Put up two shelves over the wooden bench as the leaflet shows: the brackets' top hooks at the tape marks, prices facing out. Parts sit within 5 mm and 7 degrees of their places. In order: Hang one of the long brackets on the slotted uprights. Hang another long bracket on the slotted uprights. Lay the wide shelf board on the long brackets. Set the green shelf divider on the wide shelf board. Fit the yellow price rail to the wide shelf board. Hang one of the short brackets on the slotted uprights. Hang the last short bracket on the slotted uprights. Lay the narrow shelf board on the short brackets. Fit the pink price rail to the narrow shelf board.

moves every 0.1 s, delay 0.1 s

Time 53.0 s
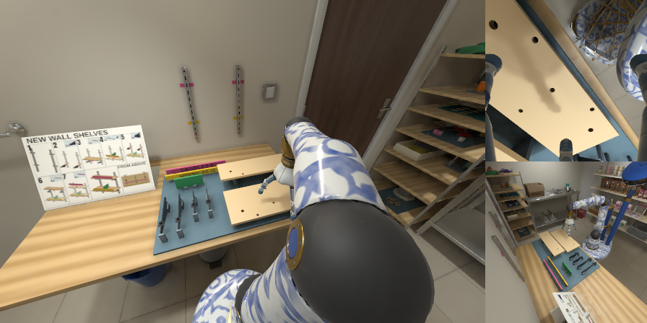C537 R536610344501600500423500436142t500418647i571541647m429541647e521537264 E460537

hold
R500499500t500506500i495497500m505497500
R500497500t500512500i490494500m510494500
Ri490494500m510494500
Rt500509499i491495499m509495499
Rt500506500i491495500m509495500
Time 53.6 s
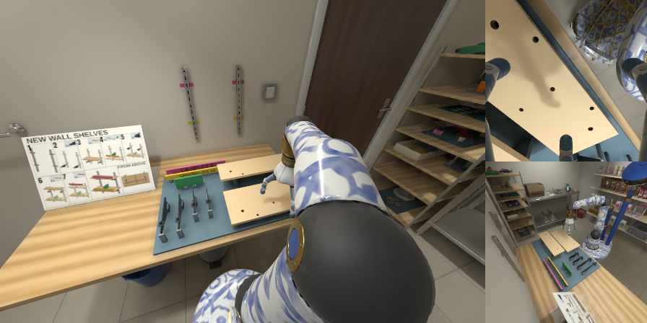C537 R536609344501600500423501436122t500430647i560534647m440534647e521537264 E460537

Rt500506500i490495500m510495500
Rt500506500i490494500m510494500
R500499500t500507500i490494500m510494500
R500495500t500507500i490494500m510494500e500495500
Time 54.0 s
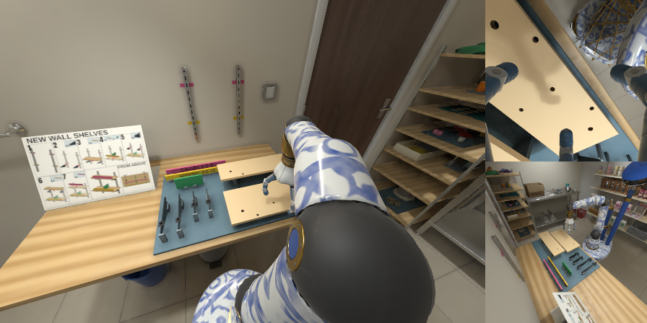C537 R536609344501600500423501436099t500438647i548528647m452528647e521537264 E460537

R500489500t500508500i490494500m510494500e500489500
R500484500t500508500i490494500m510494500e500484500
R500480500t500509500i490494500m510494500e500481500
R500476500t500509500i489494500m511494500e500479500
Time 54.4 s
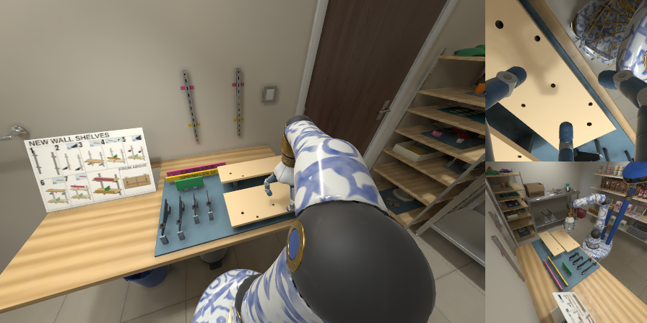C537 R536608344501600500423501436075t500448647i537521647m463521647e521537264 E460537

R500474500t500509500i489494500m511494500e500478500
R500476500t500512500i490494500m510494500e500479500
R500478500t500512500i495497500m505497500e500480500
R500480500t500512500i496498500m504498500e500480500
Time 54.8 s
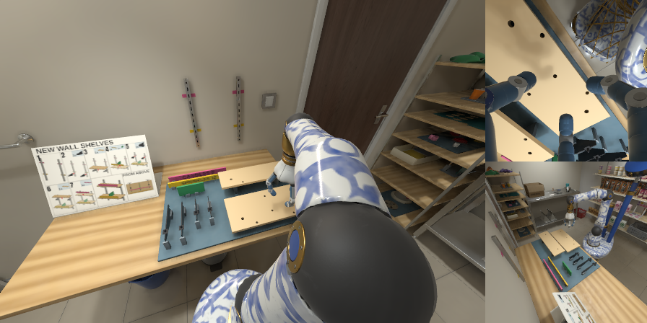C537 R536607344501600500423501436052t500459647i526515647m474515647e521536264 E460537

R500480500t500509500i499499500m501499500e500480500
R500481500t500504499i492495498m508495498e500480501
R500480500t500509497i485491494m515491494e500480500
R500480500t500516493i478487488m522487488e500480500
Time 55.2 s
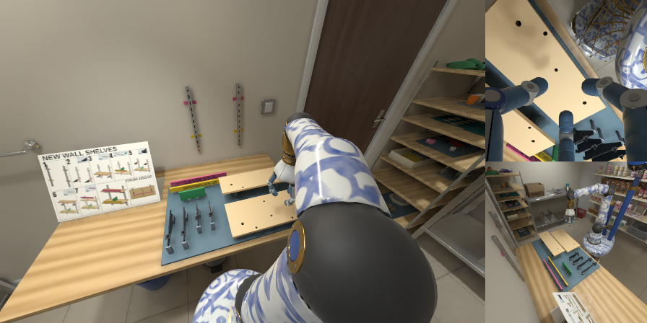C537 R536607344501600500423501436037t500469646i522512646m478512646e521536264 E460537

R500479500t500502501i505503501m495503501e500479500
R500480500e500479500
R500480500i515509507m485509507e500479500
R500479500e500479500
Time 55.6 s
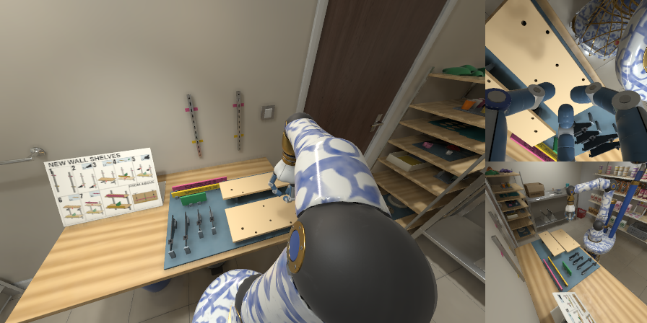C537 R536607344501600500423501436034t500473646i521512646m479512646e521537264 E460537

R500480500e500479500
R500480500e500480500
R500479500e500479500
R500480500e500479501
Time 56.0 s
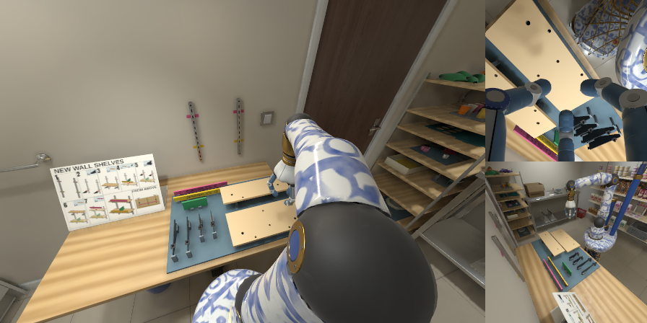C537 R536607344501600500423501436038t500472647i523513646m477513646e521537264 E460537

R500483500e500479501
R500487501e500481501
R500493500e500489501
hold
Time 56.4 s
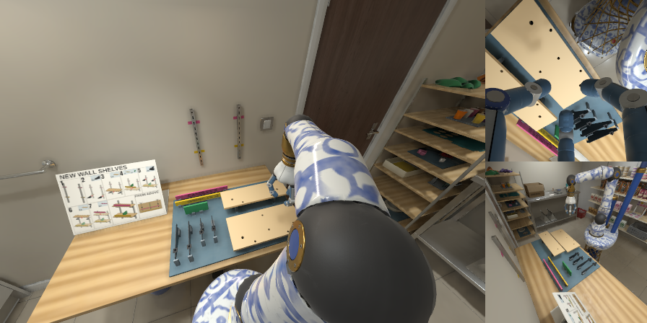C537 R536609344501600500423500436038t500472647i523513646m477513646e521537264 E460537

R500499500
hold
hold
hold
B499500496
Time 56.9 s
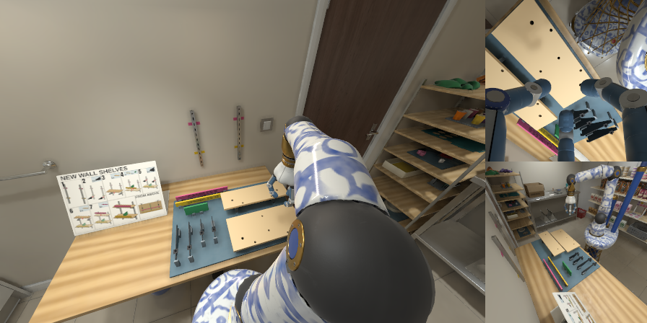C537 R536609344501600500423501436038t500472647i523513646m477513646e521537264 E460537

B497501485
B495502470
B493502455
B490502442
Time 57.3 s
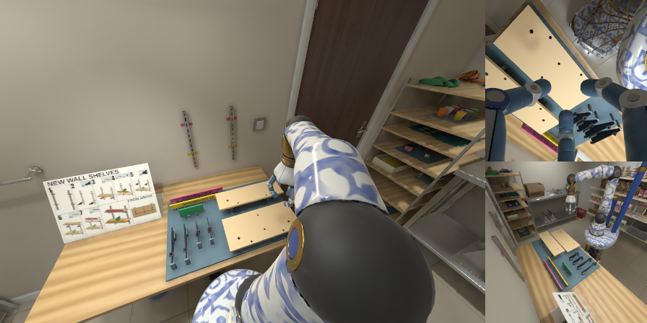C537 R536609344501600500423501436038t500472647i523513646m477513646e521537265 E460537

B489503434
B488504431
B489504433
B489503437
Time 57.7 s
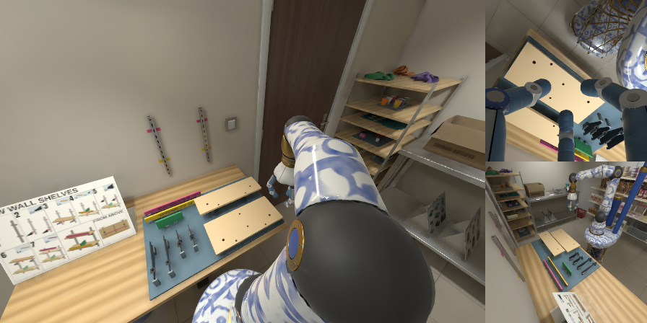C537 R536609344501600500423500436038t500472647i523513646m477513646e521537265 E460537

B491503446
B493502459
B496501475
hold
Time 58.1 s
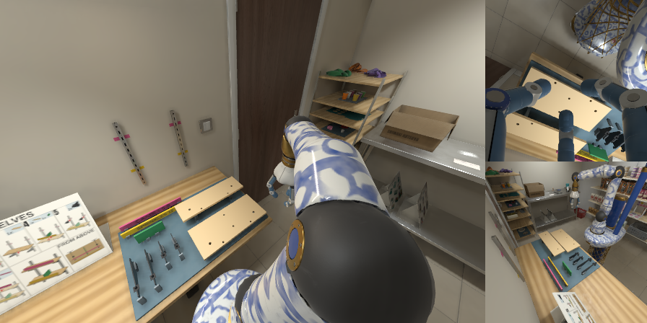C537 R536609344501600500423500436038t500472647i523513646m477513646e521537265 E460537

hold
hold
hold
hold
E512502
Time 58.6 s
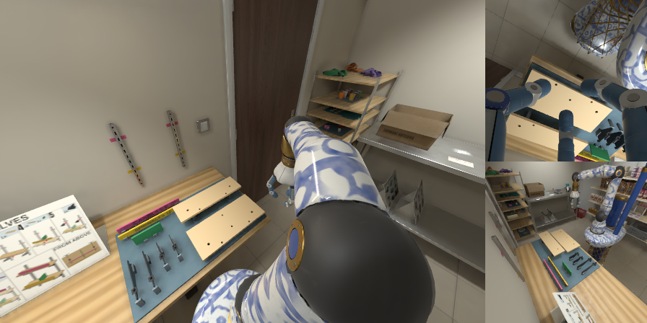C537 R536609344501600500423501436038t500472647i523513646m477513646e521537264 E460537

E539506
E571511
E595515
E599515
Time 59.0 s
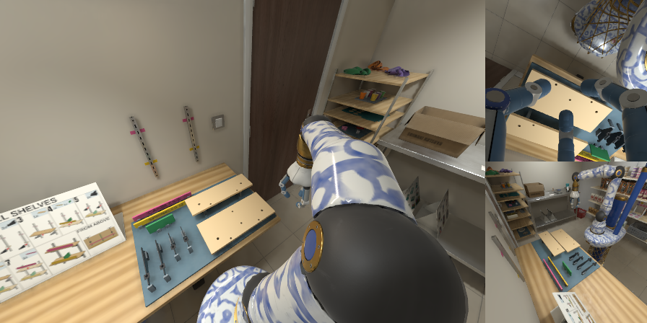C539 R562608332501600500410501456038t500472647i523513646m477513646e529536258 E474539

E582513
hold
hold
hold
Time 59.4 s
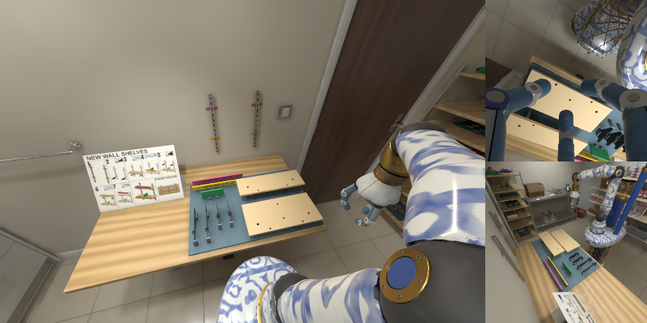C542 R588607312501600499402501481038t500472647i523513646m477513646e536535250 E489541

hold
hold
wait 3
R499501504501501500500
R495502511502503500500
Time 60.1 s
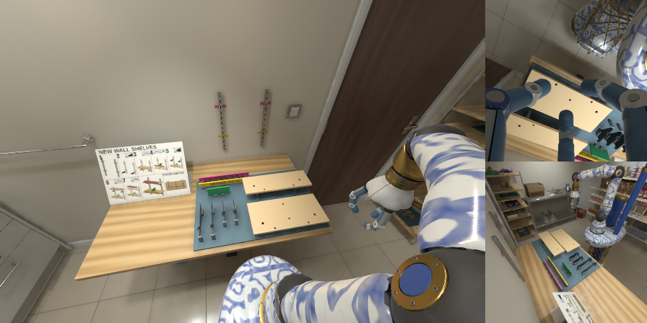C542 R589607311501600500401501484038t500472647i523513646m477513646e537535249 E490541

R491504520503505500500
R486507530506507500500
R480509539508510501500
R473510546509513502500e503499511
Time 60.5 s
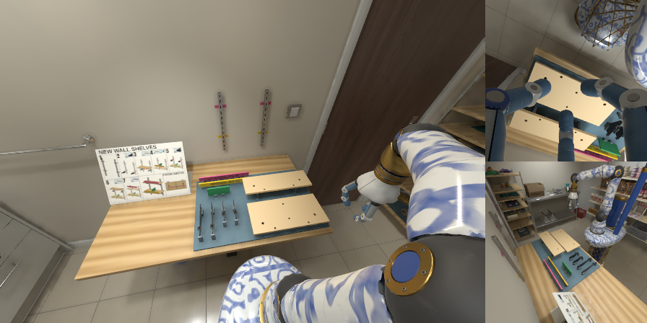C542 R585610321501600506400501492038t500472647i523513646m477513646e537535253 E490541

R465512553510516504500e503499513
R456514557512519506500
R448514557513522509500
R439515557513524512500
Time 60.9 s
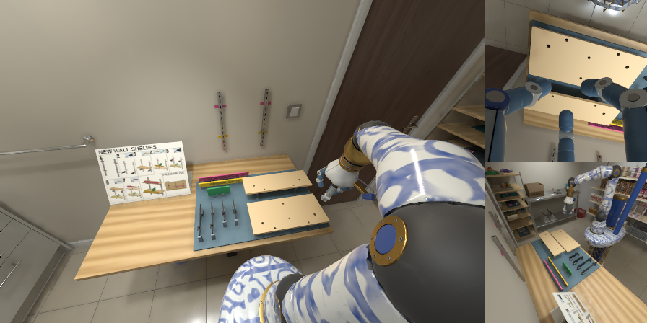C542 R568615345498598520402495517038t500472647i523514646m477514647e536534261 E490541

R430516555513526515500
R423517549511528519500
R417518542510531522500
R413519535508533525500
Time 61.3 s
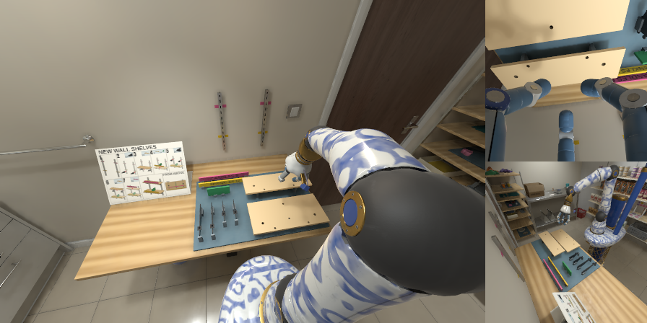C542 R533624370487590541425465555038t500472647i523514646m477514647e533534270 E490541

R413518524506533528500
R415519514503534530500
R417521505501535530500
R423521496499535530500
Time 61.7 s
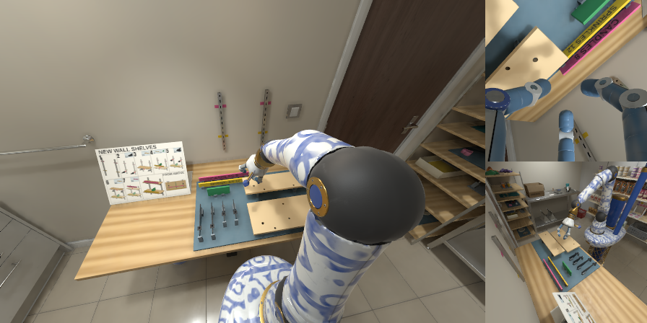C542 R500631378478582553472443577038t500472647i523514646m477514647e526535279 E490541

R428521487497535531500
R435522481496534530500
R444523476496533529500
R454523472496532527500
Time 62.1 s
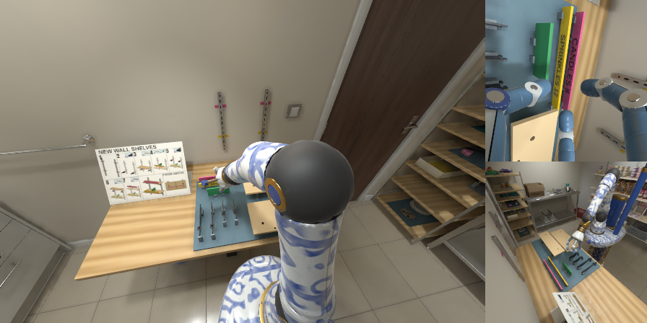C542 R471641373474574562538448577038t500472647i523514646m477514647e513538283 E490541

R464522471496530525500
R472522470496528522500
R479521471497526520500
R486519472498523517500
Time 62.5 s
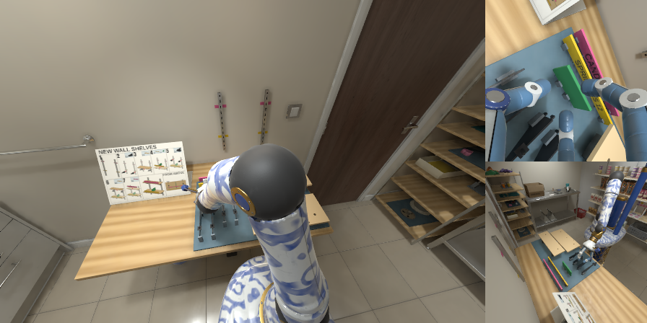C542 R457650361478568569582474552038t500472647i523514646m477514647e503541285 E490541

R491517474499520515500
R494514478499517512500
R497511482499514510500
R499508486500510507500
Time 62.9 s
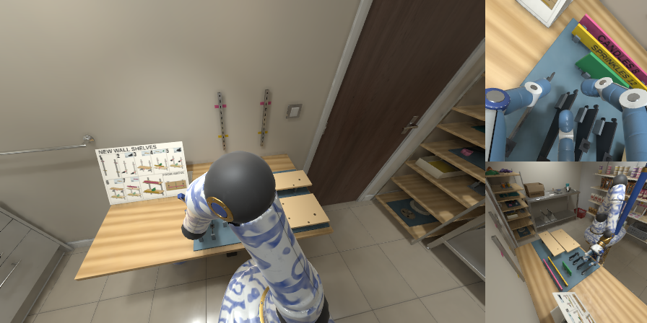C542 R453657351484566574596494526038t500472647i523514646m477514647e496544285 E490541

R500506490500507505500
R500503494500504503500
hold
hold
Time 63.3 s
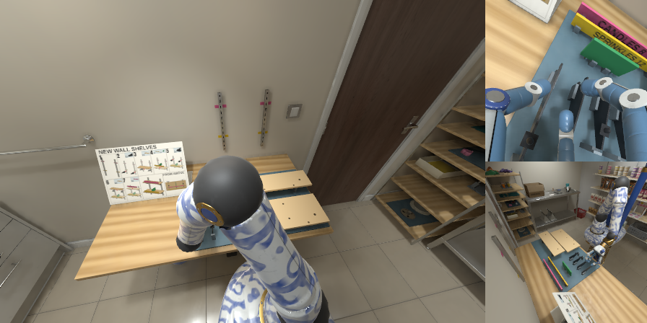C542 R453659347487564575598500517038t500472647i523514646m477514647e494545285 E490541

hold
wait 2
R500499501
hold
hold
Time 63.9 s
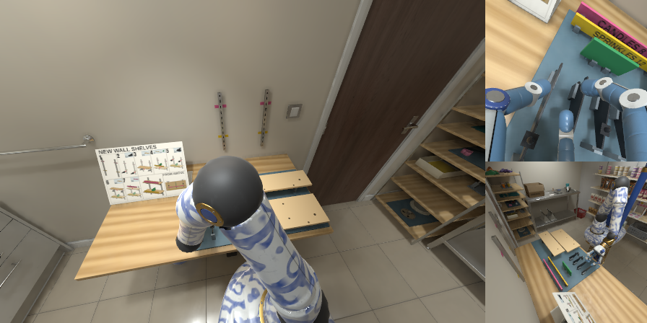C542 R453659347487564575598500517038t500472647i523514646m477514647e494545285 E490541

R501501501t500501500
R502505504t500506500i496498500m504498500
R503512508
R499521507t500506500i496497500m504497500
R496528503t500506500i496497500m504497500e475519511
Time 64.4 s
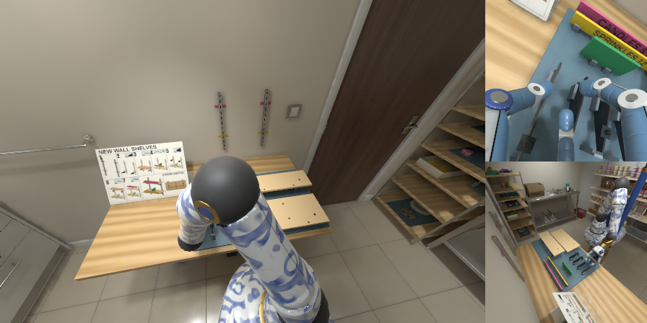C542 R454663350487564575599500517030t500478647i520512647m480512647e490548289 E490541

R495529499t500505500i496497500m504497500e474520510
R497524499t500505500i496498500m504498500e480518510
R498519499500500500500t500506500i495498500m505498500e486515509
R499513499t500501500i495498500m505498500
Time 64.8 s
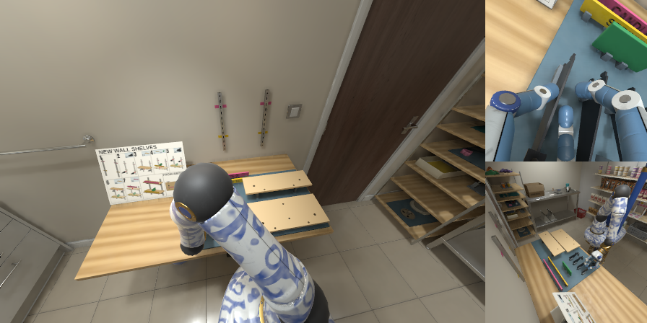C542 R452674350487564575598500517020t500483647i516509647m484509647e481556293 E490541

R499507499i496497500m505497500
R500502500i496497500m505497500
Ri495497500m505497500
Rm505497500
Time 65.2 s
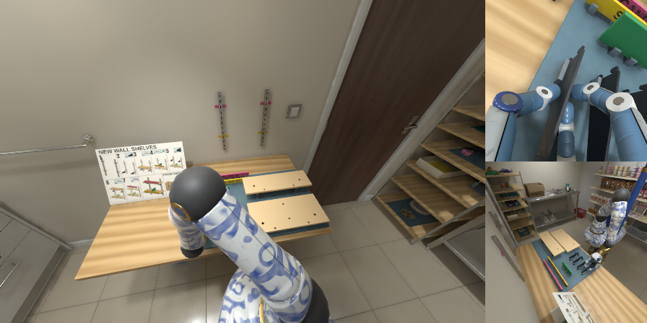C542 R452677350487564575598500517011t500484647i511506647m490506647e480558294 E490541

Ri495497500m505497500
Ri495497500m505497500
Rt500501499i497498499m502498499
Rt500508496i491495494m509495494
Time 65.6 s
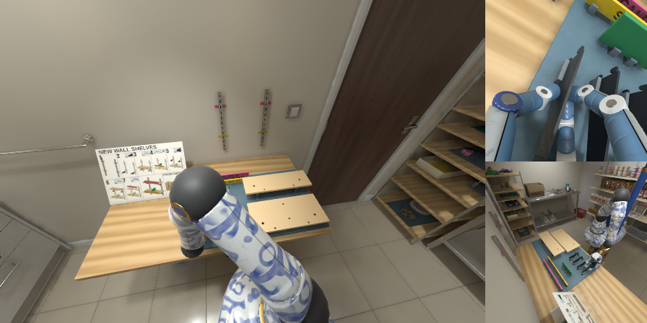C542 R452677350487564575598500517005t500484647i507504648m493503648e480558294 E490541

Rt500503500i496499499m503499499
Rt500502499i496499498m505499498
Rt500510495i484492490m516492490
Rt500520488i474486478m527486478
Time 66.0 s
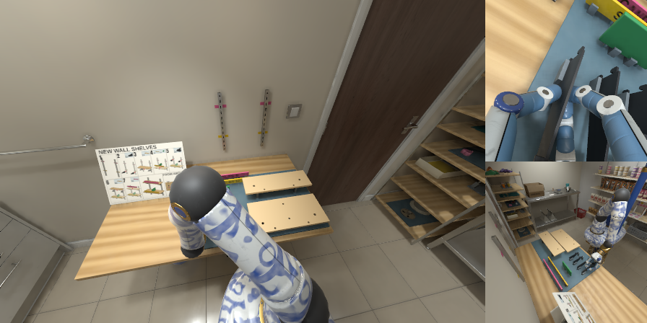C542 R452677350487564575598500517001t500486646i506502647m494502647e480558294 E490541

Rt500523486i470484473m531484473
Rm530485473
hold
hold
R501488500
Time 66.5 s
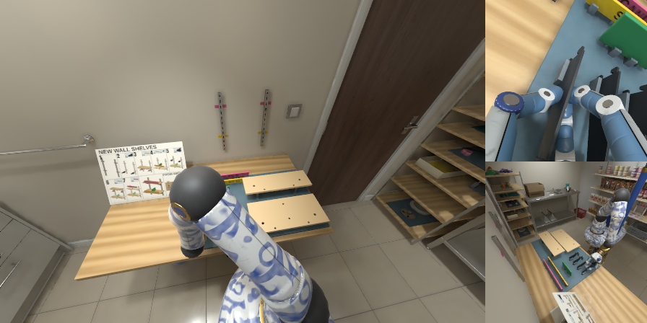C542 R452677350487565575598500517000t500488645i505501646m495501646e480558293 E490541

R501476501
R503465505
R505461513
R511466528
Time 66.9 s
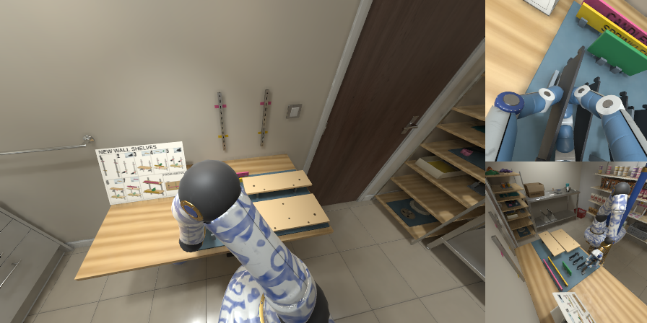C542 R453662354487564575598500517000t500488645i505501646m495501646e490549289 E490541

R517475542501500499500
R519482549
R519483549
R520483549
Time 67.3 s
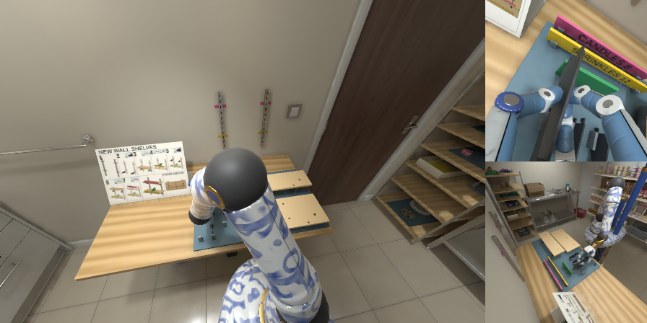C542 R460655372488564576598499517000t500488645i505501646m495501646e498546292 E490541

R520483549500500499500
R519484549
R519483549
R519483549501500500500
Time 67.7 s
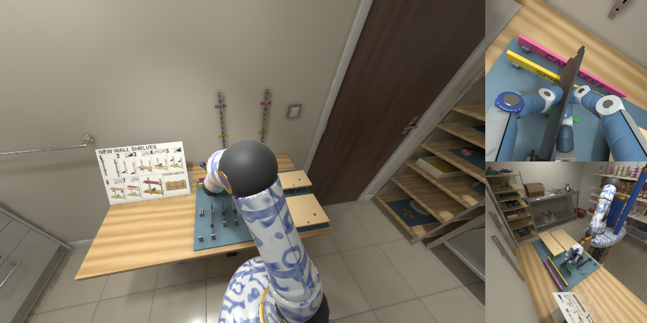C542 R469648393489565575598497517000t500488645i505501646m495501646e502547298 E490541

R518484549
R516485551501500499500
R513488551
R507490552
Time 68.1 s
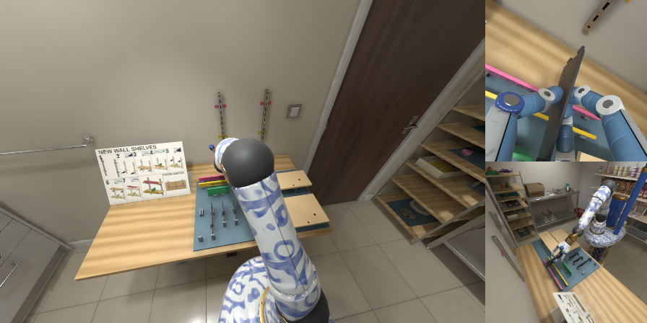C542 R476642415490565576598496517000t500488645i505501646m495501646e499552306 E490541

R503492552
R498494549
R495497541
R494498530
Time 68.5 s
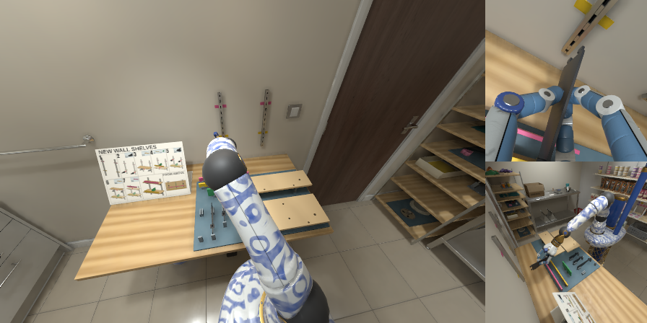C542 R477640436490565575598496517000t500488645i505501646m495501646e487566314 E490541

R495499520
R497500510
R499499503
hold
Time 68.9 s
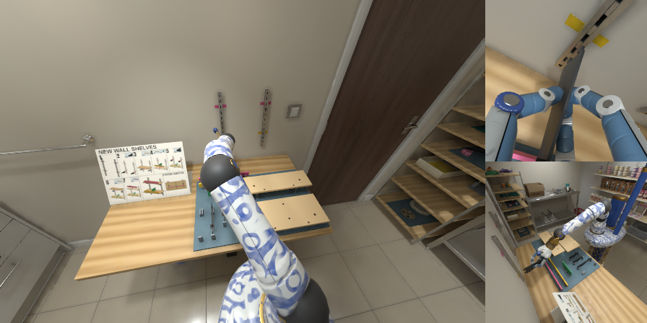C542 R476640442490565576598496517000t500488645i505501646m495501646e486571317 E490541

hold
R500500500
R500500502
R499499505
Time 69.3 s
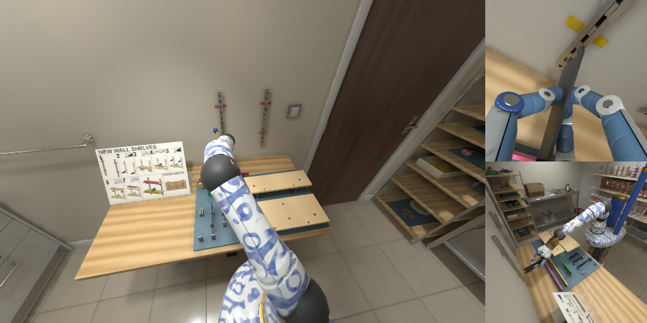C542 R475640442490564576598496517000t500488645i505501646m495501646e486571318 E490541

R499499506500501500500
R499499505
R499499505500501499500
R499499506500501499500
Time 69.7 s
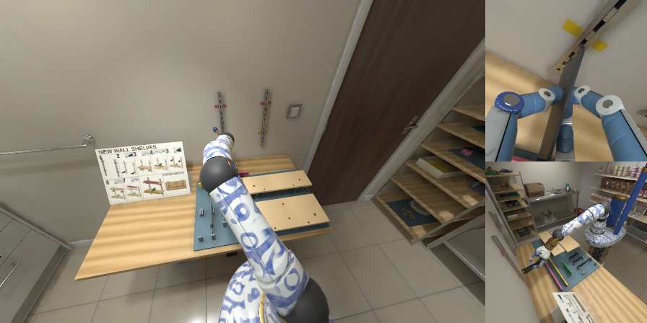C542 R475640444491564576599495516000t500488645i505501646m495501646e484575319 E490541

R498499505
R499499505
R499499505
R499500505
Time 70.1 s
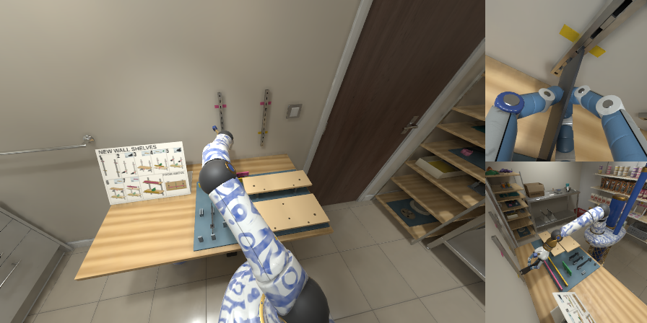C542 R474640447492565576599495515000t500488645i505501646m495501646e483578321 E490541

R499499506
R500499506
R500499506
R500499500
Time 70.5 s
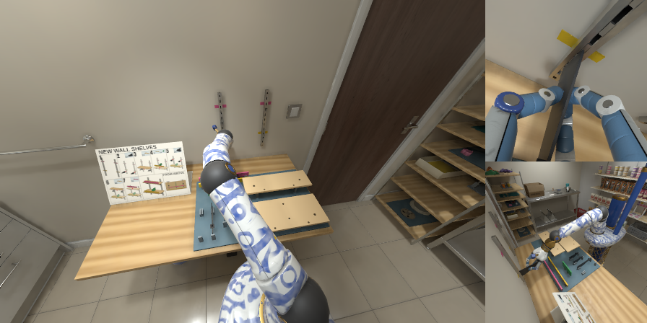C542 R474640449492565576599495515000t500488645i505501645m495501646e483580323 E490541

hold
R501500500
hold
hold
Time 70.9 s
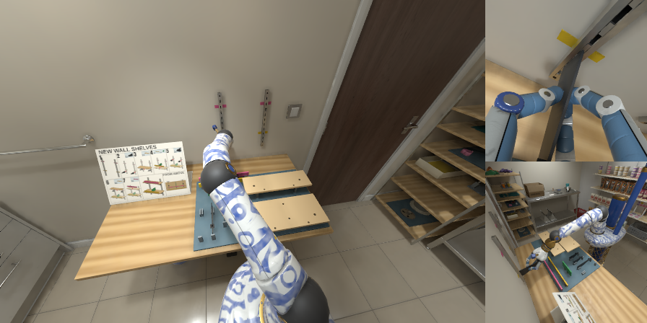C542 R474640449492564576599495515000t500488645i505501645m495501646e483579322 E490541

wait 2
R501501500
R501503500
R500505500
R500505500500501500500
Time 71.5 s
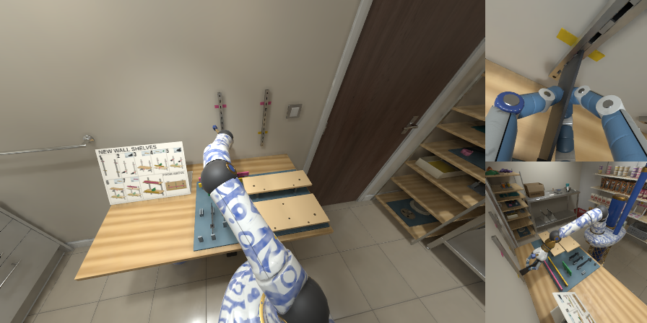C542 R474641449492564576599495515000t500488645i505501646m495501646e483580322 E490541

R500505500
R500504500
hold
R500499500
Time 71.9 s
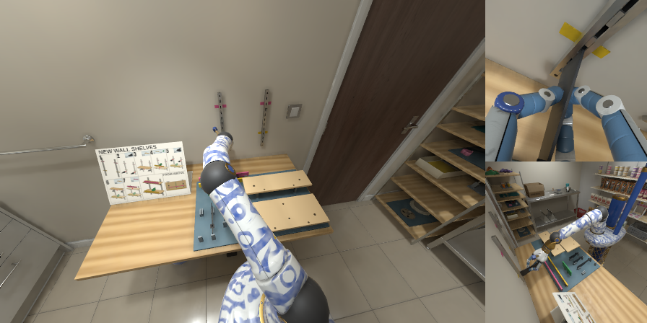C542 R474643449492564576599495514000t500488645i505501646m495501646e483580323 E490541

hold
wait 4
R500500501t500514492i479489485m521489484
Rt500503498i495497497m505497497
Rt500499500i501500500m499500500
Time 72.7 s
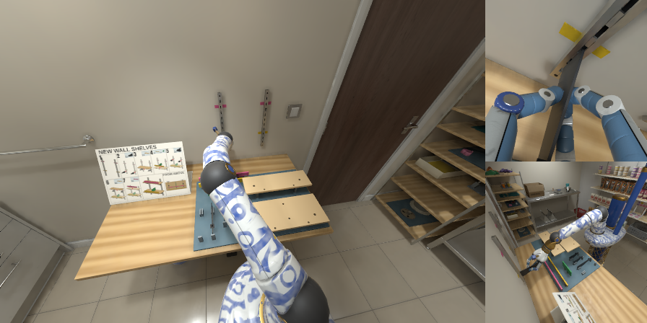C542 R474642449492564576599495514000t500488645i505501646m495501646e483581323 E490541

Rt500499500i501501500m499501500
Rt500499500i501501500m499501500
Rt500498499i501501499m499501499
Rt500497499i502501499m498501499
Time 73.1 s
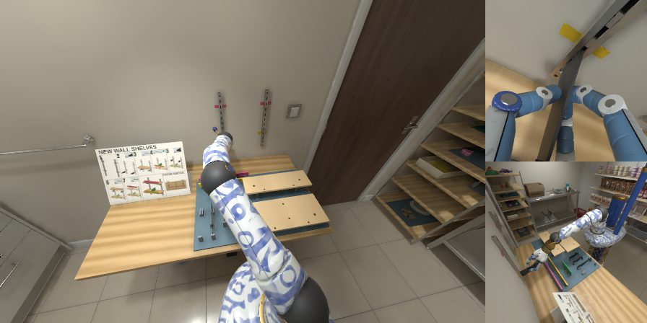C542 R474642449492564576599495514004t500485645i507503646m493503647e483581323 E490541

hold
Rt500498501i504502500m497502500
Ri505504501m494504501
Rt500501502
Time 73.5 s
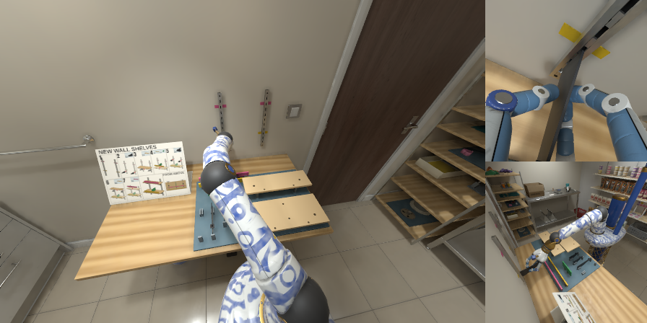C542 R474643449492564576599495514011t500482645i511505646m490505646e483581323 E490541

Rt500502501i503503501m496503501
hold
hold
Rm500501500
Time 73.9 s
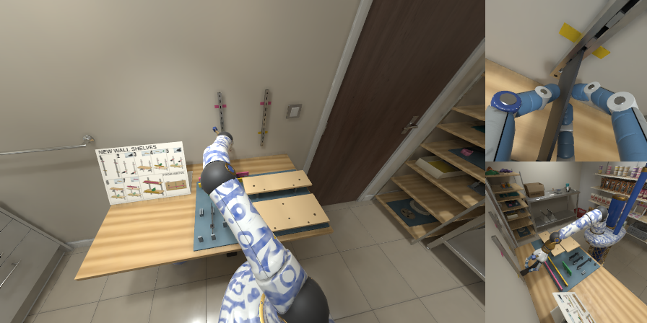C542 R474643449492564576599495514015t500484646i514507647m486508647e483581323 E490541

hold
hold
R500500499
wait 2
R501489499t500499500i501501500m499501500
R502478497t500493500i506504500m494503500
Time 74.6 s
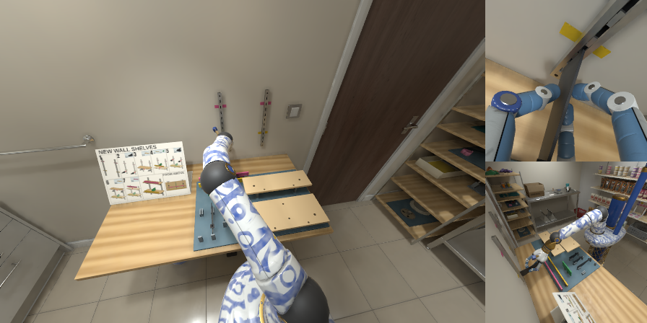C542 R474641448492564576599495514016t500484646i514508647m486508647e483580322 E490541

R504471488t500489500i510506500m490506500
R505471478
R507479464
R508491453499500500500
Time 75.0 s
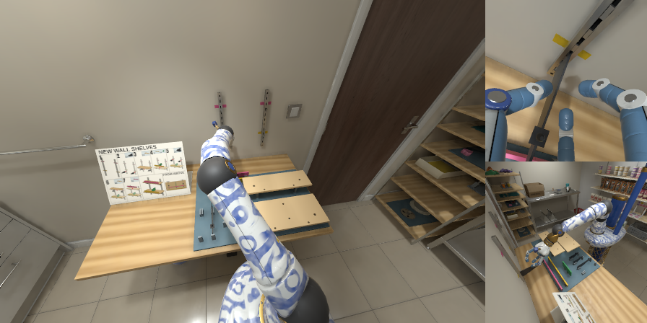C542 R477630437492564576599495515037t500473646i523513647m477514647e484568313 E490541

R507498447
R504502446
R501507446
R497511447499500500500
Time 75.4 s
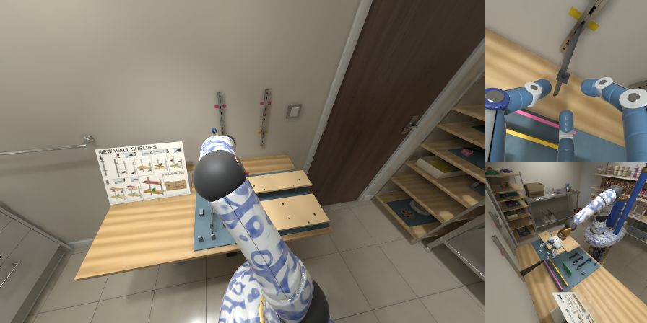C542 R478631414491564576599496515038t500473646i524514647m476514647e490552297 E490541

R494514448
R492516450499500500500
R490518449499500501500
R490518450
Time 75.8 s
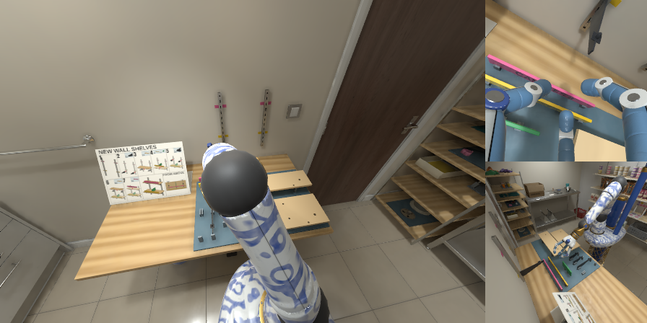C542 R474636395490564576599497515038t500473646i524514647m476514647e498544287 E490541

R490518450499499501500
R490518451
R490518451
R490519450499500500500
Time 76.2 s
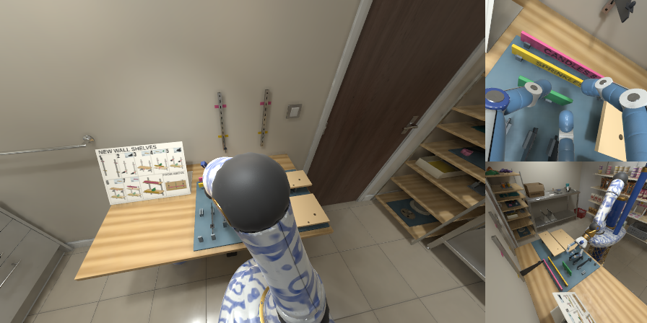C542 R469644371488564576599498517038t500473646i524514647m476514647e502541280 E490541

R490522452499500501500
R492527457
R495530468
R497530478
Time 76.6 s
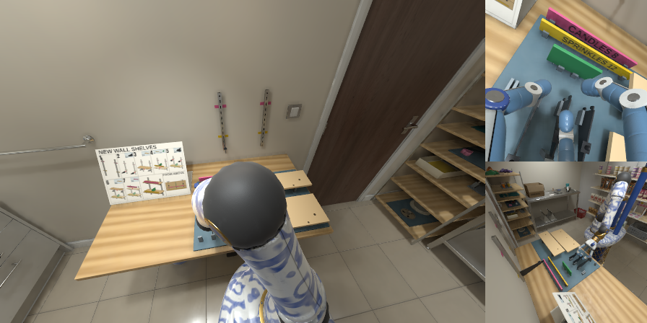C542 R466656355488564576599500517038t500473646i524514647m476514647e497542277 E490541

R499525487
R500519494
R501510498
hold
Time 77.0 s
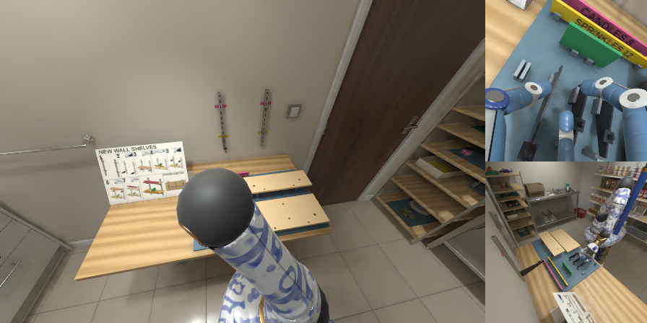C542 R466662352487564576599500517038t500473646i524514647m476514647e490546280 E490541

hold
hold
R500509500t500502500i497499500m503498500
R500519499t500504500i496497500m505497500
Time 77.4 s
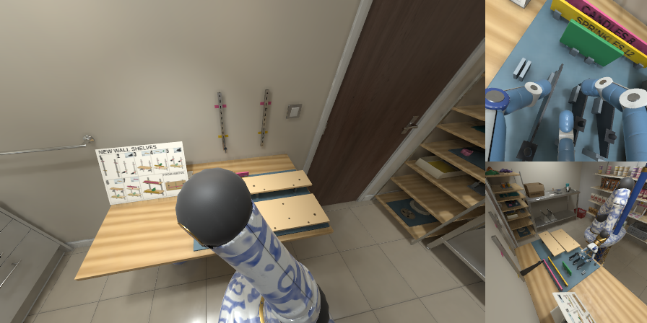C542 R466664352487564575599500517038t500473646i523514647m476514647e489547280 E490541

R499526499t500504500i496497500
R498527499t500504500i496497500m505497500
R498523499t500504500i495498500m505497500
R498517499t500504500i495498500m505497500
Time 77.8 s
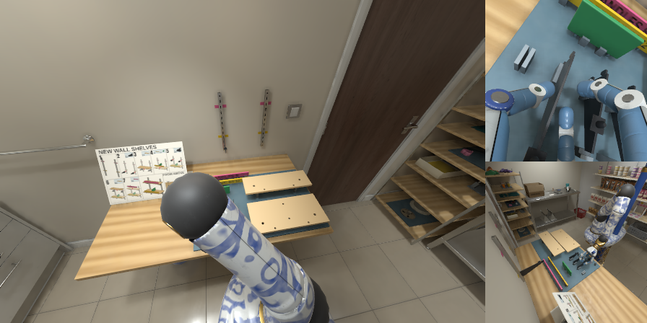C542 R465675352487564575599500517026t500478646i518510647m482510647e479555286 E490541

Rt500504501i495498500m505497500
R500502500t500504501i495497500m505497500
Rt500505500i495497500m505497500
Rt500506500i495497500m505497500
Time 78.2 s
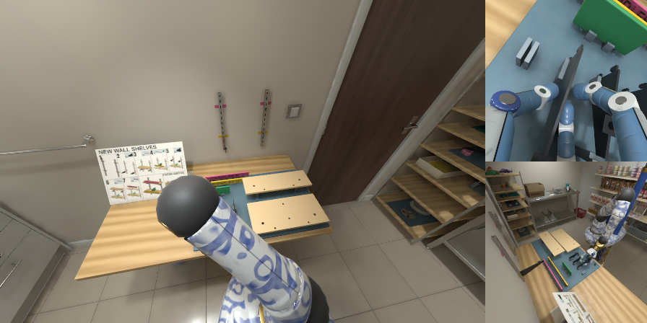C542 R465677351487564575599500517014t500483647i513508647m488507647e477557287 E490541

Rt500506500i495497500m505497500
Rt500501500i495497500m505497500
Ri495497499m506497499
Rt500499499i495497500
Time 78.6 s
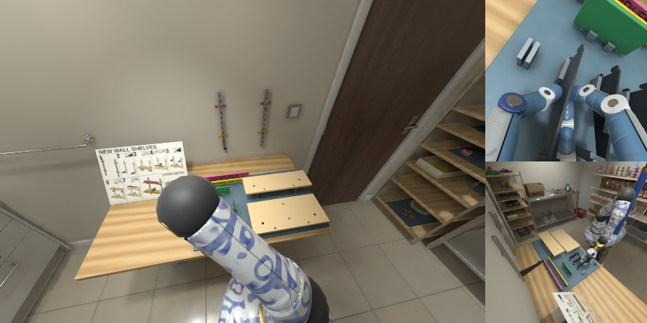C542 R465677351487564575599500517004t500485647i507504647m494504647e478557287 E490541

Rt500509496i493496495m508495495
Rt500518491i482490487m518490486
Rt500526485i473485476m527485476
Rt500526484i472485475m529484474
hold
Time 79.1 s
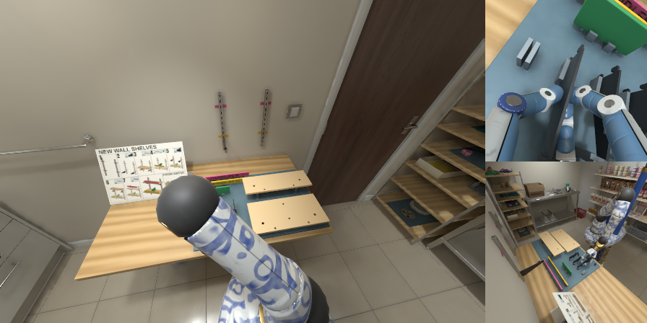C542 R465677352487564575599500517000t500489646i505502645m495502646e478557287 E490541

hold
R502488499
R502476500
R504464505
R506459512
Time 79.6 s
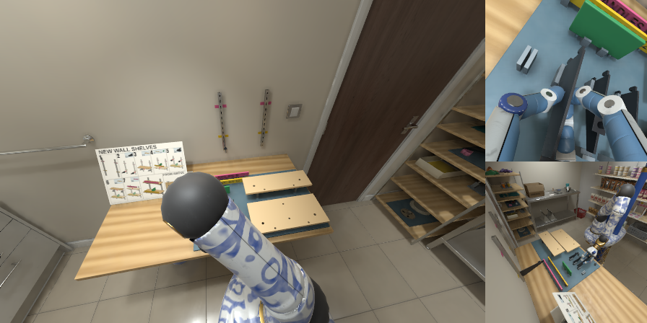C542 R466668352487565575599500517000t500489646i505502645m495502646e485550283 E490541

R512463525
R518470537
R522475544
R525477544501500500500
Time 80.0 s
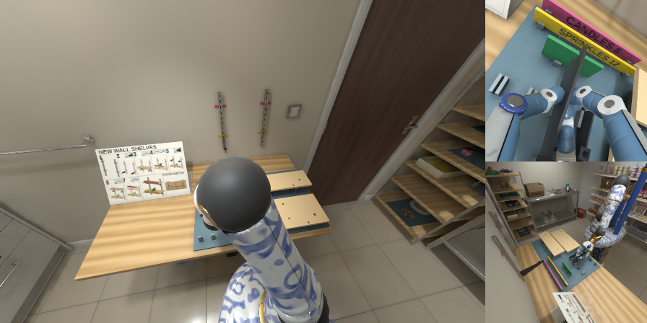C542 R474653369488565575599500517000t500490646i505502645m495502646e499543284 E490541

R528479543
R531482542
R534484541
R537487540
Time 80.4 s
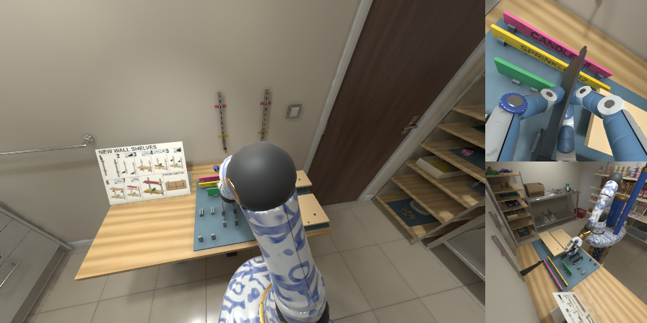C542 R486647385488565575599499517000t500490646i505502645m495502646e508541290 E490541

R539490537
R541492536501500499500
R543493535
R543494534
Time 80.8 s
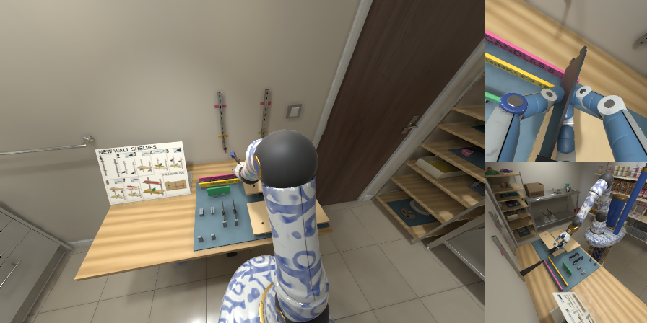C542 R503644401488564576599498517000t500490646i505502645m495502646e518542299 E490541

R544494533501500499500
R543495533
R543495534
R543495535500500500500
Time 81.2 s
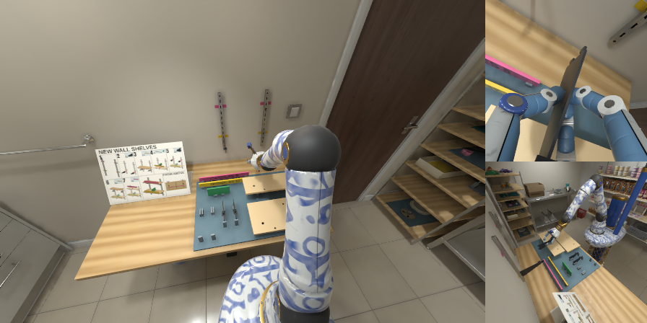C542 R522642415489564576599497517000t500490646i505502645m495502646e533546308 E490541

R541495537500500499500
R535495540
R526496545
R519496549501500500500
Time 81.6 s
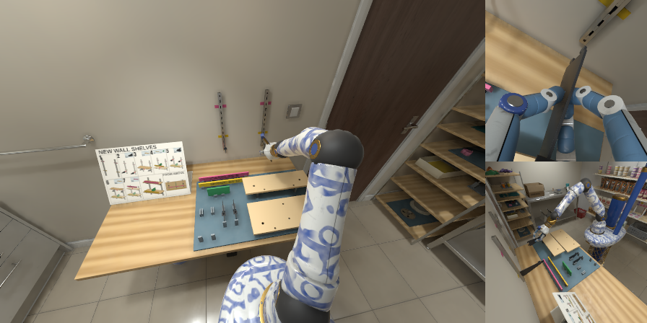C542 R538640436490565575599496517000t500490646i505502645m495502646e550556317 E490541

R509498546e520534527
R500498540e512532525
R497499530e503524520
R494500520e497516514
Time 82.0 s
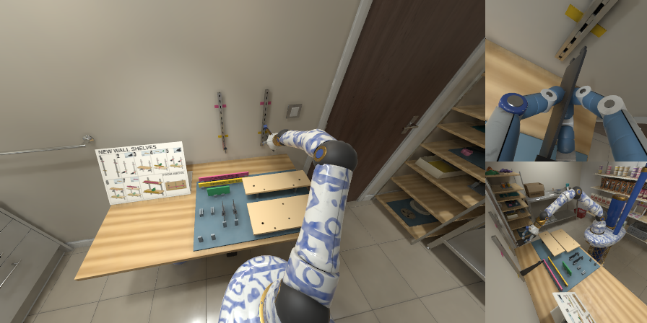C542 R540640450490565575599496516000t500490646i505502645m495502646e556569328 E490541

R495500510e496508507
Re498502502
hold
hold
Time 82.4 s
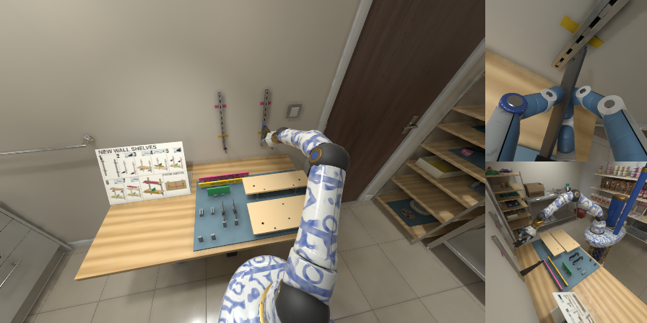C542 R539640453490564576599496517000t500490646i505502645m495502646e556571330 E490541

hold
hold
R499499500
hold
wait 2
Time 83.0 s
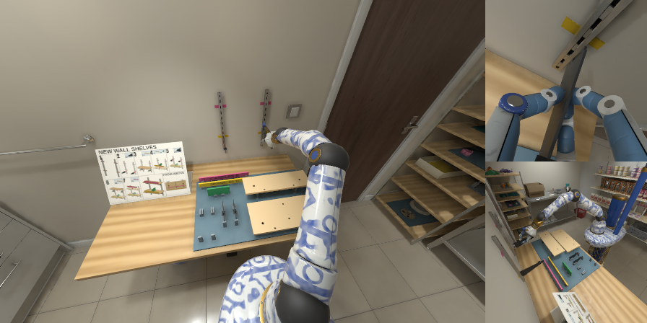C542 R538640453490564576599496517000t500490646i505502645m495502646e555571330 E490541

R499500501
R497500503500499501500
R497501504499499502500
R498502504
R498501504500500501500
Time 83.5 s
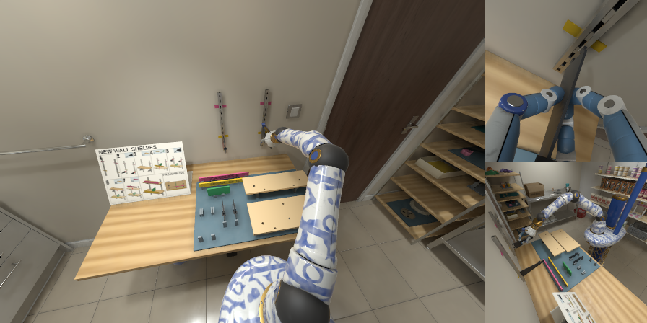C542 R537641455488565575598497517000t500490646i505502645m495502646e556573331 E490541

R497501504500500501500
R498500505
R499499505
R499499505
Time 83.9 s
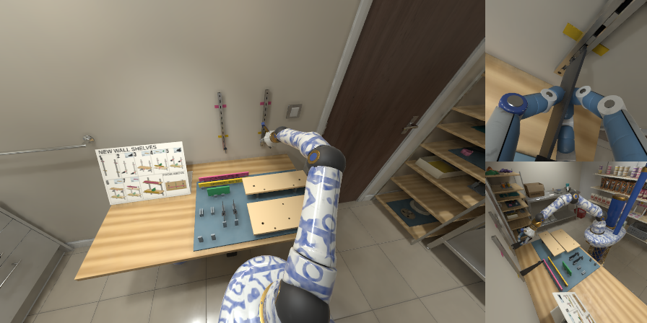C542 R537641457488565575598498517000t500490646i505502645m495502646e556576333 E490541

R499499505
R499499505
R499499505
R500500503
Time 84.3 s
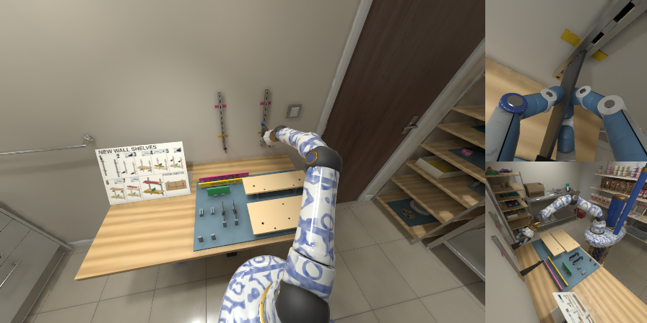C542 R536641459488565575598498517000t500490646i505502645m495502646e555578334 E490541

R500499500
hold
hold
hold
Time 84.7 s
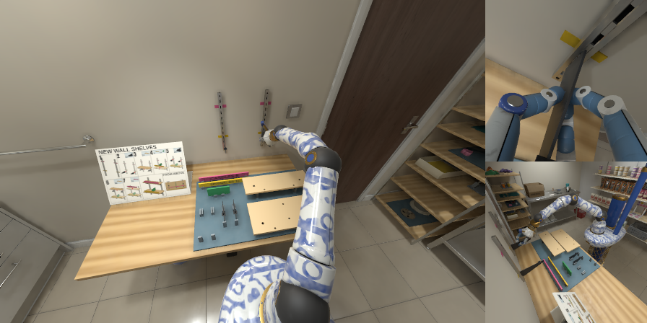C542 R536641459488565575598498517000t500490646i505502645m495502646e555578334 E490541

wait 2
R500500500
R500502500
R500504500
R500506500
R500506500
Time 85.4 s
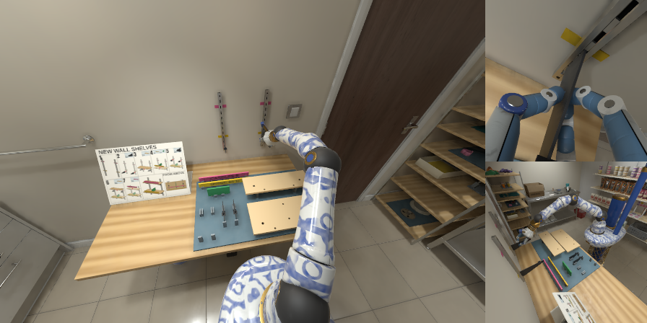C542 R536643459488565575598498517000t500490646i505502645m495502646e555578335 E490541

R500505500
R500503500
hold
R500500500
hold
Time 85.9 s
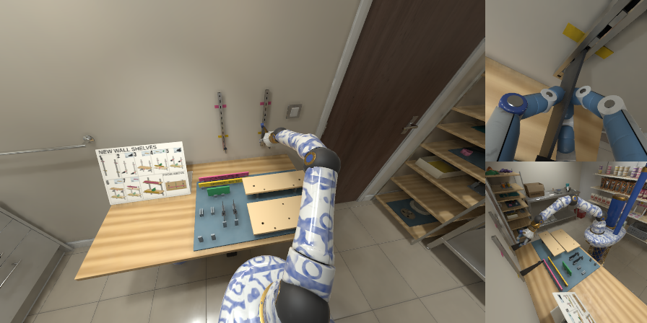C542 R536644459488565575598498517000t500489646i505503646m495503646e555578335 E490541

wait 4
Rt500523485i474485477m527485476
Rt500512494i486492491m514492490
Rt500499500i499500500m501500500
Ri501500500m499500500
Rt500499500i501500500m499500500
Rt500499499i501500499m499500499
Rt500497499i502501499m498501499
Rt500495500i505503500m494504500
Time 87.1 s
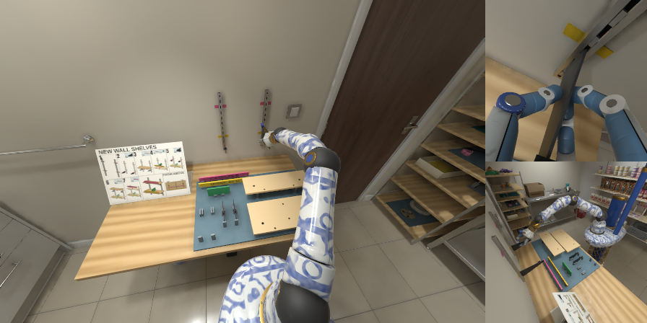C542 R536644459488565575598498517004t500486646i507504646m493504646e555578335 E490541

Rt500495500i506503500m494504500
Rt500498501i505503501
Rt500501501
hold
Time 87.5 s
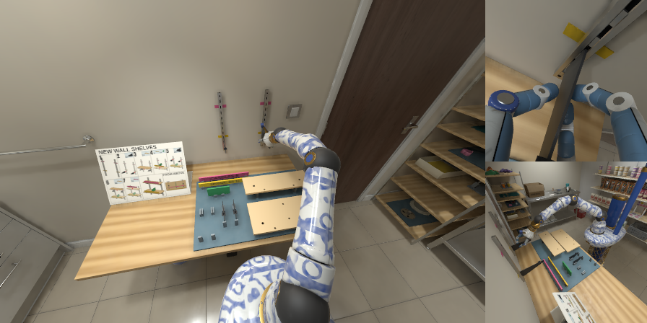C542 R536644459488565575598498517015t500482647i513507646m487507646e555578335 E490541

Rt500502500
hold
hold
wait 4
R501489499t500497500i503502501m497502501
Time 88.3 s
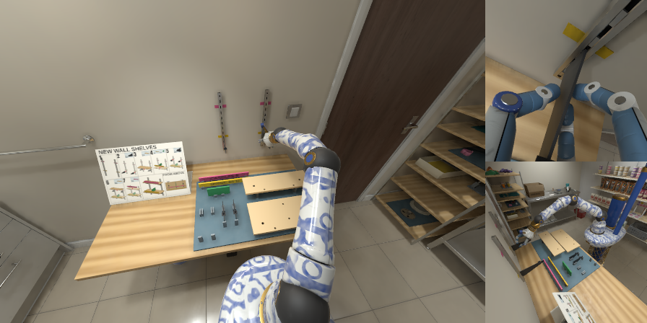C542 R536644459488565575598498517015t500484647i513507646m487508646e555578335 E490541

R502478497t500491500i508505501m492505501
R504472488t500486500i513508500m487507500
R506471478t500483500i515509500m484509500
R508479464t500486500i513508500m487507500
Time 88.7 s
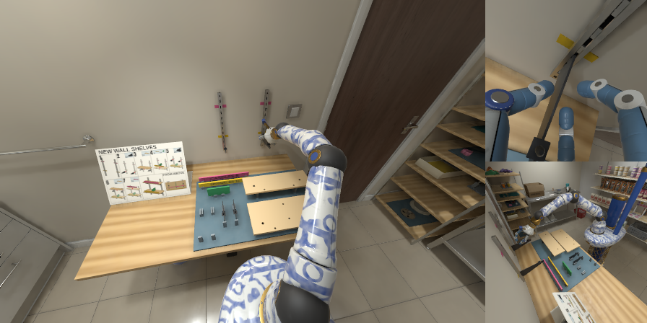C542 R538633454488564576598498517040t500471647i524514647m476514647e557570329 E490541

R509491453499500501500
R514499449500502504500
R519505451500504509500
R526511456500507516500
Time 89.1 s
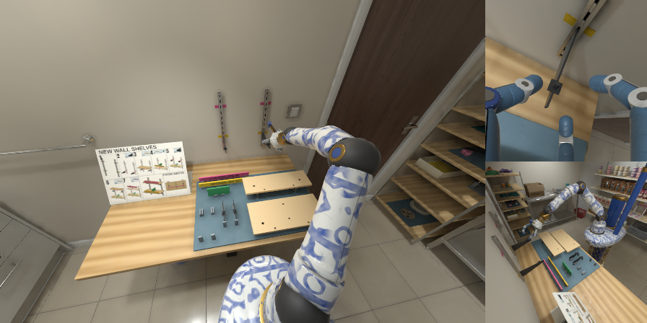C542 R544631434486563577599504514058t500462647i532519647m468518647e562556313 E490541

R533516462501510522500
R536519469502511525500
R535520475502511526500
R532517480502510524500
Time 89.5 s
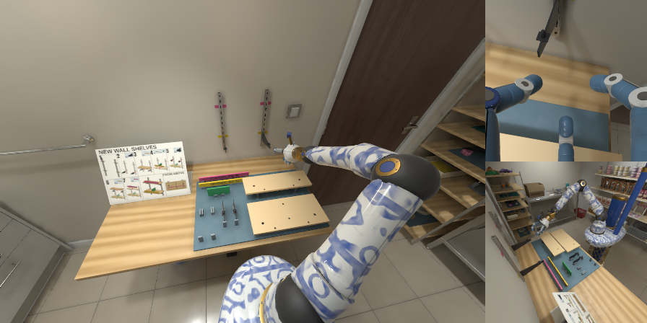C542 R559640418478554581591542497059t500462647i532519647m468518647e583562300 E490541

R527514484502509521500
R519511488502507516500
R513508491502505511500
R507504496
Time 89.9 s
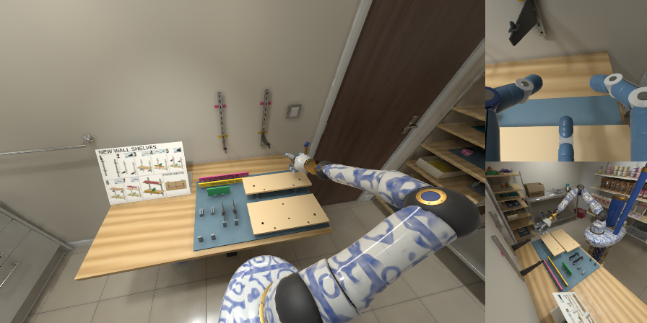C542 R566643414476547585580559490059t500462647i532519647m468518647e597574292 E490541

hold
hold
hold
R500500499
B498505500
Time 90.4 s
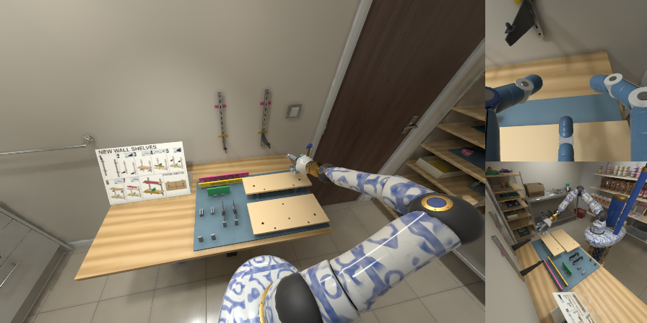C542 R567644414476546585579560490059t500462647i532519647m468518647e598575291 E490541

B495514500
R498499499500500500500 B492524500
B489533501
B487538501
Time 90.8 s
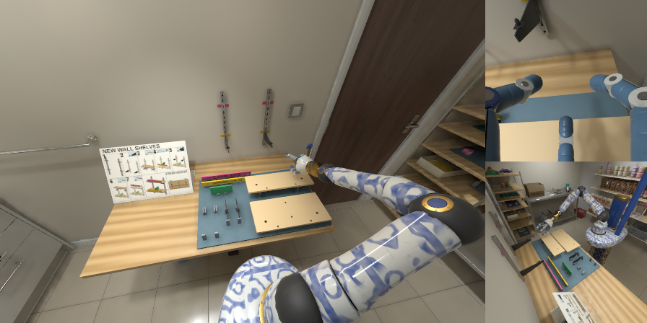C542 R567644413475546585579560490059t500462647i532519647m468518647e598575291 E490541

B486540500
B486542500
B487539501
B488534501
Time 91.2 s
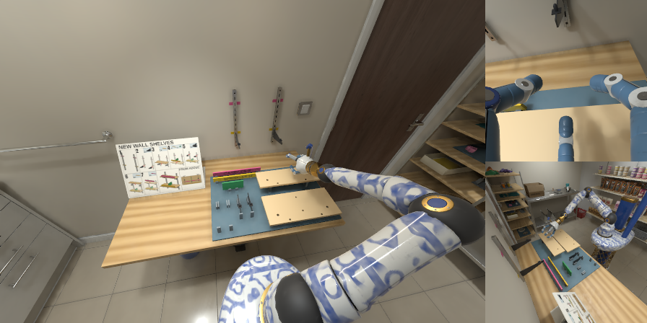C542 R567644414475546585579560490059t500462647i532519647m468518647e599575291 E490541

B491526500
B494517500
R500500501 B498507500
hold
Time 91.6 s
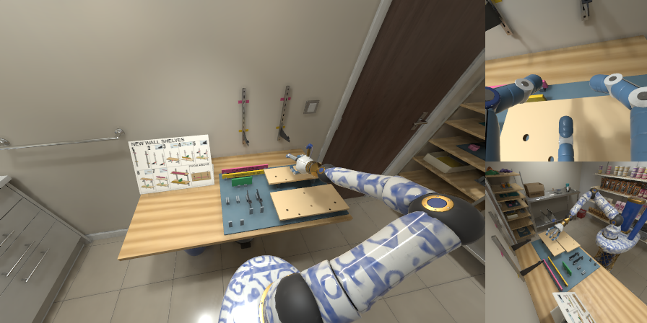C542 R567643414476546585579560490059t500462647i532519647m468518647e599575291 E490541

hold
hold
hold
hold
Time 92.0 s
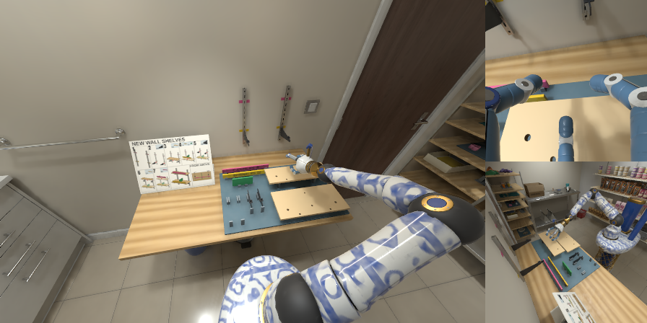C542 R567644414475546585579560490059t500462647i532519647m468518647e599575291 E490541

hold
hold
Re503504499
hold
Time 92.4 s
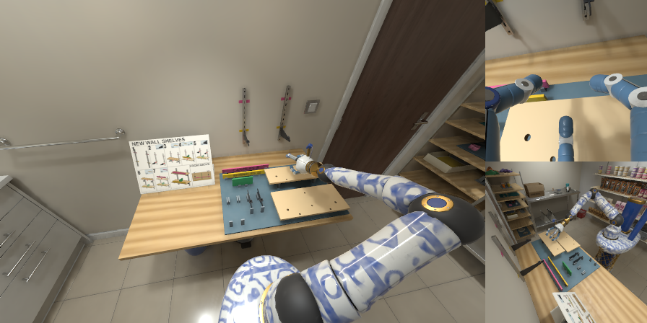C542 R567644414476547585579560490059t500462647i532519647m468518647e599575291 E490541

R502500495500501502500
R505502486501503506500
R510505473501505510500
R515508461501507515500
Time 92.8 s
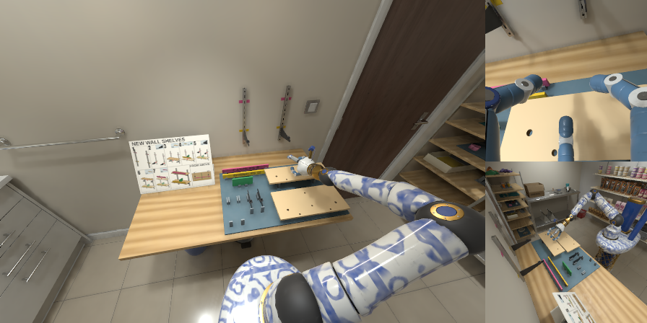C542 R570645405476543587572568486059t500462647i532519647m468518647e603579284 E490541

R518509454502508518500
R518509451503508520500
R518509450502509520500
R518509450502509520500
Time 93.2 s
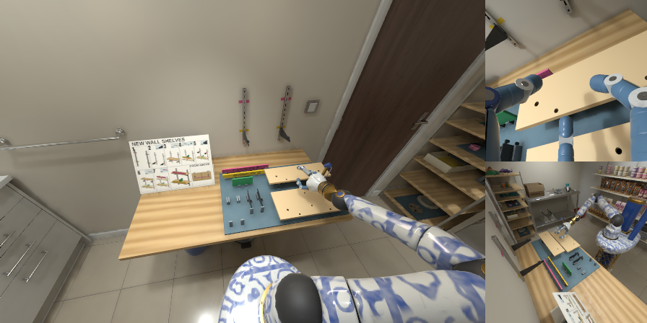C542 R578649384477534591547586480059t500462647i532519647m468518647e612594258 E490541

R518511449502509521500
R519511449502509520500
R518513450502508519500
R516517451502507517500
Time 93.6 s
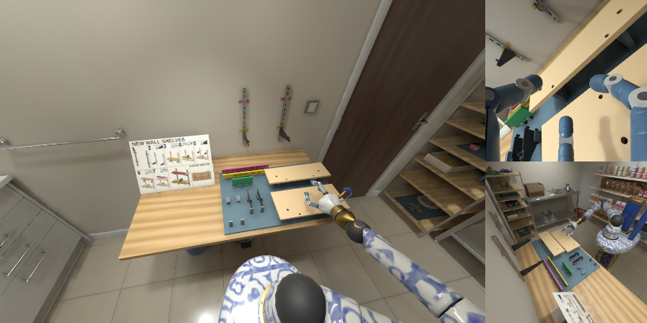C542 R585653365481525595521595479059t500462647i532519647m468518647e608614229 E490541

R513521456502506514500
R510523464501504510500
R507523474500502506500
R505520483
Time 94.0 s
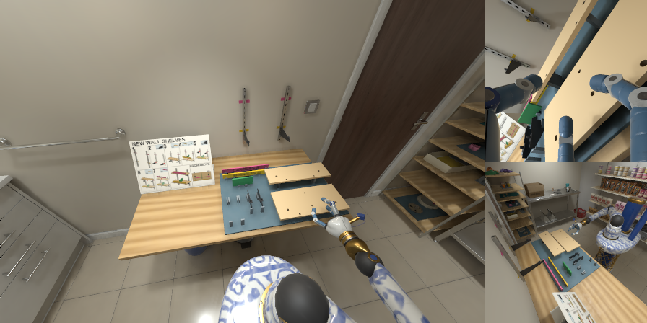C542 R589662350484521597504598480059t500462647i532519647m468518647e596628211 E490541

R503514490500500501500
hold
hold
R500500500
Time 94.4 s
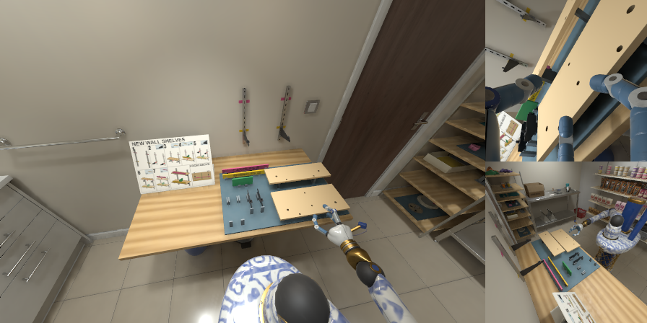C542 R590665347484520597503598480059t500462647i532519647m468518647e594631208 E490541

hold
R499504500
R498511500
R498520501e500511502
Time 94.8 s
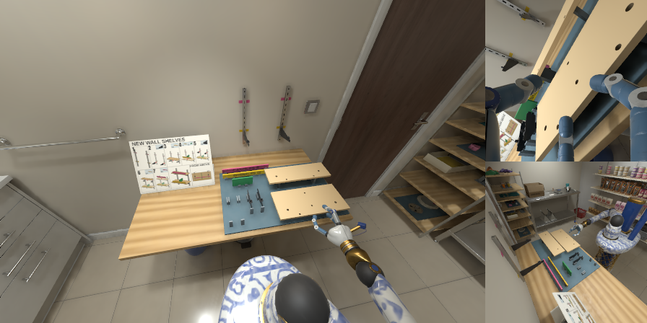C542 R589669347484520597504598480059t500462647i532519647m468518647e593633208 E490541

R497528503e501517506
R495526510e503521511
R494516520
R494507528
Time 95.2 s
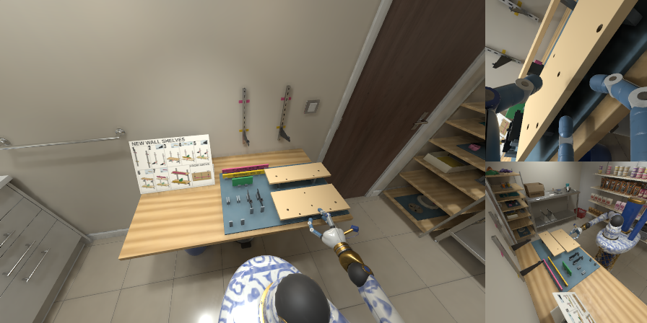C542 R587677352483520597503598480059t500462647i532519647m468518647e595641213 E490541

R495502529
R495500525
R496500518
R498499512500500500500
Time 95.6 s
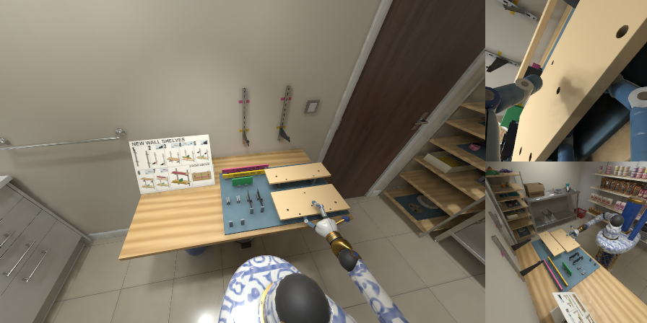C542 R585678363483521596503598480059t500462647i532519647m468518647e601644223 E490541

hold
hold
hold
R500500500t500514500i490494500m509495500
Rt500513501
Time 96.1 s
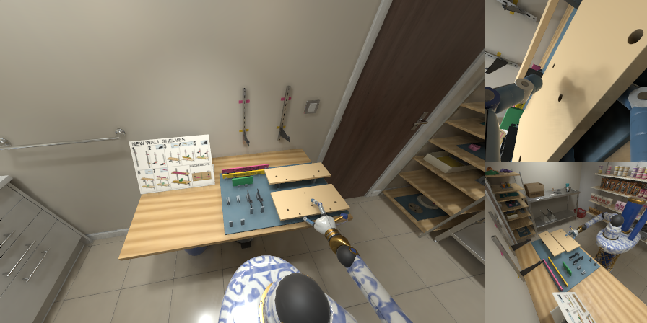C542 R585678364483520596503598480056t500464647i531518647m469518647e602644225 E490541

Rt500521494i490494500m509495500
Rt500522491i493496499m507496499
Rt500522491m505497500
Rt500517493
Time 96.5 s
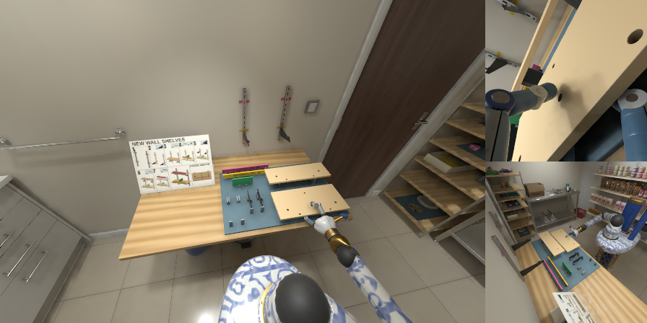C542 R585678364483520596503598480026t500487641i521513647m478513647e602644225 E490541

Rt500515494i499499500
Rt500516493i499498500m502498499
Rt500516493i498497500m503497499
Rt500516492i498495499m504495498
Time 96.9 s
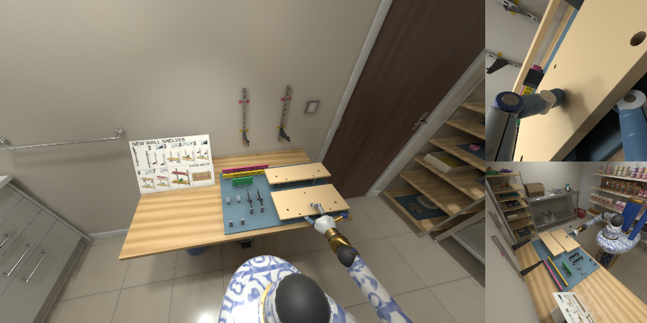C542 R585677364483520597503598480021t500492643i520513647m480513647e602644225 E490541

Ri497493498m504493497
Ri497492497m504491496
R500502501i496490497m505490496
R500493501500500500500
R500482501501500500500
R499468500503500500500i500496499m500496500
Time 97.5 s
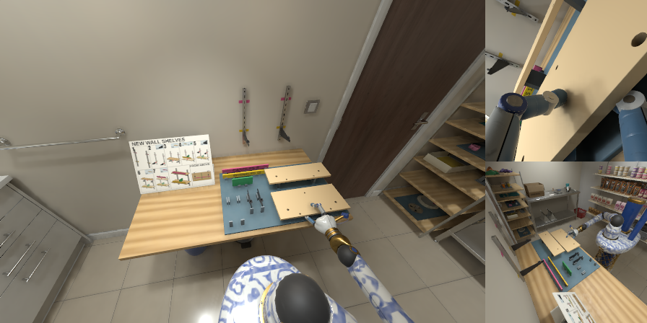C542 R585674364483520597503598481021t500493643i520514647m481514647e602641224 E490541

R499458500504500501500i500494498m499493500
R498453501505500501500i500491498m498490500
R495453505505500501500t500514492i500486497m499486499
R488456512505500501500i498485497m500485498
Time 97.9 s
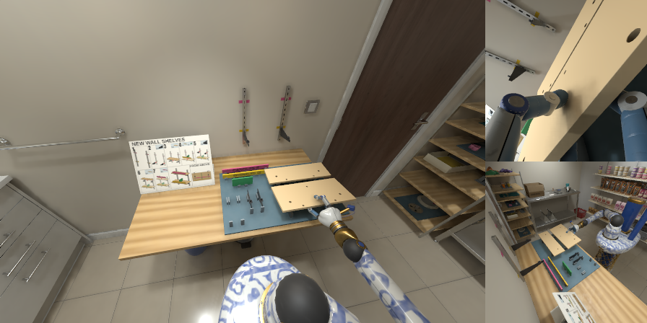C542 R584652366484514598502599486021t500494643i520515647m480516648e604632224 E490541

R482461521505500501500i497484497m502485497
R476470529504500500500
R472476533504500500500e517500542
R469479536504500501500
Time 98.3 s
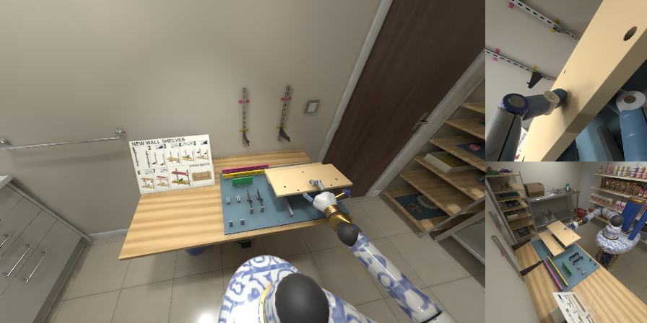C542 R575641376483510598502600490021t500493644i520514647m481515648e611628238 E490541

R469479536503500501500
R469479536503500500500
R469480536503500500500
R469480536503500501500
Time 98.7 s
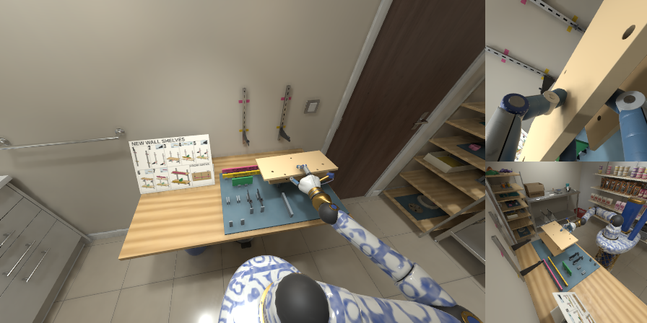C542 R561632392483506598501600494020t500493644i520514647m481515648e615626261 E490541

R471481535503501501500
R475483530503501500500
R478485525503500500500
R484489519
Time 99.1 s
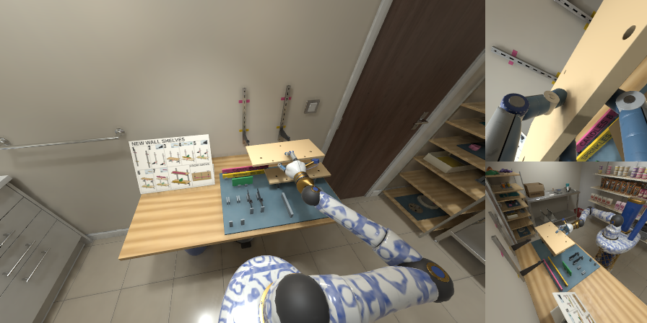C542 R550625405483503598501600497021t500493644i520514647m481515648e614624281 E490541

R489492514502500500500
R495496507
R498498501
hold
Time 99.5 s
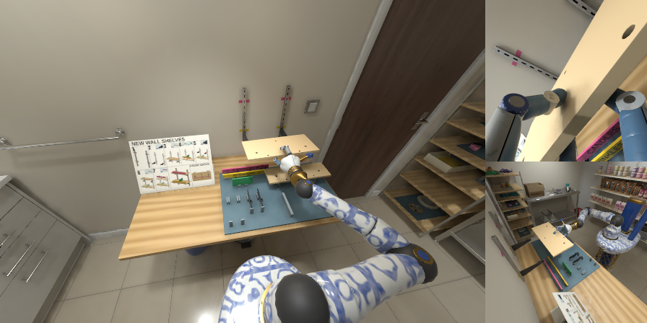C542 R547623409483502598501600498020t500493644i520514647m481515648e612624287 E490541

R500499500
R500500502
R498501508502501501500
R495503517503501501500
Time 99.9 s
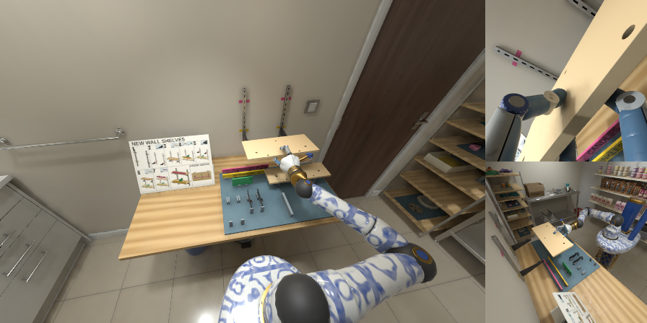C542 R546623411484501599500600499020t500493644i520514647m481515648e612625288 E490541

R492506529503501501500
R491507538503502501500
R491507543503502501500
R491506545
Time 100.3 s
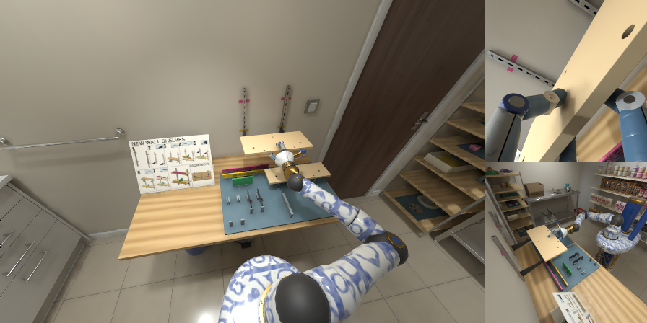C542 R543627428485497599499600502020t500493644i520514647m481515647e605632302 E490541

R491504545
R492504543
R494503538
R495502531
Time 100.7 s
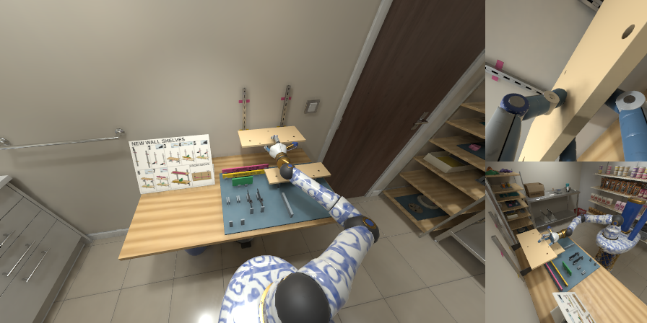C542 R540629446485497599499600502020t500493644i520514647m481515647e596634316 E490541

R496501522
R497500515501500501500
R499499508
hold
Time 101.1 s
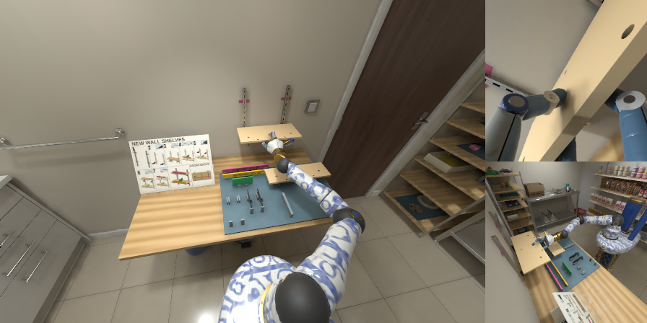C542 R538630452485497599498600503020t500493644i520514647m481515647e591634321 E490541

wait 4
R500498499
hold
hold
hold
R499499500
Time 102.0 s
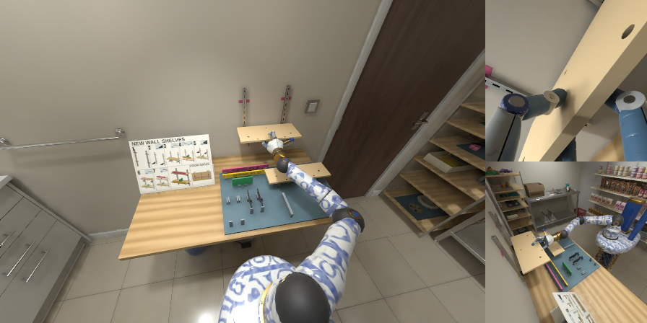C542 R539629452485497599499600503020t500493644i520514647m481515647e591634321 E490541

R499501502
R499502504
R499503504
R499503503
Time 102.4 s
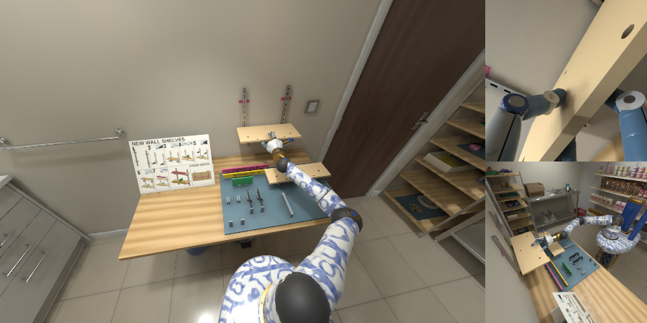C542 R538631453485497599499600503020t500493644i520514647m481515647e590635322 E490541

R499502504
R499500505
R499499505
R499498505
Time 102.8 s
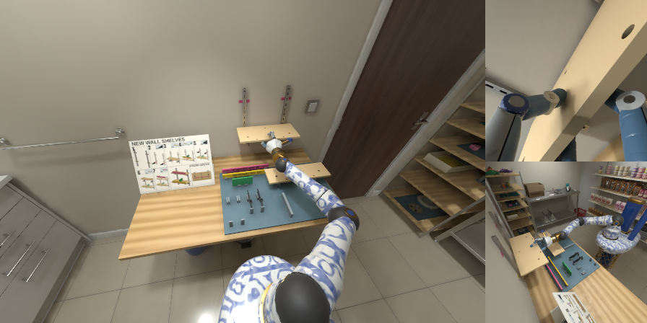C542 R538631455485497599499600503020t500493644i520514647m481515647e589636323 E490541

R499498505
R499498505
R500499500
hold
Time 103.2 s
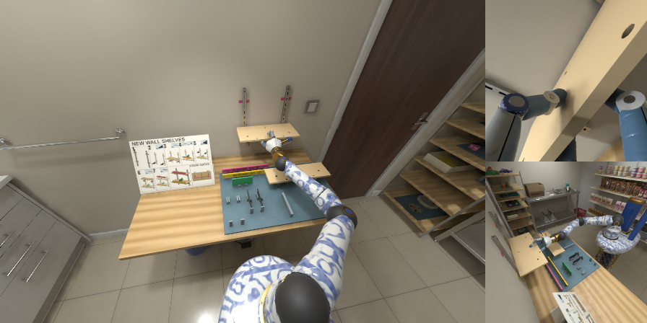C542 R538631456485497599499600503020t500493644i520514647m481515647e588635324 E490541

Ri500495500m499494499
Ri501493499m498491498
Ri501490498m497488497
Ri501486497m499486496
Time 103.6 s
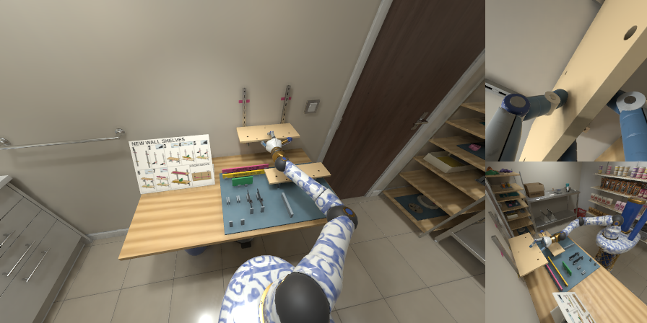C542 R537631456485497599499600503021t500495643i520516647m480516647e588636324 E490541

R500499499i499485496m501485496
R500500498i497484496m502485496
R500501497501500500500
R500503498
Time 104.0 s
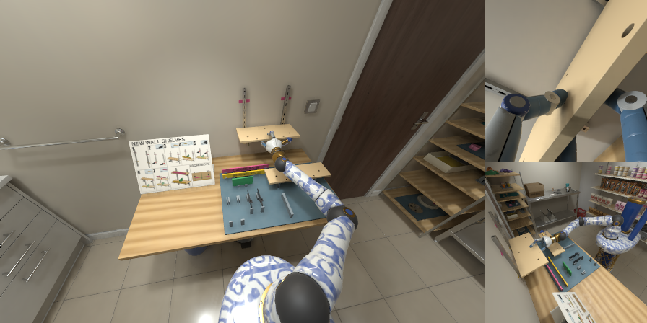C542 R537632456485497599499600503021t500494644i520515646m481516646e588636324 E490541

R500504499
R500505500
R500505500
R500505499
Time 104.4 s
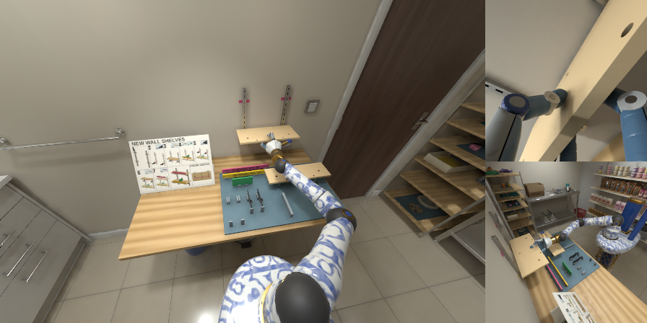C542 R537634456485497599499600503021t500494644i520515646m481515646e588639323 E490541

R500504499
R500504500
R501505500
R500505500
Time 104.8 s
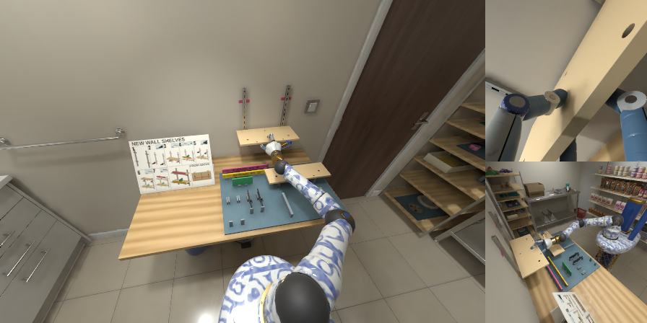C542 R538637456485496599499600504020t500494644i520514647m481515646e587641323 E490541

R500505500
R500499500
Ri500498500m500497501
R500498500i500496500m499495502
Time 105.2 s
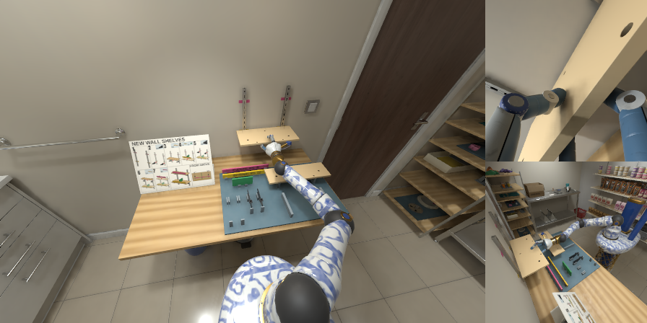C542 R538637456485496599499600504021t500493644i520514647m480514646e587641323 E490541

Ri500494500m499492502
Ri500489499m499486501
Ri500485498m501485498
Rt500494498i512502500m487501500
Rt500492498i510503500m490502500
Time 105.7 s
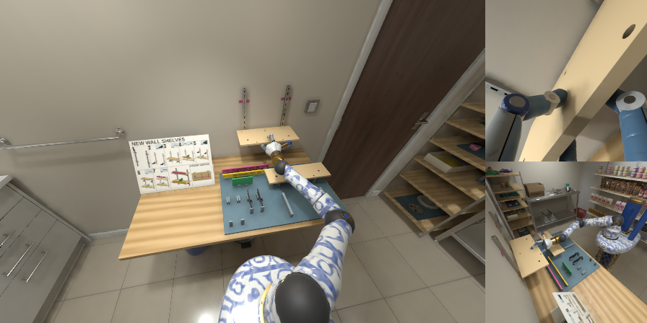C542 R538637456485496599499600503021t500494644i520514647m480515649e587641323 E490541

Rt500492498i509504499m491503499
Rt500491498i508507499m493506499
Rt500487501i509509500m494509499
Rt500483502i508507500m492510499
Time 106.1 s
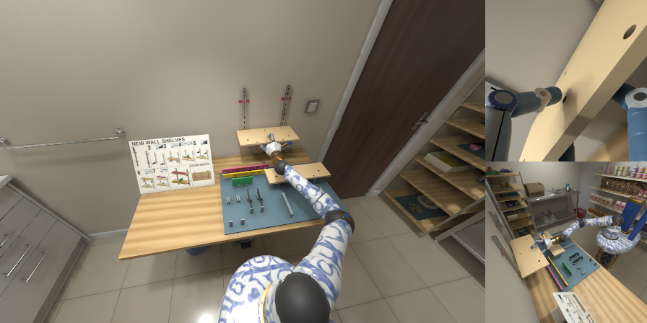C542 R538636456485496599499600504044t500483641i531520647m469520648e587641323 E490541

Rt500479504i505502500m494504499
Rt500481504i503499500m495499499
Rt500486503m497496499
hold
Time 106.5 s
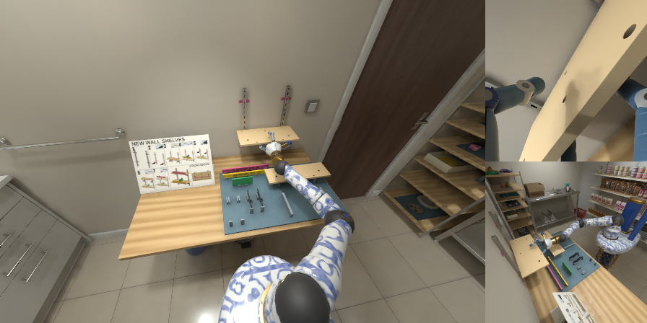C542 R538636456485496599499600504071t500458646i538523647m462524647e587641323 E490541

Ri501499500
R500500500
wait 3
R500501500
hold
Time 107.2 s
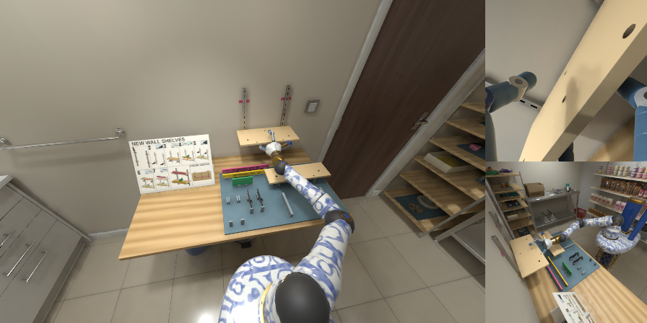C542 R538637456485496599499600504073t500456646i539522647m461523647e587641323 E490541

hold
R501499490t500501500i499499500m501499500
R503499478t500507500i494497500m506496500
R507500465t500512500i489494500m510494500e525493475
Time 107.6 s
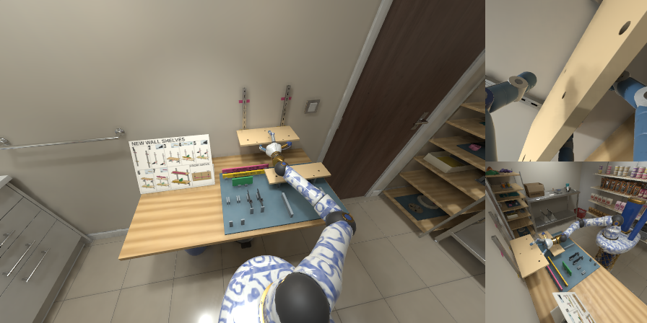C542 R538637451485496599499600504070t500457647i538522647m462522647e590642320 E490541

R508500456499500499500t500512500i489494500m510494500
R504499451495501498500t500503499i496497498m504498499
R497499451489502496500t500511497i485491495m515492495
R488499460481503493500t500503500i498499500m503498500
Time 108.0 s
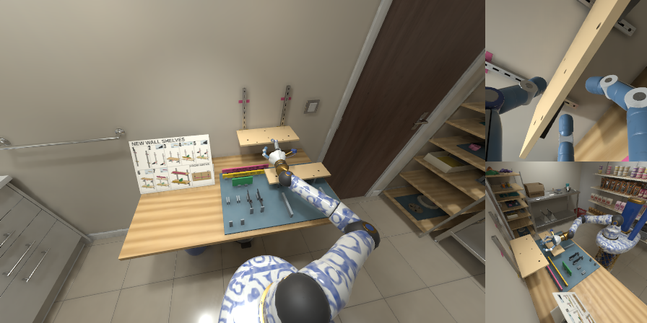C542 R539637429488507599502600493041t500470645i524514645m476514645e602633308 E490541

R481500472475505490500t500508498i490495497m509494497
R477501480472506488500t500498502i504502502m496502502
R476499483471507488500i503502501
R475498484471507488500m496503502e460430522
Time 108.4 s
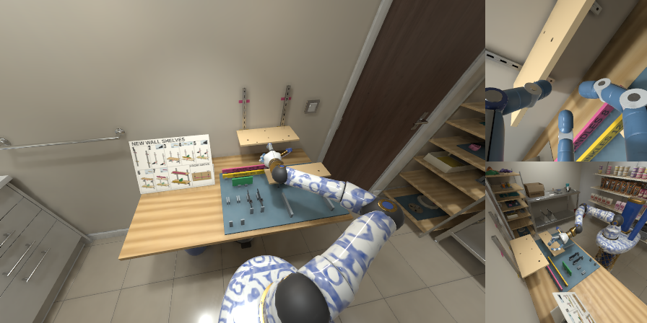C542 R531638420501545589516588456041t500471647i524514646m475514646e596598315 E490541

R475498485471507488500e456446522
R475498485471507489500t500499500e453459523
R475498485472507489500e452472525
R475498485471507489500e449483527
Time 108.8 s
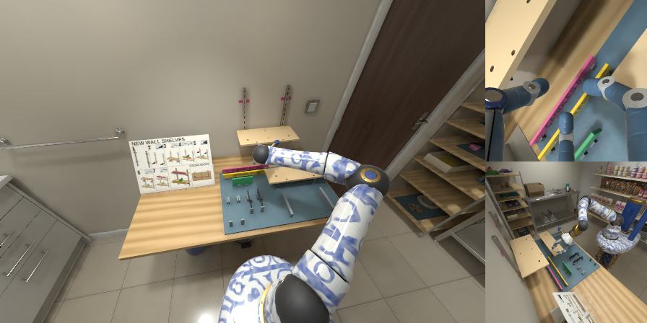C542 R522639413519574564522560423044t500470647i526515646m474515646e577581324 E490541

R474499485471506489500e446492529
R473501486471506489500e443501530
R473505486472506489500e440509530
R470515488474506489500
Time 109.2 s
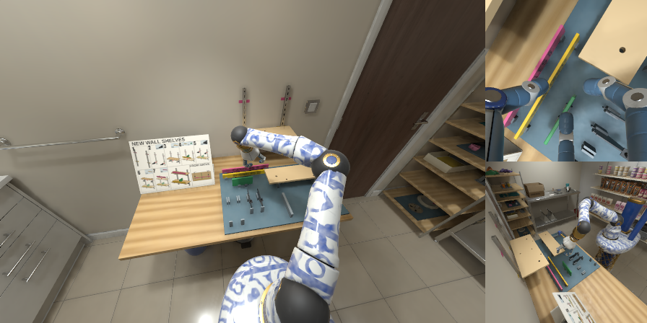C542 R511641406536589527521521404044t500470647i526515646m474515646e554581336 E490541

R469525490478506490500e437522523
R472531494485504493500e448519515
R479530498493502497500
R487524500
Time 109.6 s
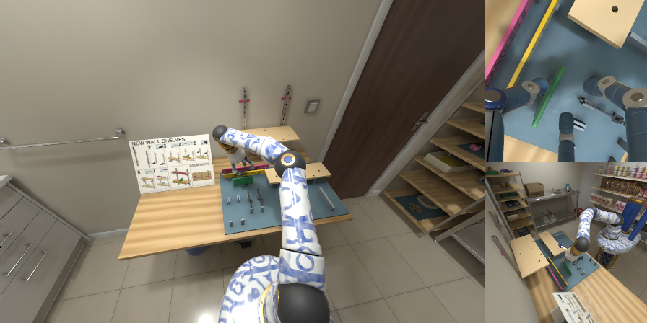C542 R501653404545589508516500401044t500470647i526515646m474515646e533589343 E490541

R492517501499500500500
R496509501
hold
hold
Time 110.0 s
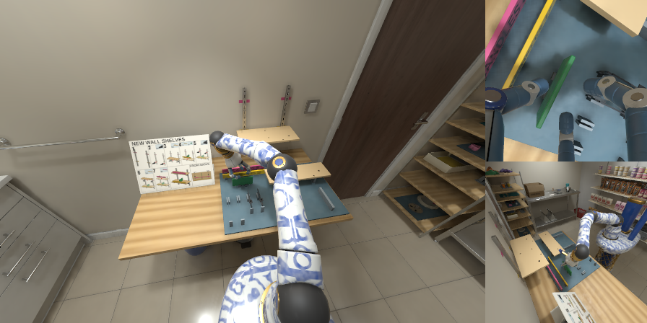C542 R500657404545589507516500401044t500470647i526515646m474515646e531592344 E490541

hold
R500509499t500505500i497498500m504498500
R500519498
R499527499t500505500i497498500m504498500
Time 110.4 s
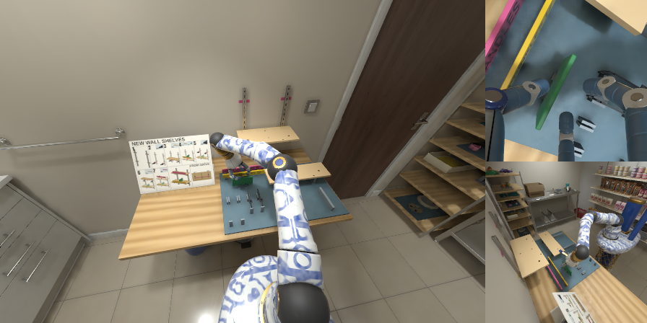C542 R500661403545589507517500401039t500473647i524514646m476514646e531593345 E490541

R499529500t500505500i497498500m504497500
R499525500t500505500i497498500
R500517501t500505500i497498500m504497500
R500508501t500505500i497498500m504498500
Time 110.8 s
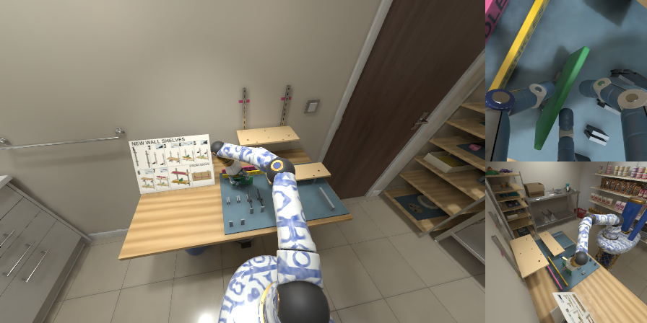C542 R499671404545589507517500401029t500479647i521512646m480511646e531598346 E490541

Rt500505500i497498500m504498500
Rt500505500i496498500m504498500
Rt500505500m504498500
Rt500505500i496498500m504498500
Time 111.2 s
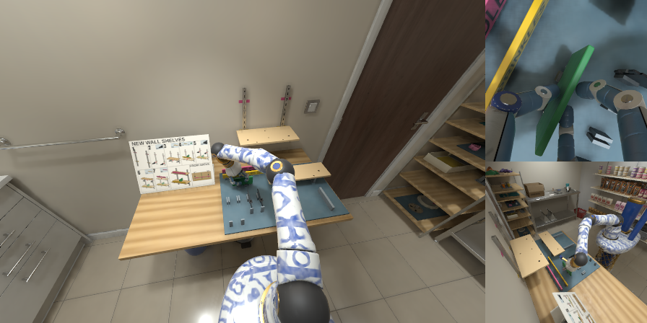C542 R499672404545589508517500401019t500485647i517510646m485509646e531599346 E490541

Rt500505500i496498500m504498500
Rm504497500
Rt500500499i496497500m500499500
Ri496497500
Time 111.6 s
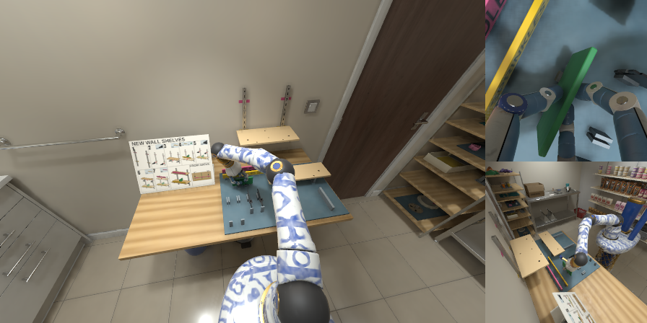C542 R499672404545589508517500401014t500486647i514509647m487508647e531599346 E490541

Rt500500499i496497500m499500499
Ri495497500
R500500500t500501500i495496500
Ri499498499
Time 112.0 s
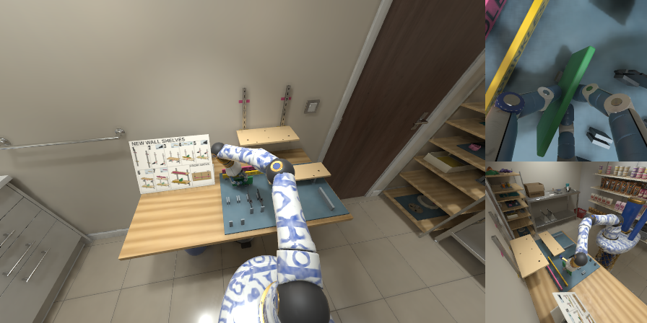C542 R499672404545589508517500401012t500485647i510507648m486508646e531599346 E490541

Rt500511495i489492492m512493494
Rt500520488i478486482m523487485
Rt500526483i472482475m528483478
Ri477482479m521485482
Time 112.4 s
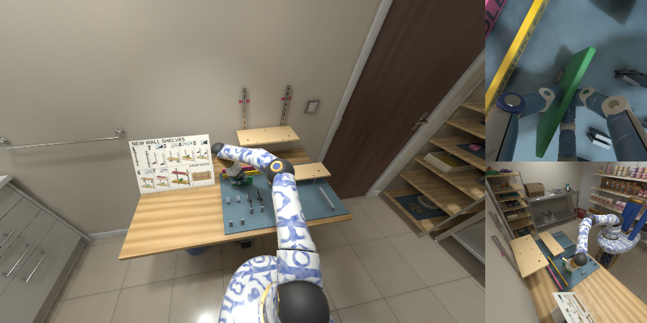C542 R499672404545589508517500401002t500488646i505506644m494506643e531599346 E490541

Rt500525484m520485484
Rt500524485i478482480m519485484
Rm519484484
hold
Ri479481481
Ri476483478m522485481
R500498499
R500490499
R500479499500499500500
R500467499500497500500
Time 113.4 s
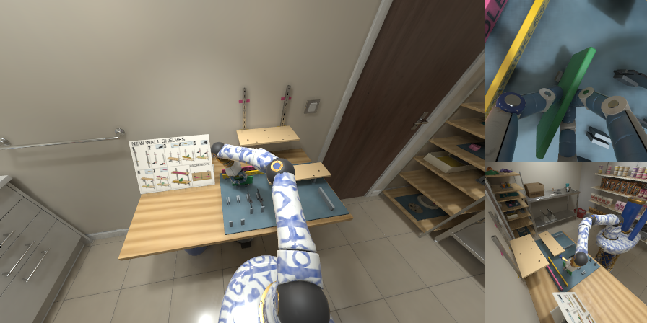C542 R499669404545589508517500401002t500488646i505506644m494506643e531596346 E490541

R500461498500493500500e507480494
R499461495500484500500e515477492
R499465492500476500500
R499470491500472500500
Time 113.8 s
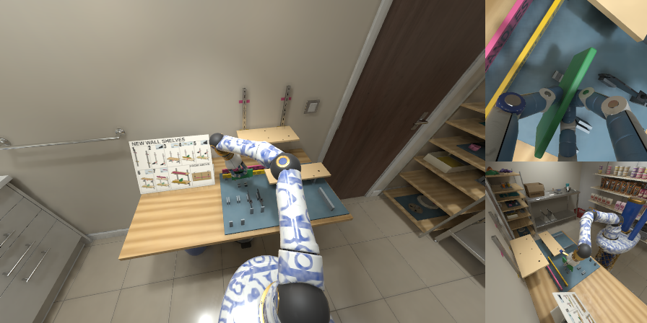C542 R499652402542589518539500408002t500488646i505506644m494506643e537586342 E490541

R499474491500471499500
R500475492500471499500
R500475492500471500500
R500475492500471500500e528486485
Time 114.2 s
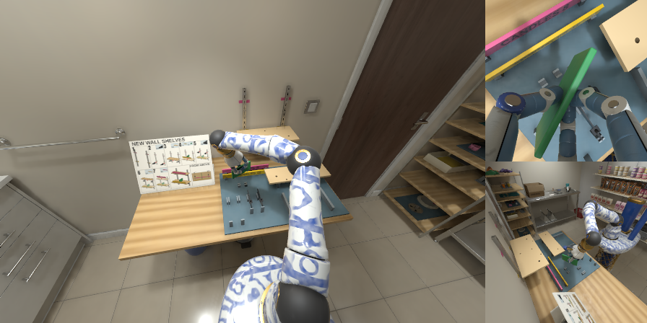C542 R498642399533589533571500429002t500488646i505506644m494506643e548576335 E490541

R500475492500471500500e528490485
R500475492499472500500e527492485
R500475492499472500500
R500476492500472501500
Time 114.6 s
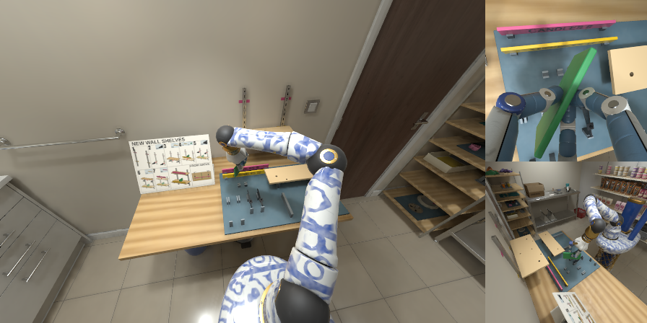C542 R497630396514589544596499471002t500488646i505506644m494506643e560572329 E490541

R500477493500473501500
R500480495500477500500
R500484496500480500500
R500487497500484500500
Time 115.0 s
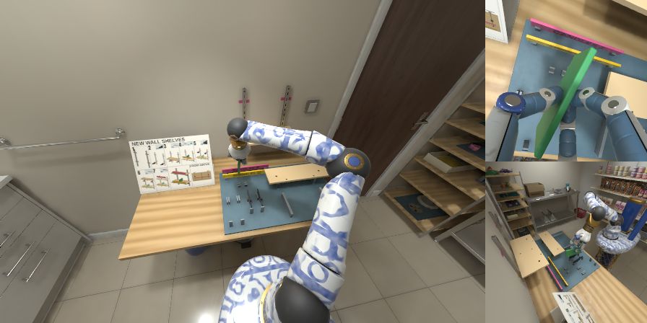C542 R497622394499589546600500503002t500488646i505506644m494506643e569572324 E490541

R501490497500489500500
R500494498500494500500
hold
R500500500
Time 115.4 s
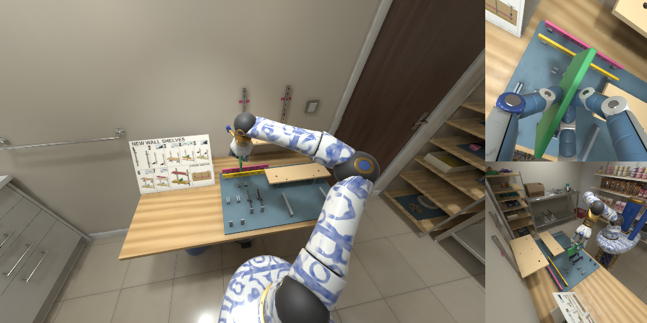C542 R497619392492589545599500517002t500488646i505506644m494506643e571573323 E490541

hold
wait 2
B501497500
B504489500
B508479500
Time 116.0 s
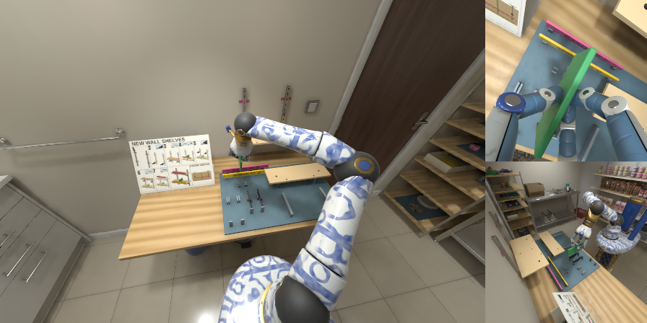C542 R497619393493589545599499517002t500488646i505506644m494506643e572573324 E490541

B512468500
B515458500
B518449501
B520444501
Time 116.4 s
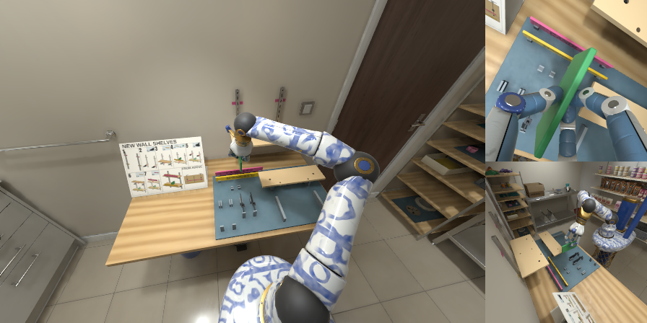C542 R497619393493589545599500517002t500488646i505506644m494506643e571573323 E490541

B522440501
B522440500
B522440500
B520444500
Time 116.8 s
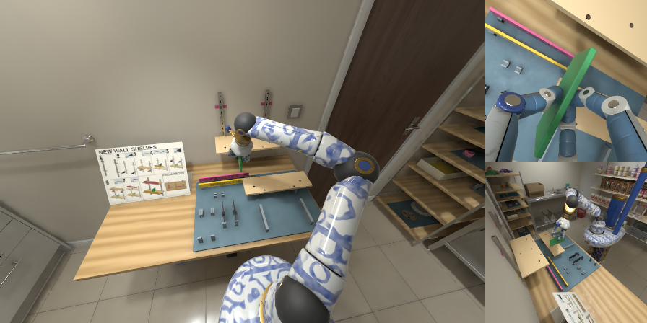C542 R497619392492589545599500517002t500488646i505506644m494506643e570573323 E490541

B518449501
B516457500
B512467500
B508478500
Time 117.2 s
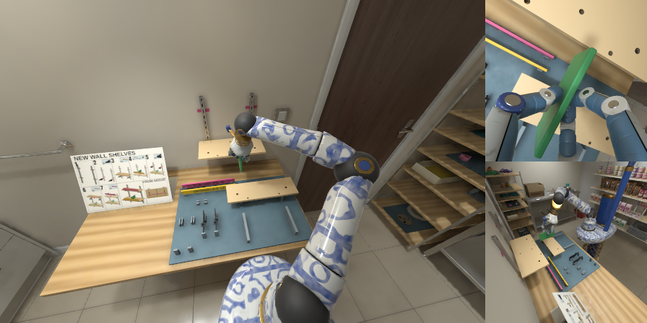C542 R497619392492589545599500517002t500488646i505506644m494506643e572573324 E490541

B504489500
hold
hold
hold
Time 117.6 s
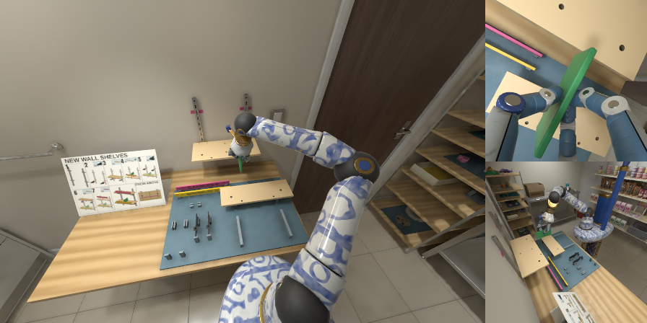C542 R497619393492589545599500517002t500488646i505506644m494506643e571573323 E490541

hold
hold
hold
hold
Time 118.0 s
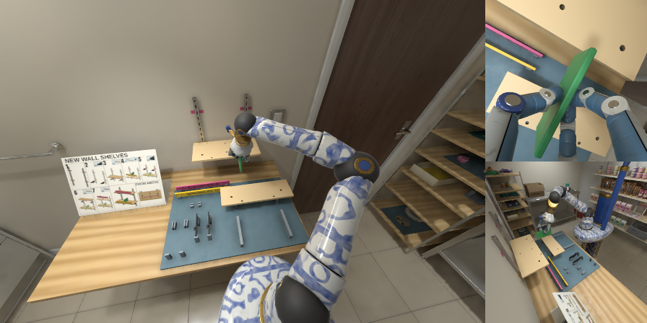C542 R497619393493589545599500517002t500488646i505506644m494506643e571573323 E490541

R494498509
R486496520
R476493531
R472492539
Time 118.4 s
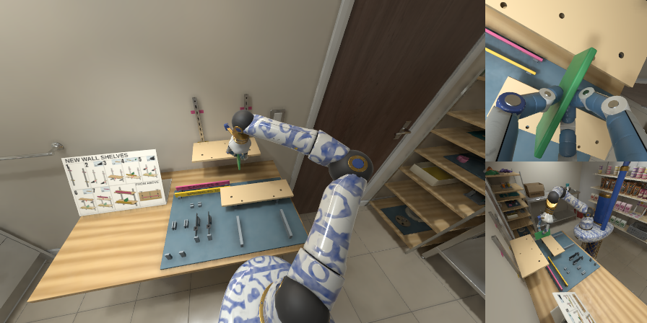C542 R491617400493589545599500517002t500488646i505506644m494506643e563573328 E490541

R472493545
R474495548501500501500
R480498545
R487500540
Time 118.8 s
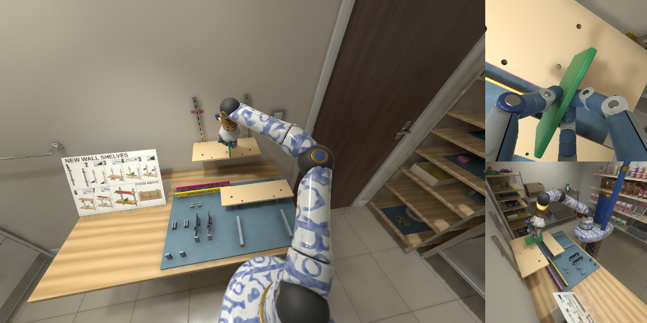C542 R481616417492590544599500517002t500488646i505506644m494506643e542578338 E490541

R492502530
R496502521
R499500512
hold
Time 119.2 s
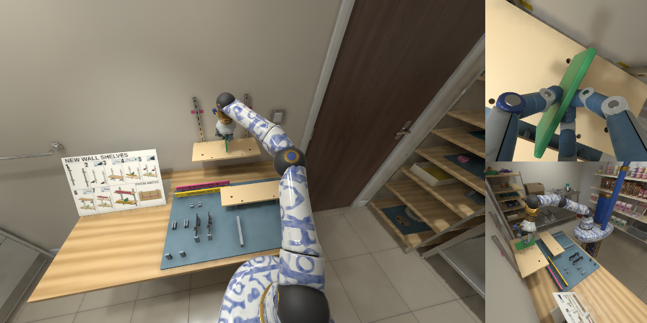C542 R478617429492589544599500517002t500488646i505506644m494506643e532582340 E490541

hold
hold
hold
R500500500
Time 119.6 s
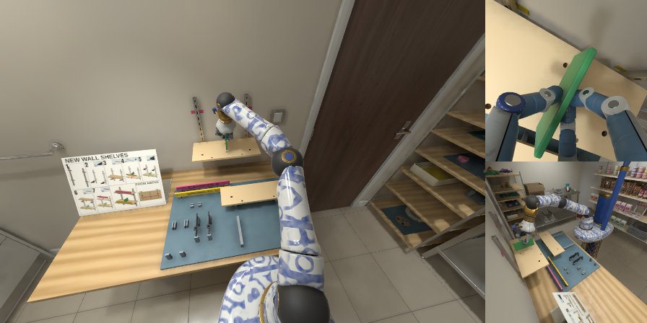C542 R478616430492589545599500517002t500488646i505506644m494506643e533582340 E490541

R499502501
R499504502499500500500
R499505502499499500500
R499505502
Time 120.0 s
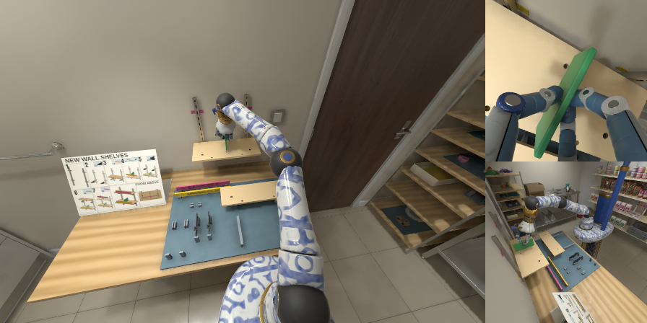C542 R478618430492589544598500517002t500488646i505506644m494506643e532583341 E490541

R500504502500499499500
R499504502499499499500
R499505501499499500500
R499506500
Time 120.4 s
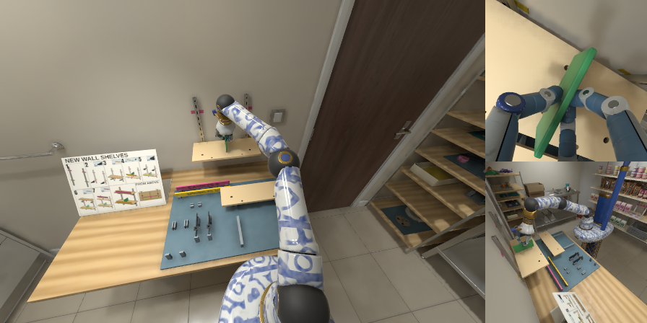C542 R477620431492590543598500519002t500488646i505506644m494506643e530584341 E490541

R501505500
R500505500
R500505500
R500505500
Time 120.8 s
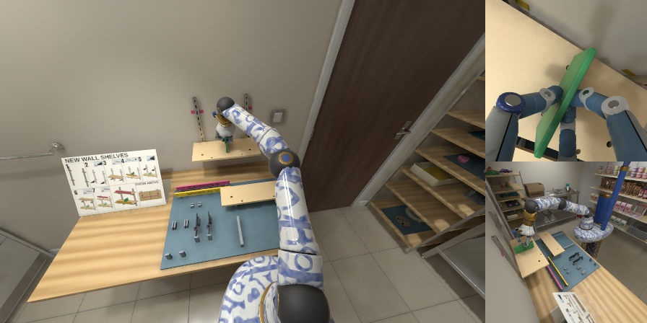C542 R477623431492590543598500519002t500488646i505506644m494506643e531585342 E490541

R500505500
R500504500
hold
hold
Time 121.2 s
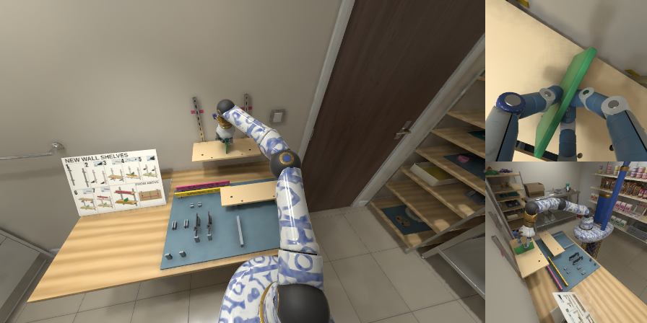C542 R477624431492590543598500519002t500488646i505506644m494506643e532586342 E490541

Rt500504496i494495494m500498500
Rt500492498i507504500m490503502
Rt500492498i509506503m485506506
Rt500491498i511507504m485507506
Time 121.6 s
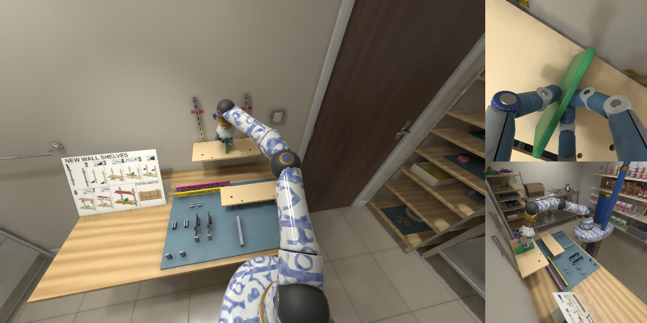C542 R477625431492590543598500519013t500482644i508508644m487508645e532586342 E490541

Rt500490500i513507505m485508505
Rt500494502i513506503m488507502
Rt500498503i514505503m489506501
Ri513505501m489506500
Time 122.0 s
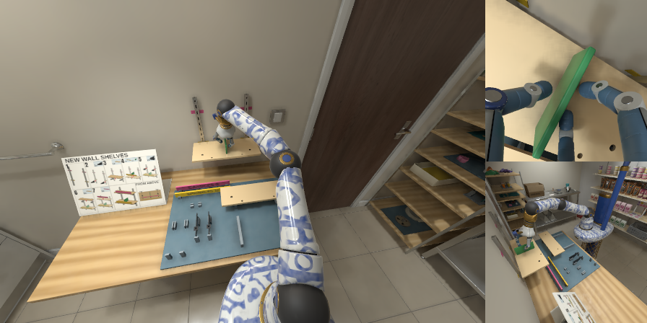C542 R477624431492590543598500519042t500474645i523516649m472517650e532586342 E490541

Ri513506501m489506500
Ri512506500m489506499
Ri512506500m489506499
Ri512506499m489506498
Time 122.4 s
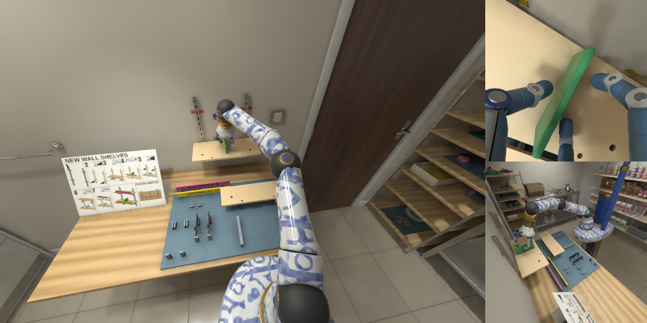C542 R477624431492590543598500519061t500475646i537522650m459523649e532586342 E490541

R500498499i512506498m489507498
R501491493i511506498m489507497e505497499
R503482485i511506497m492505498e512491496
R505478471
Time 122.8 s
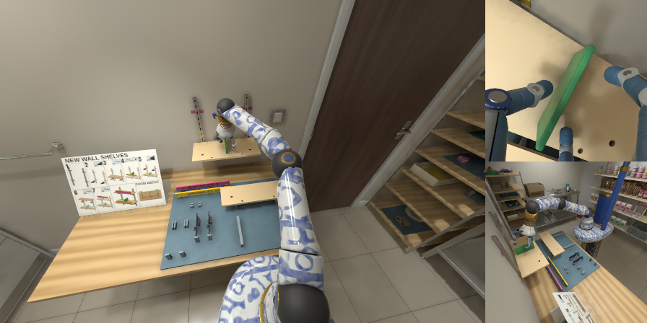C542 R478621428492590543598500519080t500475646i550529648m447531647e535584341 E490541

R507480457i505503499
R509485448
R508490446499498499500
R502500447498491496500e529488484
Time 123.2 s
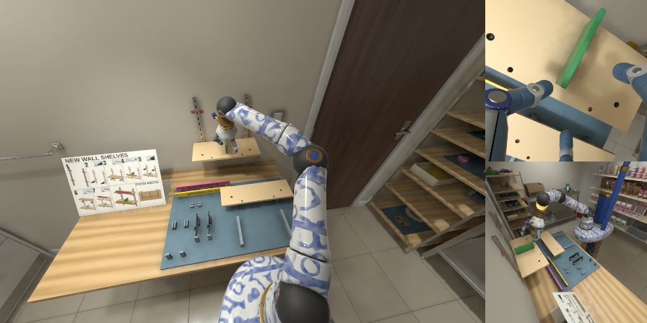C542 R481614408492589544598499520085t500475646i555532647m445532646e551574334 E490541

R495509452497484493500e520497491
R487518464497477491500
R481525476497472490500
R479528484497470489500
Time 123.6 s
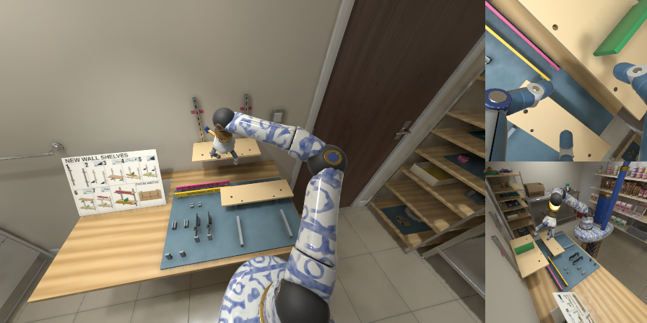C542 R476621392490591539586488550085t500475646i555532647m445532646e555575333 E490541

R479527486498470489500
R479527485498471489500
R478527485498471489500e484515512
R478528485498470489500e483516512
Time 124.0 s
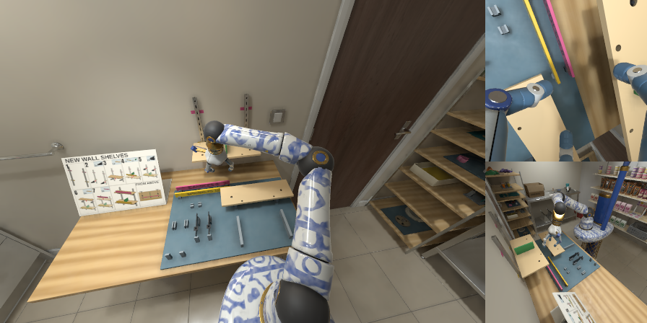C542 R467633385490594532553478582085t500475646i555532647m445532646e549580337 E490541

R479527486499470489500e482515511
R478528486499470489500
R477531487499471489500
R476537492499474490500
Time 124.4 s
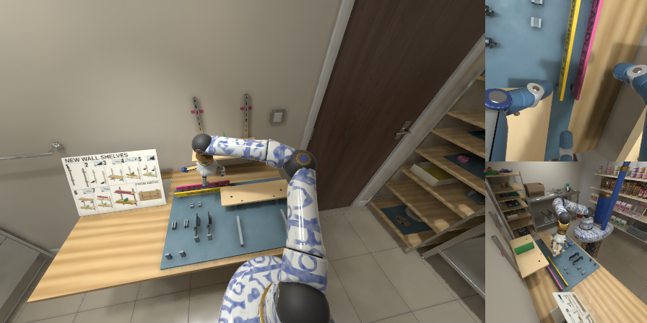C542 R456648379494596526503474597085t500475646i555532647m445532646e540586342 E490541

R476542497499479492500
R479542504499486495500e477524509
R485537509500494498500e482525508
R490528509
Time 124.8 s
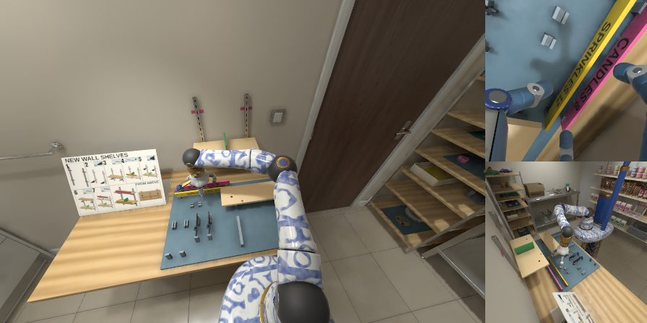C542 R449663380497597523484476596085t500475646i555532647m445532646e529596346 E490541

R494518507
R497508504
hold
R500500500
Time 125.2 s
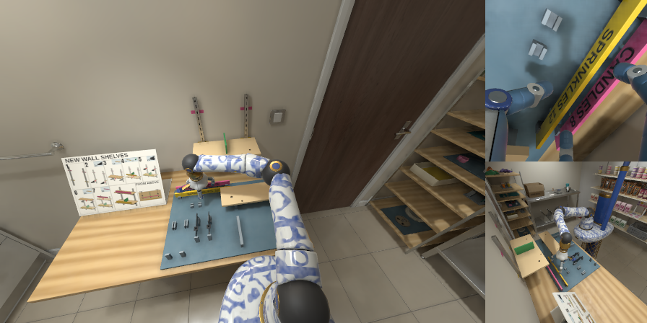C542 R447669382496597524484476596085t500475646i555532647m445532646e527599346 E490541

hold
R500501501
R500507504
R499514507
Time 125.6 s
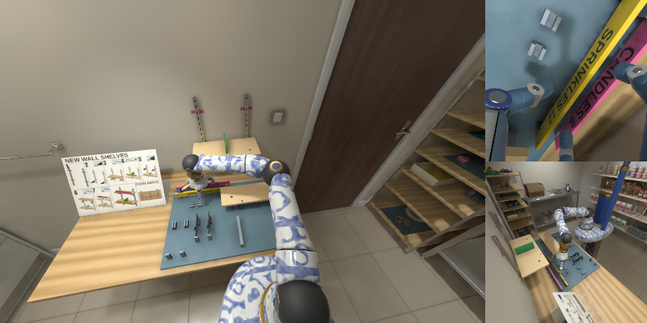C542 R447670383496597524484476596085t500475646i555532647m445532646e527600347 E490541

R499520509
R499522509
R499519504
R499514501
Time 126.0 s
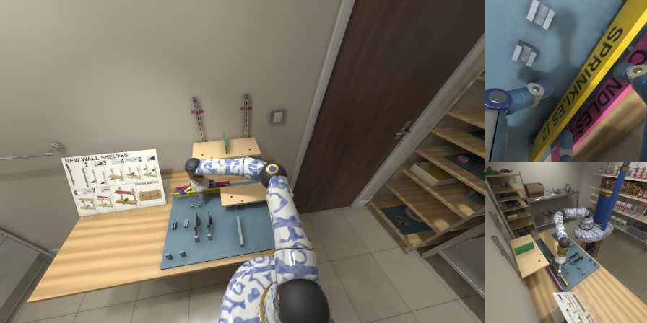C542 R446679386496597524484476596085t500475646i555532647m445532646e525605347 E490541

hold
R501502500
hold
hold
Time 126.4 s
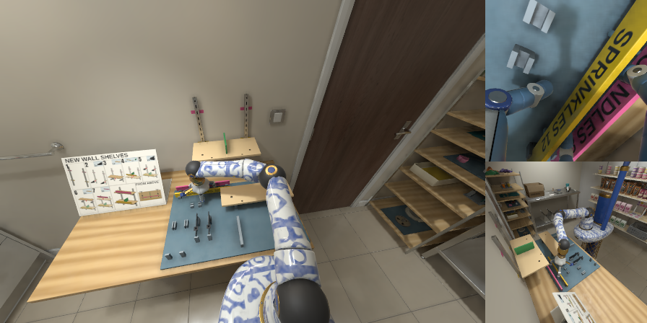C542 R446681386496597524484476596085t500475646i555532647m445532646e525606348 E490541

Rt500508500i492495500m509494500
Rt500515498i484491501m516491501
Rt500523490m514492501
Rt500523487i487493501m512493501
Rt500521486i488493500m511493500
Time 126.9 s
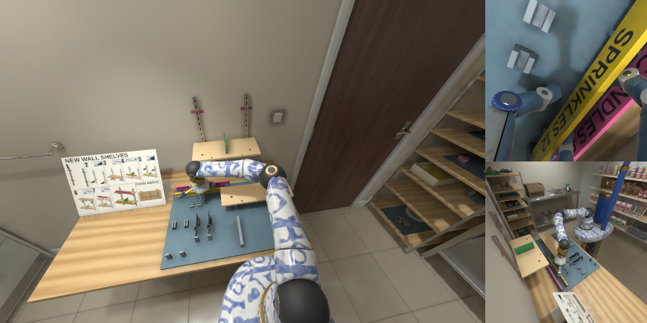C542 R446681386496597524484476596053t500493641i542524648m458524647e525606347 E490541

Rt500517489i489493500m511493500
Rt500515491i489493500m511492500
Rt500514492i489491499m510490500
Rt500515486
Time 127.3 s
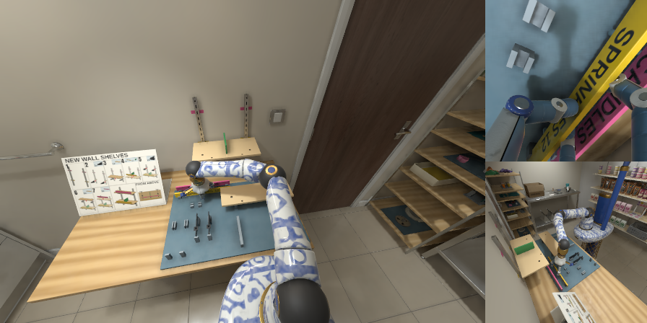C542 R446681386496597524484476596044t500507636i534524649m466524649e525606348 E490541

Rt500518484i492489499m507489499
Rt500518485i494489499
Ri495489499m505489499
R500498501
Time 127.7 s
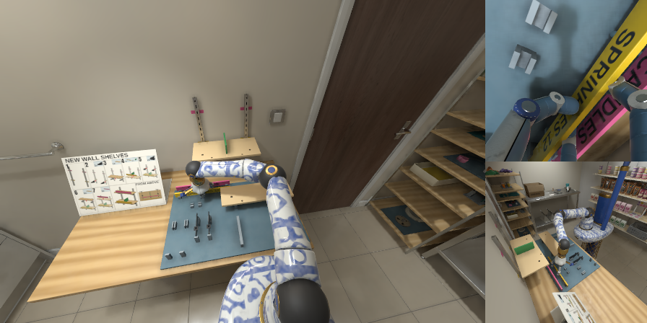C542 R446680386496597524484476596044t500507637i533524649m466525649e525606348 E490541

R500490501
R500479500
R501467497e503487498
R502459493
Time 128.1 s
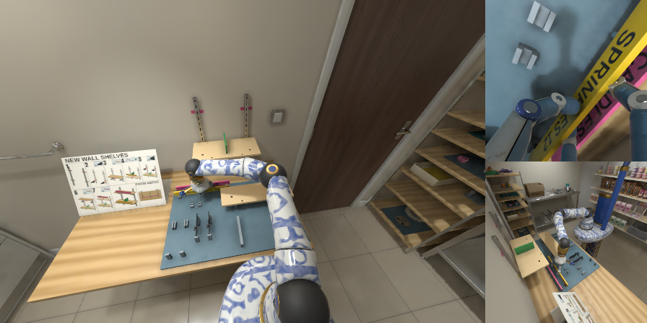C542 R446672385496597524484476596045t500508637i533525649m466525649e526602347 E490541

R507454491
R514452492499499500500
R524455498
R533459505
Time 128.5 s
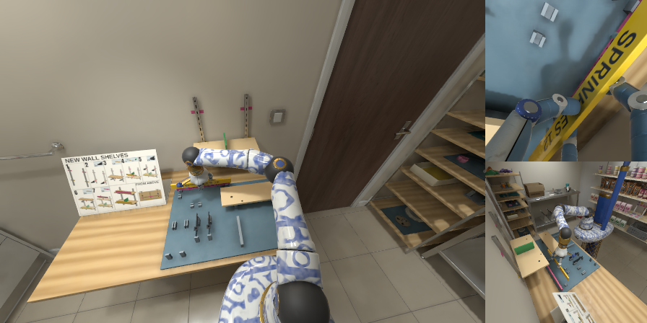C542 R452653382495597523484476596046t500509636i533526649m466526649e533591344 E490541

R538464510498500499500e527486493
R540466512e527489493
R540467512498500499500
R540467514498500499500
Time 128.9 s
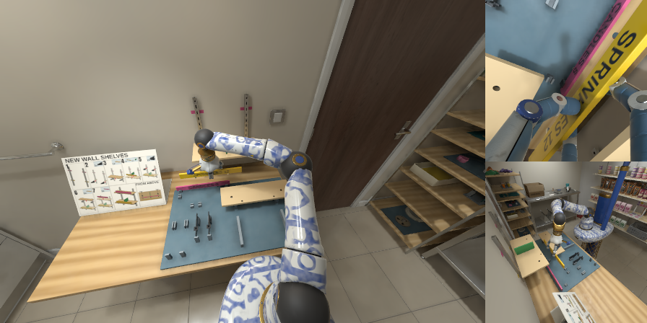C542 R467640386496598522484478596046t500509637i533526649m466526649e545585341 E490541

R536470521
R530474529
R516483533499500500500
R504492534
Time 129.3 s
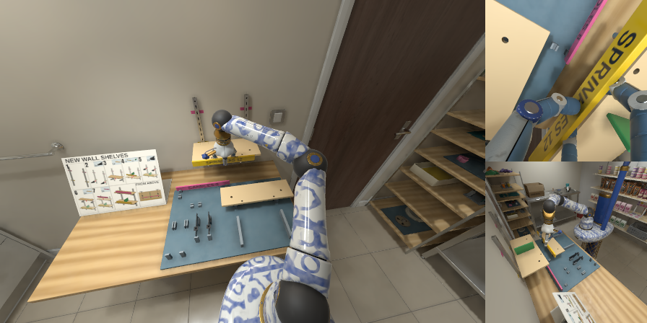C542 R481627398496598519483481597046t500509637i533526649m466526649e547583339 E490541

R498498528500501499500
R497500520
R498500510
hold
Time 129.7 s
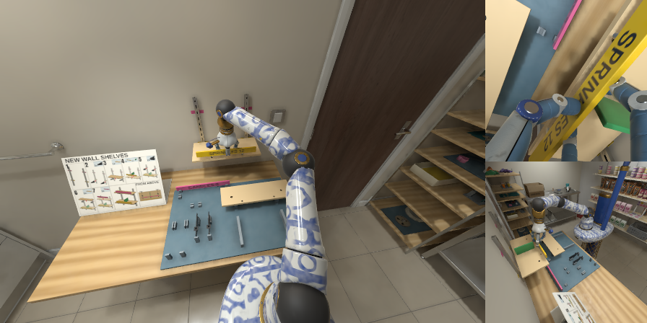C542 R481627407497598518484482597046t500509637i533526649m466526649e540584341 E490541

hold
R500499500501500500500
hold
hold
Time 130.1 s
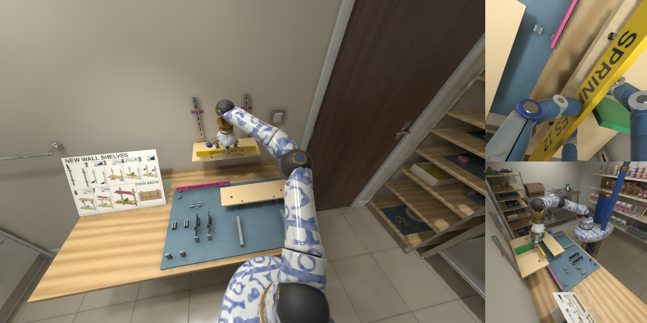C542 R481626407497598519484481597046t500509636i533526649m466526649e540584341 E490541

R500501500
R500502502499499500500
R501503504
R501504504499500499500
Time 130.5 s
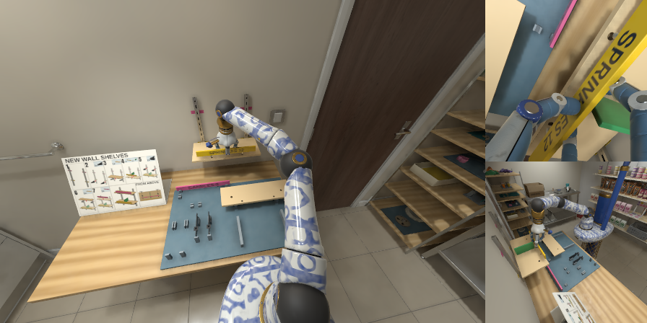C542 R480627408497598518483482597046t500509637i533526649m466526649e539585341 E490541

R501504503499500499500
R500505502
R500505501
R500505500
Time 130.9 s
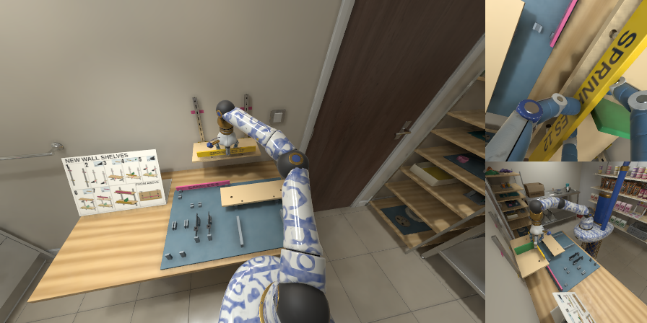C542 R481629409498599517483483597046t500509637i533526649m466526649e538586342 E490541

R500506499
R500506500
R500505500
hold
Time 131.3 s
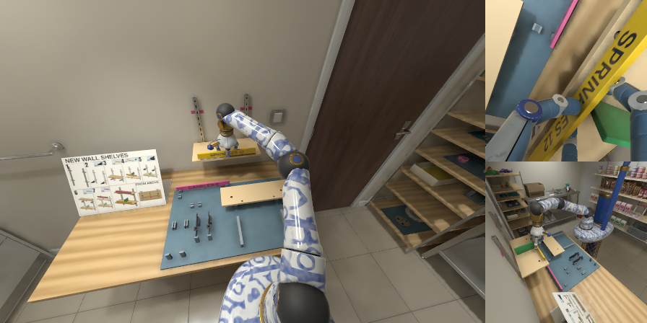C542 R481632409498599517483483597047t500510636i533526649m466526649e539587342 E490541

hold
hold
Rt500512489i497491500m503491500
Rt500478514i516509500m484509500
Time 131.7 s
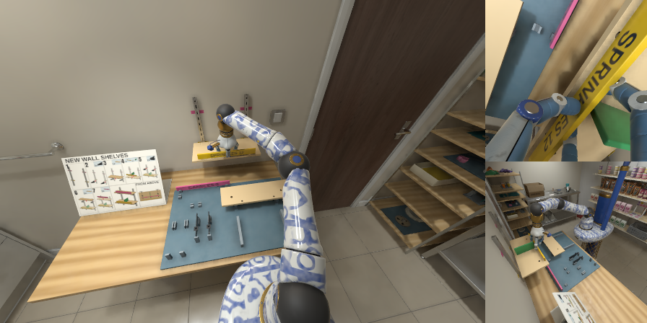C542 R481632409497598517483483597046t500509636i533526649m466526649e539587342 E490541

Rt500480512
Rt500482509i516509499m484509499
Rt500488503i517508498m483508498
Rt500489501i517505497m484505497
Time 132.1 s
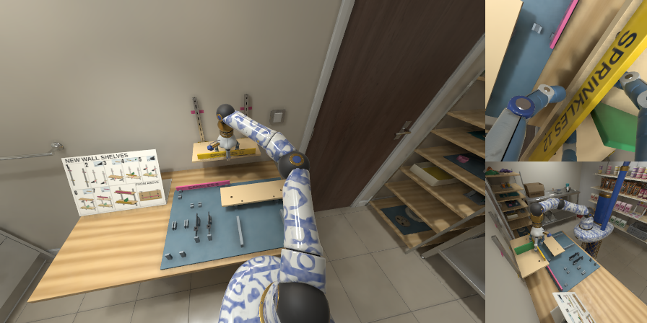C542 R481632409497599517483483597078t500488648i553537649m446537649e539587342 E490541

Rt500489501i515503498m487503498
Rt500489500m493500498
Rt500487500i504500499
Rt500484501
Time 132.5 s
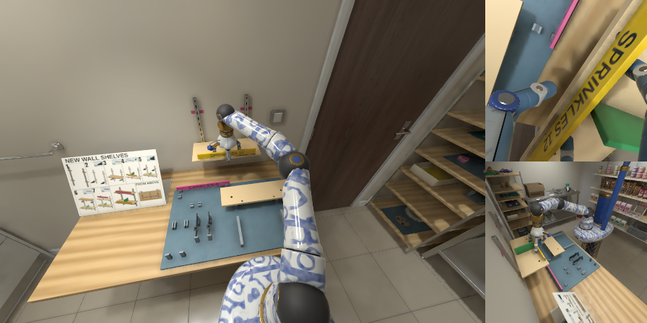C542 R481632409497599517483483597101t500473649i564538647m436538647e539587342 E490541

Rt500483501
Rt500483500i500499500m499500500
Rt500483499
R500498500t500506498i498498500m502498500
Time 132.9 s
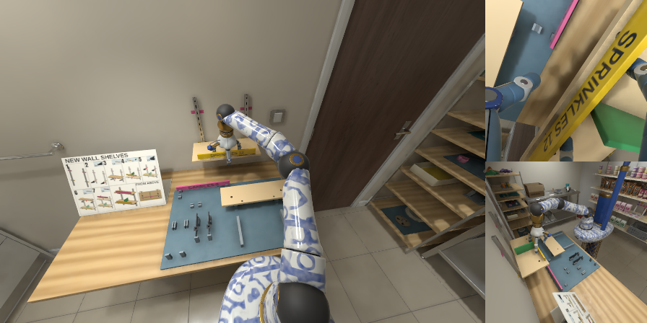C542 R481632409497599517483483597114t500454649i565538647m435538647e539587342 E490541

R500489498t500512498i493496500m507495500
R501479494t500499498i490494500m510494500
R503474482t500492499i490494500m510494500e509489494
R505476469i490494500m510494500
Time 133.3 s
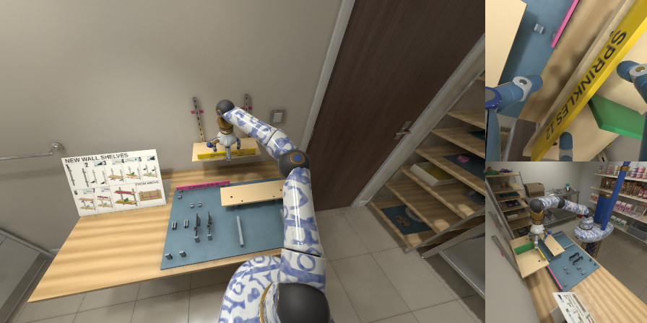C542 R481625405497598517483483597099t500456647i556532647m444532647e540584341 E490541

R507484457500501501500t500494500i490494500m510494500
R506494449500503502500t500499500i490494500m510494500
R499505448502510507500t500503500i490494500m510494500
R490513454504518513500t500510500i490494500m510494500
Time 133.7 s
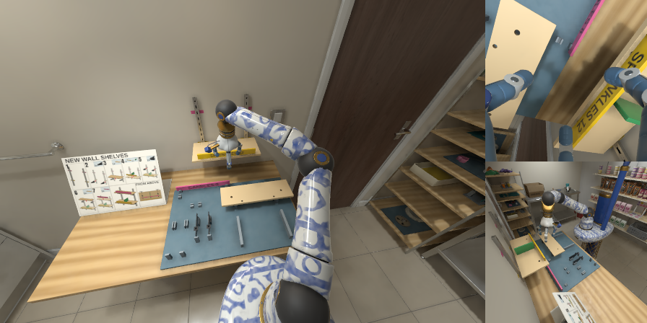C542 R482622386494598521491478597083t500453647i544525647m456525647e556578334 E490541

R483517461506522516500t500511500i490494500m510494500e529499487
R480519467506524517500t500512500i489494500m511494500e521500490
R479520472506525518500t500513500i489494500m511494500e513498492
R478521473507525519500t500506500i489494500m511494500e507494492
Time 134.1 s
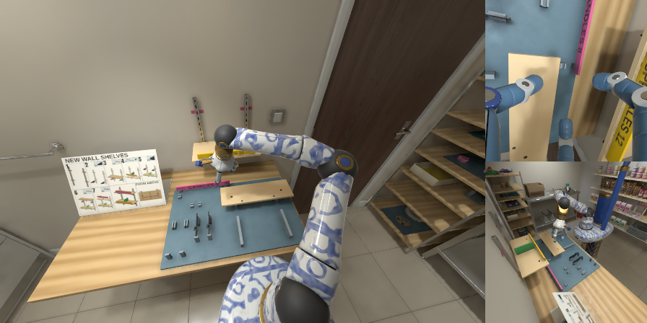C542 R474629372481591536530470591055t500467647i532519647m468518647e565576329 E490541

R478521472508524519500t500506500i495497500m505498500e498490494
R478520471508524518500i495497500m505497500e488489498
R478521472507524518500t500505499i496498499m503498499e477489503
R477521473507524518500t500509497i490494496m510494496e465492509
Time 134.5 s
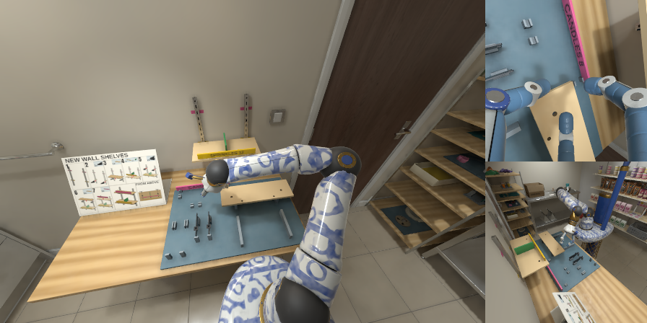C542 R464637361475579556568473568041t500473647i525514647m475514647e559571329 E490541

R477521472507525517500t500501499i498499499m502499499e452495513
R477522472508525517500t500498501i501500501m500500501e439501515
R478525473508525517500m497502502e428510516
R479529473508524517500t500497501e421520515
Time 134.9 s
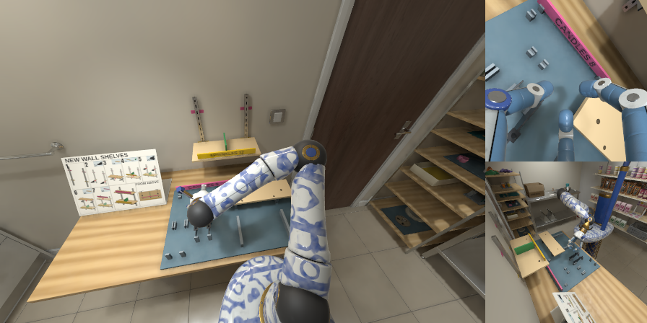C542 R454647349480566573592488536036t500474647i523513646m477513646e534572335 E490541

R483533476506518513500t500499500e429527511
R490533482504512508500
R496527489502507504500e464515500
R499520494e478502495
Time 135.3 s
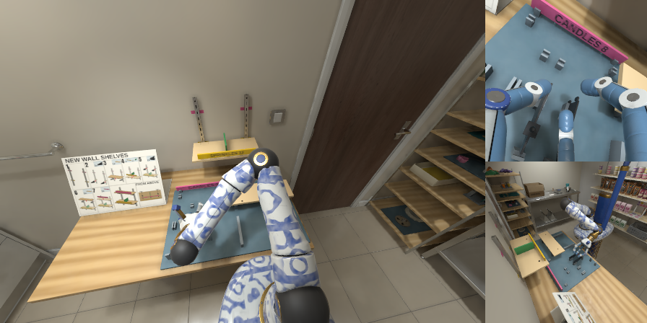C542 R450661341486557581599500517038t500473647i524513647m477513646e510582337 E490541

R500511497e490498495
hold
hold
hold
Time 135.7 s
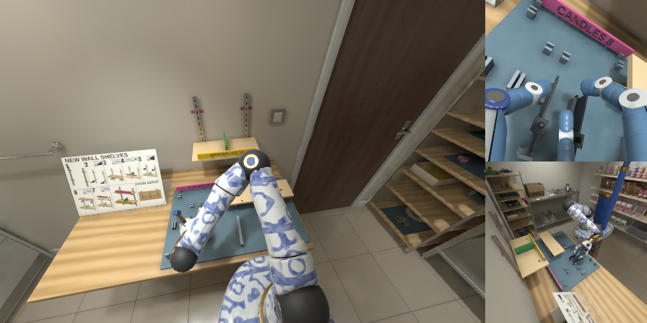C542 R450662341486558581599500517038t500473647i524513647m477513646e508581336 E490541

R500508500t500503500i497499500m502499500
R500518500t500505500i495498500m504498500
R499525500t500505500
R498527499t500505500i495497500m504498500
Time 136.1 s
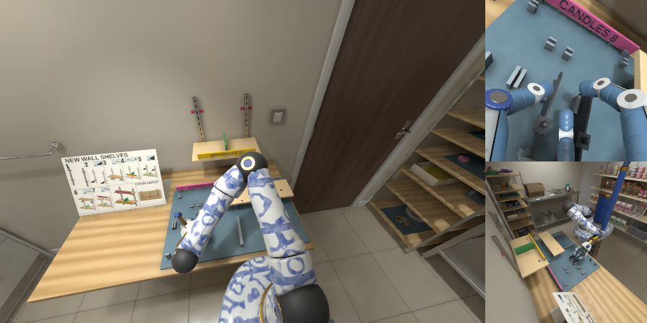C542 R449671341487558581599500516029t500478647i520512647m480512646e504585337 E490541

R499523499t500505500i495497500m504498500
R499516499t500505500i495497500m504498500
R499508500t500505500i495497500m504498500
Rt500505500i495497500m504497500
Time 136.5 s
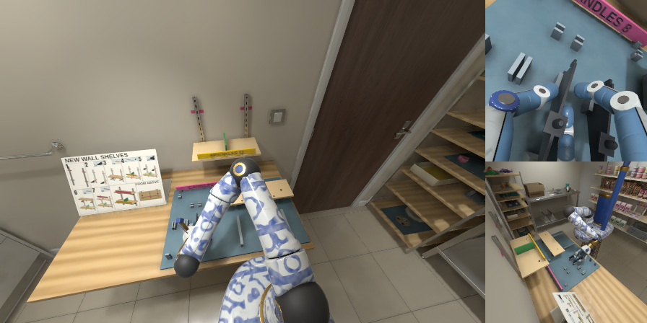C542 R449677341486558581599500517018t500484647i514508647m484509647e501591338 E490541

Rt500505500i495497500m504497500
Rt500505500i495497500m504497500
Ri495497500m504498500
Rt500500499i495497499m505498500
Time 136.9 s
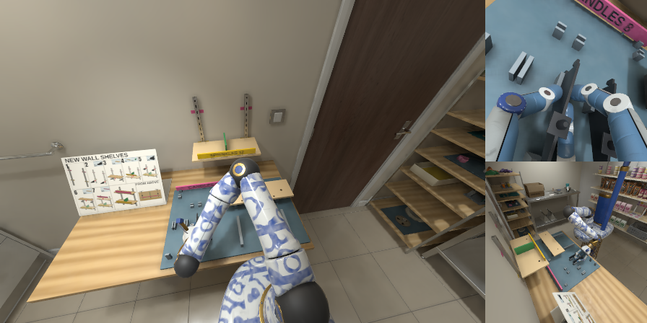C542 R448677341486558581599500517008t500487647i509505647m489506647e501591338 E490541

R501500500i494497499m505498500
Rm505497500
Ri497498500m505497500
Ri499499500
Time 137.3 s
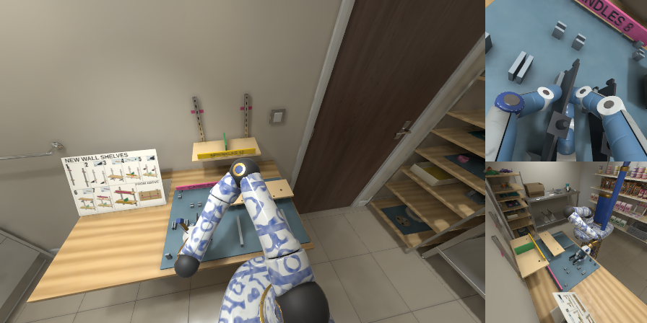C542 R449677341486558581599500517004t500486647i506503647m492504648e501591338 E490541

Rt500510496i488493492m512493492
Rt500519490i477487481m523487481
Rt500525485i469483472m529484473
Ri470484473
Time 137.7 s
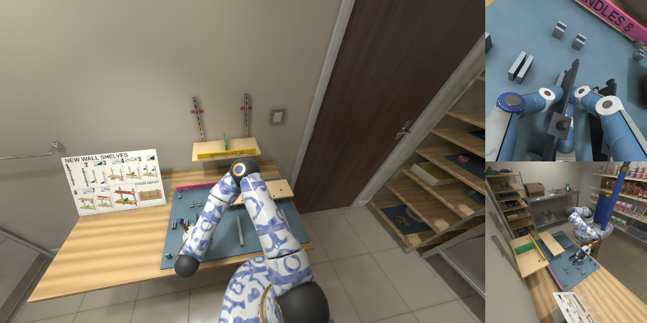C542 R449677341486558581599500517000t500489646i505502646m495502646e501591338 E490541

Rm528485475
hold
R501494499t500523485e503499501
R500484499e507491500
R501472502e513480497
R501462505e519471494
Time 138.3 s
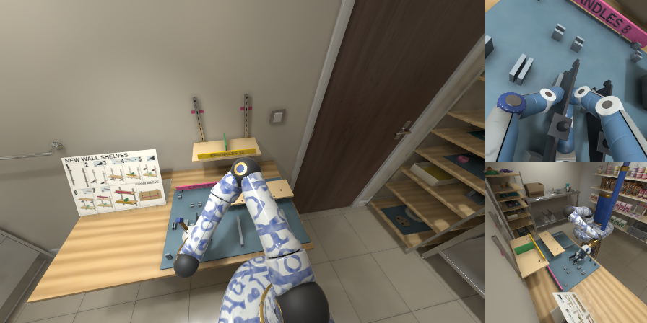C542 R449670341486558580599500517000t500489645i505502646m495502646e504587338 E490541

R502457512e527468493
R503457522e534468492
R504459531e538471492
R504459535e539475491
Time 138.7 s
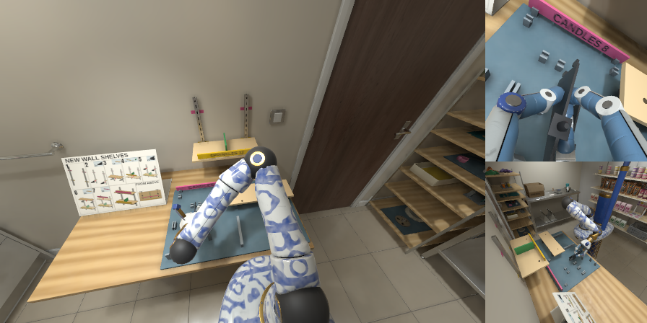C542 R450655348487558580599500517000t500489645i505502646m495502646e518573335 E490541

R504460536e537479490
R504461535e533482489
R503461536e529485489
R503460536e525488490
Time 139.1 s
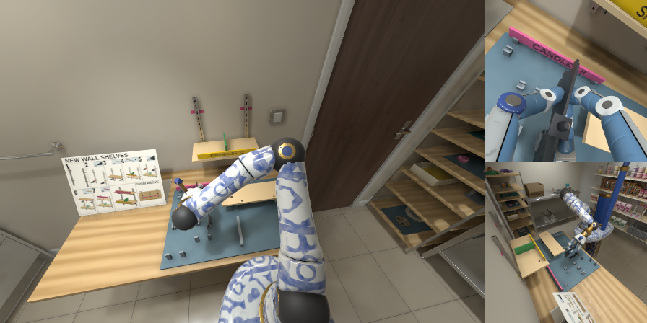C542 R451635365487558580599500516000t500489645i505502646m495502646e532565330 E490541

R502460536e520491492
R501461537501499500500e514494494
R499462537e509496495
R498461537e504497497
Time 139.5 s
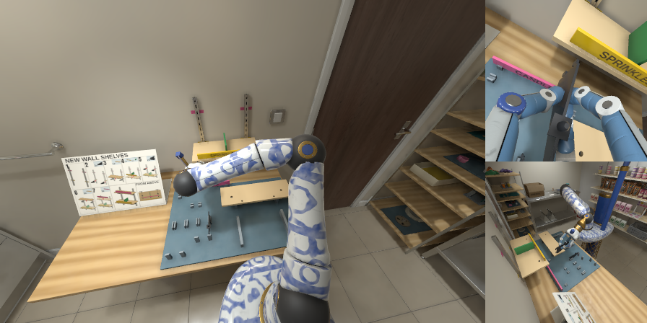C542 R452621379487558580599499517000t500489645i505502646m495502646e539562327 E490541

R498461537501500499500e499499499
R496461538e494501501
R495465539502500499500e490503504
R495468542e486506507
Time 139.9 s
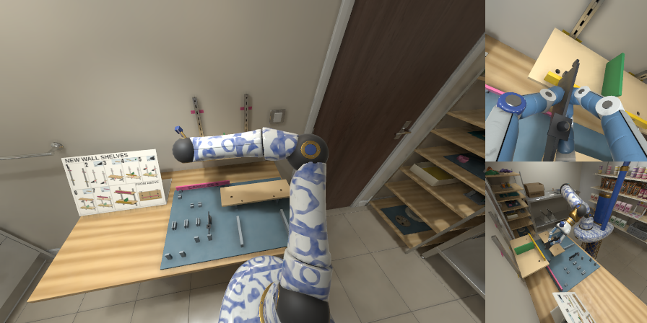C542 R451604396488559580599498516000t500489645i505502646m495502646e536563328 E490541

R494473545
R493479548
R492486547
R493493541
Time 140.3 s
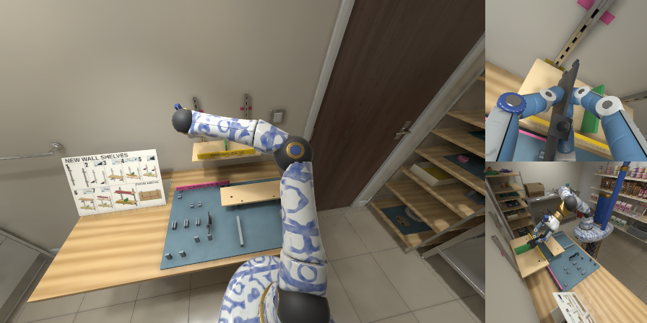C542 R448594416489558580599497516000t500489645i505502646m495502646e527568332 E490541

R494496533
R496499524
R497500514
hold
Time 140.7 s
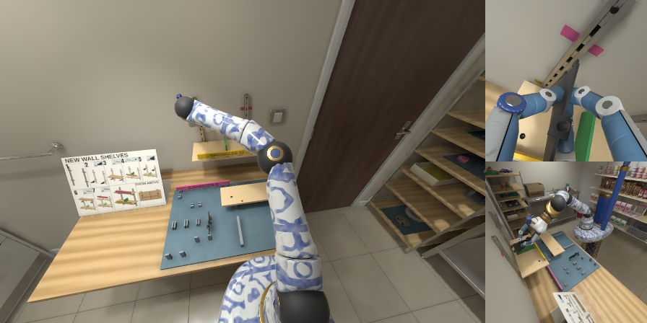C542 R446592429489558581599497516000t500489645i505502646m495502646e519573335 E490541

hold
hold
hold
R500500501
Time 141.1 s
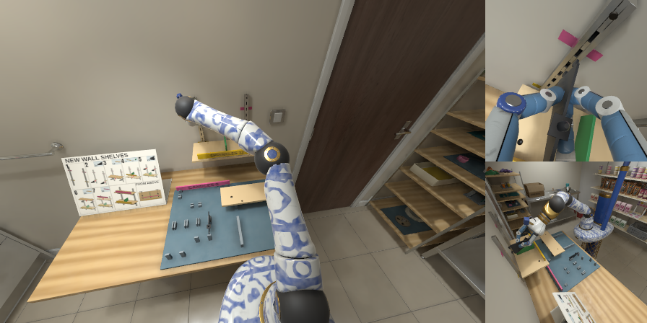C542 R446593430489558581599497516000t500489645i505502646m495502646e519573335 E490541

R499500503
R498500505501501500500
R499500506501502501500
R499500505
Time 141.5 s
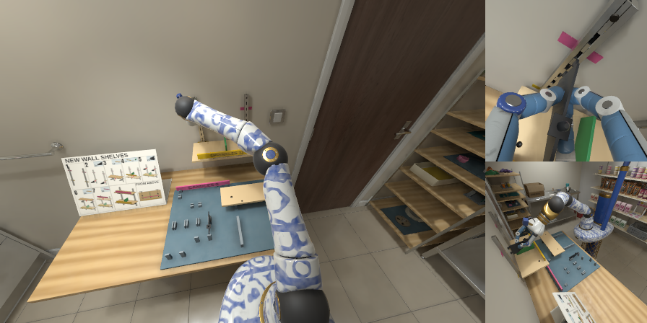C542 R445593431489557582599496515000t500489645i505502646m495502646e517574335 E490541

R499499505
R499499505500501500500
R500500505
R500500505
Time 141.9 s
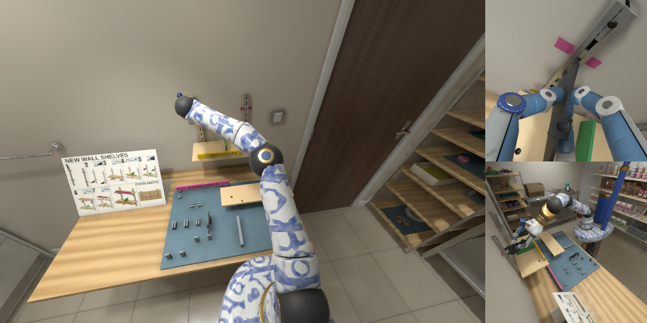C542 R445593434490557582599497514000t500489645i505502646m495502646e514576335 E490541

R499499506
R499499506
R499499505
R501499500
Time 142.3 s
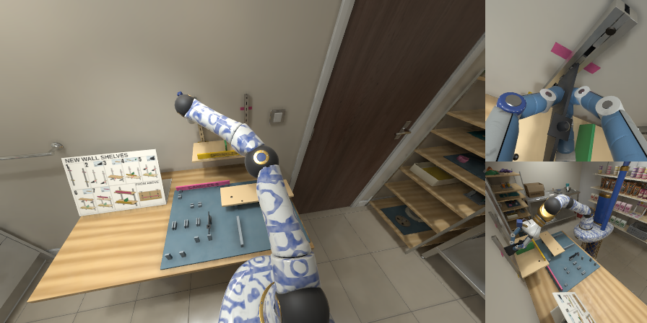C542 R444593436490557582599497514000t500489645i504502646m495502646e512577336 E490541

hold
hold
hold
R500500500
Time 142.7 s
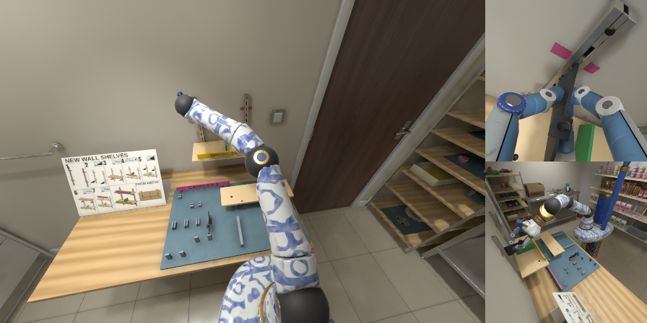C542 R445593436490557582599497514000t500489645i504502646m495502646e513577335 E490541

hold
hold
R500502500
R500504500
R500505500
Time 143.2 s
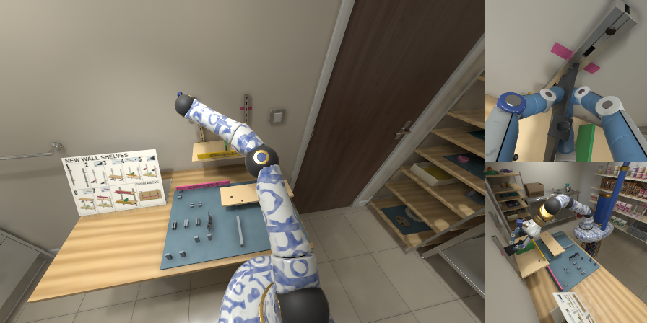C542 R445594436490557582599497514000t500489645i504502646m495502646e513577336 E490541

R500505500
R501505500
R501503500
R500500500
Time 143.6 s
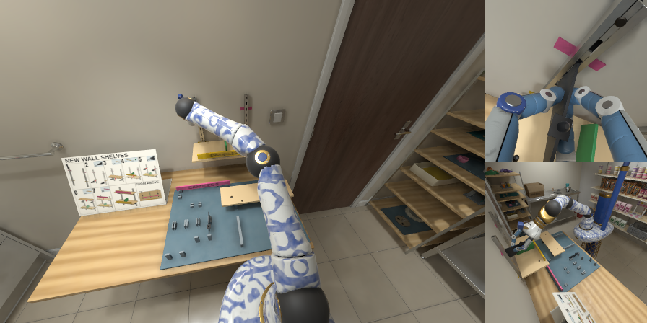C542 R445595436490557582599497514000t500489645i505502646m495502645e514577336 E490541

hold
hold
hold
hold
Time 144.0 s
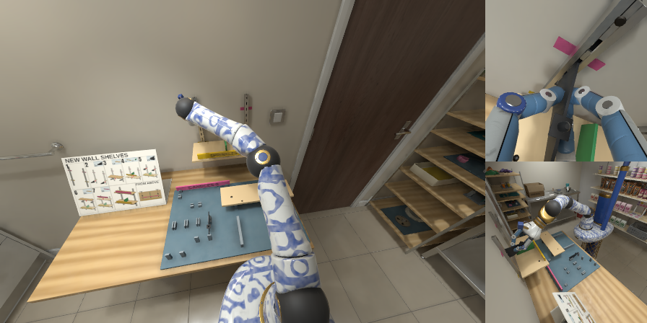C542 R445595436490557582599497514000t500489645i505502646m495502646e514577336 E490541

hold
Rt500520488i473485477m526486478
Rt500510495i486493491m513493492
Rt500499500i500500501m500500501
R500500501i501500500m499500500
Rt500499499i501500499m499500499
Rt500499500i501501499m499500499
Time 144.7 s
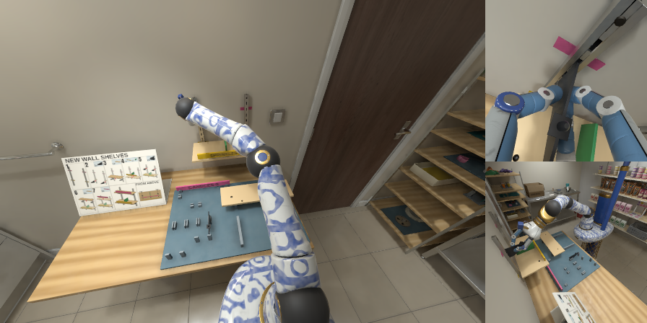C542 R444595436490557582599497514003t500487646i507503647m493504647e513577336 E490541

Rt500497500i503501499m497501499
Rt500496500i503502500
Ri503501500
Rt500499500i503502500m497502500
Rt500501500i504503500m496503500
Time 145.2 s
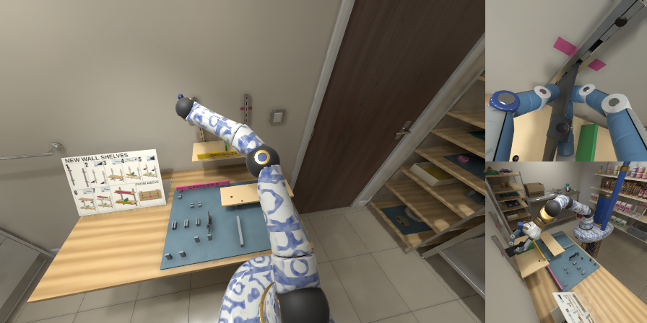C542 R444595436490557582599497514010t500483646i510505646m490505646e513577336 E490541

Rt500502501i504503500m496503501
Rt500501501
hold
hold
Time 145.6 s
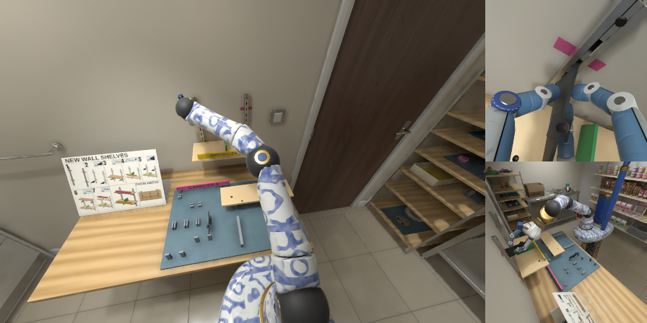C542 R444595436490557582599497514015t500484647i514508646m486507646e513577336 E490541

R501489499t500496500i504502500m496503500
R502478496t500490500i508505500m492505500
R504472488t500489500i509506500m491506500
R506471478
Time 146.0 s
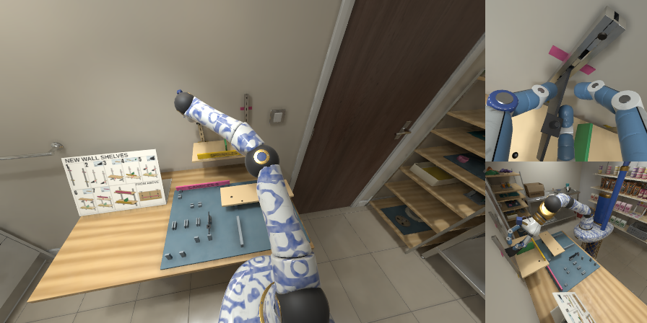C542 R445588434490557582599497514030t500476647i520511646m480511646e513574334 E490541

R507479465
R508491453
R509502449499500500500
R509510449498500500500e532480485
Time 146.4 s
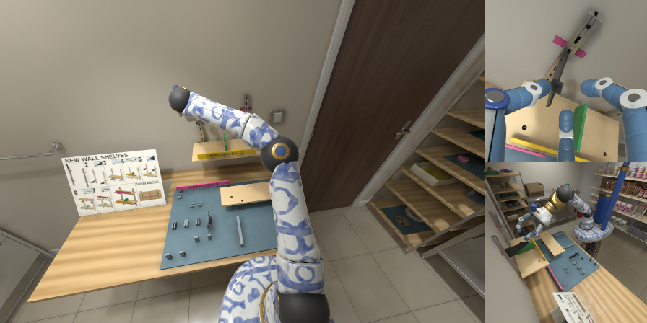C542 R449583413490556582599498514038t500473647i523514646m477514647e526563328 E490541

R508519452497499499500e527486488
R507528457496500499500e522491491
R506536461495500500500
R506540465495500500500
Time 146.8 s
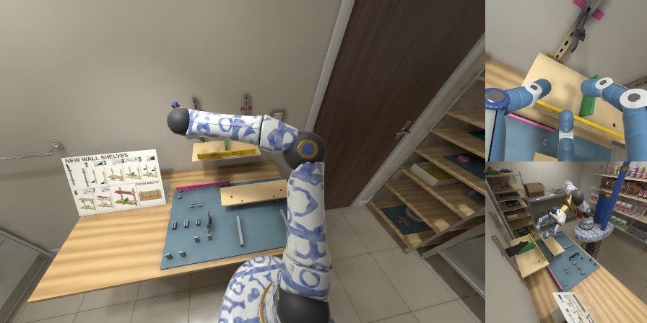C542 R452593397489559580599498515038t500473647i523514646m477514647e537558323 E490541

R506541468495500499500
R505542468494500499500
R506542467494500500500e507504502
R506541468495500500500e506505504
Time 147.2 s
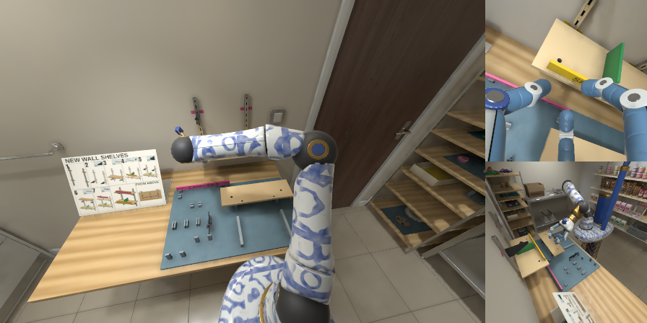C542 R455613380489564576599499515038t500473647i523514646m477514647e540558322 E490541

R506541468496499500500e502504504
R505542468495499500500e500504505
R506541468495500499500e497506506
R506541468496500499500e494507507
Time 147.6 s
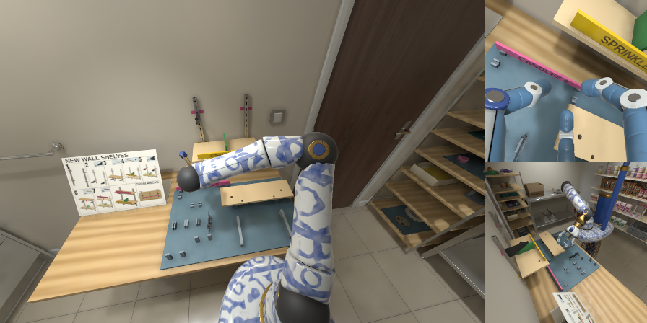C542 R457629368489568573599500516038t500473647i523514646m477514647e540560324 E490541

R506541468496500500500e492508508
R507541469e490509510
R508540470498500500500e486511511
R508539471498500499500e484513512
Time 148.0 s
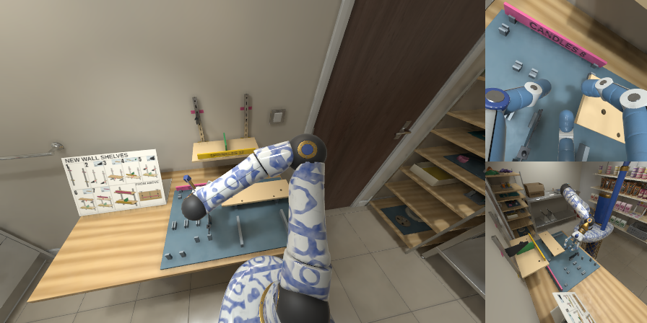C542 R460649353488570571599500516038t500473647i523514646m477514647e536564328 E490541

R508535474e483514512
R508531478e483514511
R506522484e486511509
R504515489
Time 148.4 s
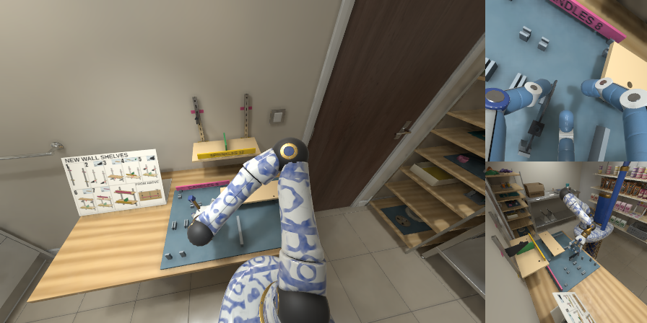C542 R463660345488570570599500516038t500473647i523514646m477514647e528569333 E490541

R502508494
hold
hold
hold
R500509500t500505500i497498500m504497500
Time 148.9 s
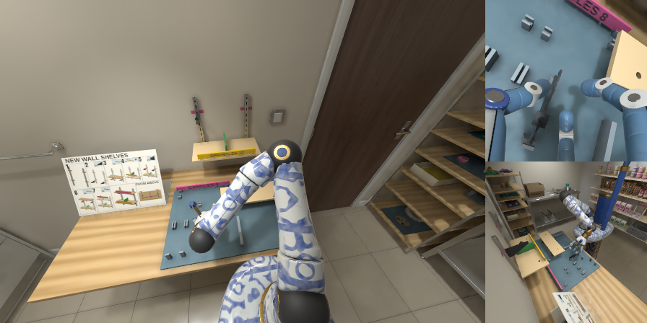C542 R463663343488571570599500516038t500473647i523514646m477514647e527571334 E490541

R500518500
R499525500t500505500i497498500m504497500
R498528499t500505500i496498500m504498500e487523513
R498524499t500505500i497498500m504498500
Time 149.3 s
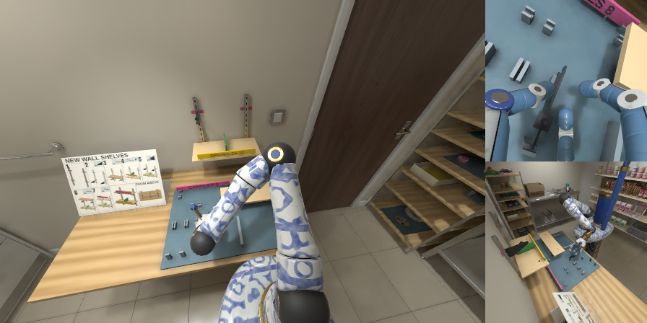C542 R463672343489571570599500516028t500478647i520512646m481511647e521578338 E490541

R498517499t500505500i496498500m504498500
R499508499t500505500i496498500m505497500
Rt500505500i496498500m505497500
R500500500t500505500i496497500m505497500
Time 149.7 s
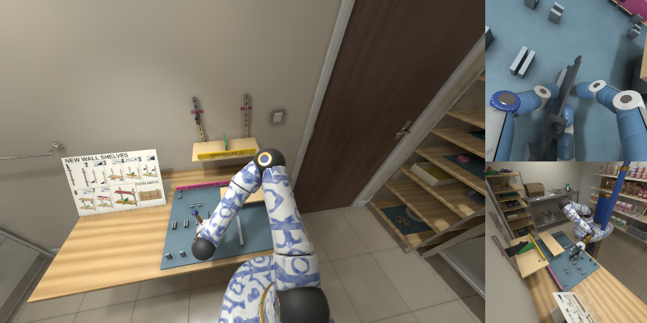C542 R462677343488571570599500516019t500484647i516510646m485509647e519582339 E490541

Rt500505500i496497500m505497500
Rt500500499i496497500m505497500
Rt500499500i496498500m505497500
Ri496498500m505497500
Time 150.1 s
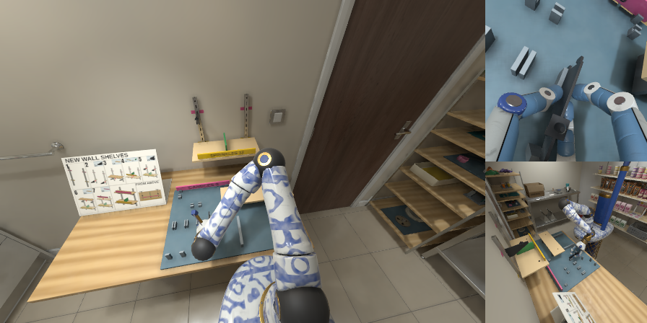C542 R462677343488571570599500516009t500486647i512507647m491505647e519582340 E490541

Ri496498500m505497500
Ri496497500
Ri496497500
Ri495497500m502499499
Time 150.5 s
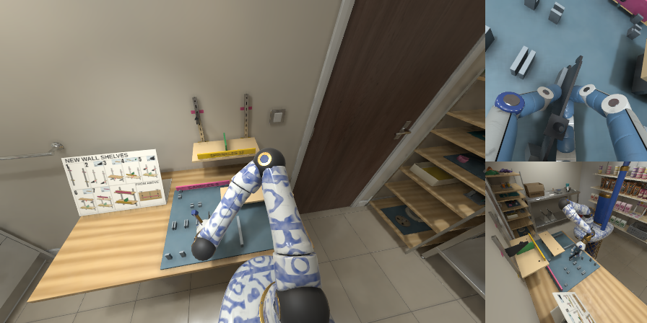C542 R462677343488571570599500516004t500485647i508505647m494503648e519582340 E490541

Rt500507497i493496496m509495495
Rt500516492i482490486m521489485
Rt500524485i473485475m530483473
Rt500524485i471484474m531483471
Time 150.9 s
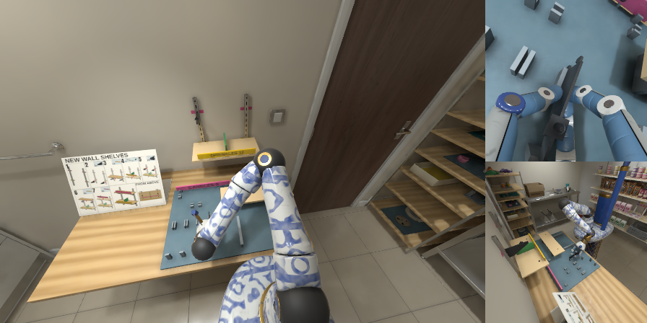C542 R462677343488571570599500516000t500488646i506502646m496502647e519582339 E490541

Rm531483472
hold
hold
R501488500
R501475501
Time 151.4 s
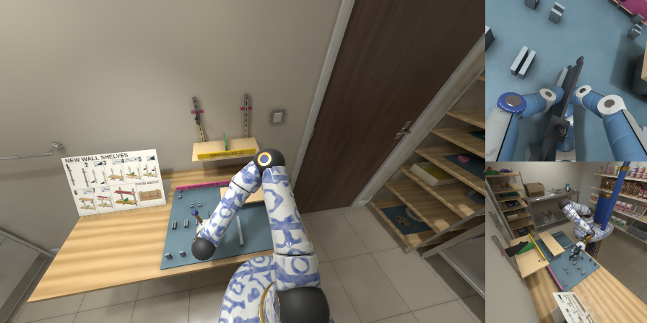C542 R462675343488571570599500516000t500489646i506502645m496501647e520580339 E490541

R501464503e521472487
R502458509e529469483
R506456520e538469481
R509457530e542473479
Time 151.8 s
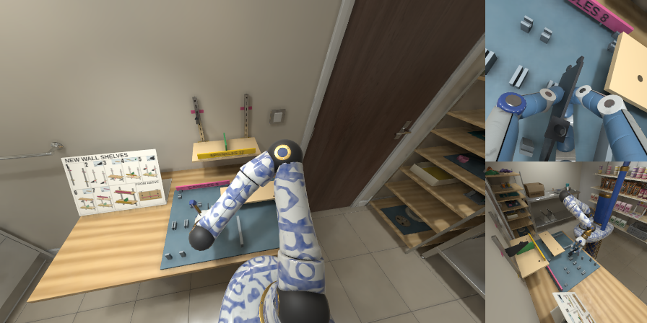C542 R464656349489571570599500516000t500489646i506502645m496501647e532568332 E490541

R510458536e541478479
R510459537e539483480
R512460537
R513460538501499501500
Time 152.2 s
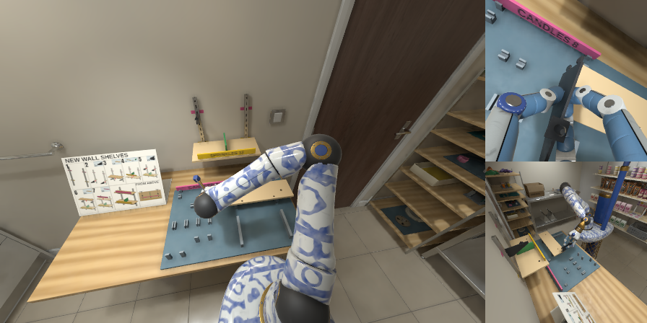C542 R468641363489571569599500516000t500489646i506502645m496501647e548560323 E490541

R515462538
R518462538501500500500e525498488
R521464537e523501490
R524466536e522503491
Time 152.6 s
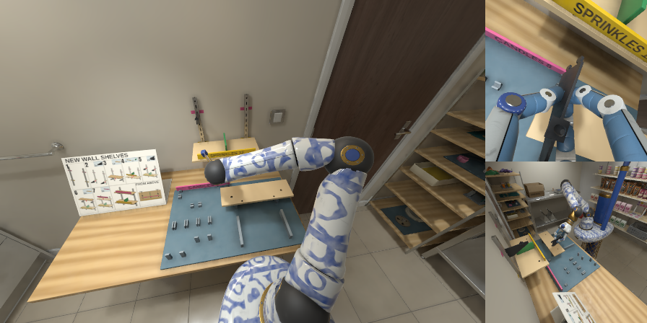C542 R477623381489571569599500517000t500489646i506502645m496501647e559559317 E490541

R528468536501500499500
R530469535
R532470534
R533472533501500499500
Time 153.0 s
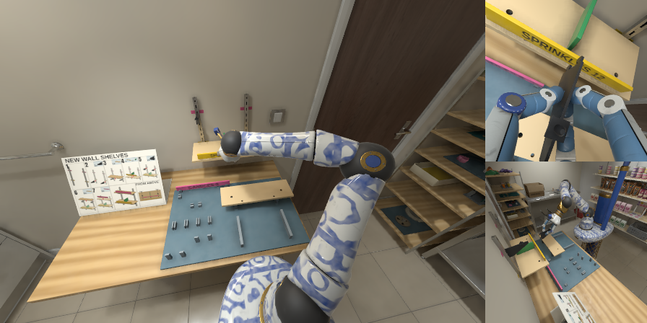C542 R491610396489571569599499517000t500489646i506502645m496501647e568560314 E490541

R534472534
R534472535501500499500e510509503
R532474538e505511508
R528477541501501499500e498510512
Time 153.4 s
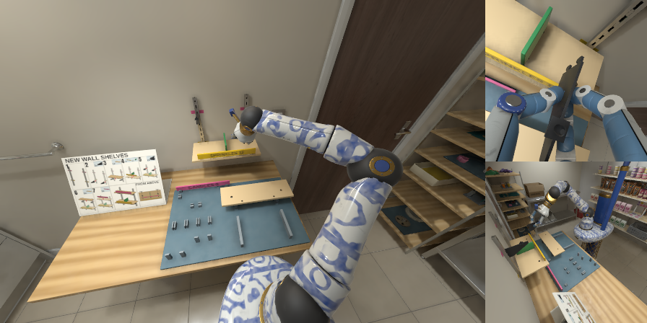C542 R503600410490571569598498517000t500489646i506502645m496501647e572564315 E490541

R521480546
R513484548
R506490547
R500494542
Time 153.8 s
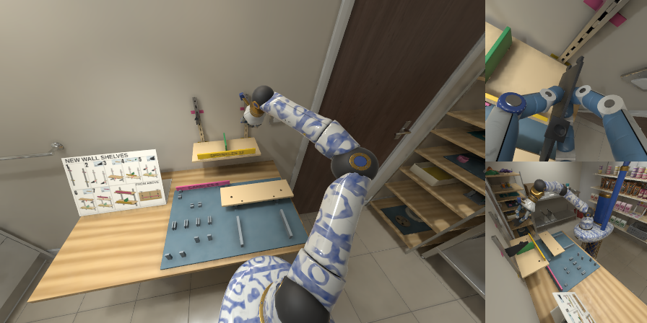C542 R510593430491572569599497517000t500489646i506502645m496502647e564570325 E490541

R496497531
R495499521
R497500510502500500500
hold
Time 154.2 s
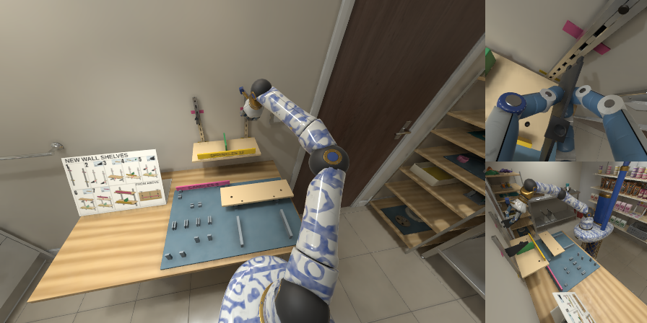C542 R509593440491571569599497517000t500489646i506502645m496502647e556573331 E490541

hold
hold
hold
R499499501
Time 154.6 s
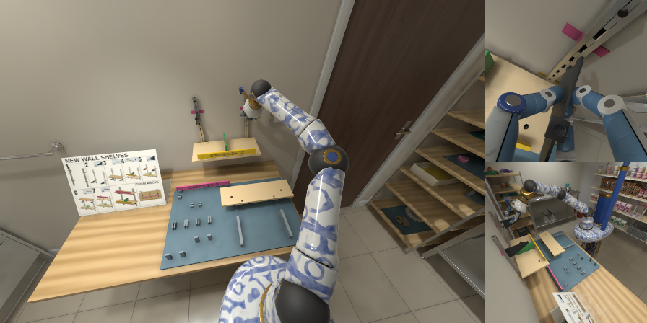C542 R509593440491571570599496517000t500489646i506502645m496502647e556573331 E490541

R499500503500501499500
R499501505499501499500
R498501505499501499500
R498501505499501499500
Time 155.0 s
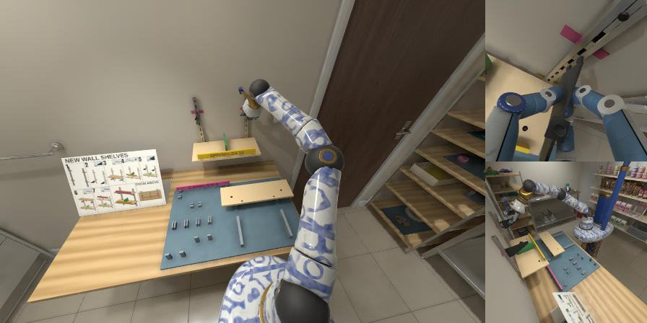C542 R508593442492572569599495515000t500489646i506502645m496502647e553574332 E490541

R499500505
R499500505
R500500505
R499500506
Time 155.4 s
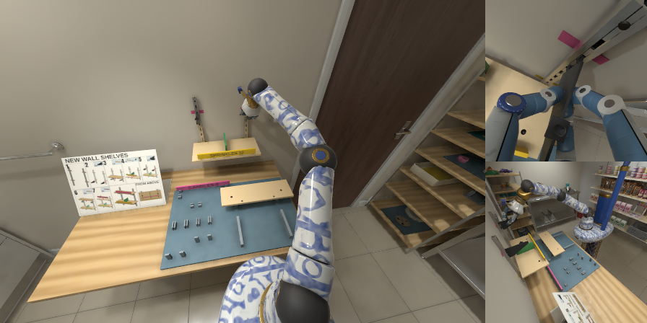C542 R508594444493572569599495515000t500489646i506502645m496502647e550575334 E490541

R498499506
R499499506
R499499504
R500500499
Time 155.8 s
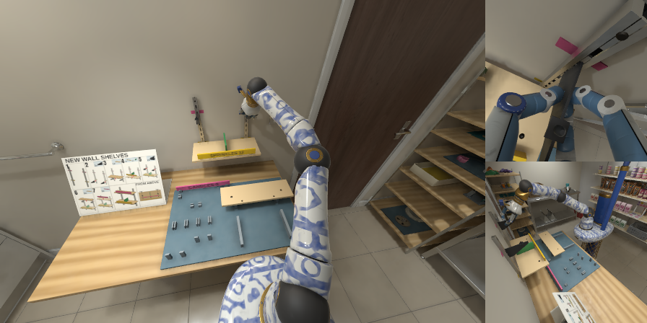C542 R507594446493572569599495515000t500489645i506502645m496502647e547576336 E490541

R501500499
hold
hold
hold
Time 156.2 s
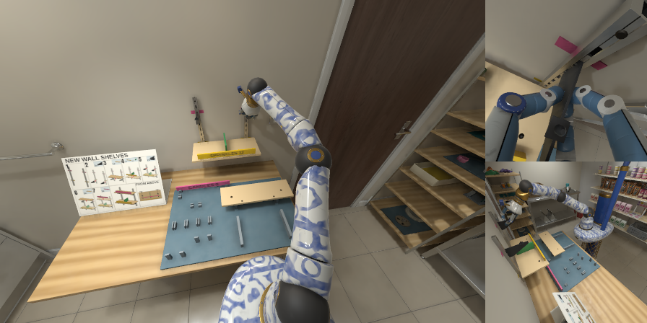C542 R508594446493572569599495515000t500489645i506502645m496502647e548575335 E490541

hold
R500500500
R500502500
R500504500
R500505500
R500506500
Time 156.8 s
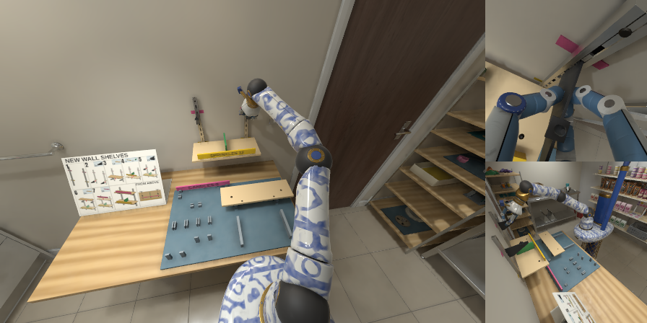C542 R508595446493572569599495515000t500489645i506502645m496502647e549576335 E490541

R500505500
R500499500
hold
hold
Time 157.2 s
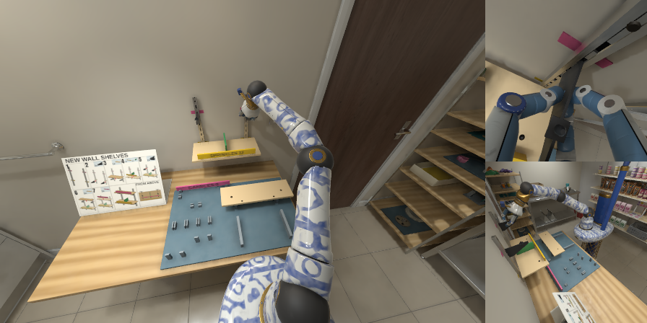C542 R508596446493572569599495515000t500489645i506502645m496502646e549576335 E490541

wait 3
Rt500519489i477488481m526486479
Rt500507496i490495494m511494493
Rt500499500i501500500m499500500
Rt500499500i501500500m499500500
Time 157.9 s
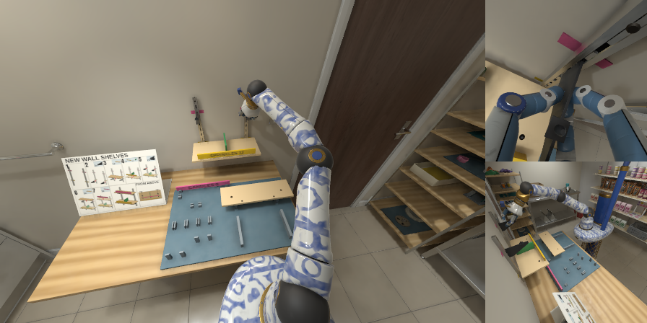C542 R508596446493572569599495515001t500488646i507503646m495502647e549576335 E490541

Rt500499500i501500500m499501500
Rt500499499i501501499m499501499
Rt500496499i504502499m496502499
Rt500494500i505503500m492505499
R500500500i505503501
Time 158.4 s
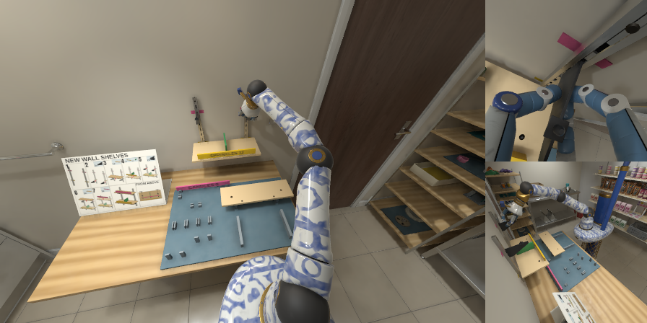C542 R508596446493572569599495515009t500483645i511505645m491505646e549576335 E490541

Rt500499501i503503501
Rt500502501
Rt500503500
hold
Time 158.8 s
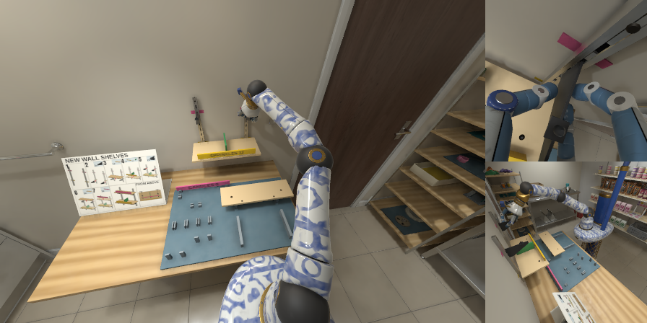C542 R508596446493572569599495515017t500482647i513508646m486508646e549576335 E490541

Rt500501500
hold
R500499500t500497500i503502500m497502500
R501490499t500492500i508505500m493504500
R502479497t500486500i513507500m488507500
R503473488t500483500i516509500m485509500
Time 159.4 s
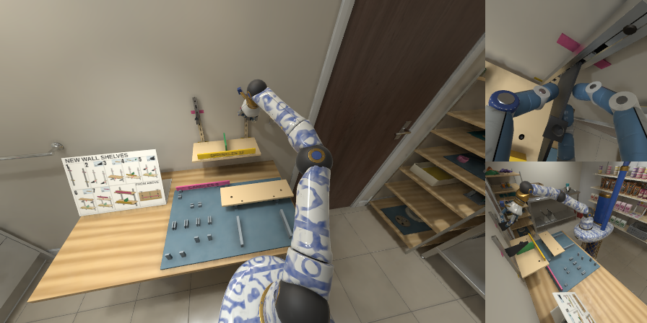C542 R508593446493572569599495515025t500479646i517510646m482510646e548574334 E490541

R505471477t500486500i513507500m487507500
R508478463
R510490453499500501500m496502500
R514501449500502504500
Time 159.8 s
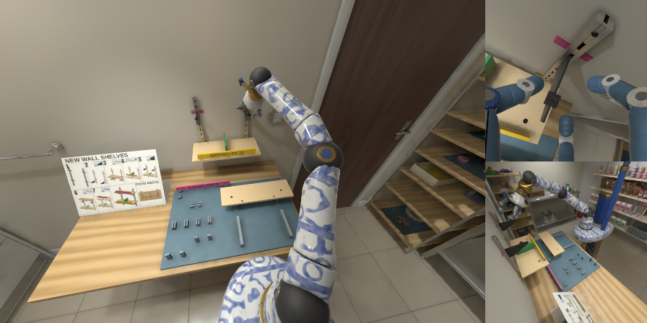C542 R511582431493572569599495515058t500462646i532518646m468518646e558566325 E490541

R519508450500504509500e551490459
R526517455501507516500e555501458
R532524463502510521500e556510457
R535528470503512525500e552517458
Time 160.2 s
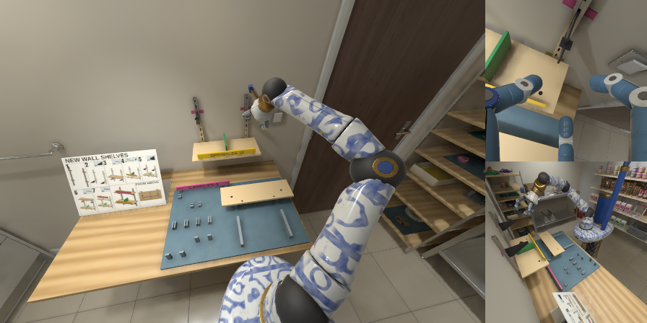C542 R520587414488568573599511506059t500462646i532518646m468518646e581565306 E490541

R535530474503513527500e548523458
R532528478503512525500
R527523482502510521500
R520518487501507516500
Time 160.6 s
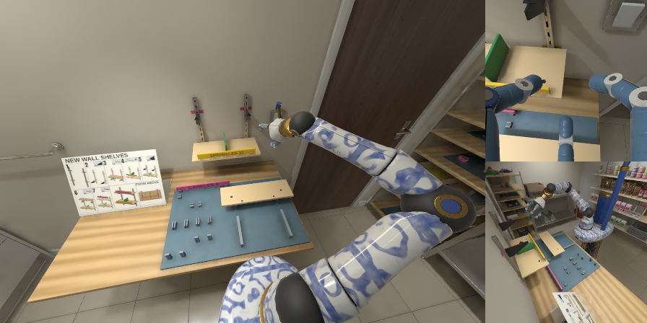C542 R533599404479557580588546491059t500462646i532518646m468518646e598574289 E490541

R514513491501505511500
R507507495501502506500
hold
R500500500
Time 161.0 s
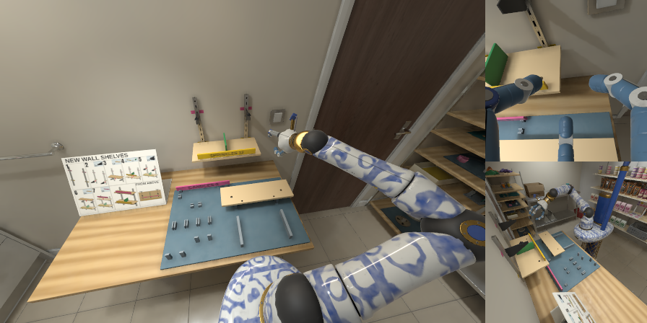C542 R538603400476552582580559487059t500462646i532518646m468518646e603578285 E490541

hold
hold
B500505500
B501514500
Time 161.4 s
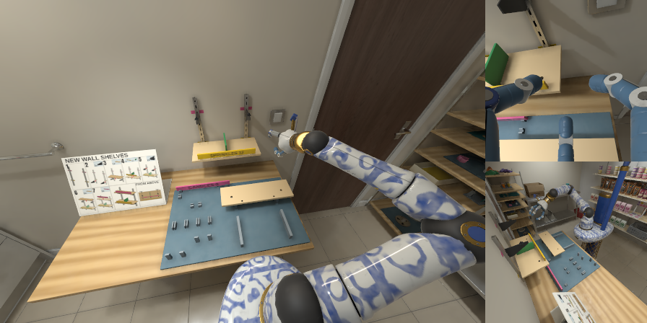C542 R538603400475552582580559487059t500462646i532518646m468518646e602578284 E490541

B501525500
B501534500
B501542500
B502548501
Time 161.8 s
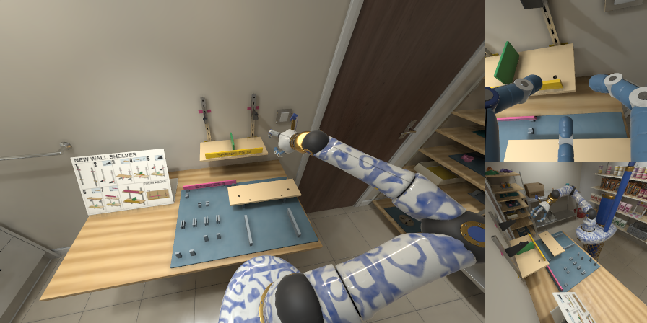C542 R538603400476552582580558487059t500462646i532518646m468518646e605578285 E490541

B502551501
B502552500
B502549500
B502546501
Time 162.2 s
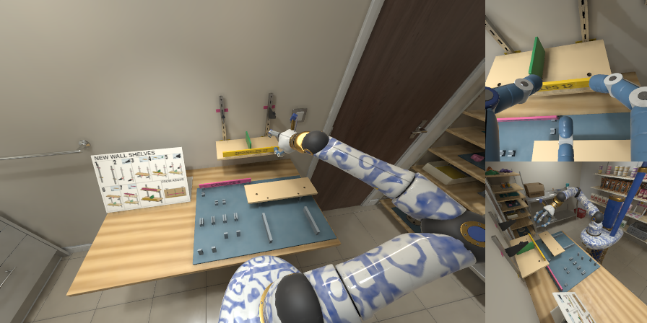C542 R538603400476552582580558487059t500462646i532518646m468518646e605578285 E490541

B501539501
B501532500
B501521500
B500510500
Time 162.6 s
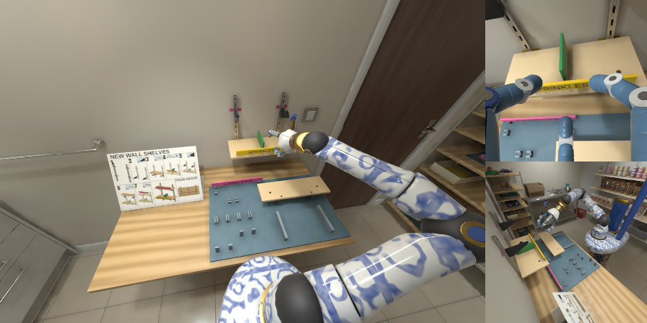C542 R538603400476552582580558487059t500462646i532518646m468518646e603578285 E490541

hold
hold
hold
hold
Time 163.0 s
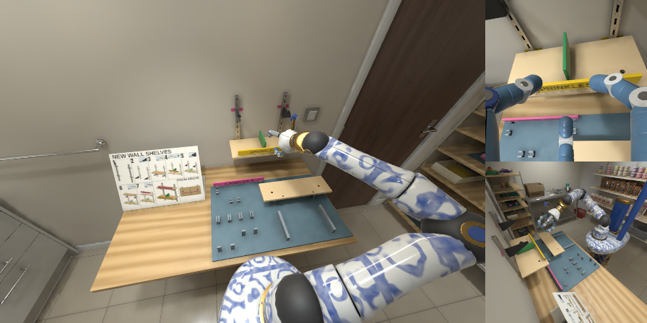C542 R538603400476552582580558487059t500462646i532518646m468518646e603578285 E490541

hold
R506508495501502504500
R513517490501505509500
R521526483502507514500e519529475
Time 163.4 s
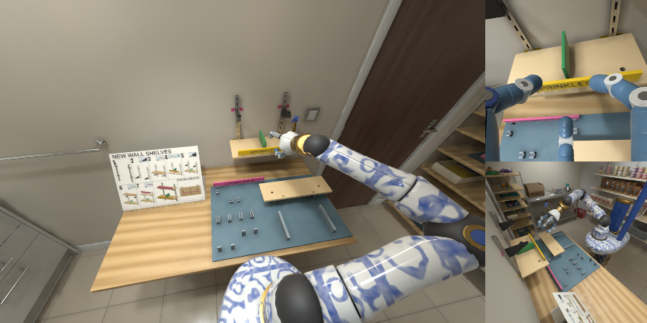C542 R542608397475549584574566484059t500462646i532518646m468518646e605581281 E490541

R525533479503509517500e524544470
R527538477503510519500e524558467
R528540475503511521500e519570465
R528539475504511521500e511576462
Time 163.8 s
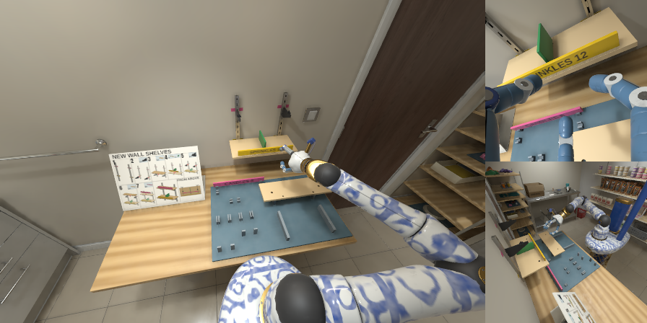C542 R553624387476537590548585478059t500462646i532518646m468518646e615605267 E490541

R528539476504511520500
R527540476503510520500e492576455
R526540475503510519500e484563452
R524540475502509517500e481540451
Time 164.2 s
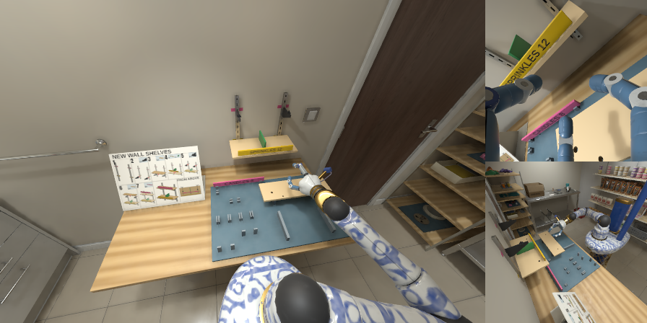C542 R565640377481525595518596479059t500462646i532518646m468518646e612636247 E490541

R520539475501507514500e481521454
R515536477501505510500e482512460
R510531480500503506500
R506524485
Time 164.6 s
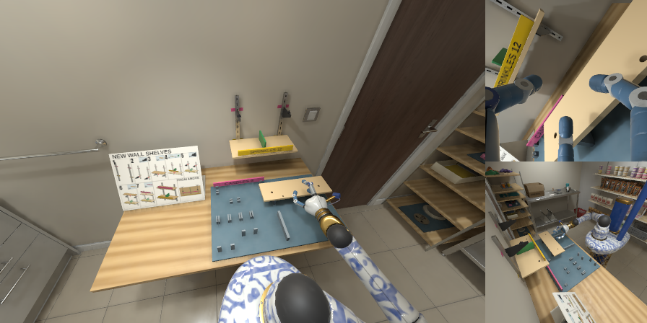C542 R570653368484520597504598480059t500462646i532518646m468518646e604645230 E490541

R504517490
R502509495500500500500
hold
hold
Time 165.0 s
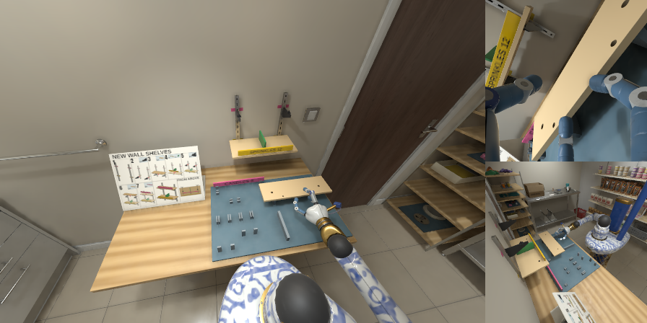C542 R571658365484520597503598480059t500462646i532518646m468518646e601646226 E490541

R499499501499500500500
hold
R500500500
R500502500
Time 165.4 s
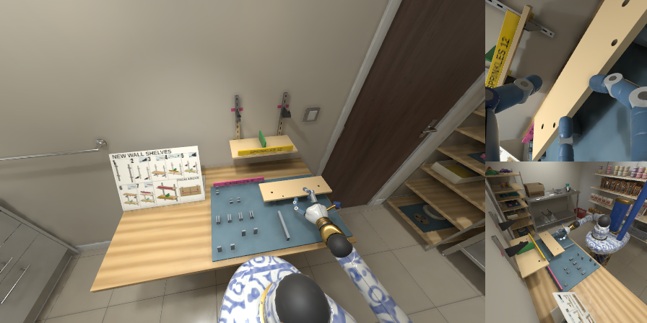C542 R571658365484521597503598479059t500462646i532518646m468518646e601646226 E490541

R499510500
R496519502
R494523512e499518513
R493520523e506516526
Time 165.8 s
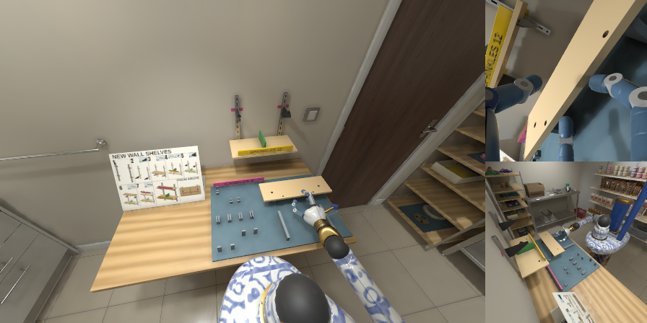C542 R569666369484521597503598480059t500462646i532518646m468518646e600651228 E490541

R493512531e511511535
R494504532e513504538
R495500527500500500500e511499532
R497499519e508497523
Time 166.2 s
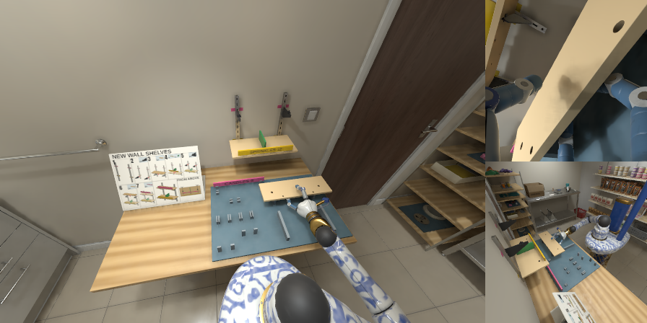C542 R567668380484521596503598480059t500462646i532518646m468518646e605654243 E490541

R498499510e504499512
Re501501504
hold
hold
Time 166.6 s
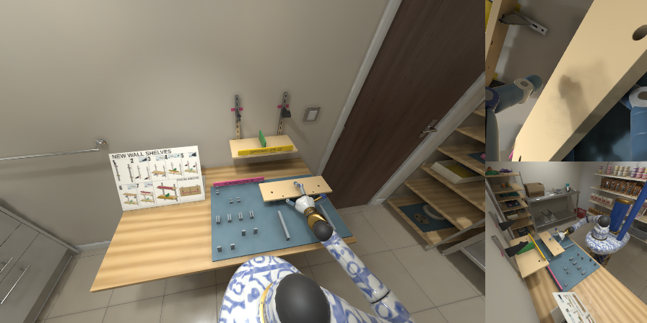C542 R566668383484521597504598480059t500462646i532518646m468518646e606653246 E490541

R500499500t500510500i491495500m509495500
Rt500509504i491495501m509495501
Rt500518498i491495501m509495501
Rt500522493i493496500m507496500
Rt500525489
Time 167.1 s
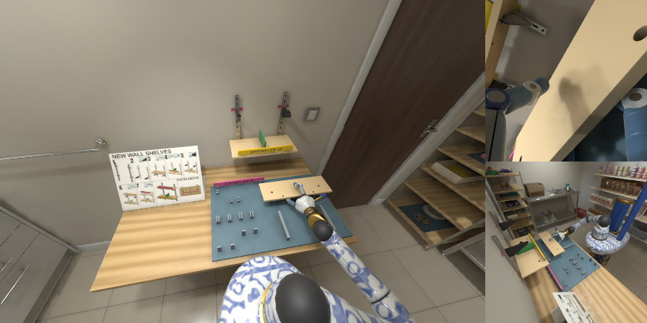C542 R566667383484521597504598480032t500480645i523513647m477513647e606653246 E490541

Rt500521490
Rt500518491i498499499
Rt500517491i497498499m503498499
Rt500518491i496496499m504496499
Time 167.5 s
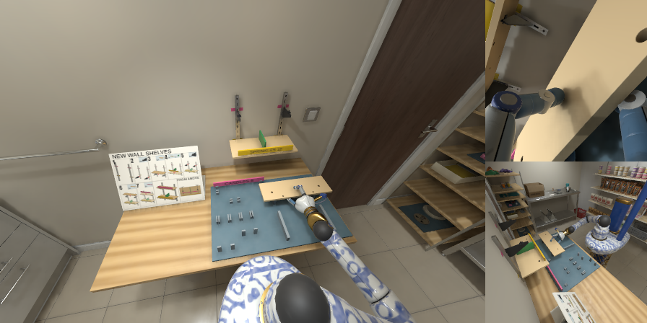C542 R566667383484520597504598480023t500490642i521513647m479513647e606653247 E490541

Rt500518490i495494498m505493498
Ri495491497m506491497
Ri494489496m506489497
R500501500i494488495m506487495
R500492500
R500480500e510477504
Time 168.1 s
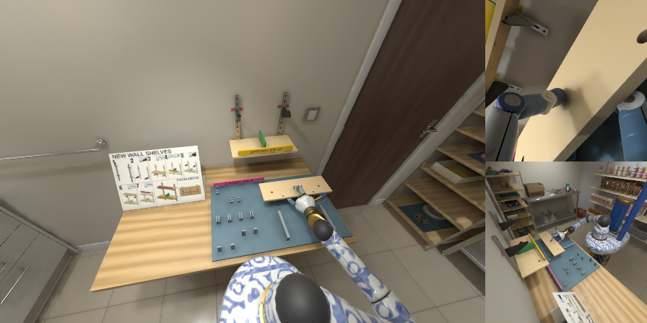C542 R566664382484521597503598480021t500492643i520514647m480514647e607652246 E490541

R498465501i500496499m500496499
R495455502i500493499m500494499
R491450505i500490499m500491498
R486450508501500500500i499485498m501485497
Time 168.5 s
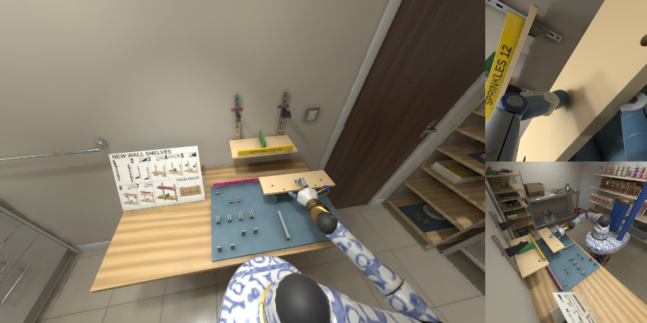C542 R564646384484521596503598479022t500495642i520517647m480517647e613637251 E490541

R482451511i496484497m503484496
R479451512502500500500i494482495m506483495
R478451513
R478451513502500500500
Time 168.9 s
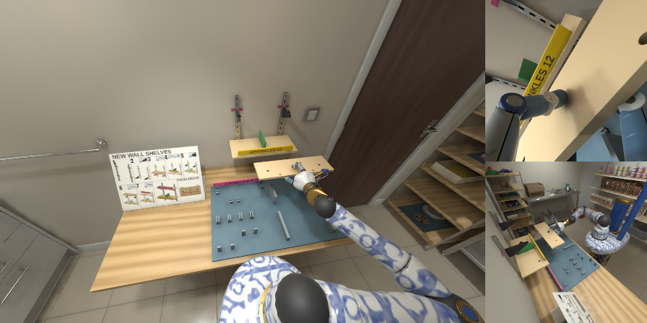C542 R555625390484520597503598480021t500493642i520515647m480515647e616622264 E490541

R477451513
R478452512502500501500
R478452512
R478452512502500500500
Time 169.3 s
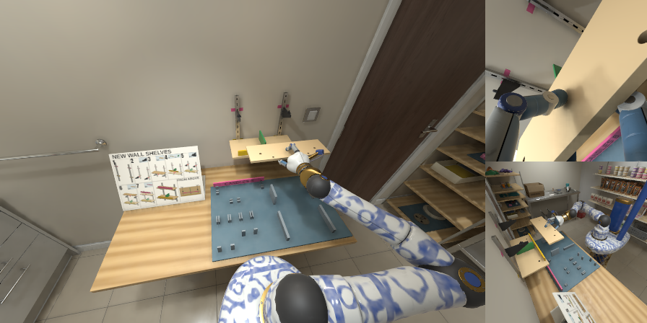C542 R546604395484518597503598482021t500493642i520515647m480515647e614604276 E490541

R479453512502500500500
R480454512e487469521
R482459510502500500500e488475517
R485466508
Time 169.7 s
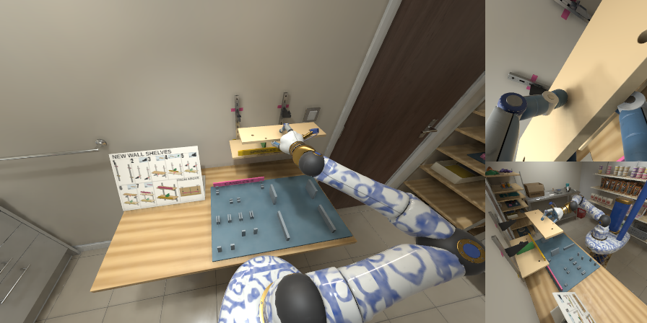C542 R538586400485517597503599484021t500493642i520515647m480515647e608589285 E490541

R488474506
R491479505
R495488503
hold
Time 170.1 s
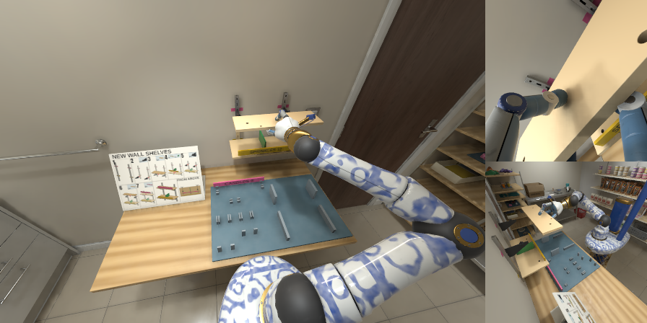C542 R534579402485516597503599484021t500493642i520515647m480515647e604583288 E490541

hold
hold
R498499509
R494498520
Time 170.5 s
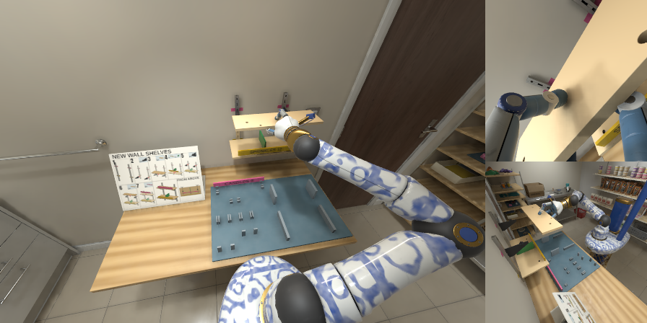C542 R534579405485516597503599484021t500493642i520515647m480515647e604583290 E490541

R490498532
R489499540500501500500
R489501545
R490503546
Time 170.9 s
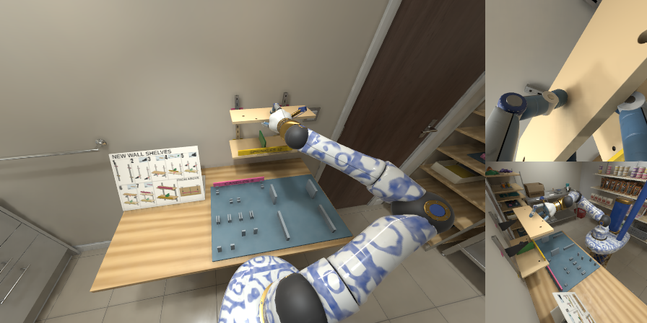C542 R529579423485517597503599483021t500493642i520515647m480515647e597582303 E490541

R493504541500500500500e482506532
R495504533e485508526
R496503524
R497502517
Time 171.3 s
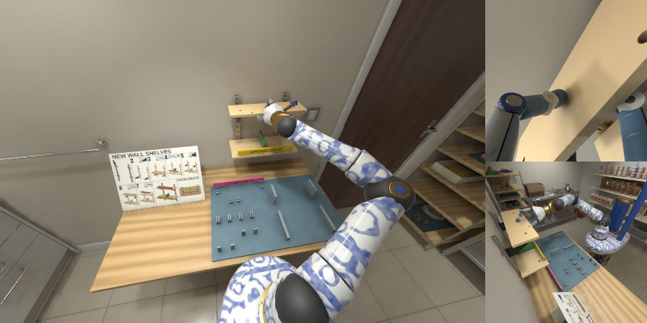C542 R527581436485517597503598483021t500493642i520515647m480515647e590584314 E490541

R499500508
hold
hold
R500499500
hold
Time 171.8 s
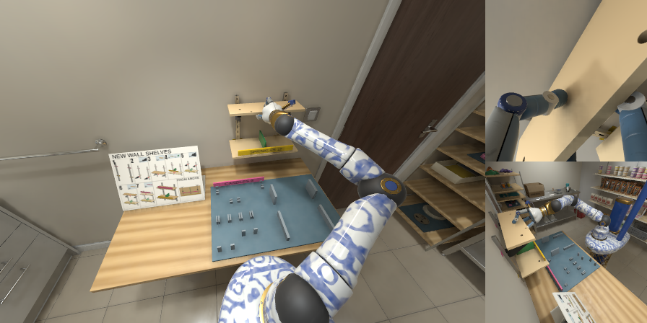C542 R527581437485517597503599483021t500493642i520515647m480515647e589584316 E490541

R500500501
R499501502
R498502503
R498502504
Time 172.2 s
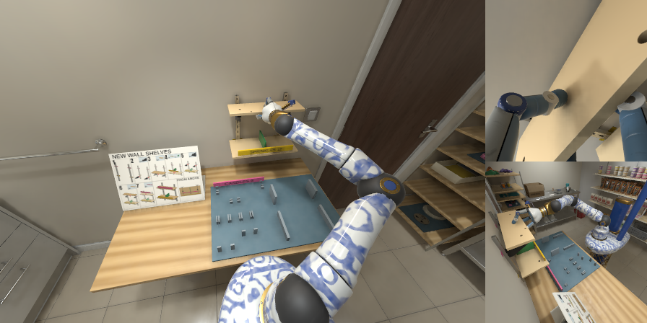C542 R527582438485517597503599483021t500493642i520515647m480515647e588585317 E490541

R499502504
R499502504
R499500505
R499499505
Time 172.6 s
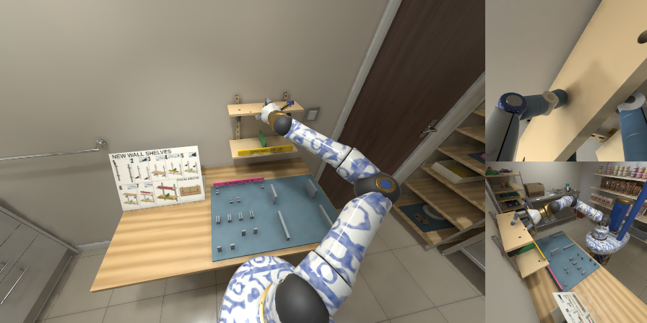C542 R526583441485517597503599483021t500493642i520515647m480515647e587586318 E490541

R499499505
R500499505
R500499499
R500500499
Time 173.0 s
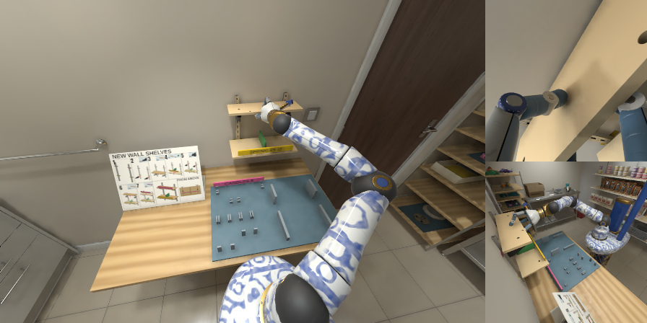C542 R526583442485517597503599483021t500493642i520515647m480515647e587585319 E490541

hold
hold
hold
hold
hold
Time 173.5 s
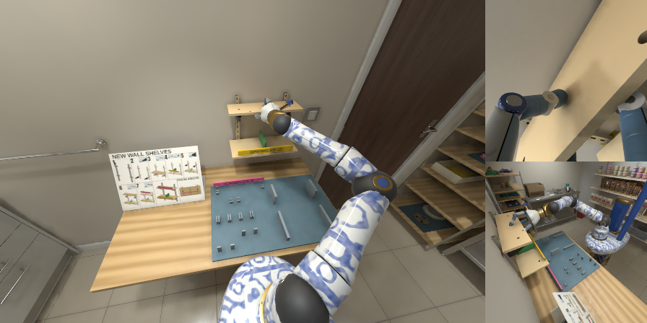C542 R526583441485517597503599483021t500493642i520515647m480515647e587586319 E490541

R500500499
R501501498
R501503498
R500504499
R500505499
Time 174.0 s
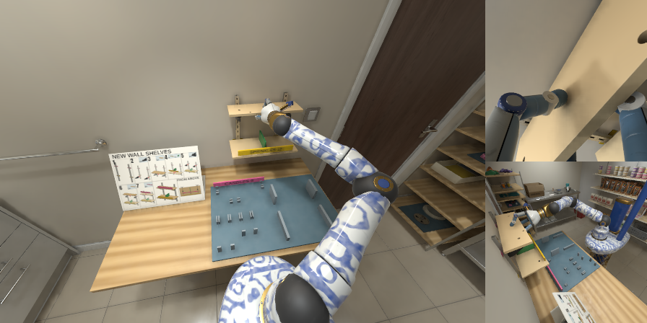C542 R526584441485517597503599483021t500493642i520515647m480515647e587586319 E490541

R500505499
R500505500
R500505500
R500505500
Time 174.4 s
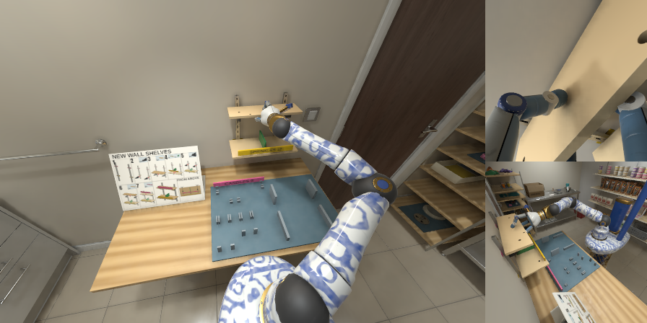C542 R526587441485517597503599483021t500493642i520515647m480515647e588588319 E490541

R501504500
R500504500
R500505499
R500505499
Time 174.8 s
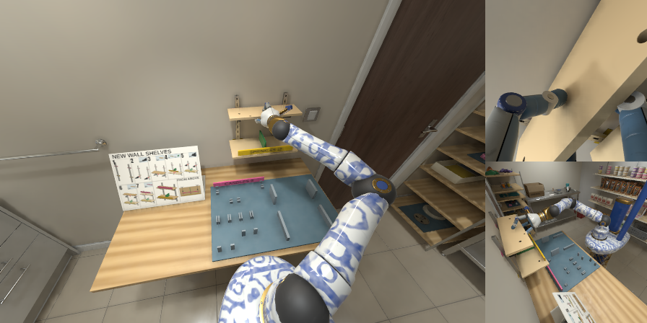C542 R526589441485516598503599484021t500492643i520513647m480514647e588589319 E490541

R500498500i500496498m500496499
Ri500495498m500495499
Ri499493497m500492498
Ri499488497m500487498
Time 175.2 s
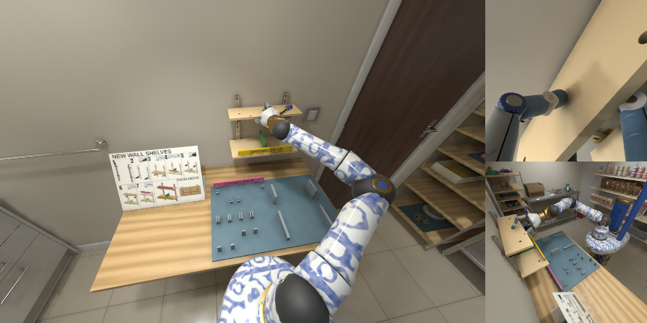C542 R526588441485517597503599484022t500494642i520515647m480515647e588589319 E490541

Ri498485496m502485497
Ri496484495m504484496
Rt500492498i512502500m488503500
Ri516508503m484508503
Rt500491498i516509503
Rt500489500i515511502m485511502
R500500500t500490504i515509500m486508500
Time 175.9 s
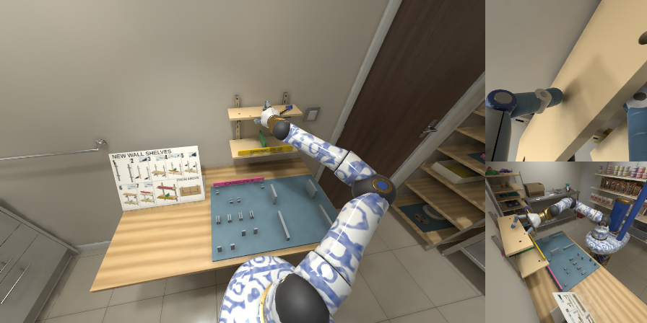C542 R526588441485517597503599483048t500485640i535522649m466522650e588589319 E490541

Rt500493505i513506499m488506499
Rt500496505i512505498m488504498
Rt500499503i510504497m489504497
Rt500499502i507503498
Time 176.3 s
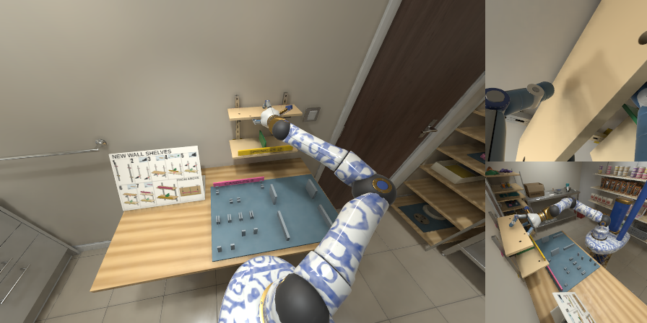C542 R526588441485517597503599483078t500476646i551530648m450529648e588589319 E490541

hold
hold
R502500489
R504500475
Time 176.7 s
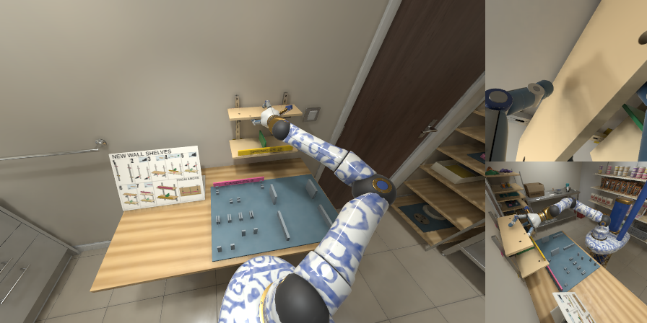C542 R526588440485517597503599483084t500475647i555532647m445532647e589589318 E490541

R506500461500500499500
R507501452499500498500
R506505447498497493500
R503510449497493487500e517484457
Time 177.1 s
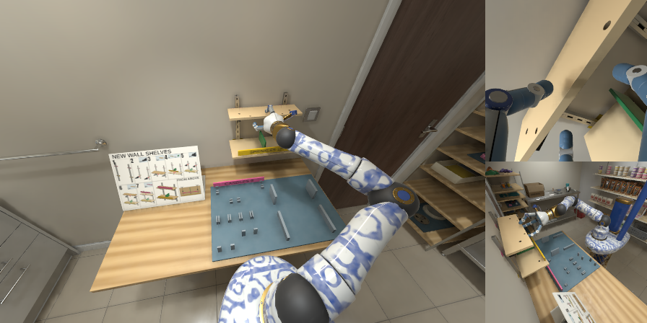C542 R529589423485517597505598483085t500475647i555532647m445532647e598585304 E490541

R499515459496489480500
R495518470495487474500
R493520476494486472500
R492520478494486472500
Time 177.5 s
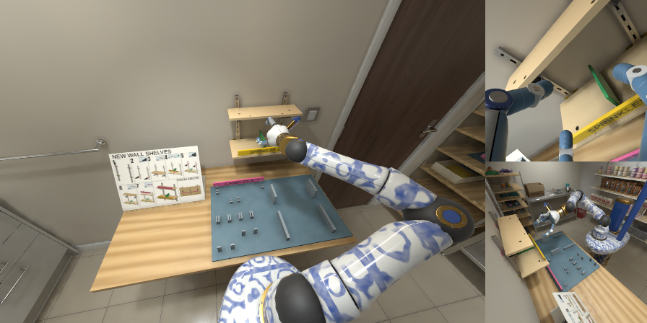C542 R528595406478528593539590482085t500475647i555532647m445532647e598573288 E490541

R492520478494485472500
R492520478494485472500e465454475
R492519479494486472500e460457479
R492520480494486472500e460464484
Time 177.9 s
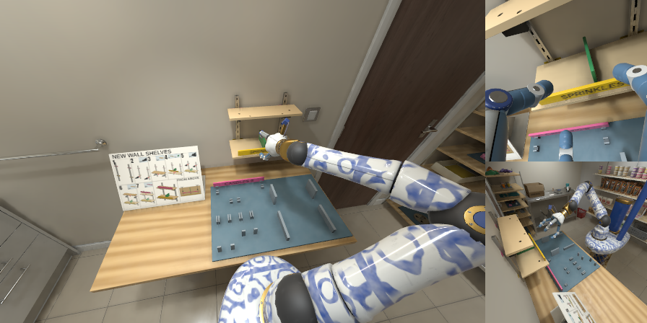C542 R524605395475548584579560489085t500475647i555532647m445532647e584554278 E490541

R491521481495485473500
R491521482495483473500
R491522485496482473500
R489523487496481474500
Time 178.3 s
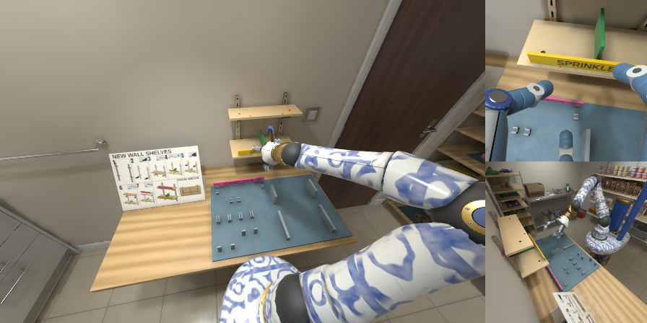C542 R521613388478561576596529505085t500475647i555532647m445532647e577548277 E490541

R488523490496480475500
R488524492496479476500
R488524495497479478500
R487524497497477478500
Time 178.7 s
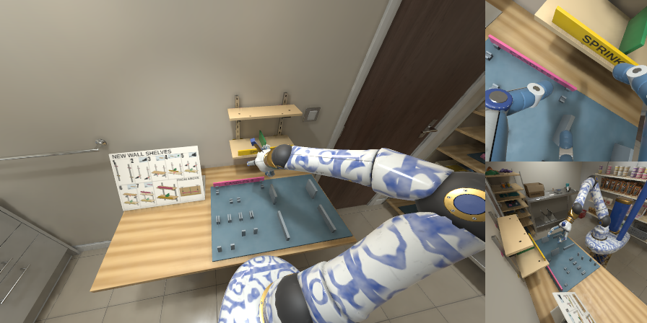C542 R516626384481574565592491537085t500475647i555532647m445532647e577550285 E490541

R486524500496476479500
R486525502496475481500
R486525504496475482500
R486526505496474482500
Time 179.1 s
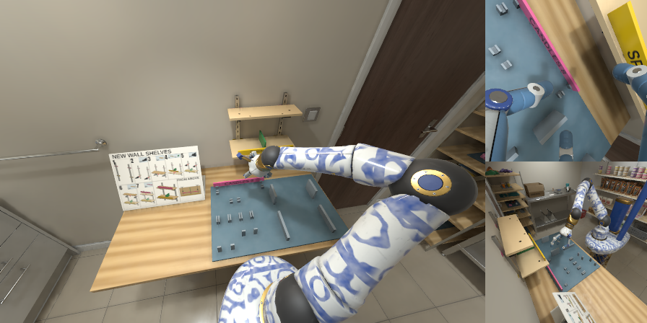C542 R510637384482582554567470568085t500475647i555532647m445532647e577556299 E490541

R485526506496474482500
R485526506496474483500
R485525505497474483500
R485526507497474482500
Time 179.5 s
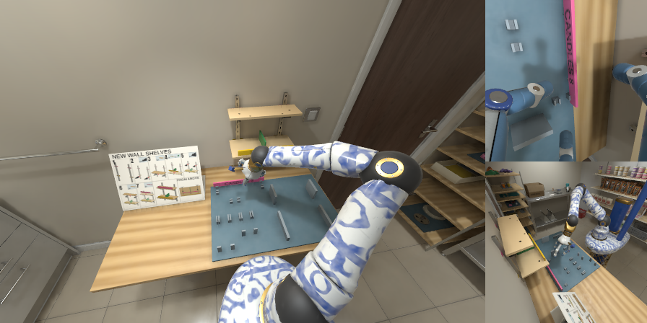C542 R503649386486590542525462589085t500475647i555532647m445532647e573564314 E490541

R484529512497475483500
R484532517497478485500
R488531523498485490500
R492527527499492494500
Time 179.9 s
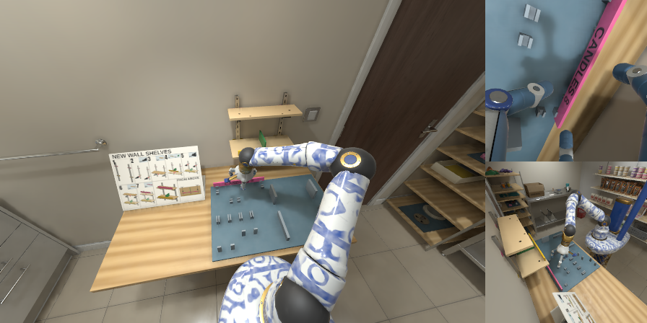C542 R498661391493594535490465593085t500475647i555532647m445532647e564574328 E490541

R495519523
R497512516
R499505508
R500501503
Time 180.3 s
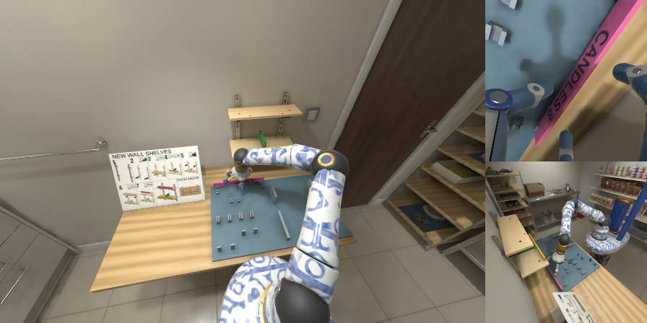C542 R496669400495594533485466593085t500475647i555532647m445532647e560580334 E490541

hold
hold
R500507504497500500500
R500515509495500500500
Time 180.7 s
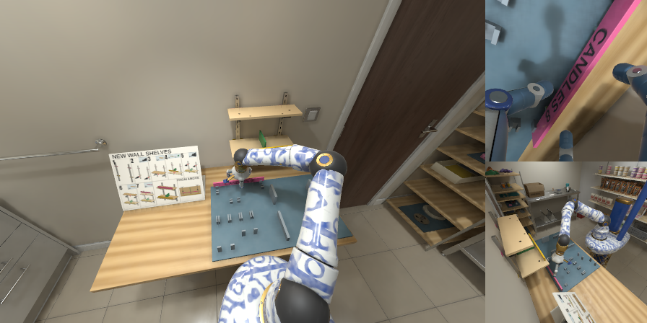C542 R496671402495595531485469594085t500475647i555532647m445532647e559581335 E490541

R499521511494500499500
R499522509494500499500
R500519505496500499500
R501514502
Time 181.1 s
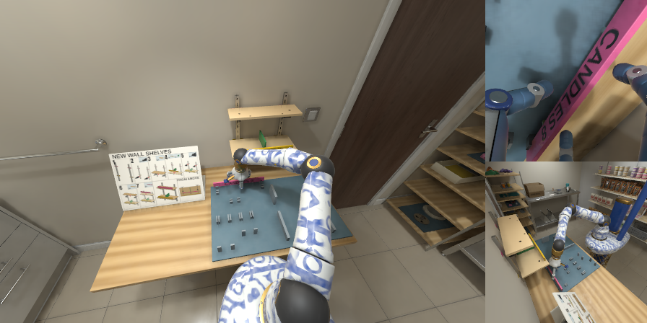C542 R496680404497597524484476596085t500475647i555532647m445532647e556590340 E490541

R500507500
hold
hold
hold
Rt500511501i484491501m516491501
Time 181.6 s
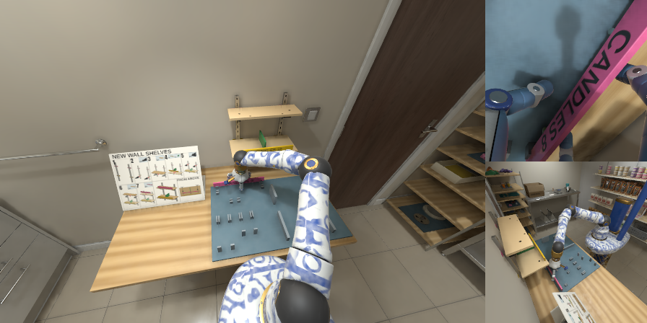C542 R496681404497597524484476596084t500475647i555532647m445532647e556591340 E490541

Rt500519495i485491501m515491501
Rt500520493i485491501m515492501
Rt500521489i488493500m512493500
Rt500518490i488493500m512493500
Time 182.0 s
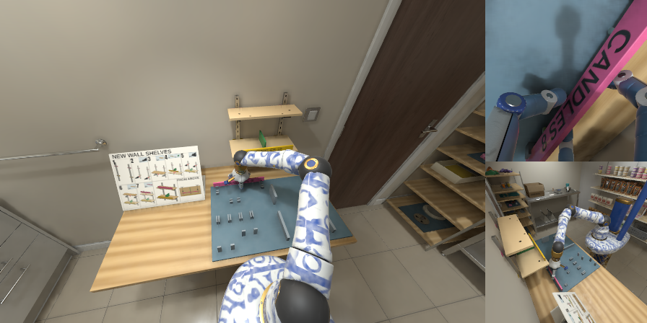C542 R496681404497597524484476596041t500500639i537521648m463522648e556591340 E490541

Rt500515492i489493500m511493500
Rt500514493i489493499m511493499
Rt500513494i490491499m510491499
R500500500t500515490i492491499m508491499
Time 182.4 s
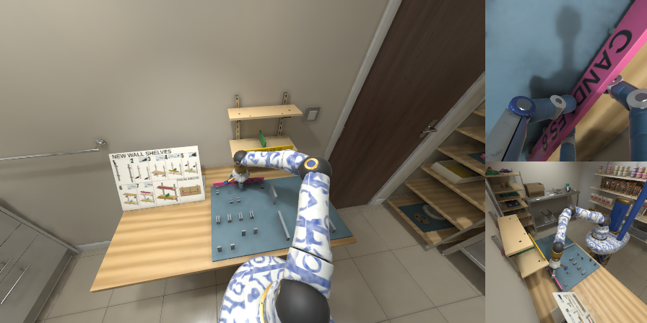C542 R496681404497597524484476596037t500504640i531521649m469522648e556591340 E490541

Rt500518486i495491499m505490499
Rt500516489i496491499m503491499
Rt500513491i497491499
R500499501
R500491501e503500499
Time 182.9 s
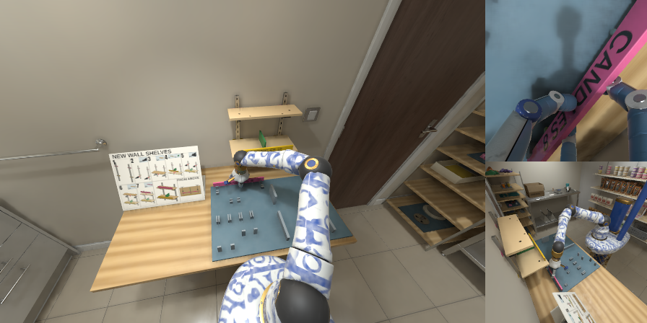C542 R496681404497597524484476596038t500505641i531522649m469523649e556590340 E490541

R501481497e506492495
R505475484504500501500
R509474469506500501500
R514470462507500501500
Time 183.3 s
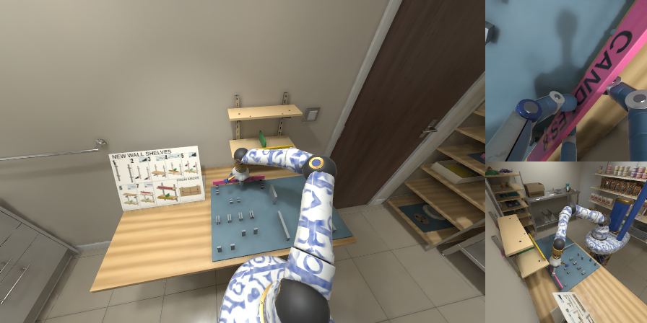C542 R498671397496596529485471594038t500505641i531522649m469523649e562582334 E490541

R517466466507500501500
R520459478505500501500
R521453491e519478469
R520450502500500500500
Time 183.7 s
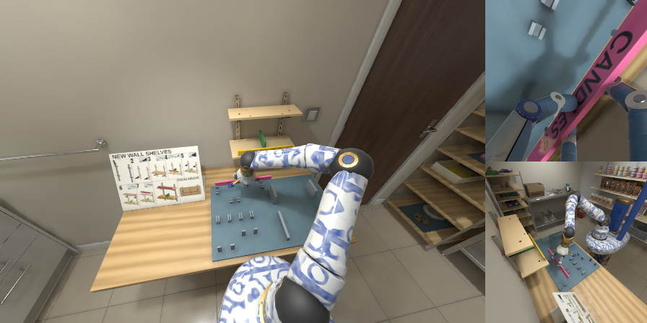C542 R506654388494593537485463592039t500506641i531523649m469523649e571568319 E490541

R520450506
R520449507
R520448507
R519448508500500500500
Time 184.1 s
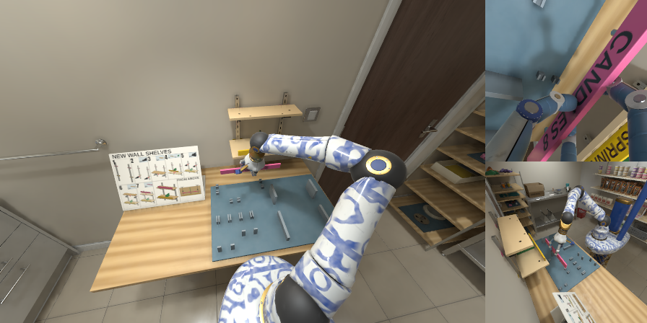C542 R514632391494593537485463592038t500505641i531523649m469523649e575562310 E490541

R519449509501500500500
R519449511502500500500
R518449512502500500500
R517450514503500500500
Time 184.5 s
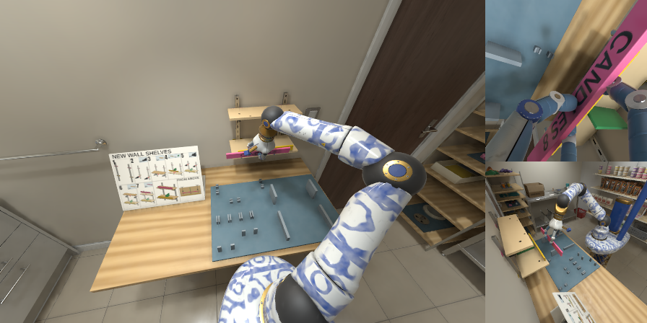C542 R521613394494592538485461591038t500505641i531523649m469523649e575560306 E490541

R517450516504500501500
R517450518505500501500
R515452520506500501500
R511459529506500500500
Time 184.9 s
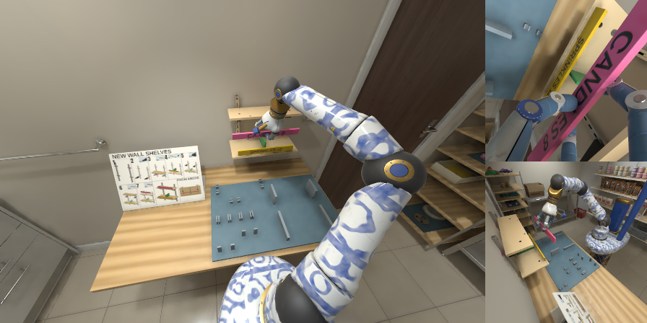C542 R529589403492589544486455588039t500506641i531523649m469523649e572558307 E490541

R507468538505500500500
R501481542
R497493539
R496499530
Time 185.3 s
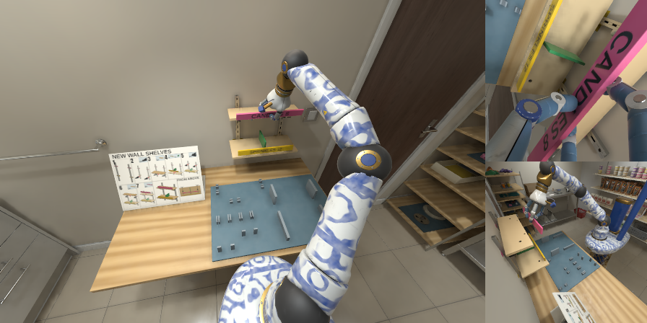C542 R531580419492588547486452587039t500506641i531523649m469523649e559562321 E490541

R497501521
R499500511
hold
hold
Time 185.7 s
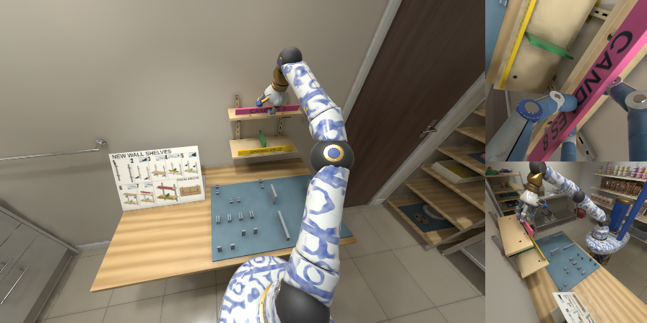C542 R530580424492588547486452586038t500505641i531523649m469523649e553565326 E490541

R500499500501501500500
hold
hold
hold
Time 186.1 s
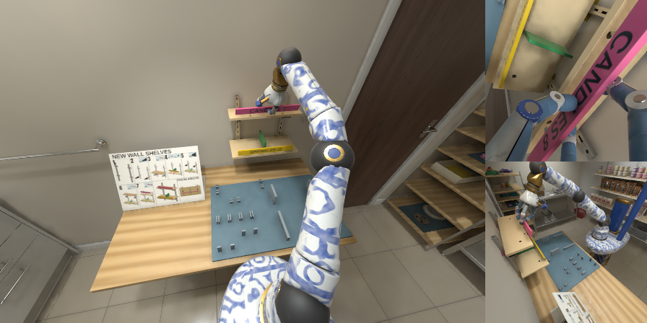C542 R530580425493587548486451586039t500505641i531523649m469523649e553565325 E490541

R500501502
R500502504
R500502505
R501502505
R500502504
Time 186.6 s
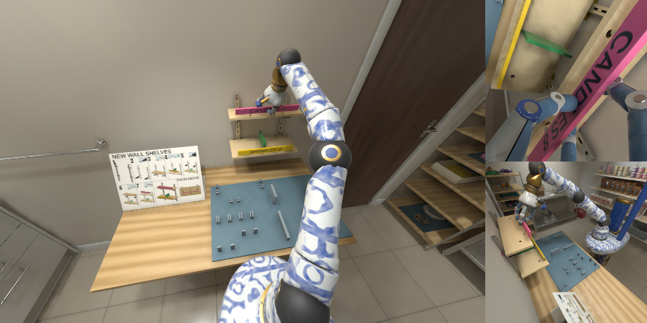C542 R530581426493587548486451586039t500506641i531523649m469523649e552566327 E490541

R500503503
R500505501501501500500
R501506500
R501505500
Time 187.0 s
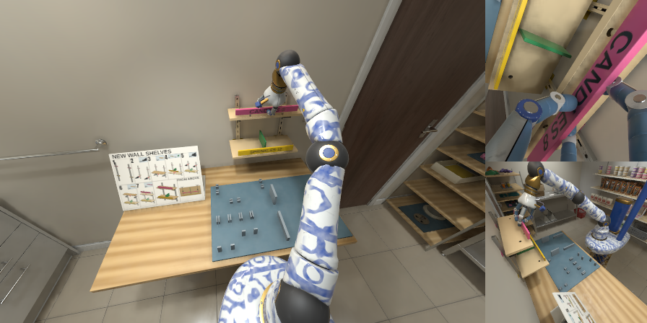C542 R530583427493587549487451586038t500505641i531523649m469523649e553566327 E490541

R500504502
R499504503
R499503503
hold
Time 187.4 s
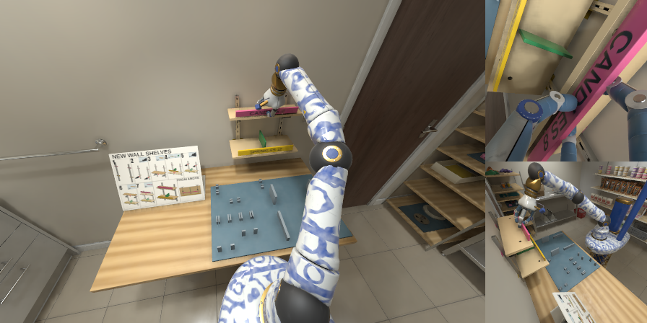C542 R530585428493587549487451586038t500505641i531522649m469523649e554567328 E490541

hold
R500500500
R500500500500500500500
hold
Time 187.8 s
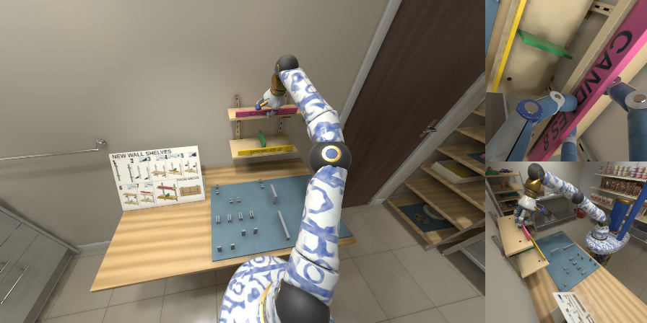C542 R530585428493587549487451586038t500505641i531522649m469523649e554567327 E490541

hold
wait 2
Rt500498499i516509501m484509501
Rt500496500
Rt500494500i516509500m484509500
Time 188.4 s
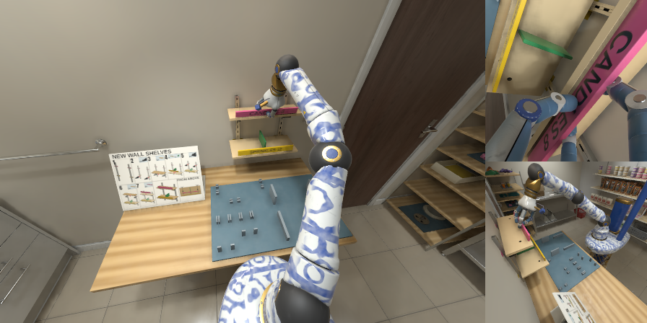C542 R530585428493587549487451586051t500504640i540527651m460528650e554567327 E490541

Rt500498499i516510498m484509498
Rt500504496i516508497m483507497
Rt500507495i514505498m486505498
Rt500507494i511503499m490502499
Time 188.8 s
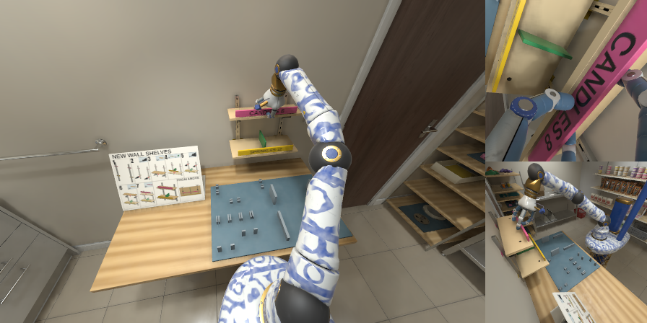C542 R530585428493587549487451586079t500506637i558537648m442537648e554567327 E490541

Rt500506495i507502499m493502499
Ri507502499m494502499
Ri507503499m493503499
Ri507503499m494502499
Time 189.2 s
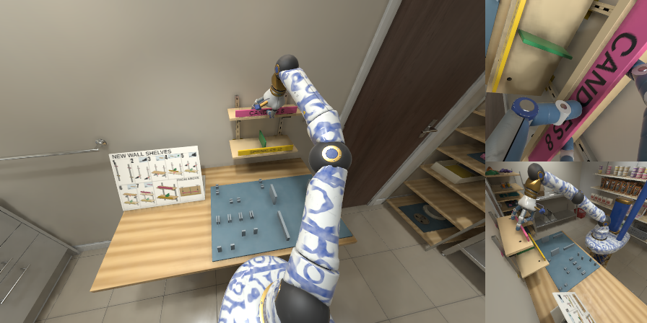C542 R530585428493587549487451586093t500511633i565539647m435539647e554567327 E490541

Ri507503498m494502499
R500498500m495502498
R500492499503500501500
R500486497506500501500
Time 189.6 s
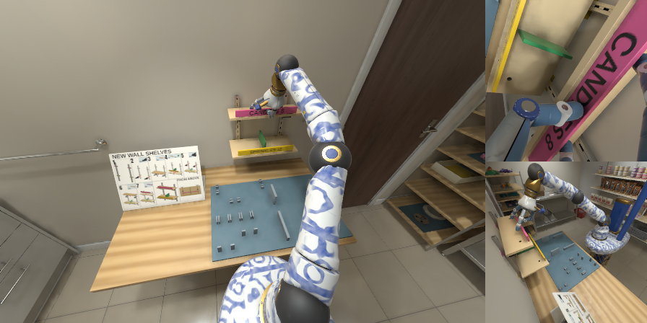C542 R530584428493587549487450586104t500512632i573542646m427542646e554566327 E490541

R503481488507500501500
R503480479506500501500
R504484472
R504489471
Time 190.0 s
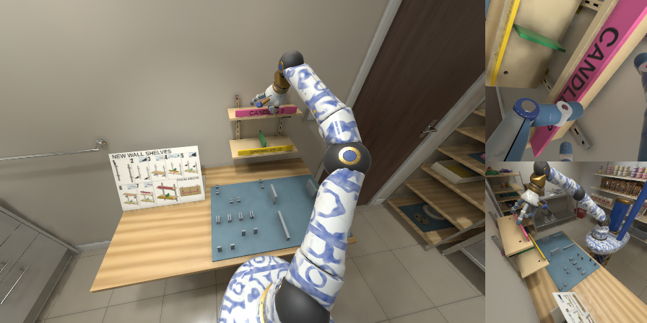C542 R531576421492581558488442580105t500512632i574542645m426543645e563560317 E490541

R503494482
R501498494
hold
hold
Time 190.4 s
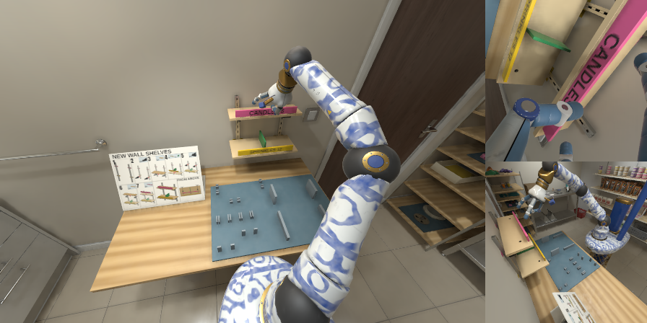C542 R532575416491581557488442581105t500512632i574542645m426543645e566558312 E490541

R501500490t500485508i482490503m519489504
R503501480t500450515i473485501m527484502
R506500468t500436514i482489501m519489501
R507500459t500439506i497498498m503498498
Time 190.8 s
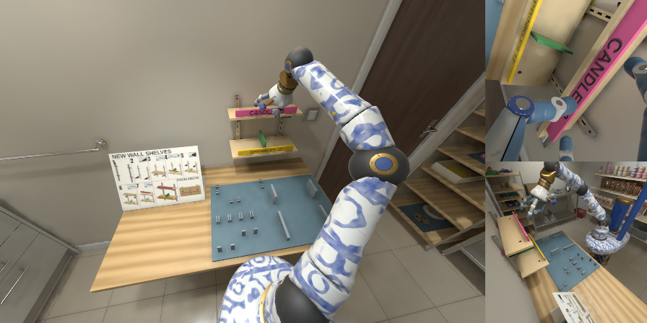C542 R533575408492581558488442580083t500471647i552530647m448530647e571556305 E490541

R507500454t500461500i510506499m490506499
R508501455t500472498i514508499m486509499
R507501460t500481500i516509500m484509500
R506501466t500486500
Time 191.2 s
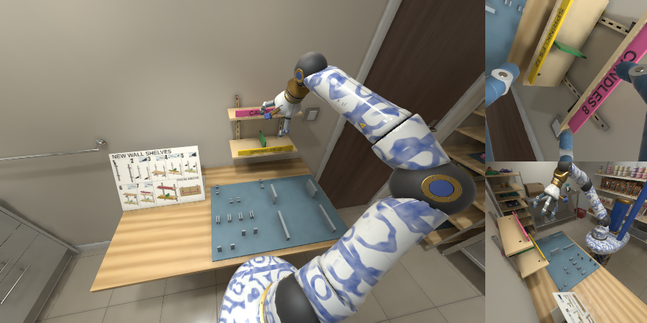C542 R536575390492581558488441580134t500426647i565538647m435538647e580554288 E490541

R504501475
R503500484t500496499i501501500
R501500492t500499499e501499493
R500500497
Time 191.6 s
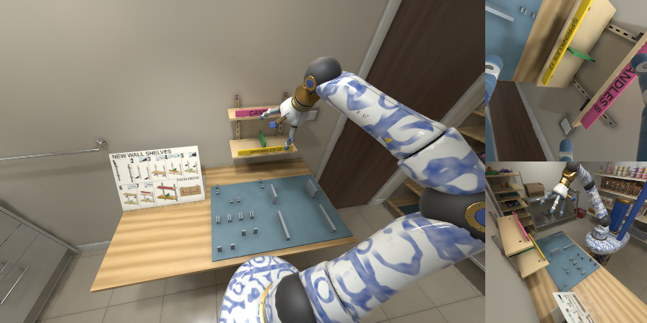C542 R537575382491581558488442580142t500418647i571541647m429541647e583554282 E490541

hold
hold
hold
hold
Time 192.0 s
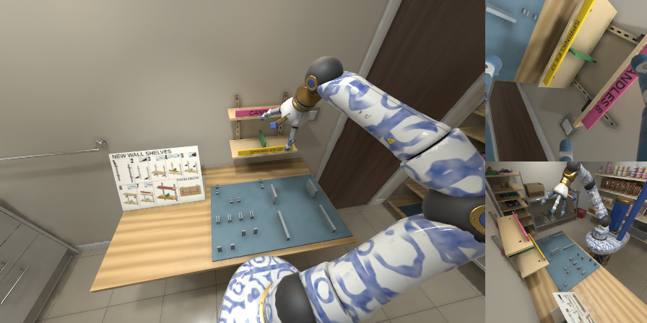C542 R537575381491581557488442581142t500418646i571541647m429541647e583554282 E490541

hold
hold
hold
hold
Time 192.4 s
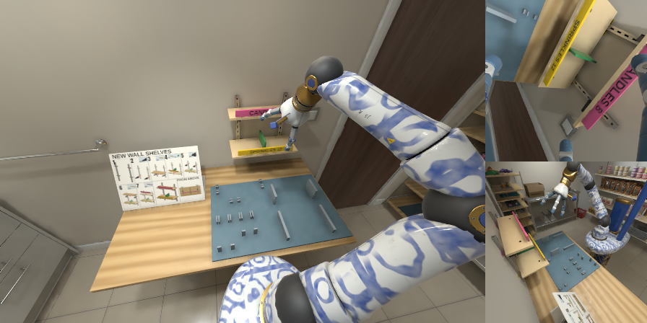C542 R537575381491581557488442581142t500418646i571541647m429541647e583554282 E490541

hold
hold
hold
hold
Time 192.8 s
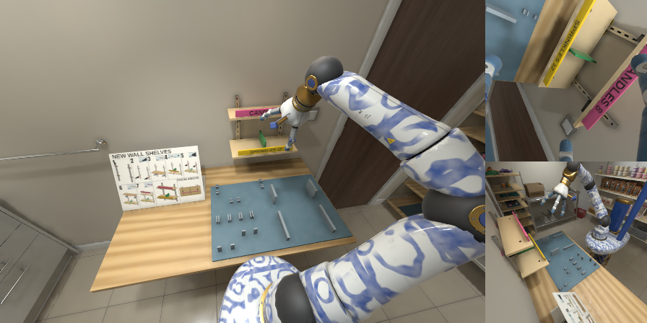C542 R537575381491581557488442581142t500418646i571541647m429541647e583554282 E490541

done
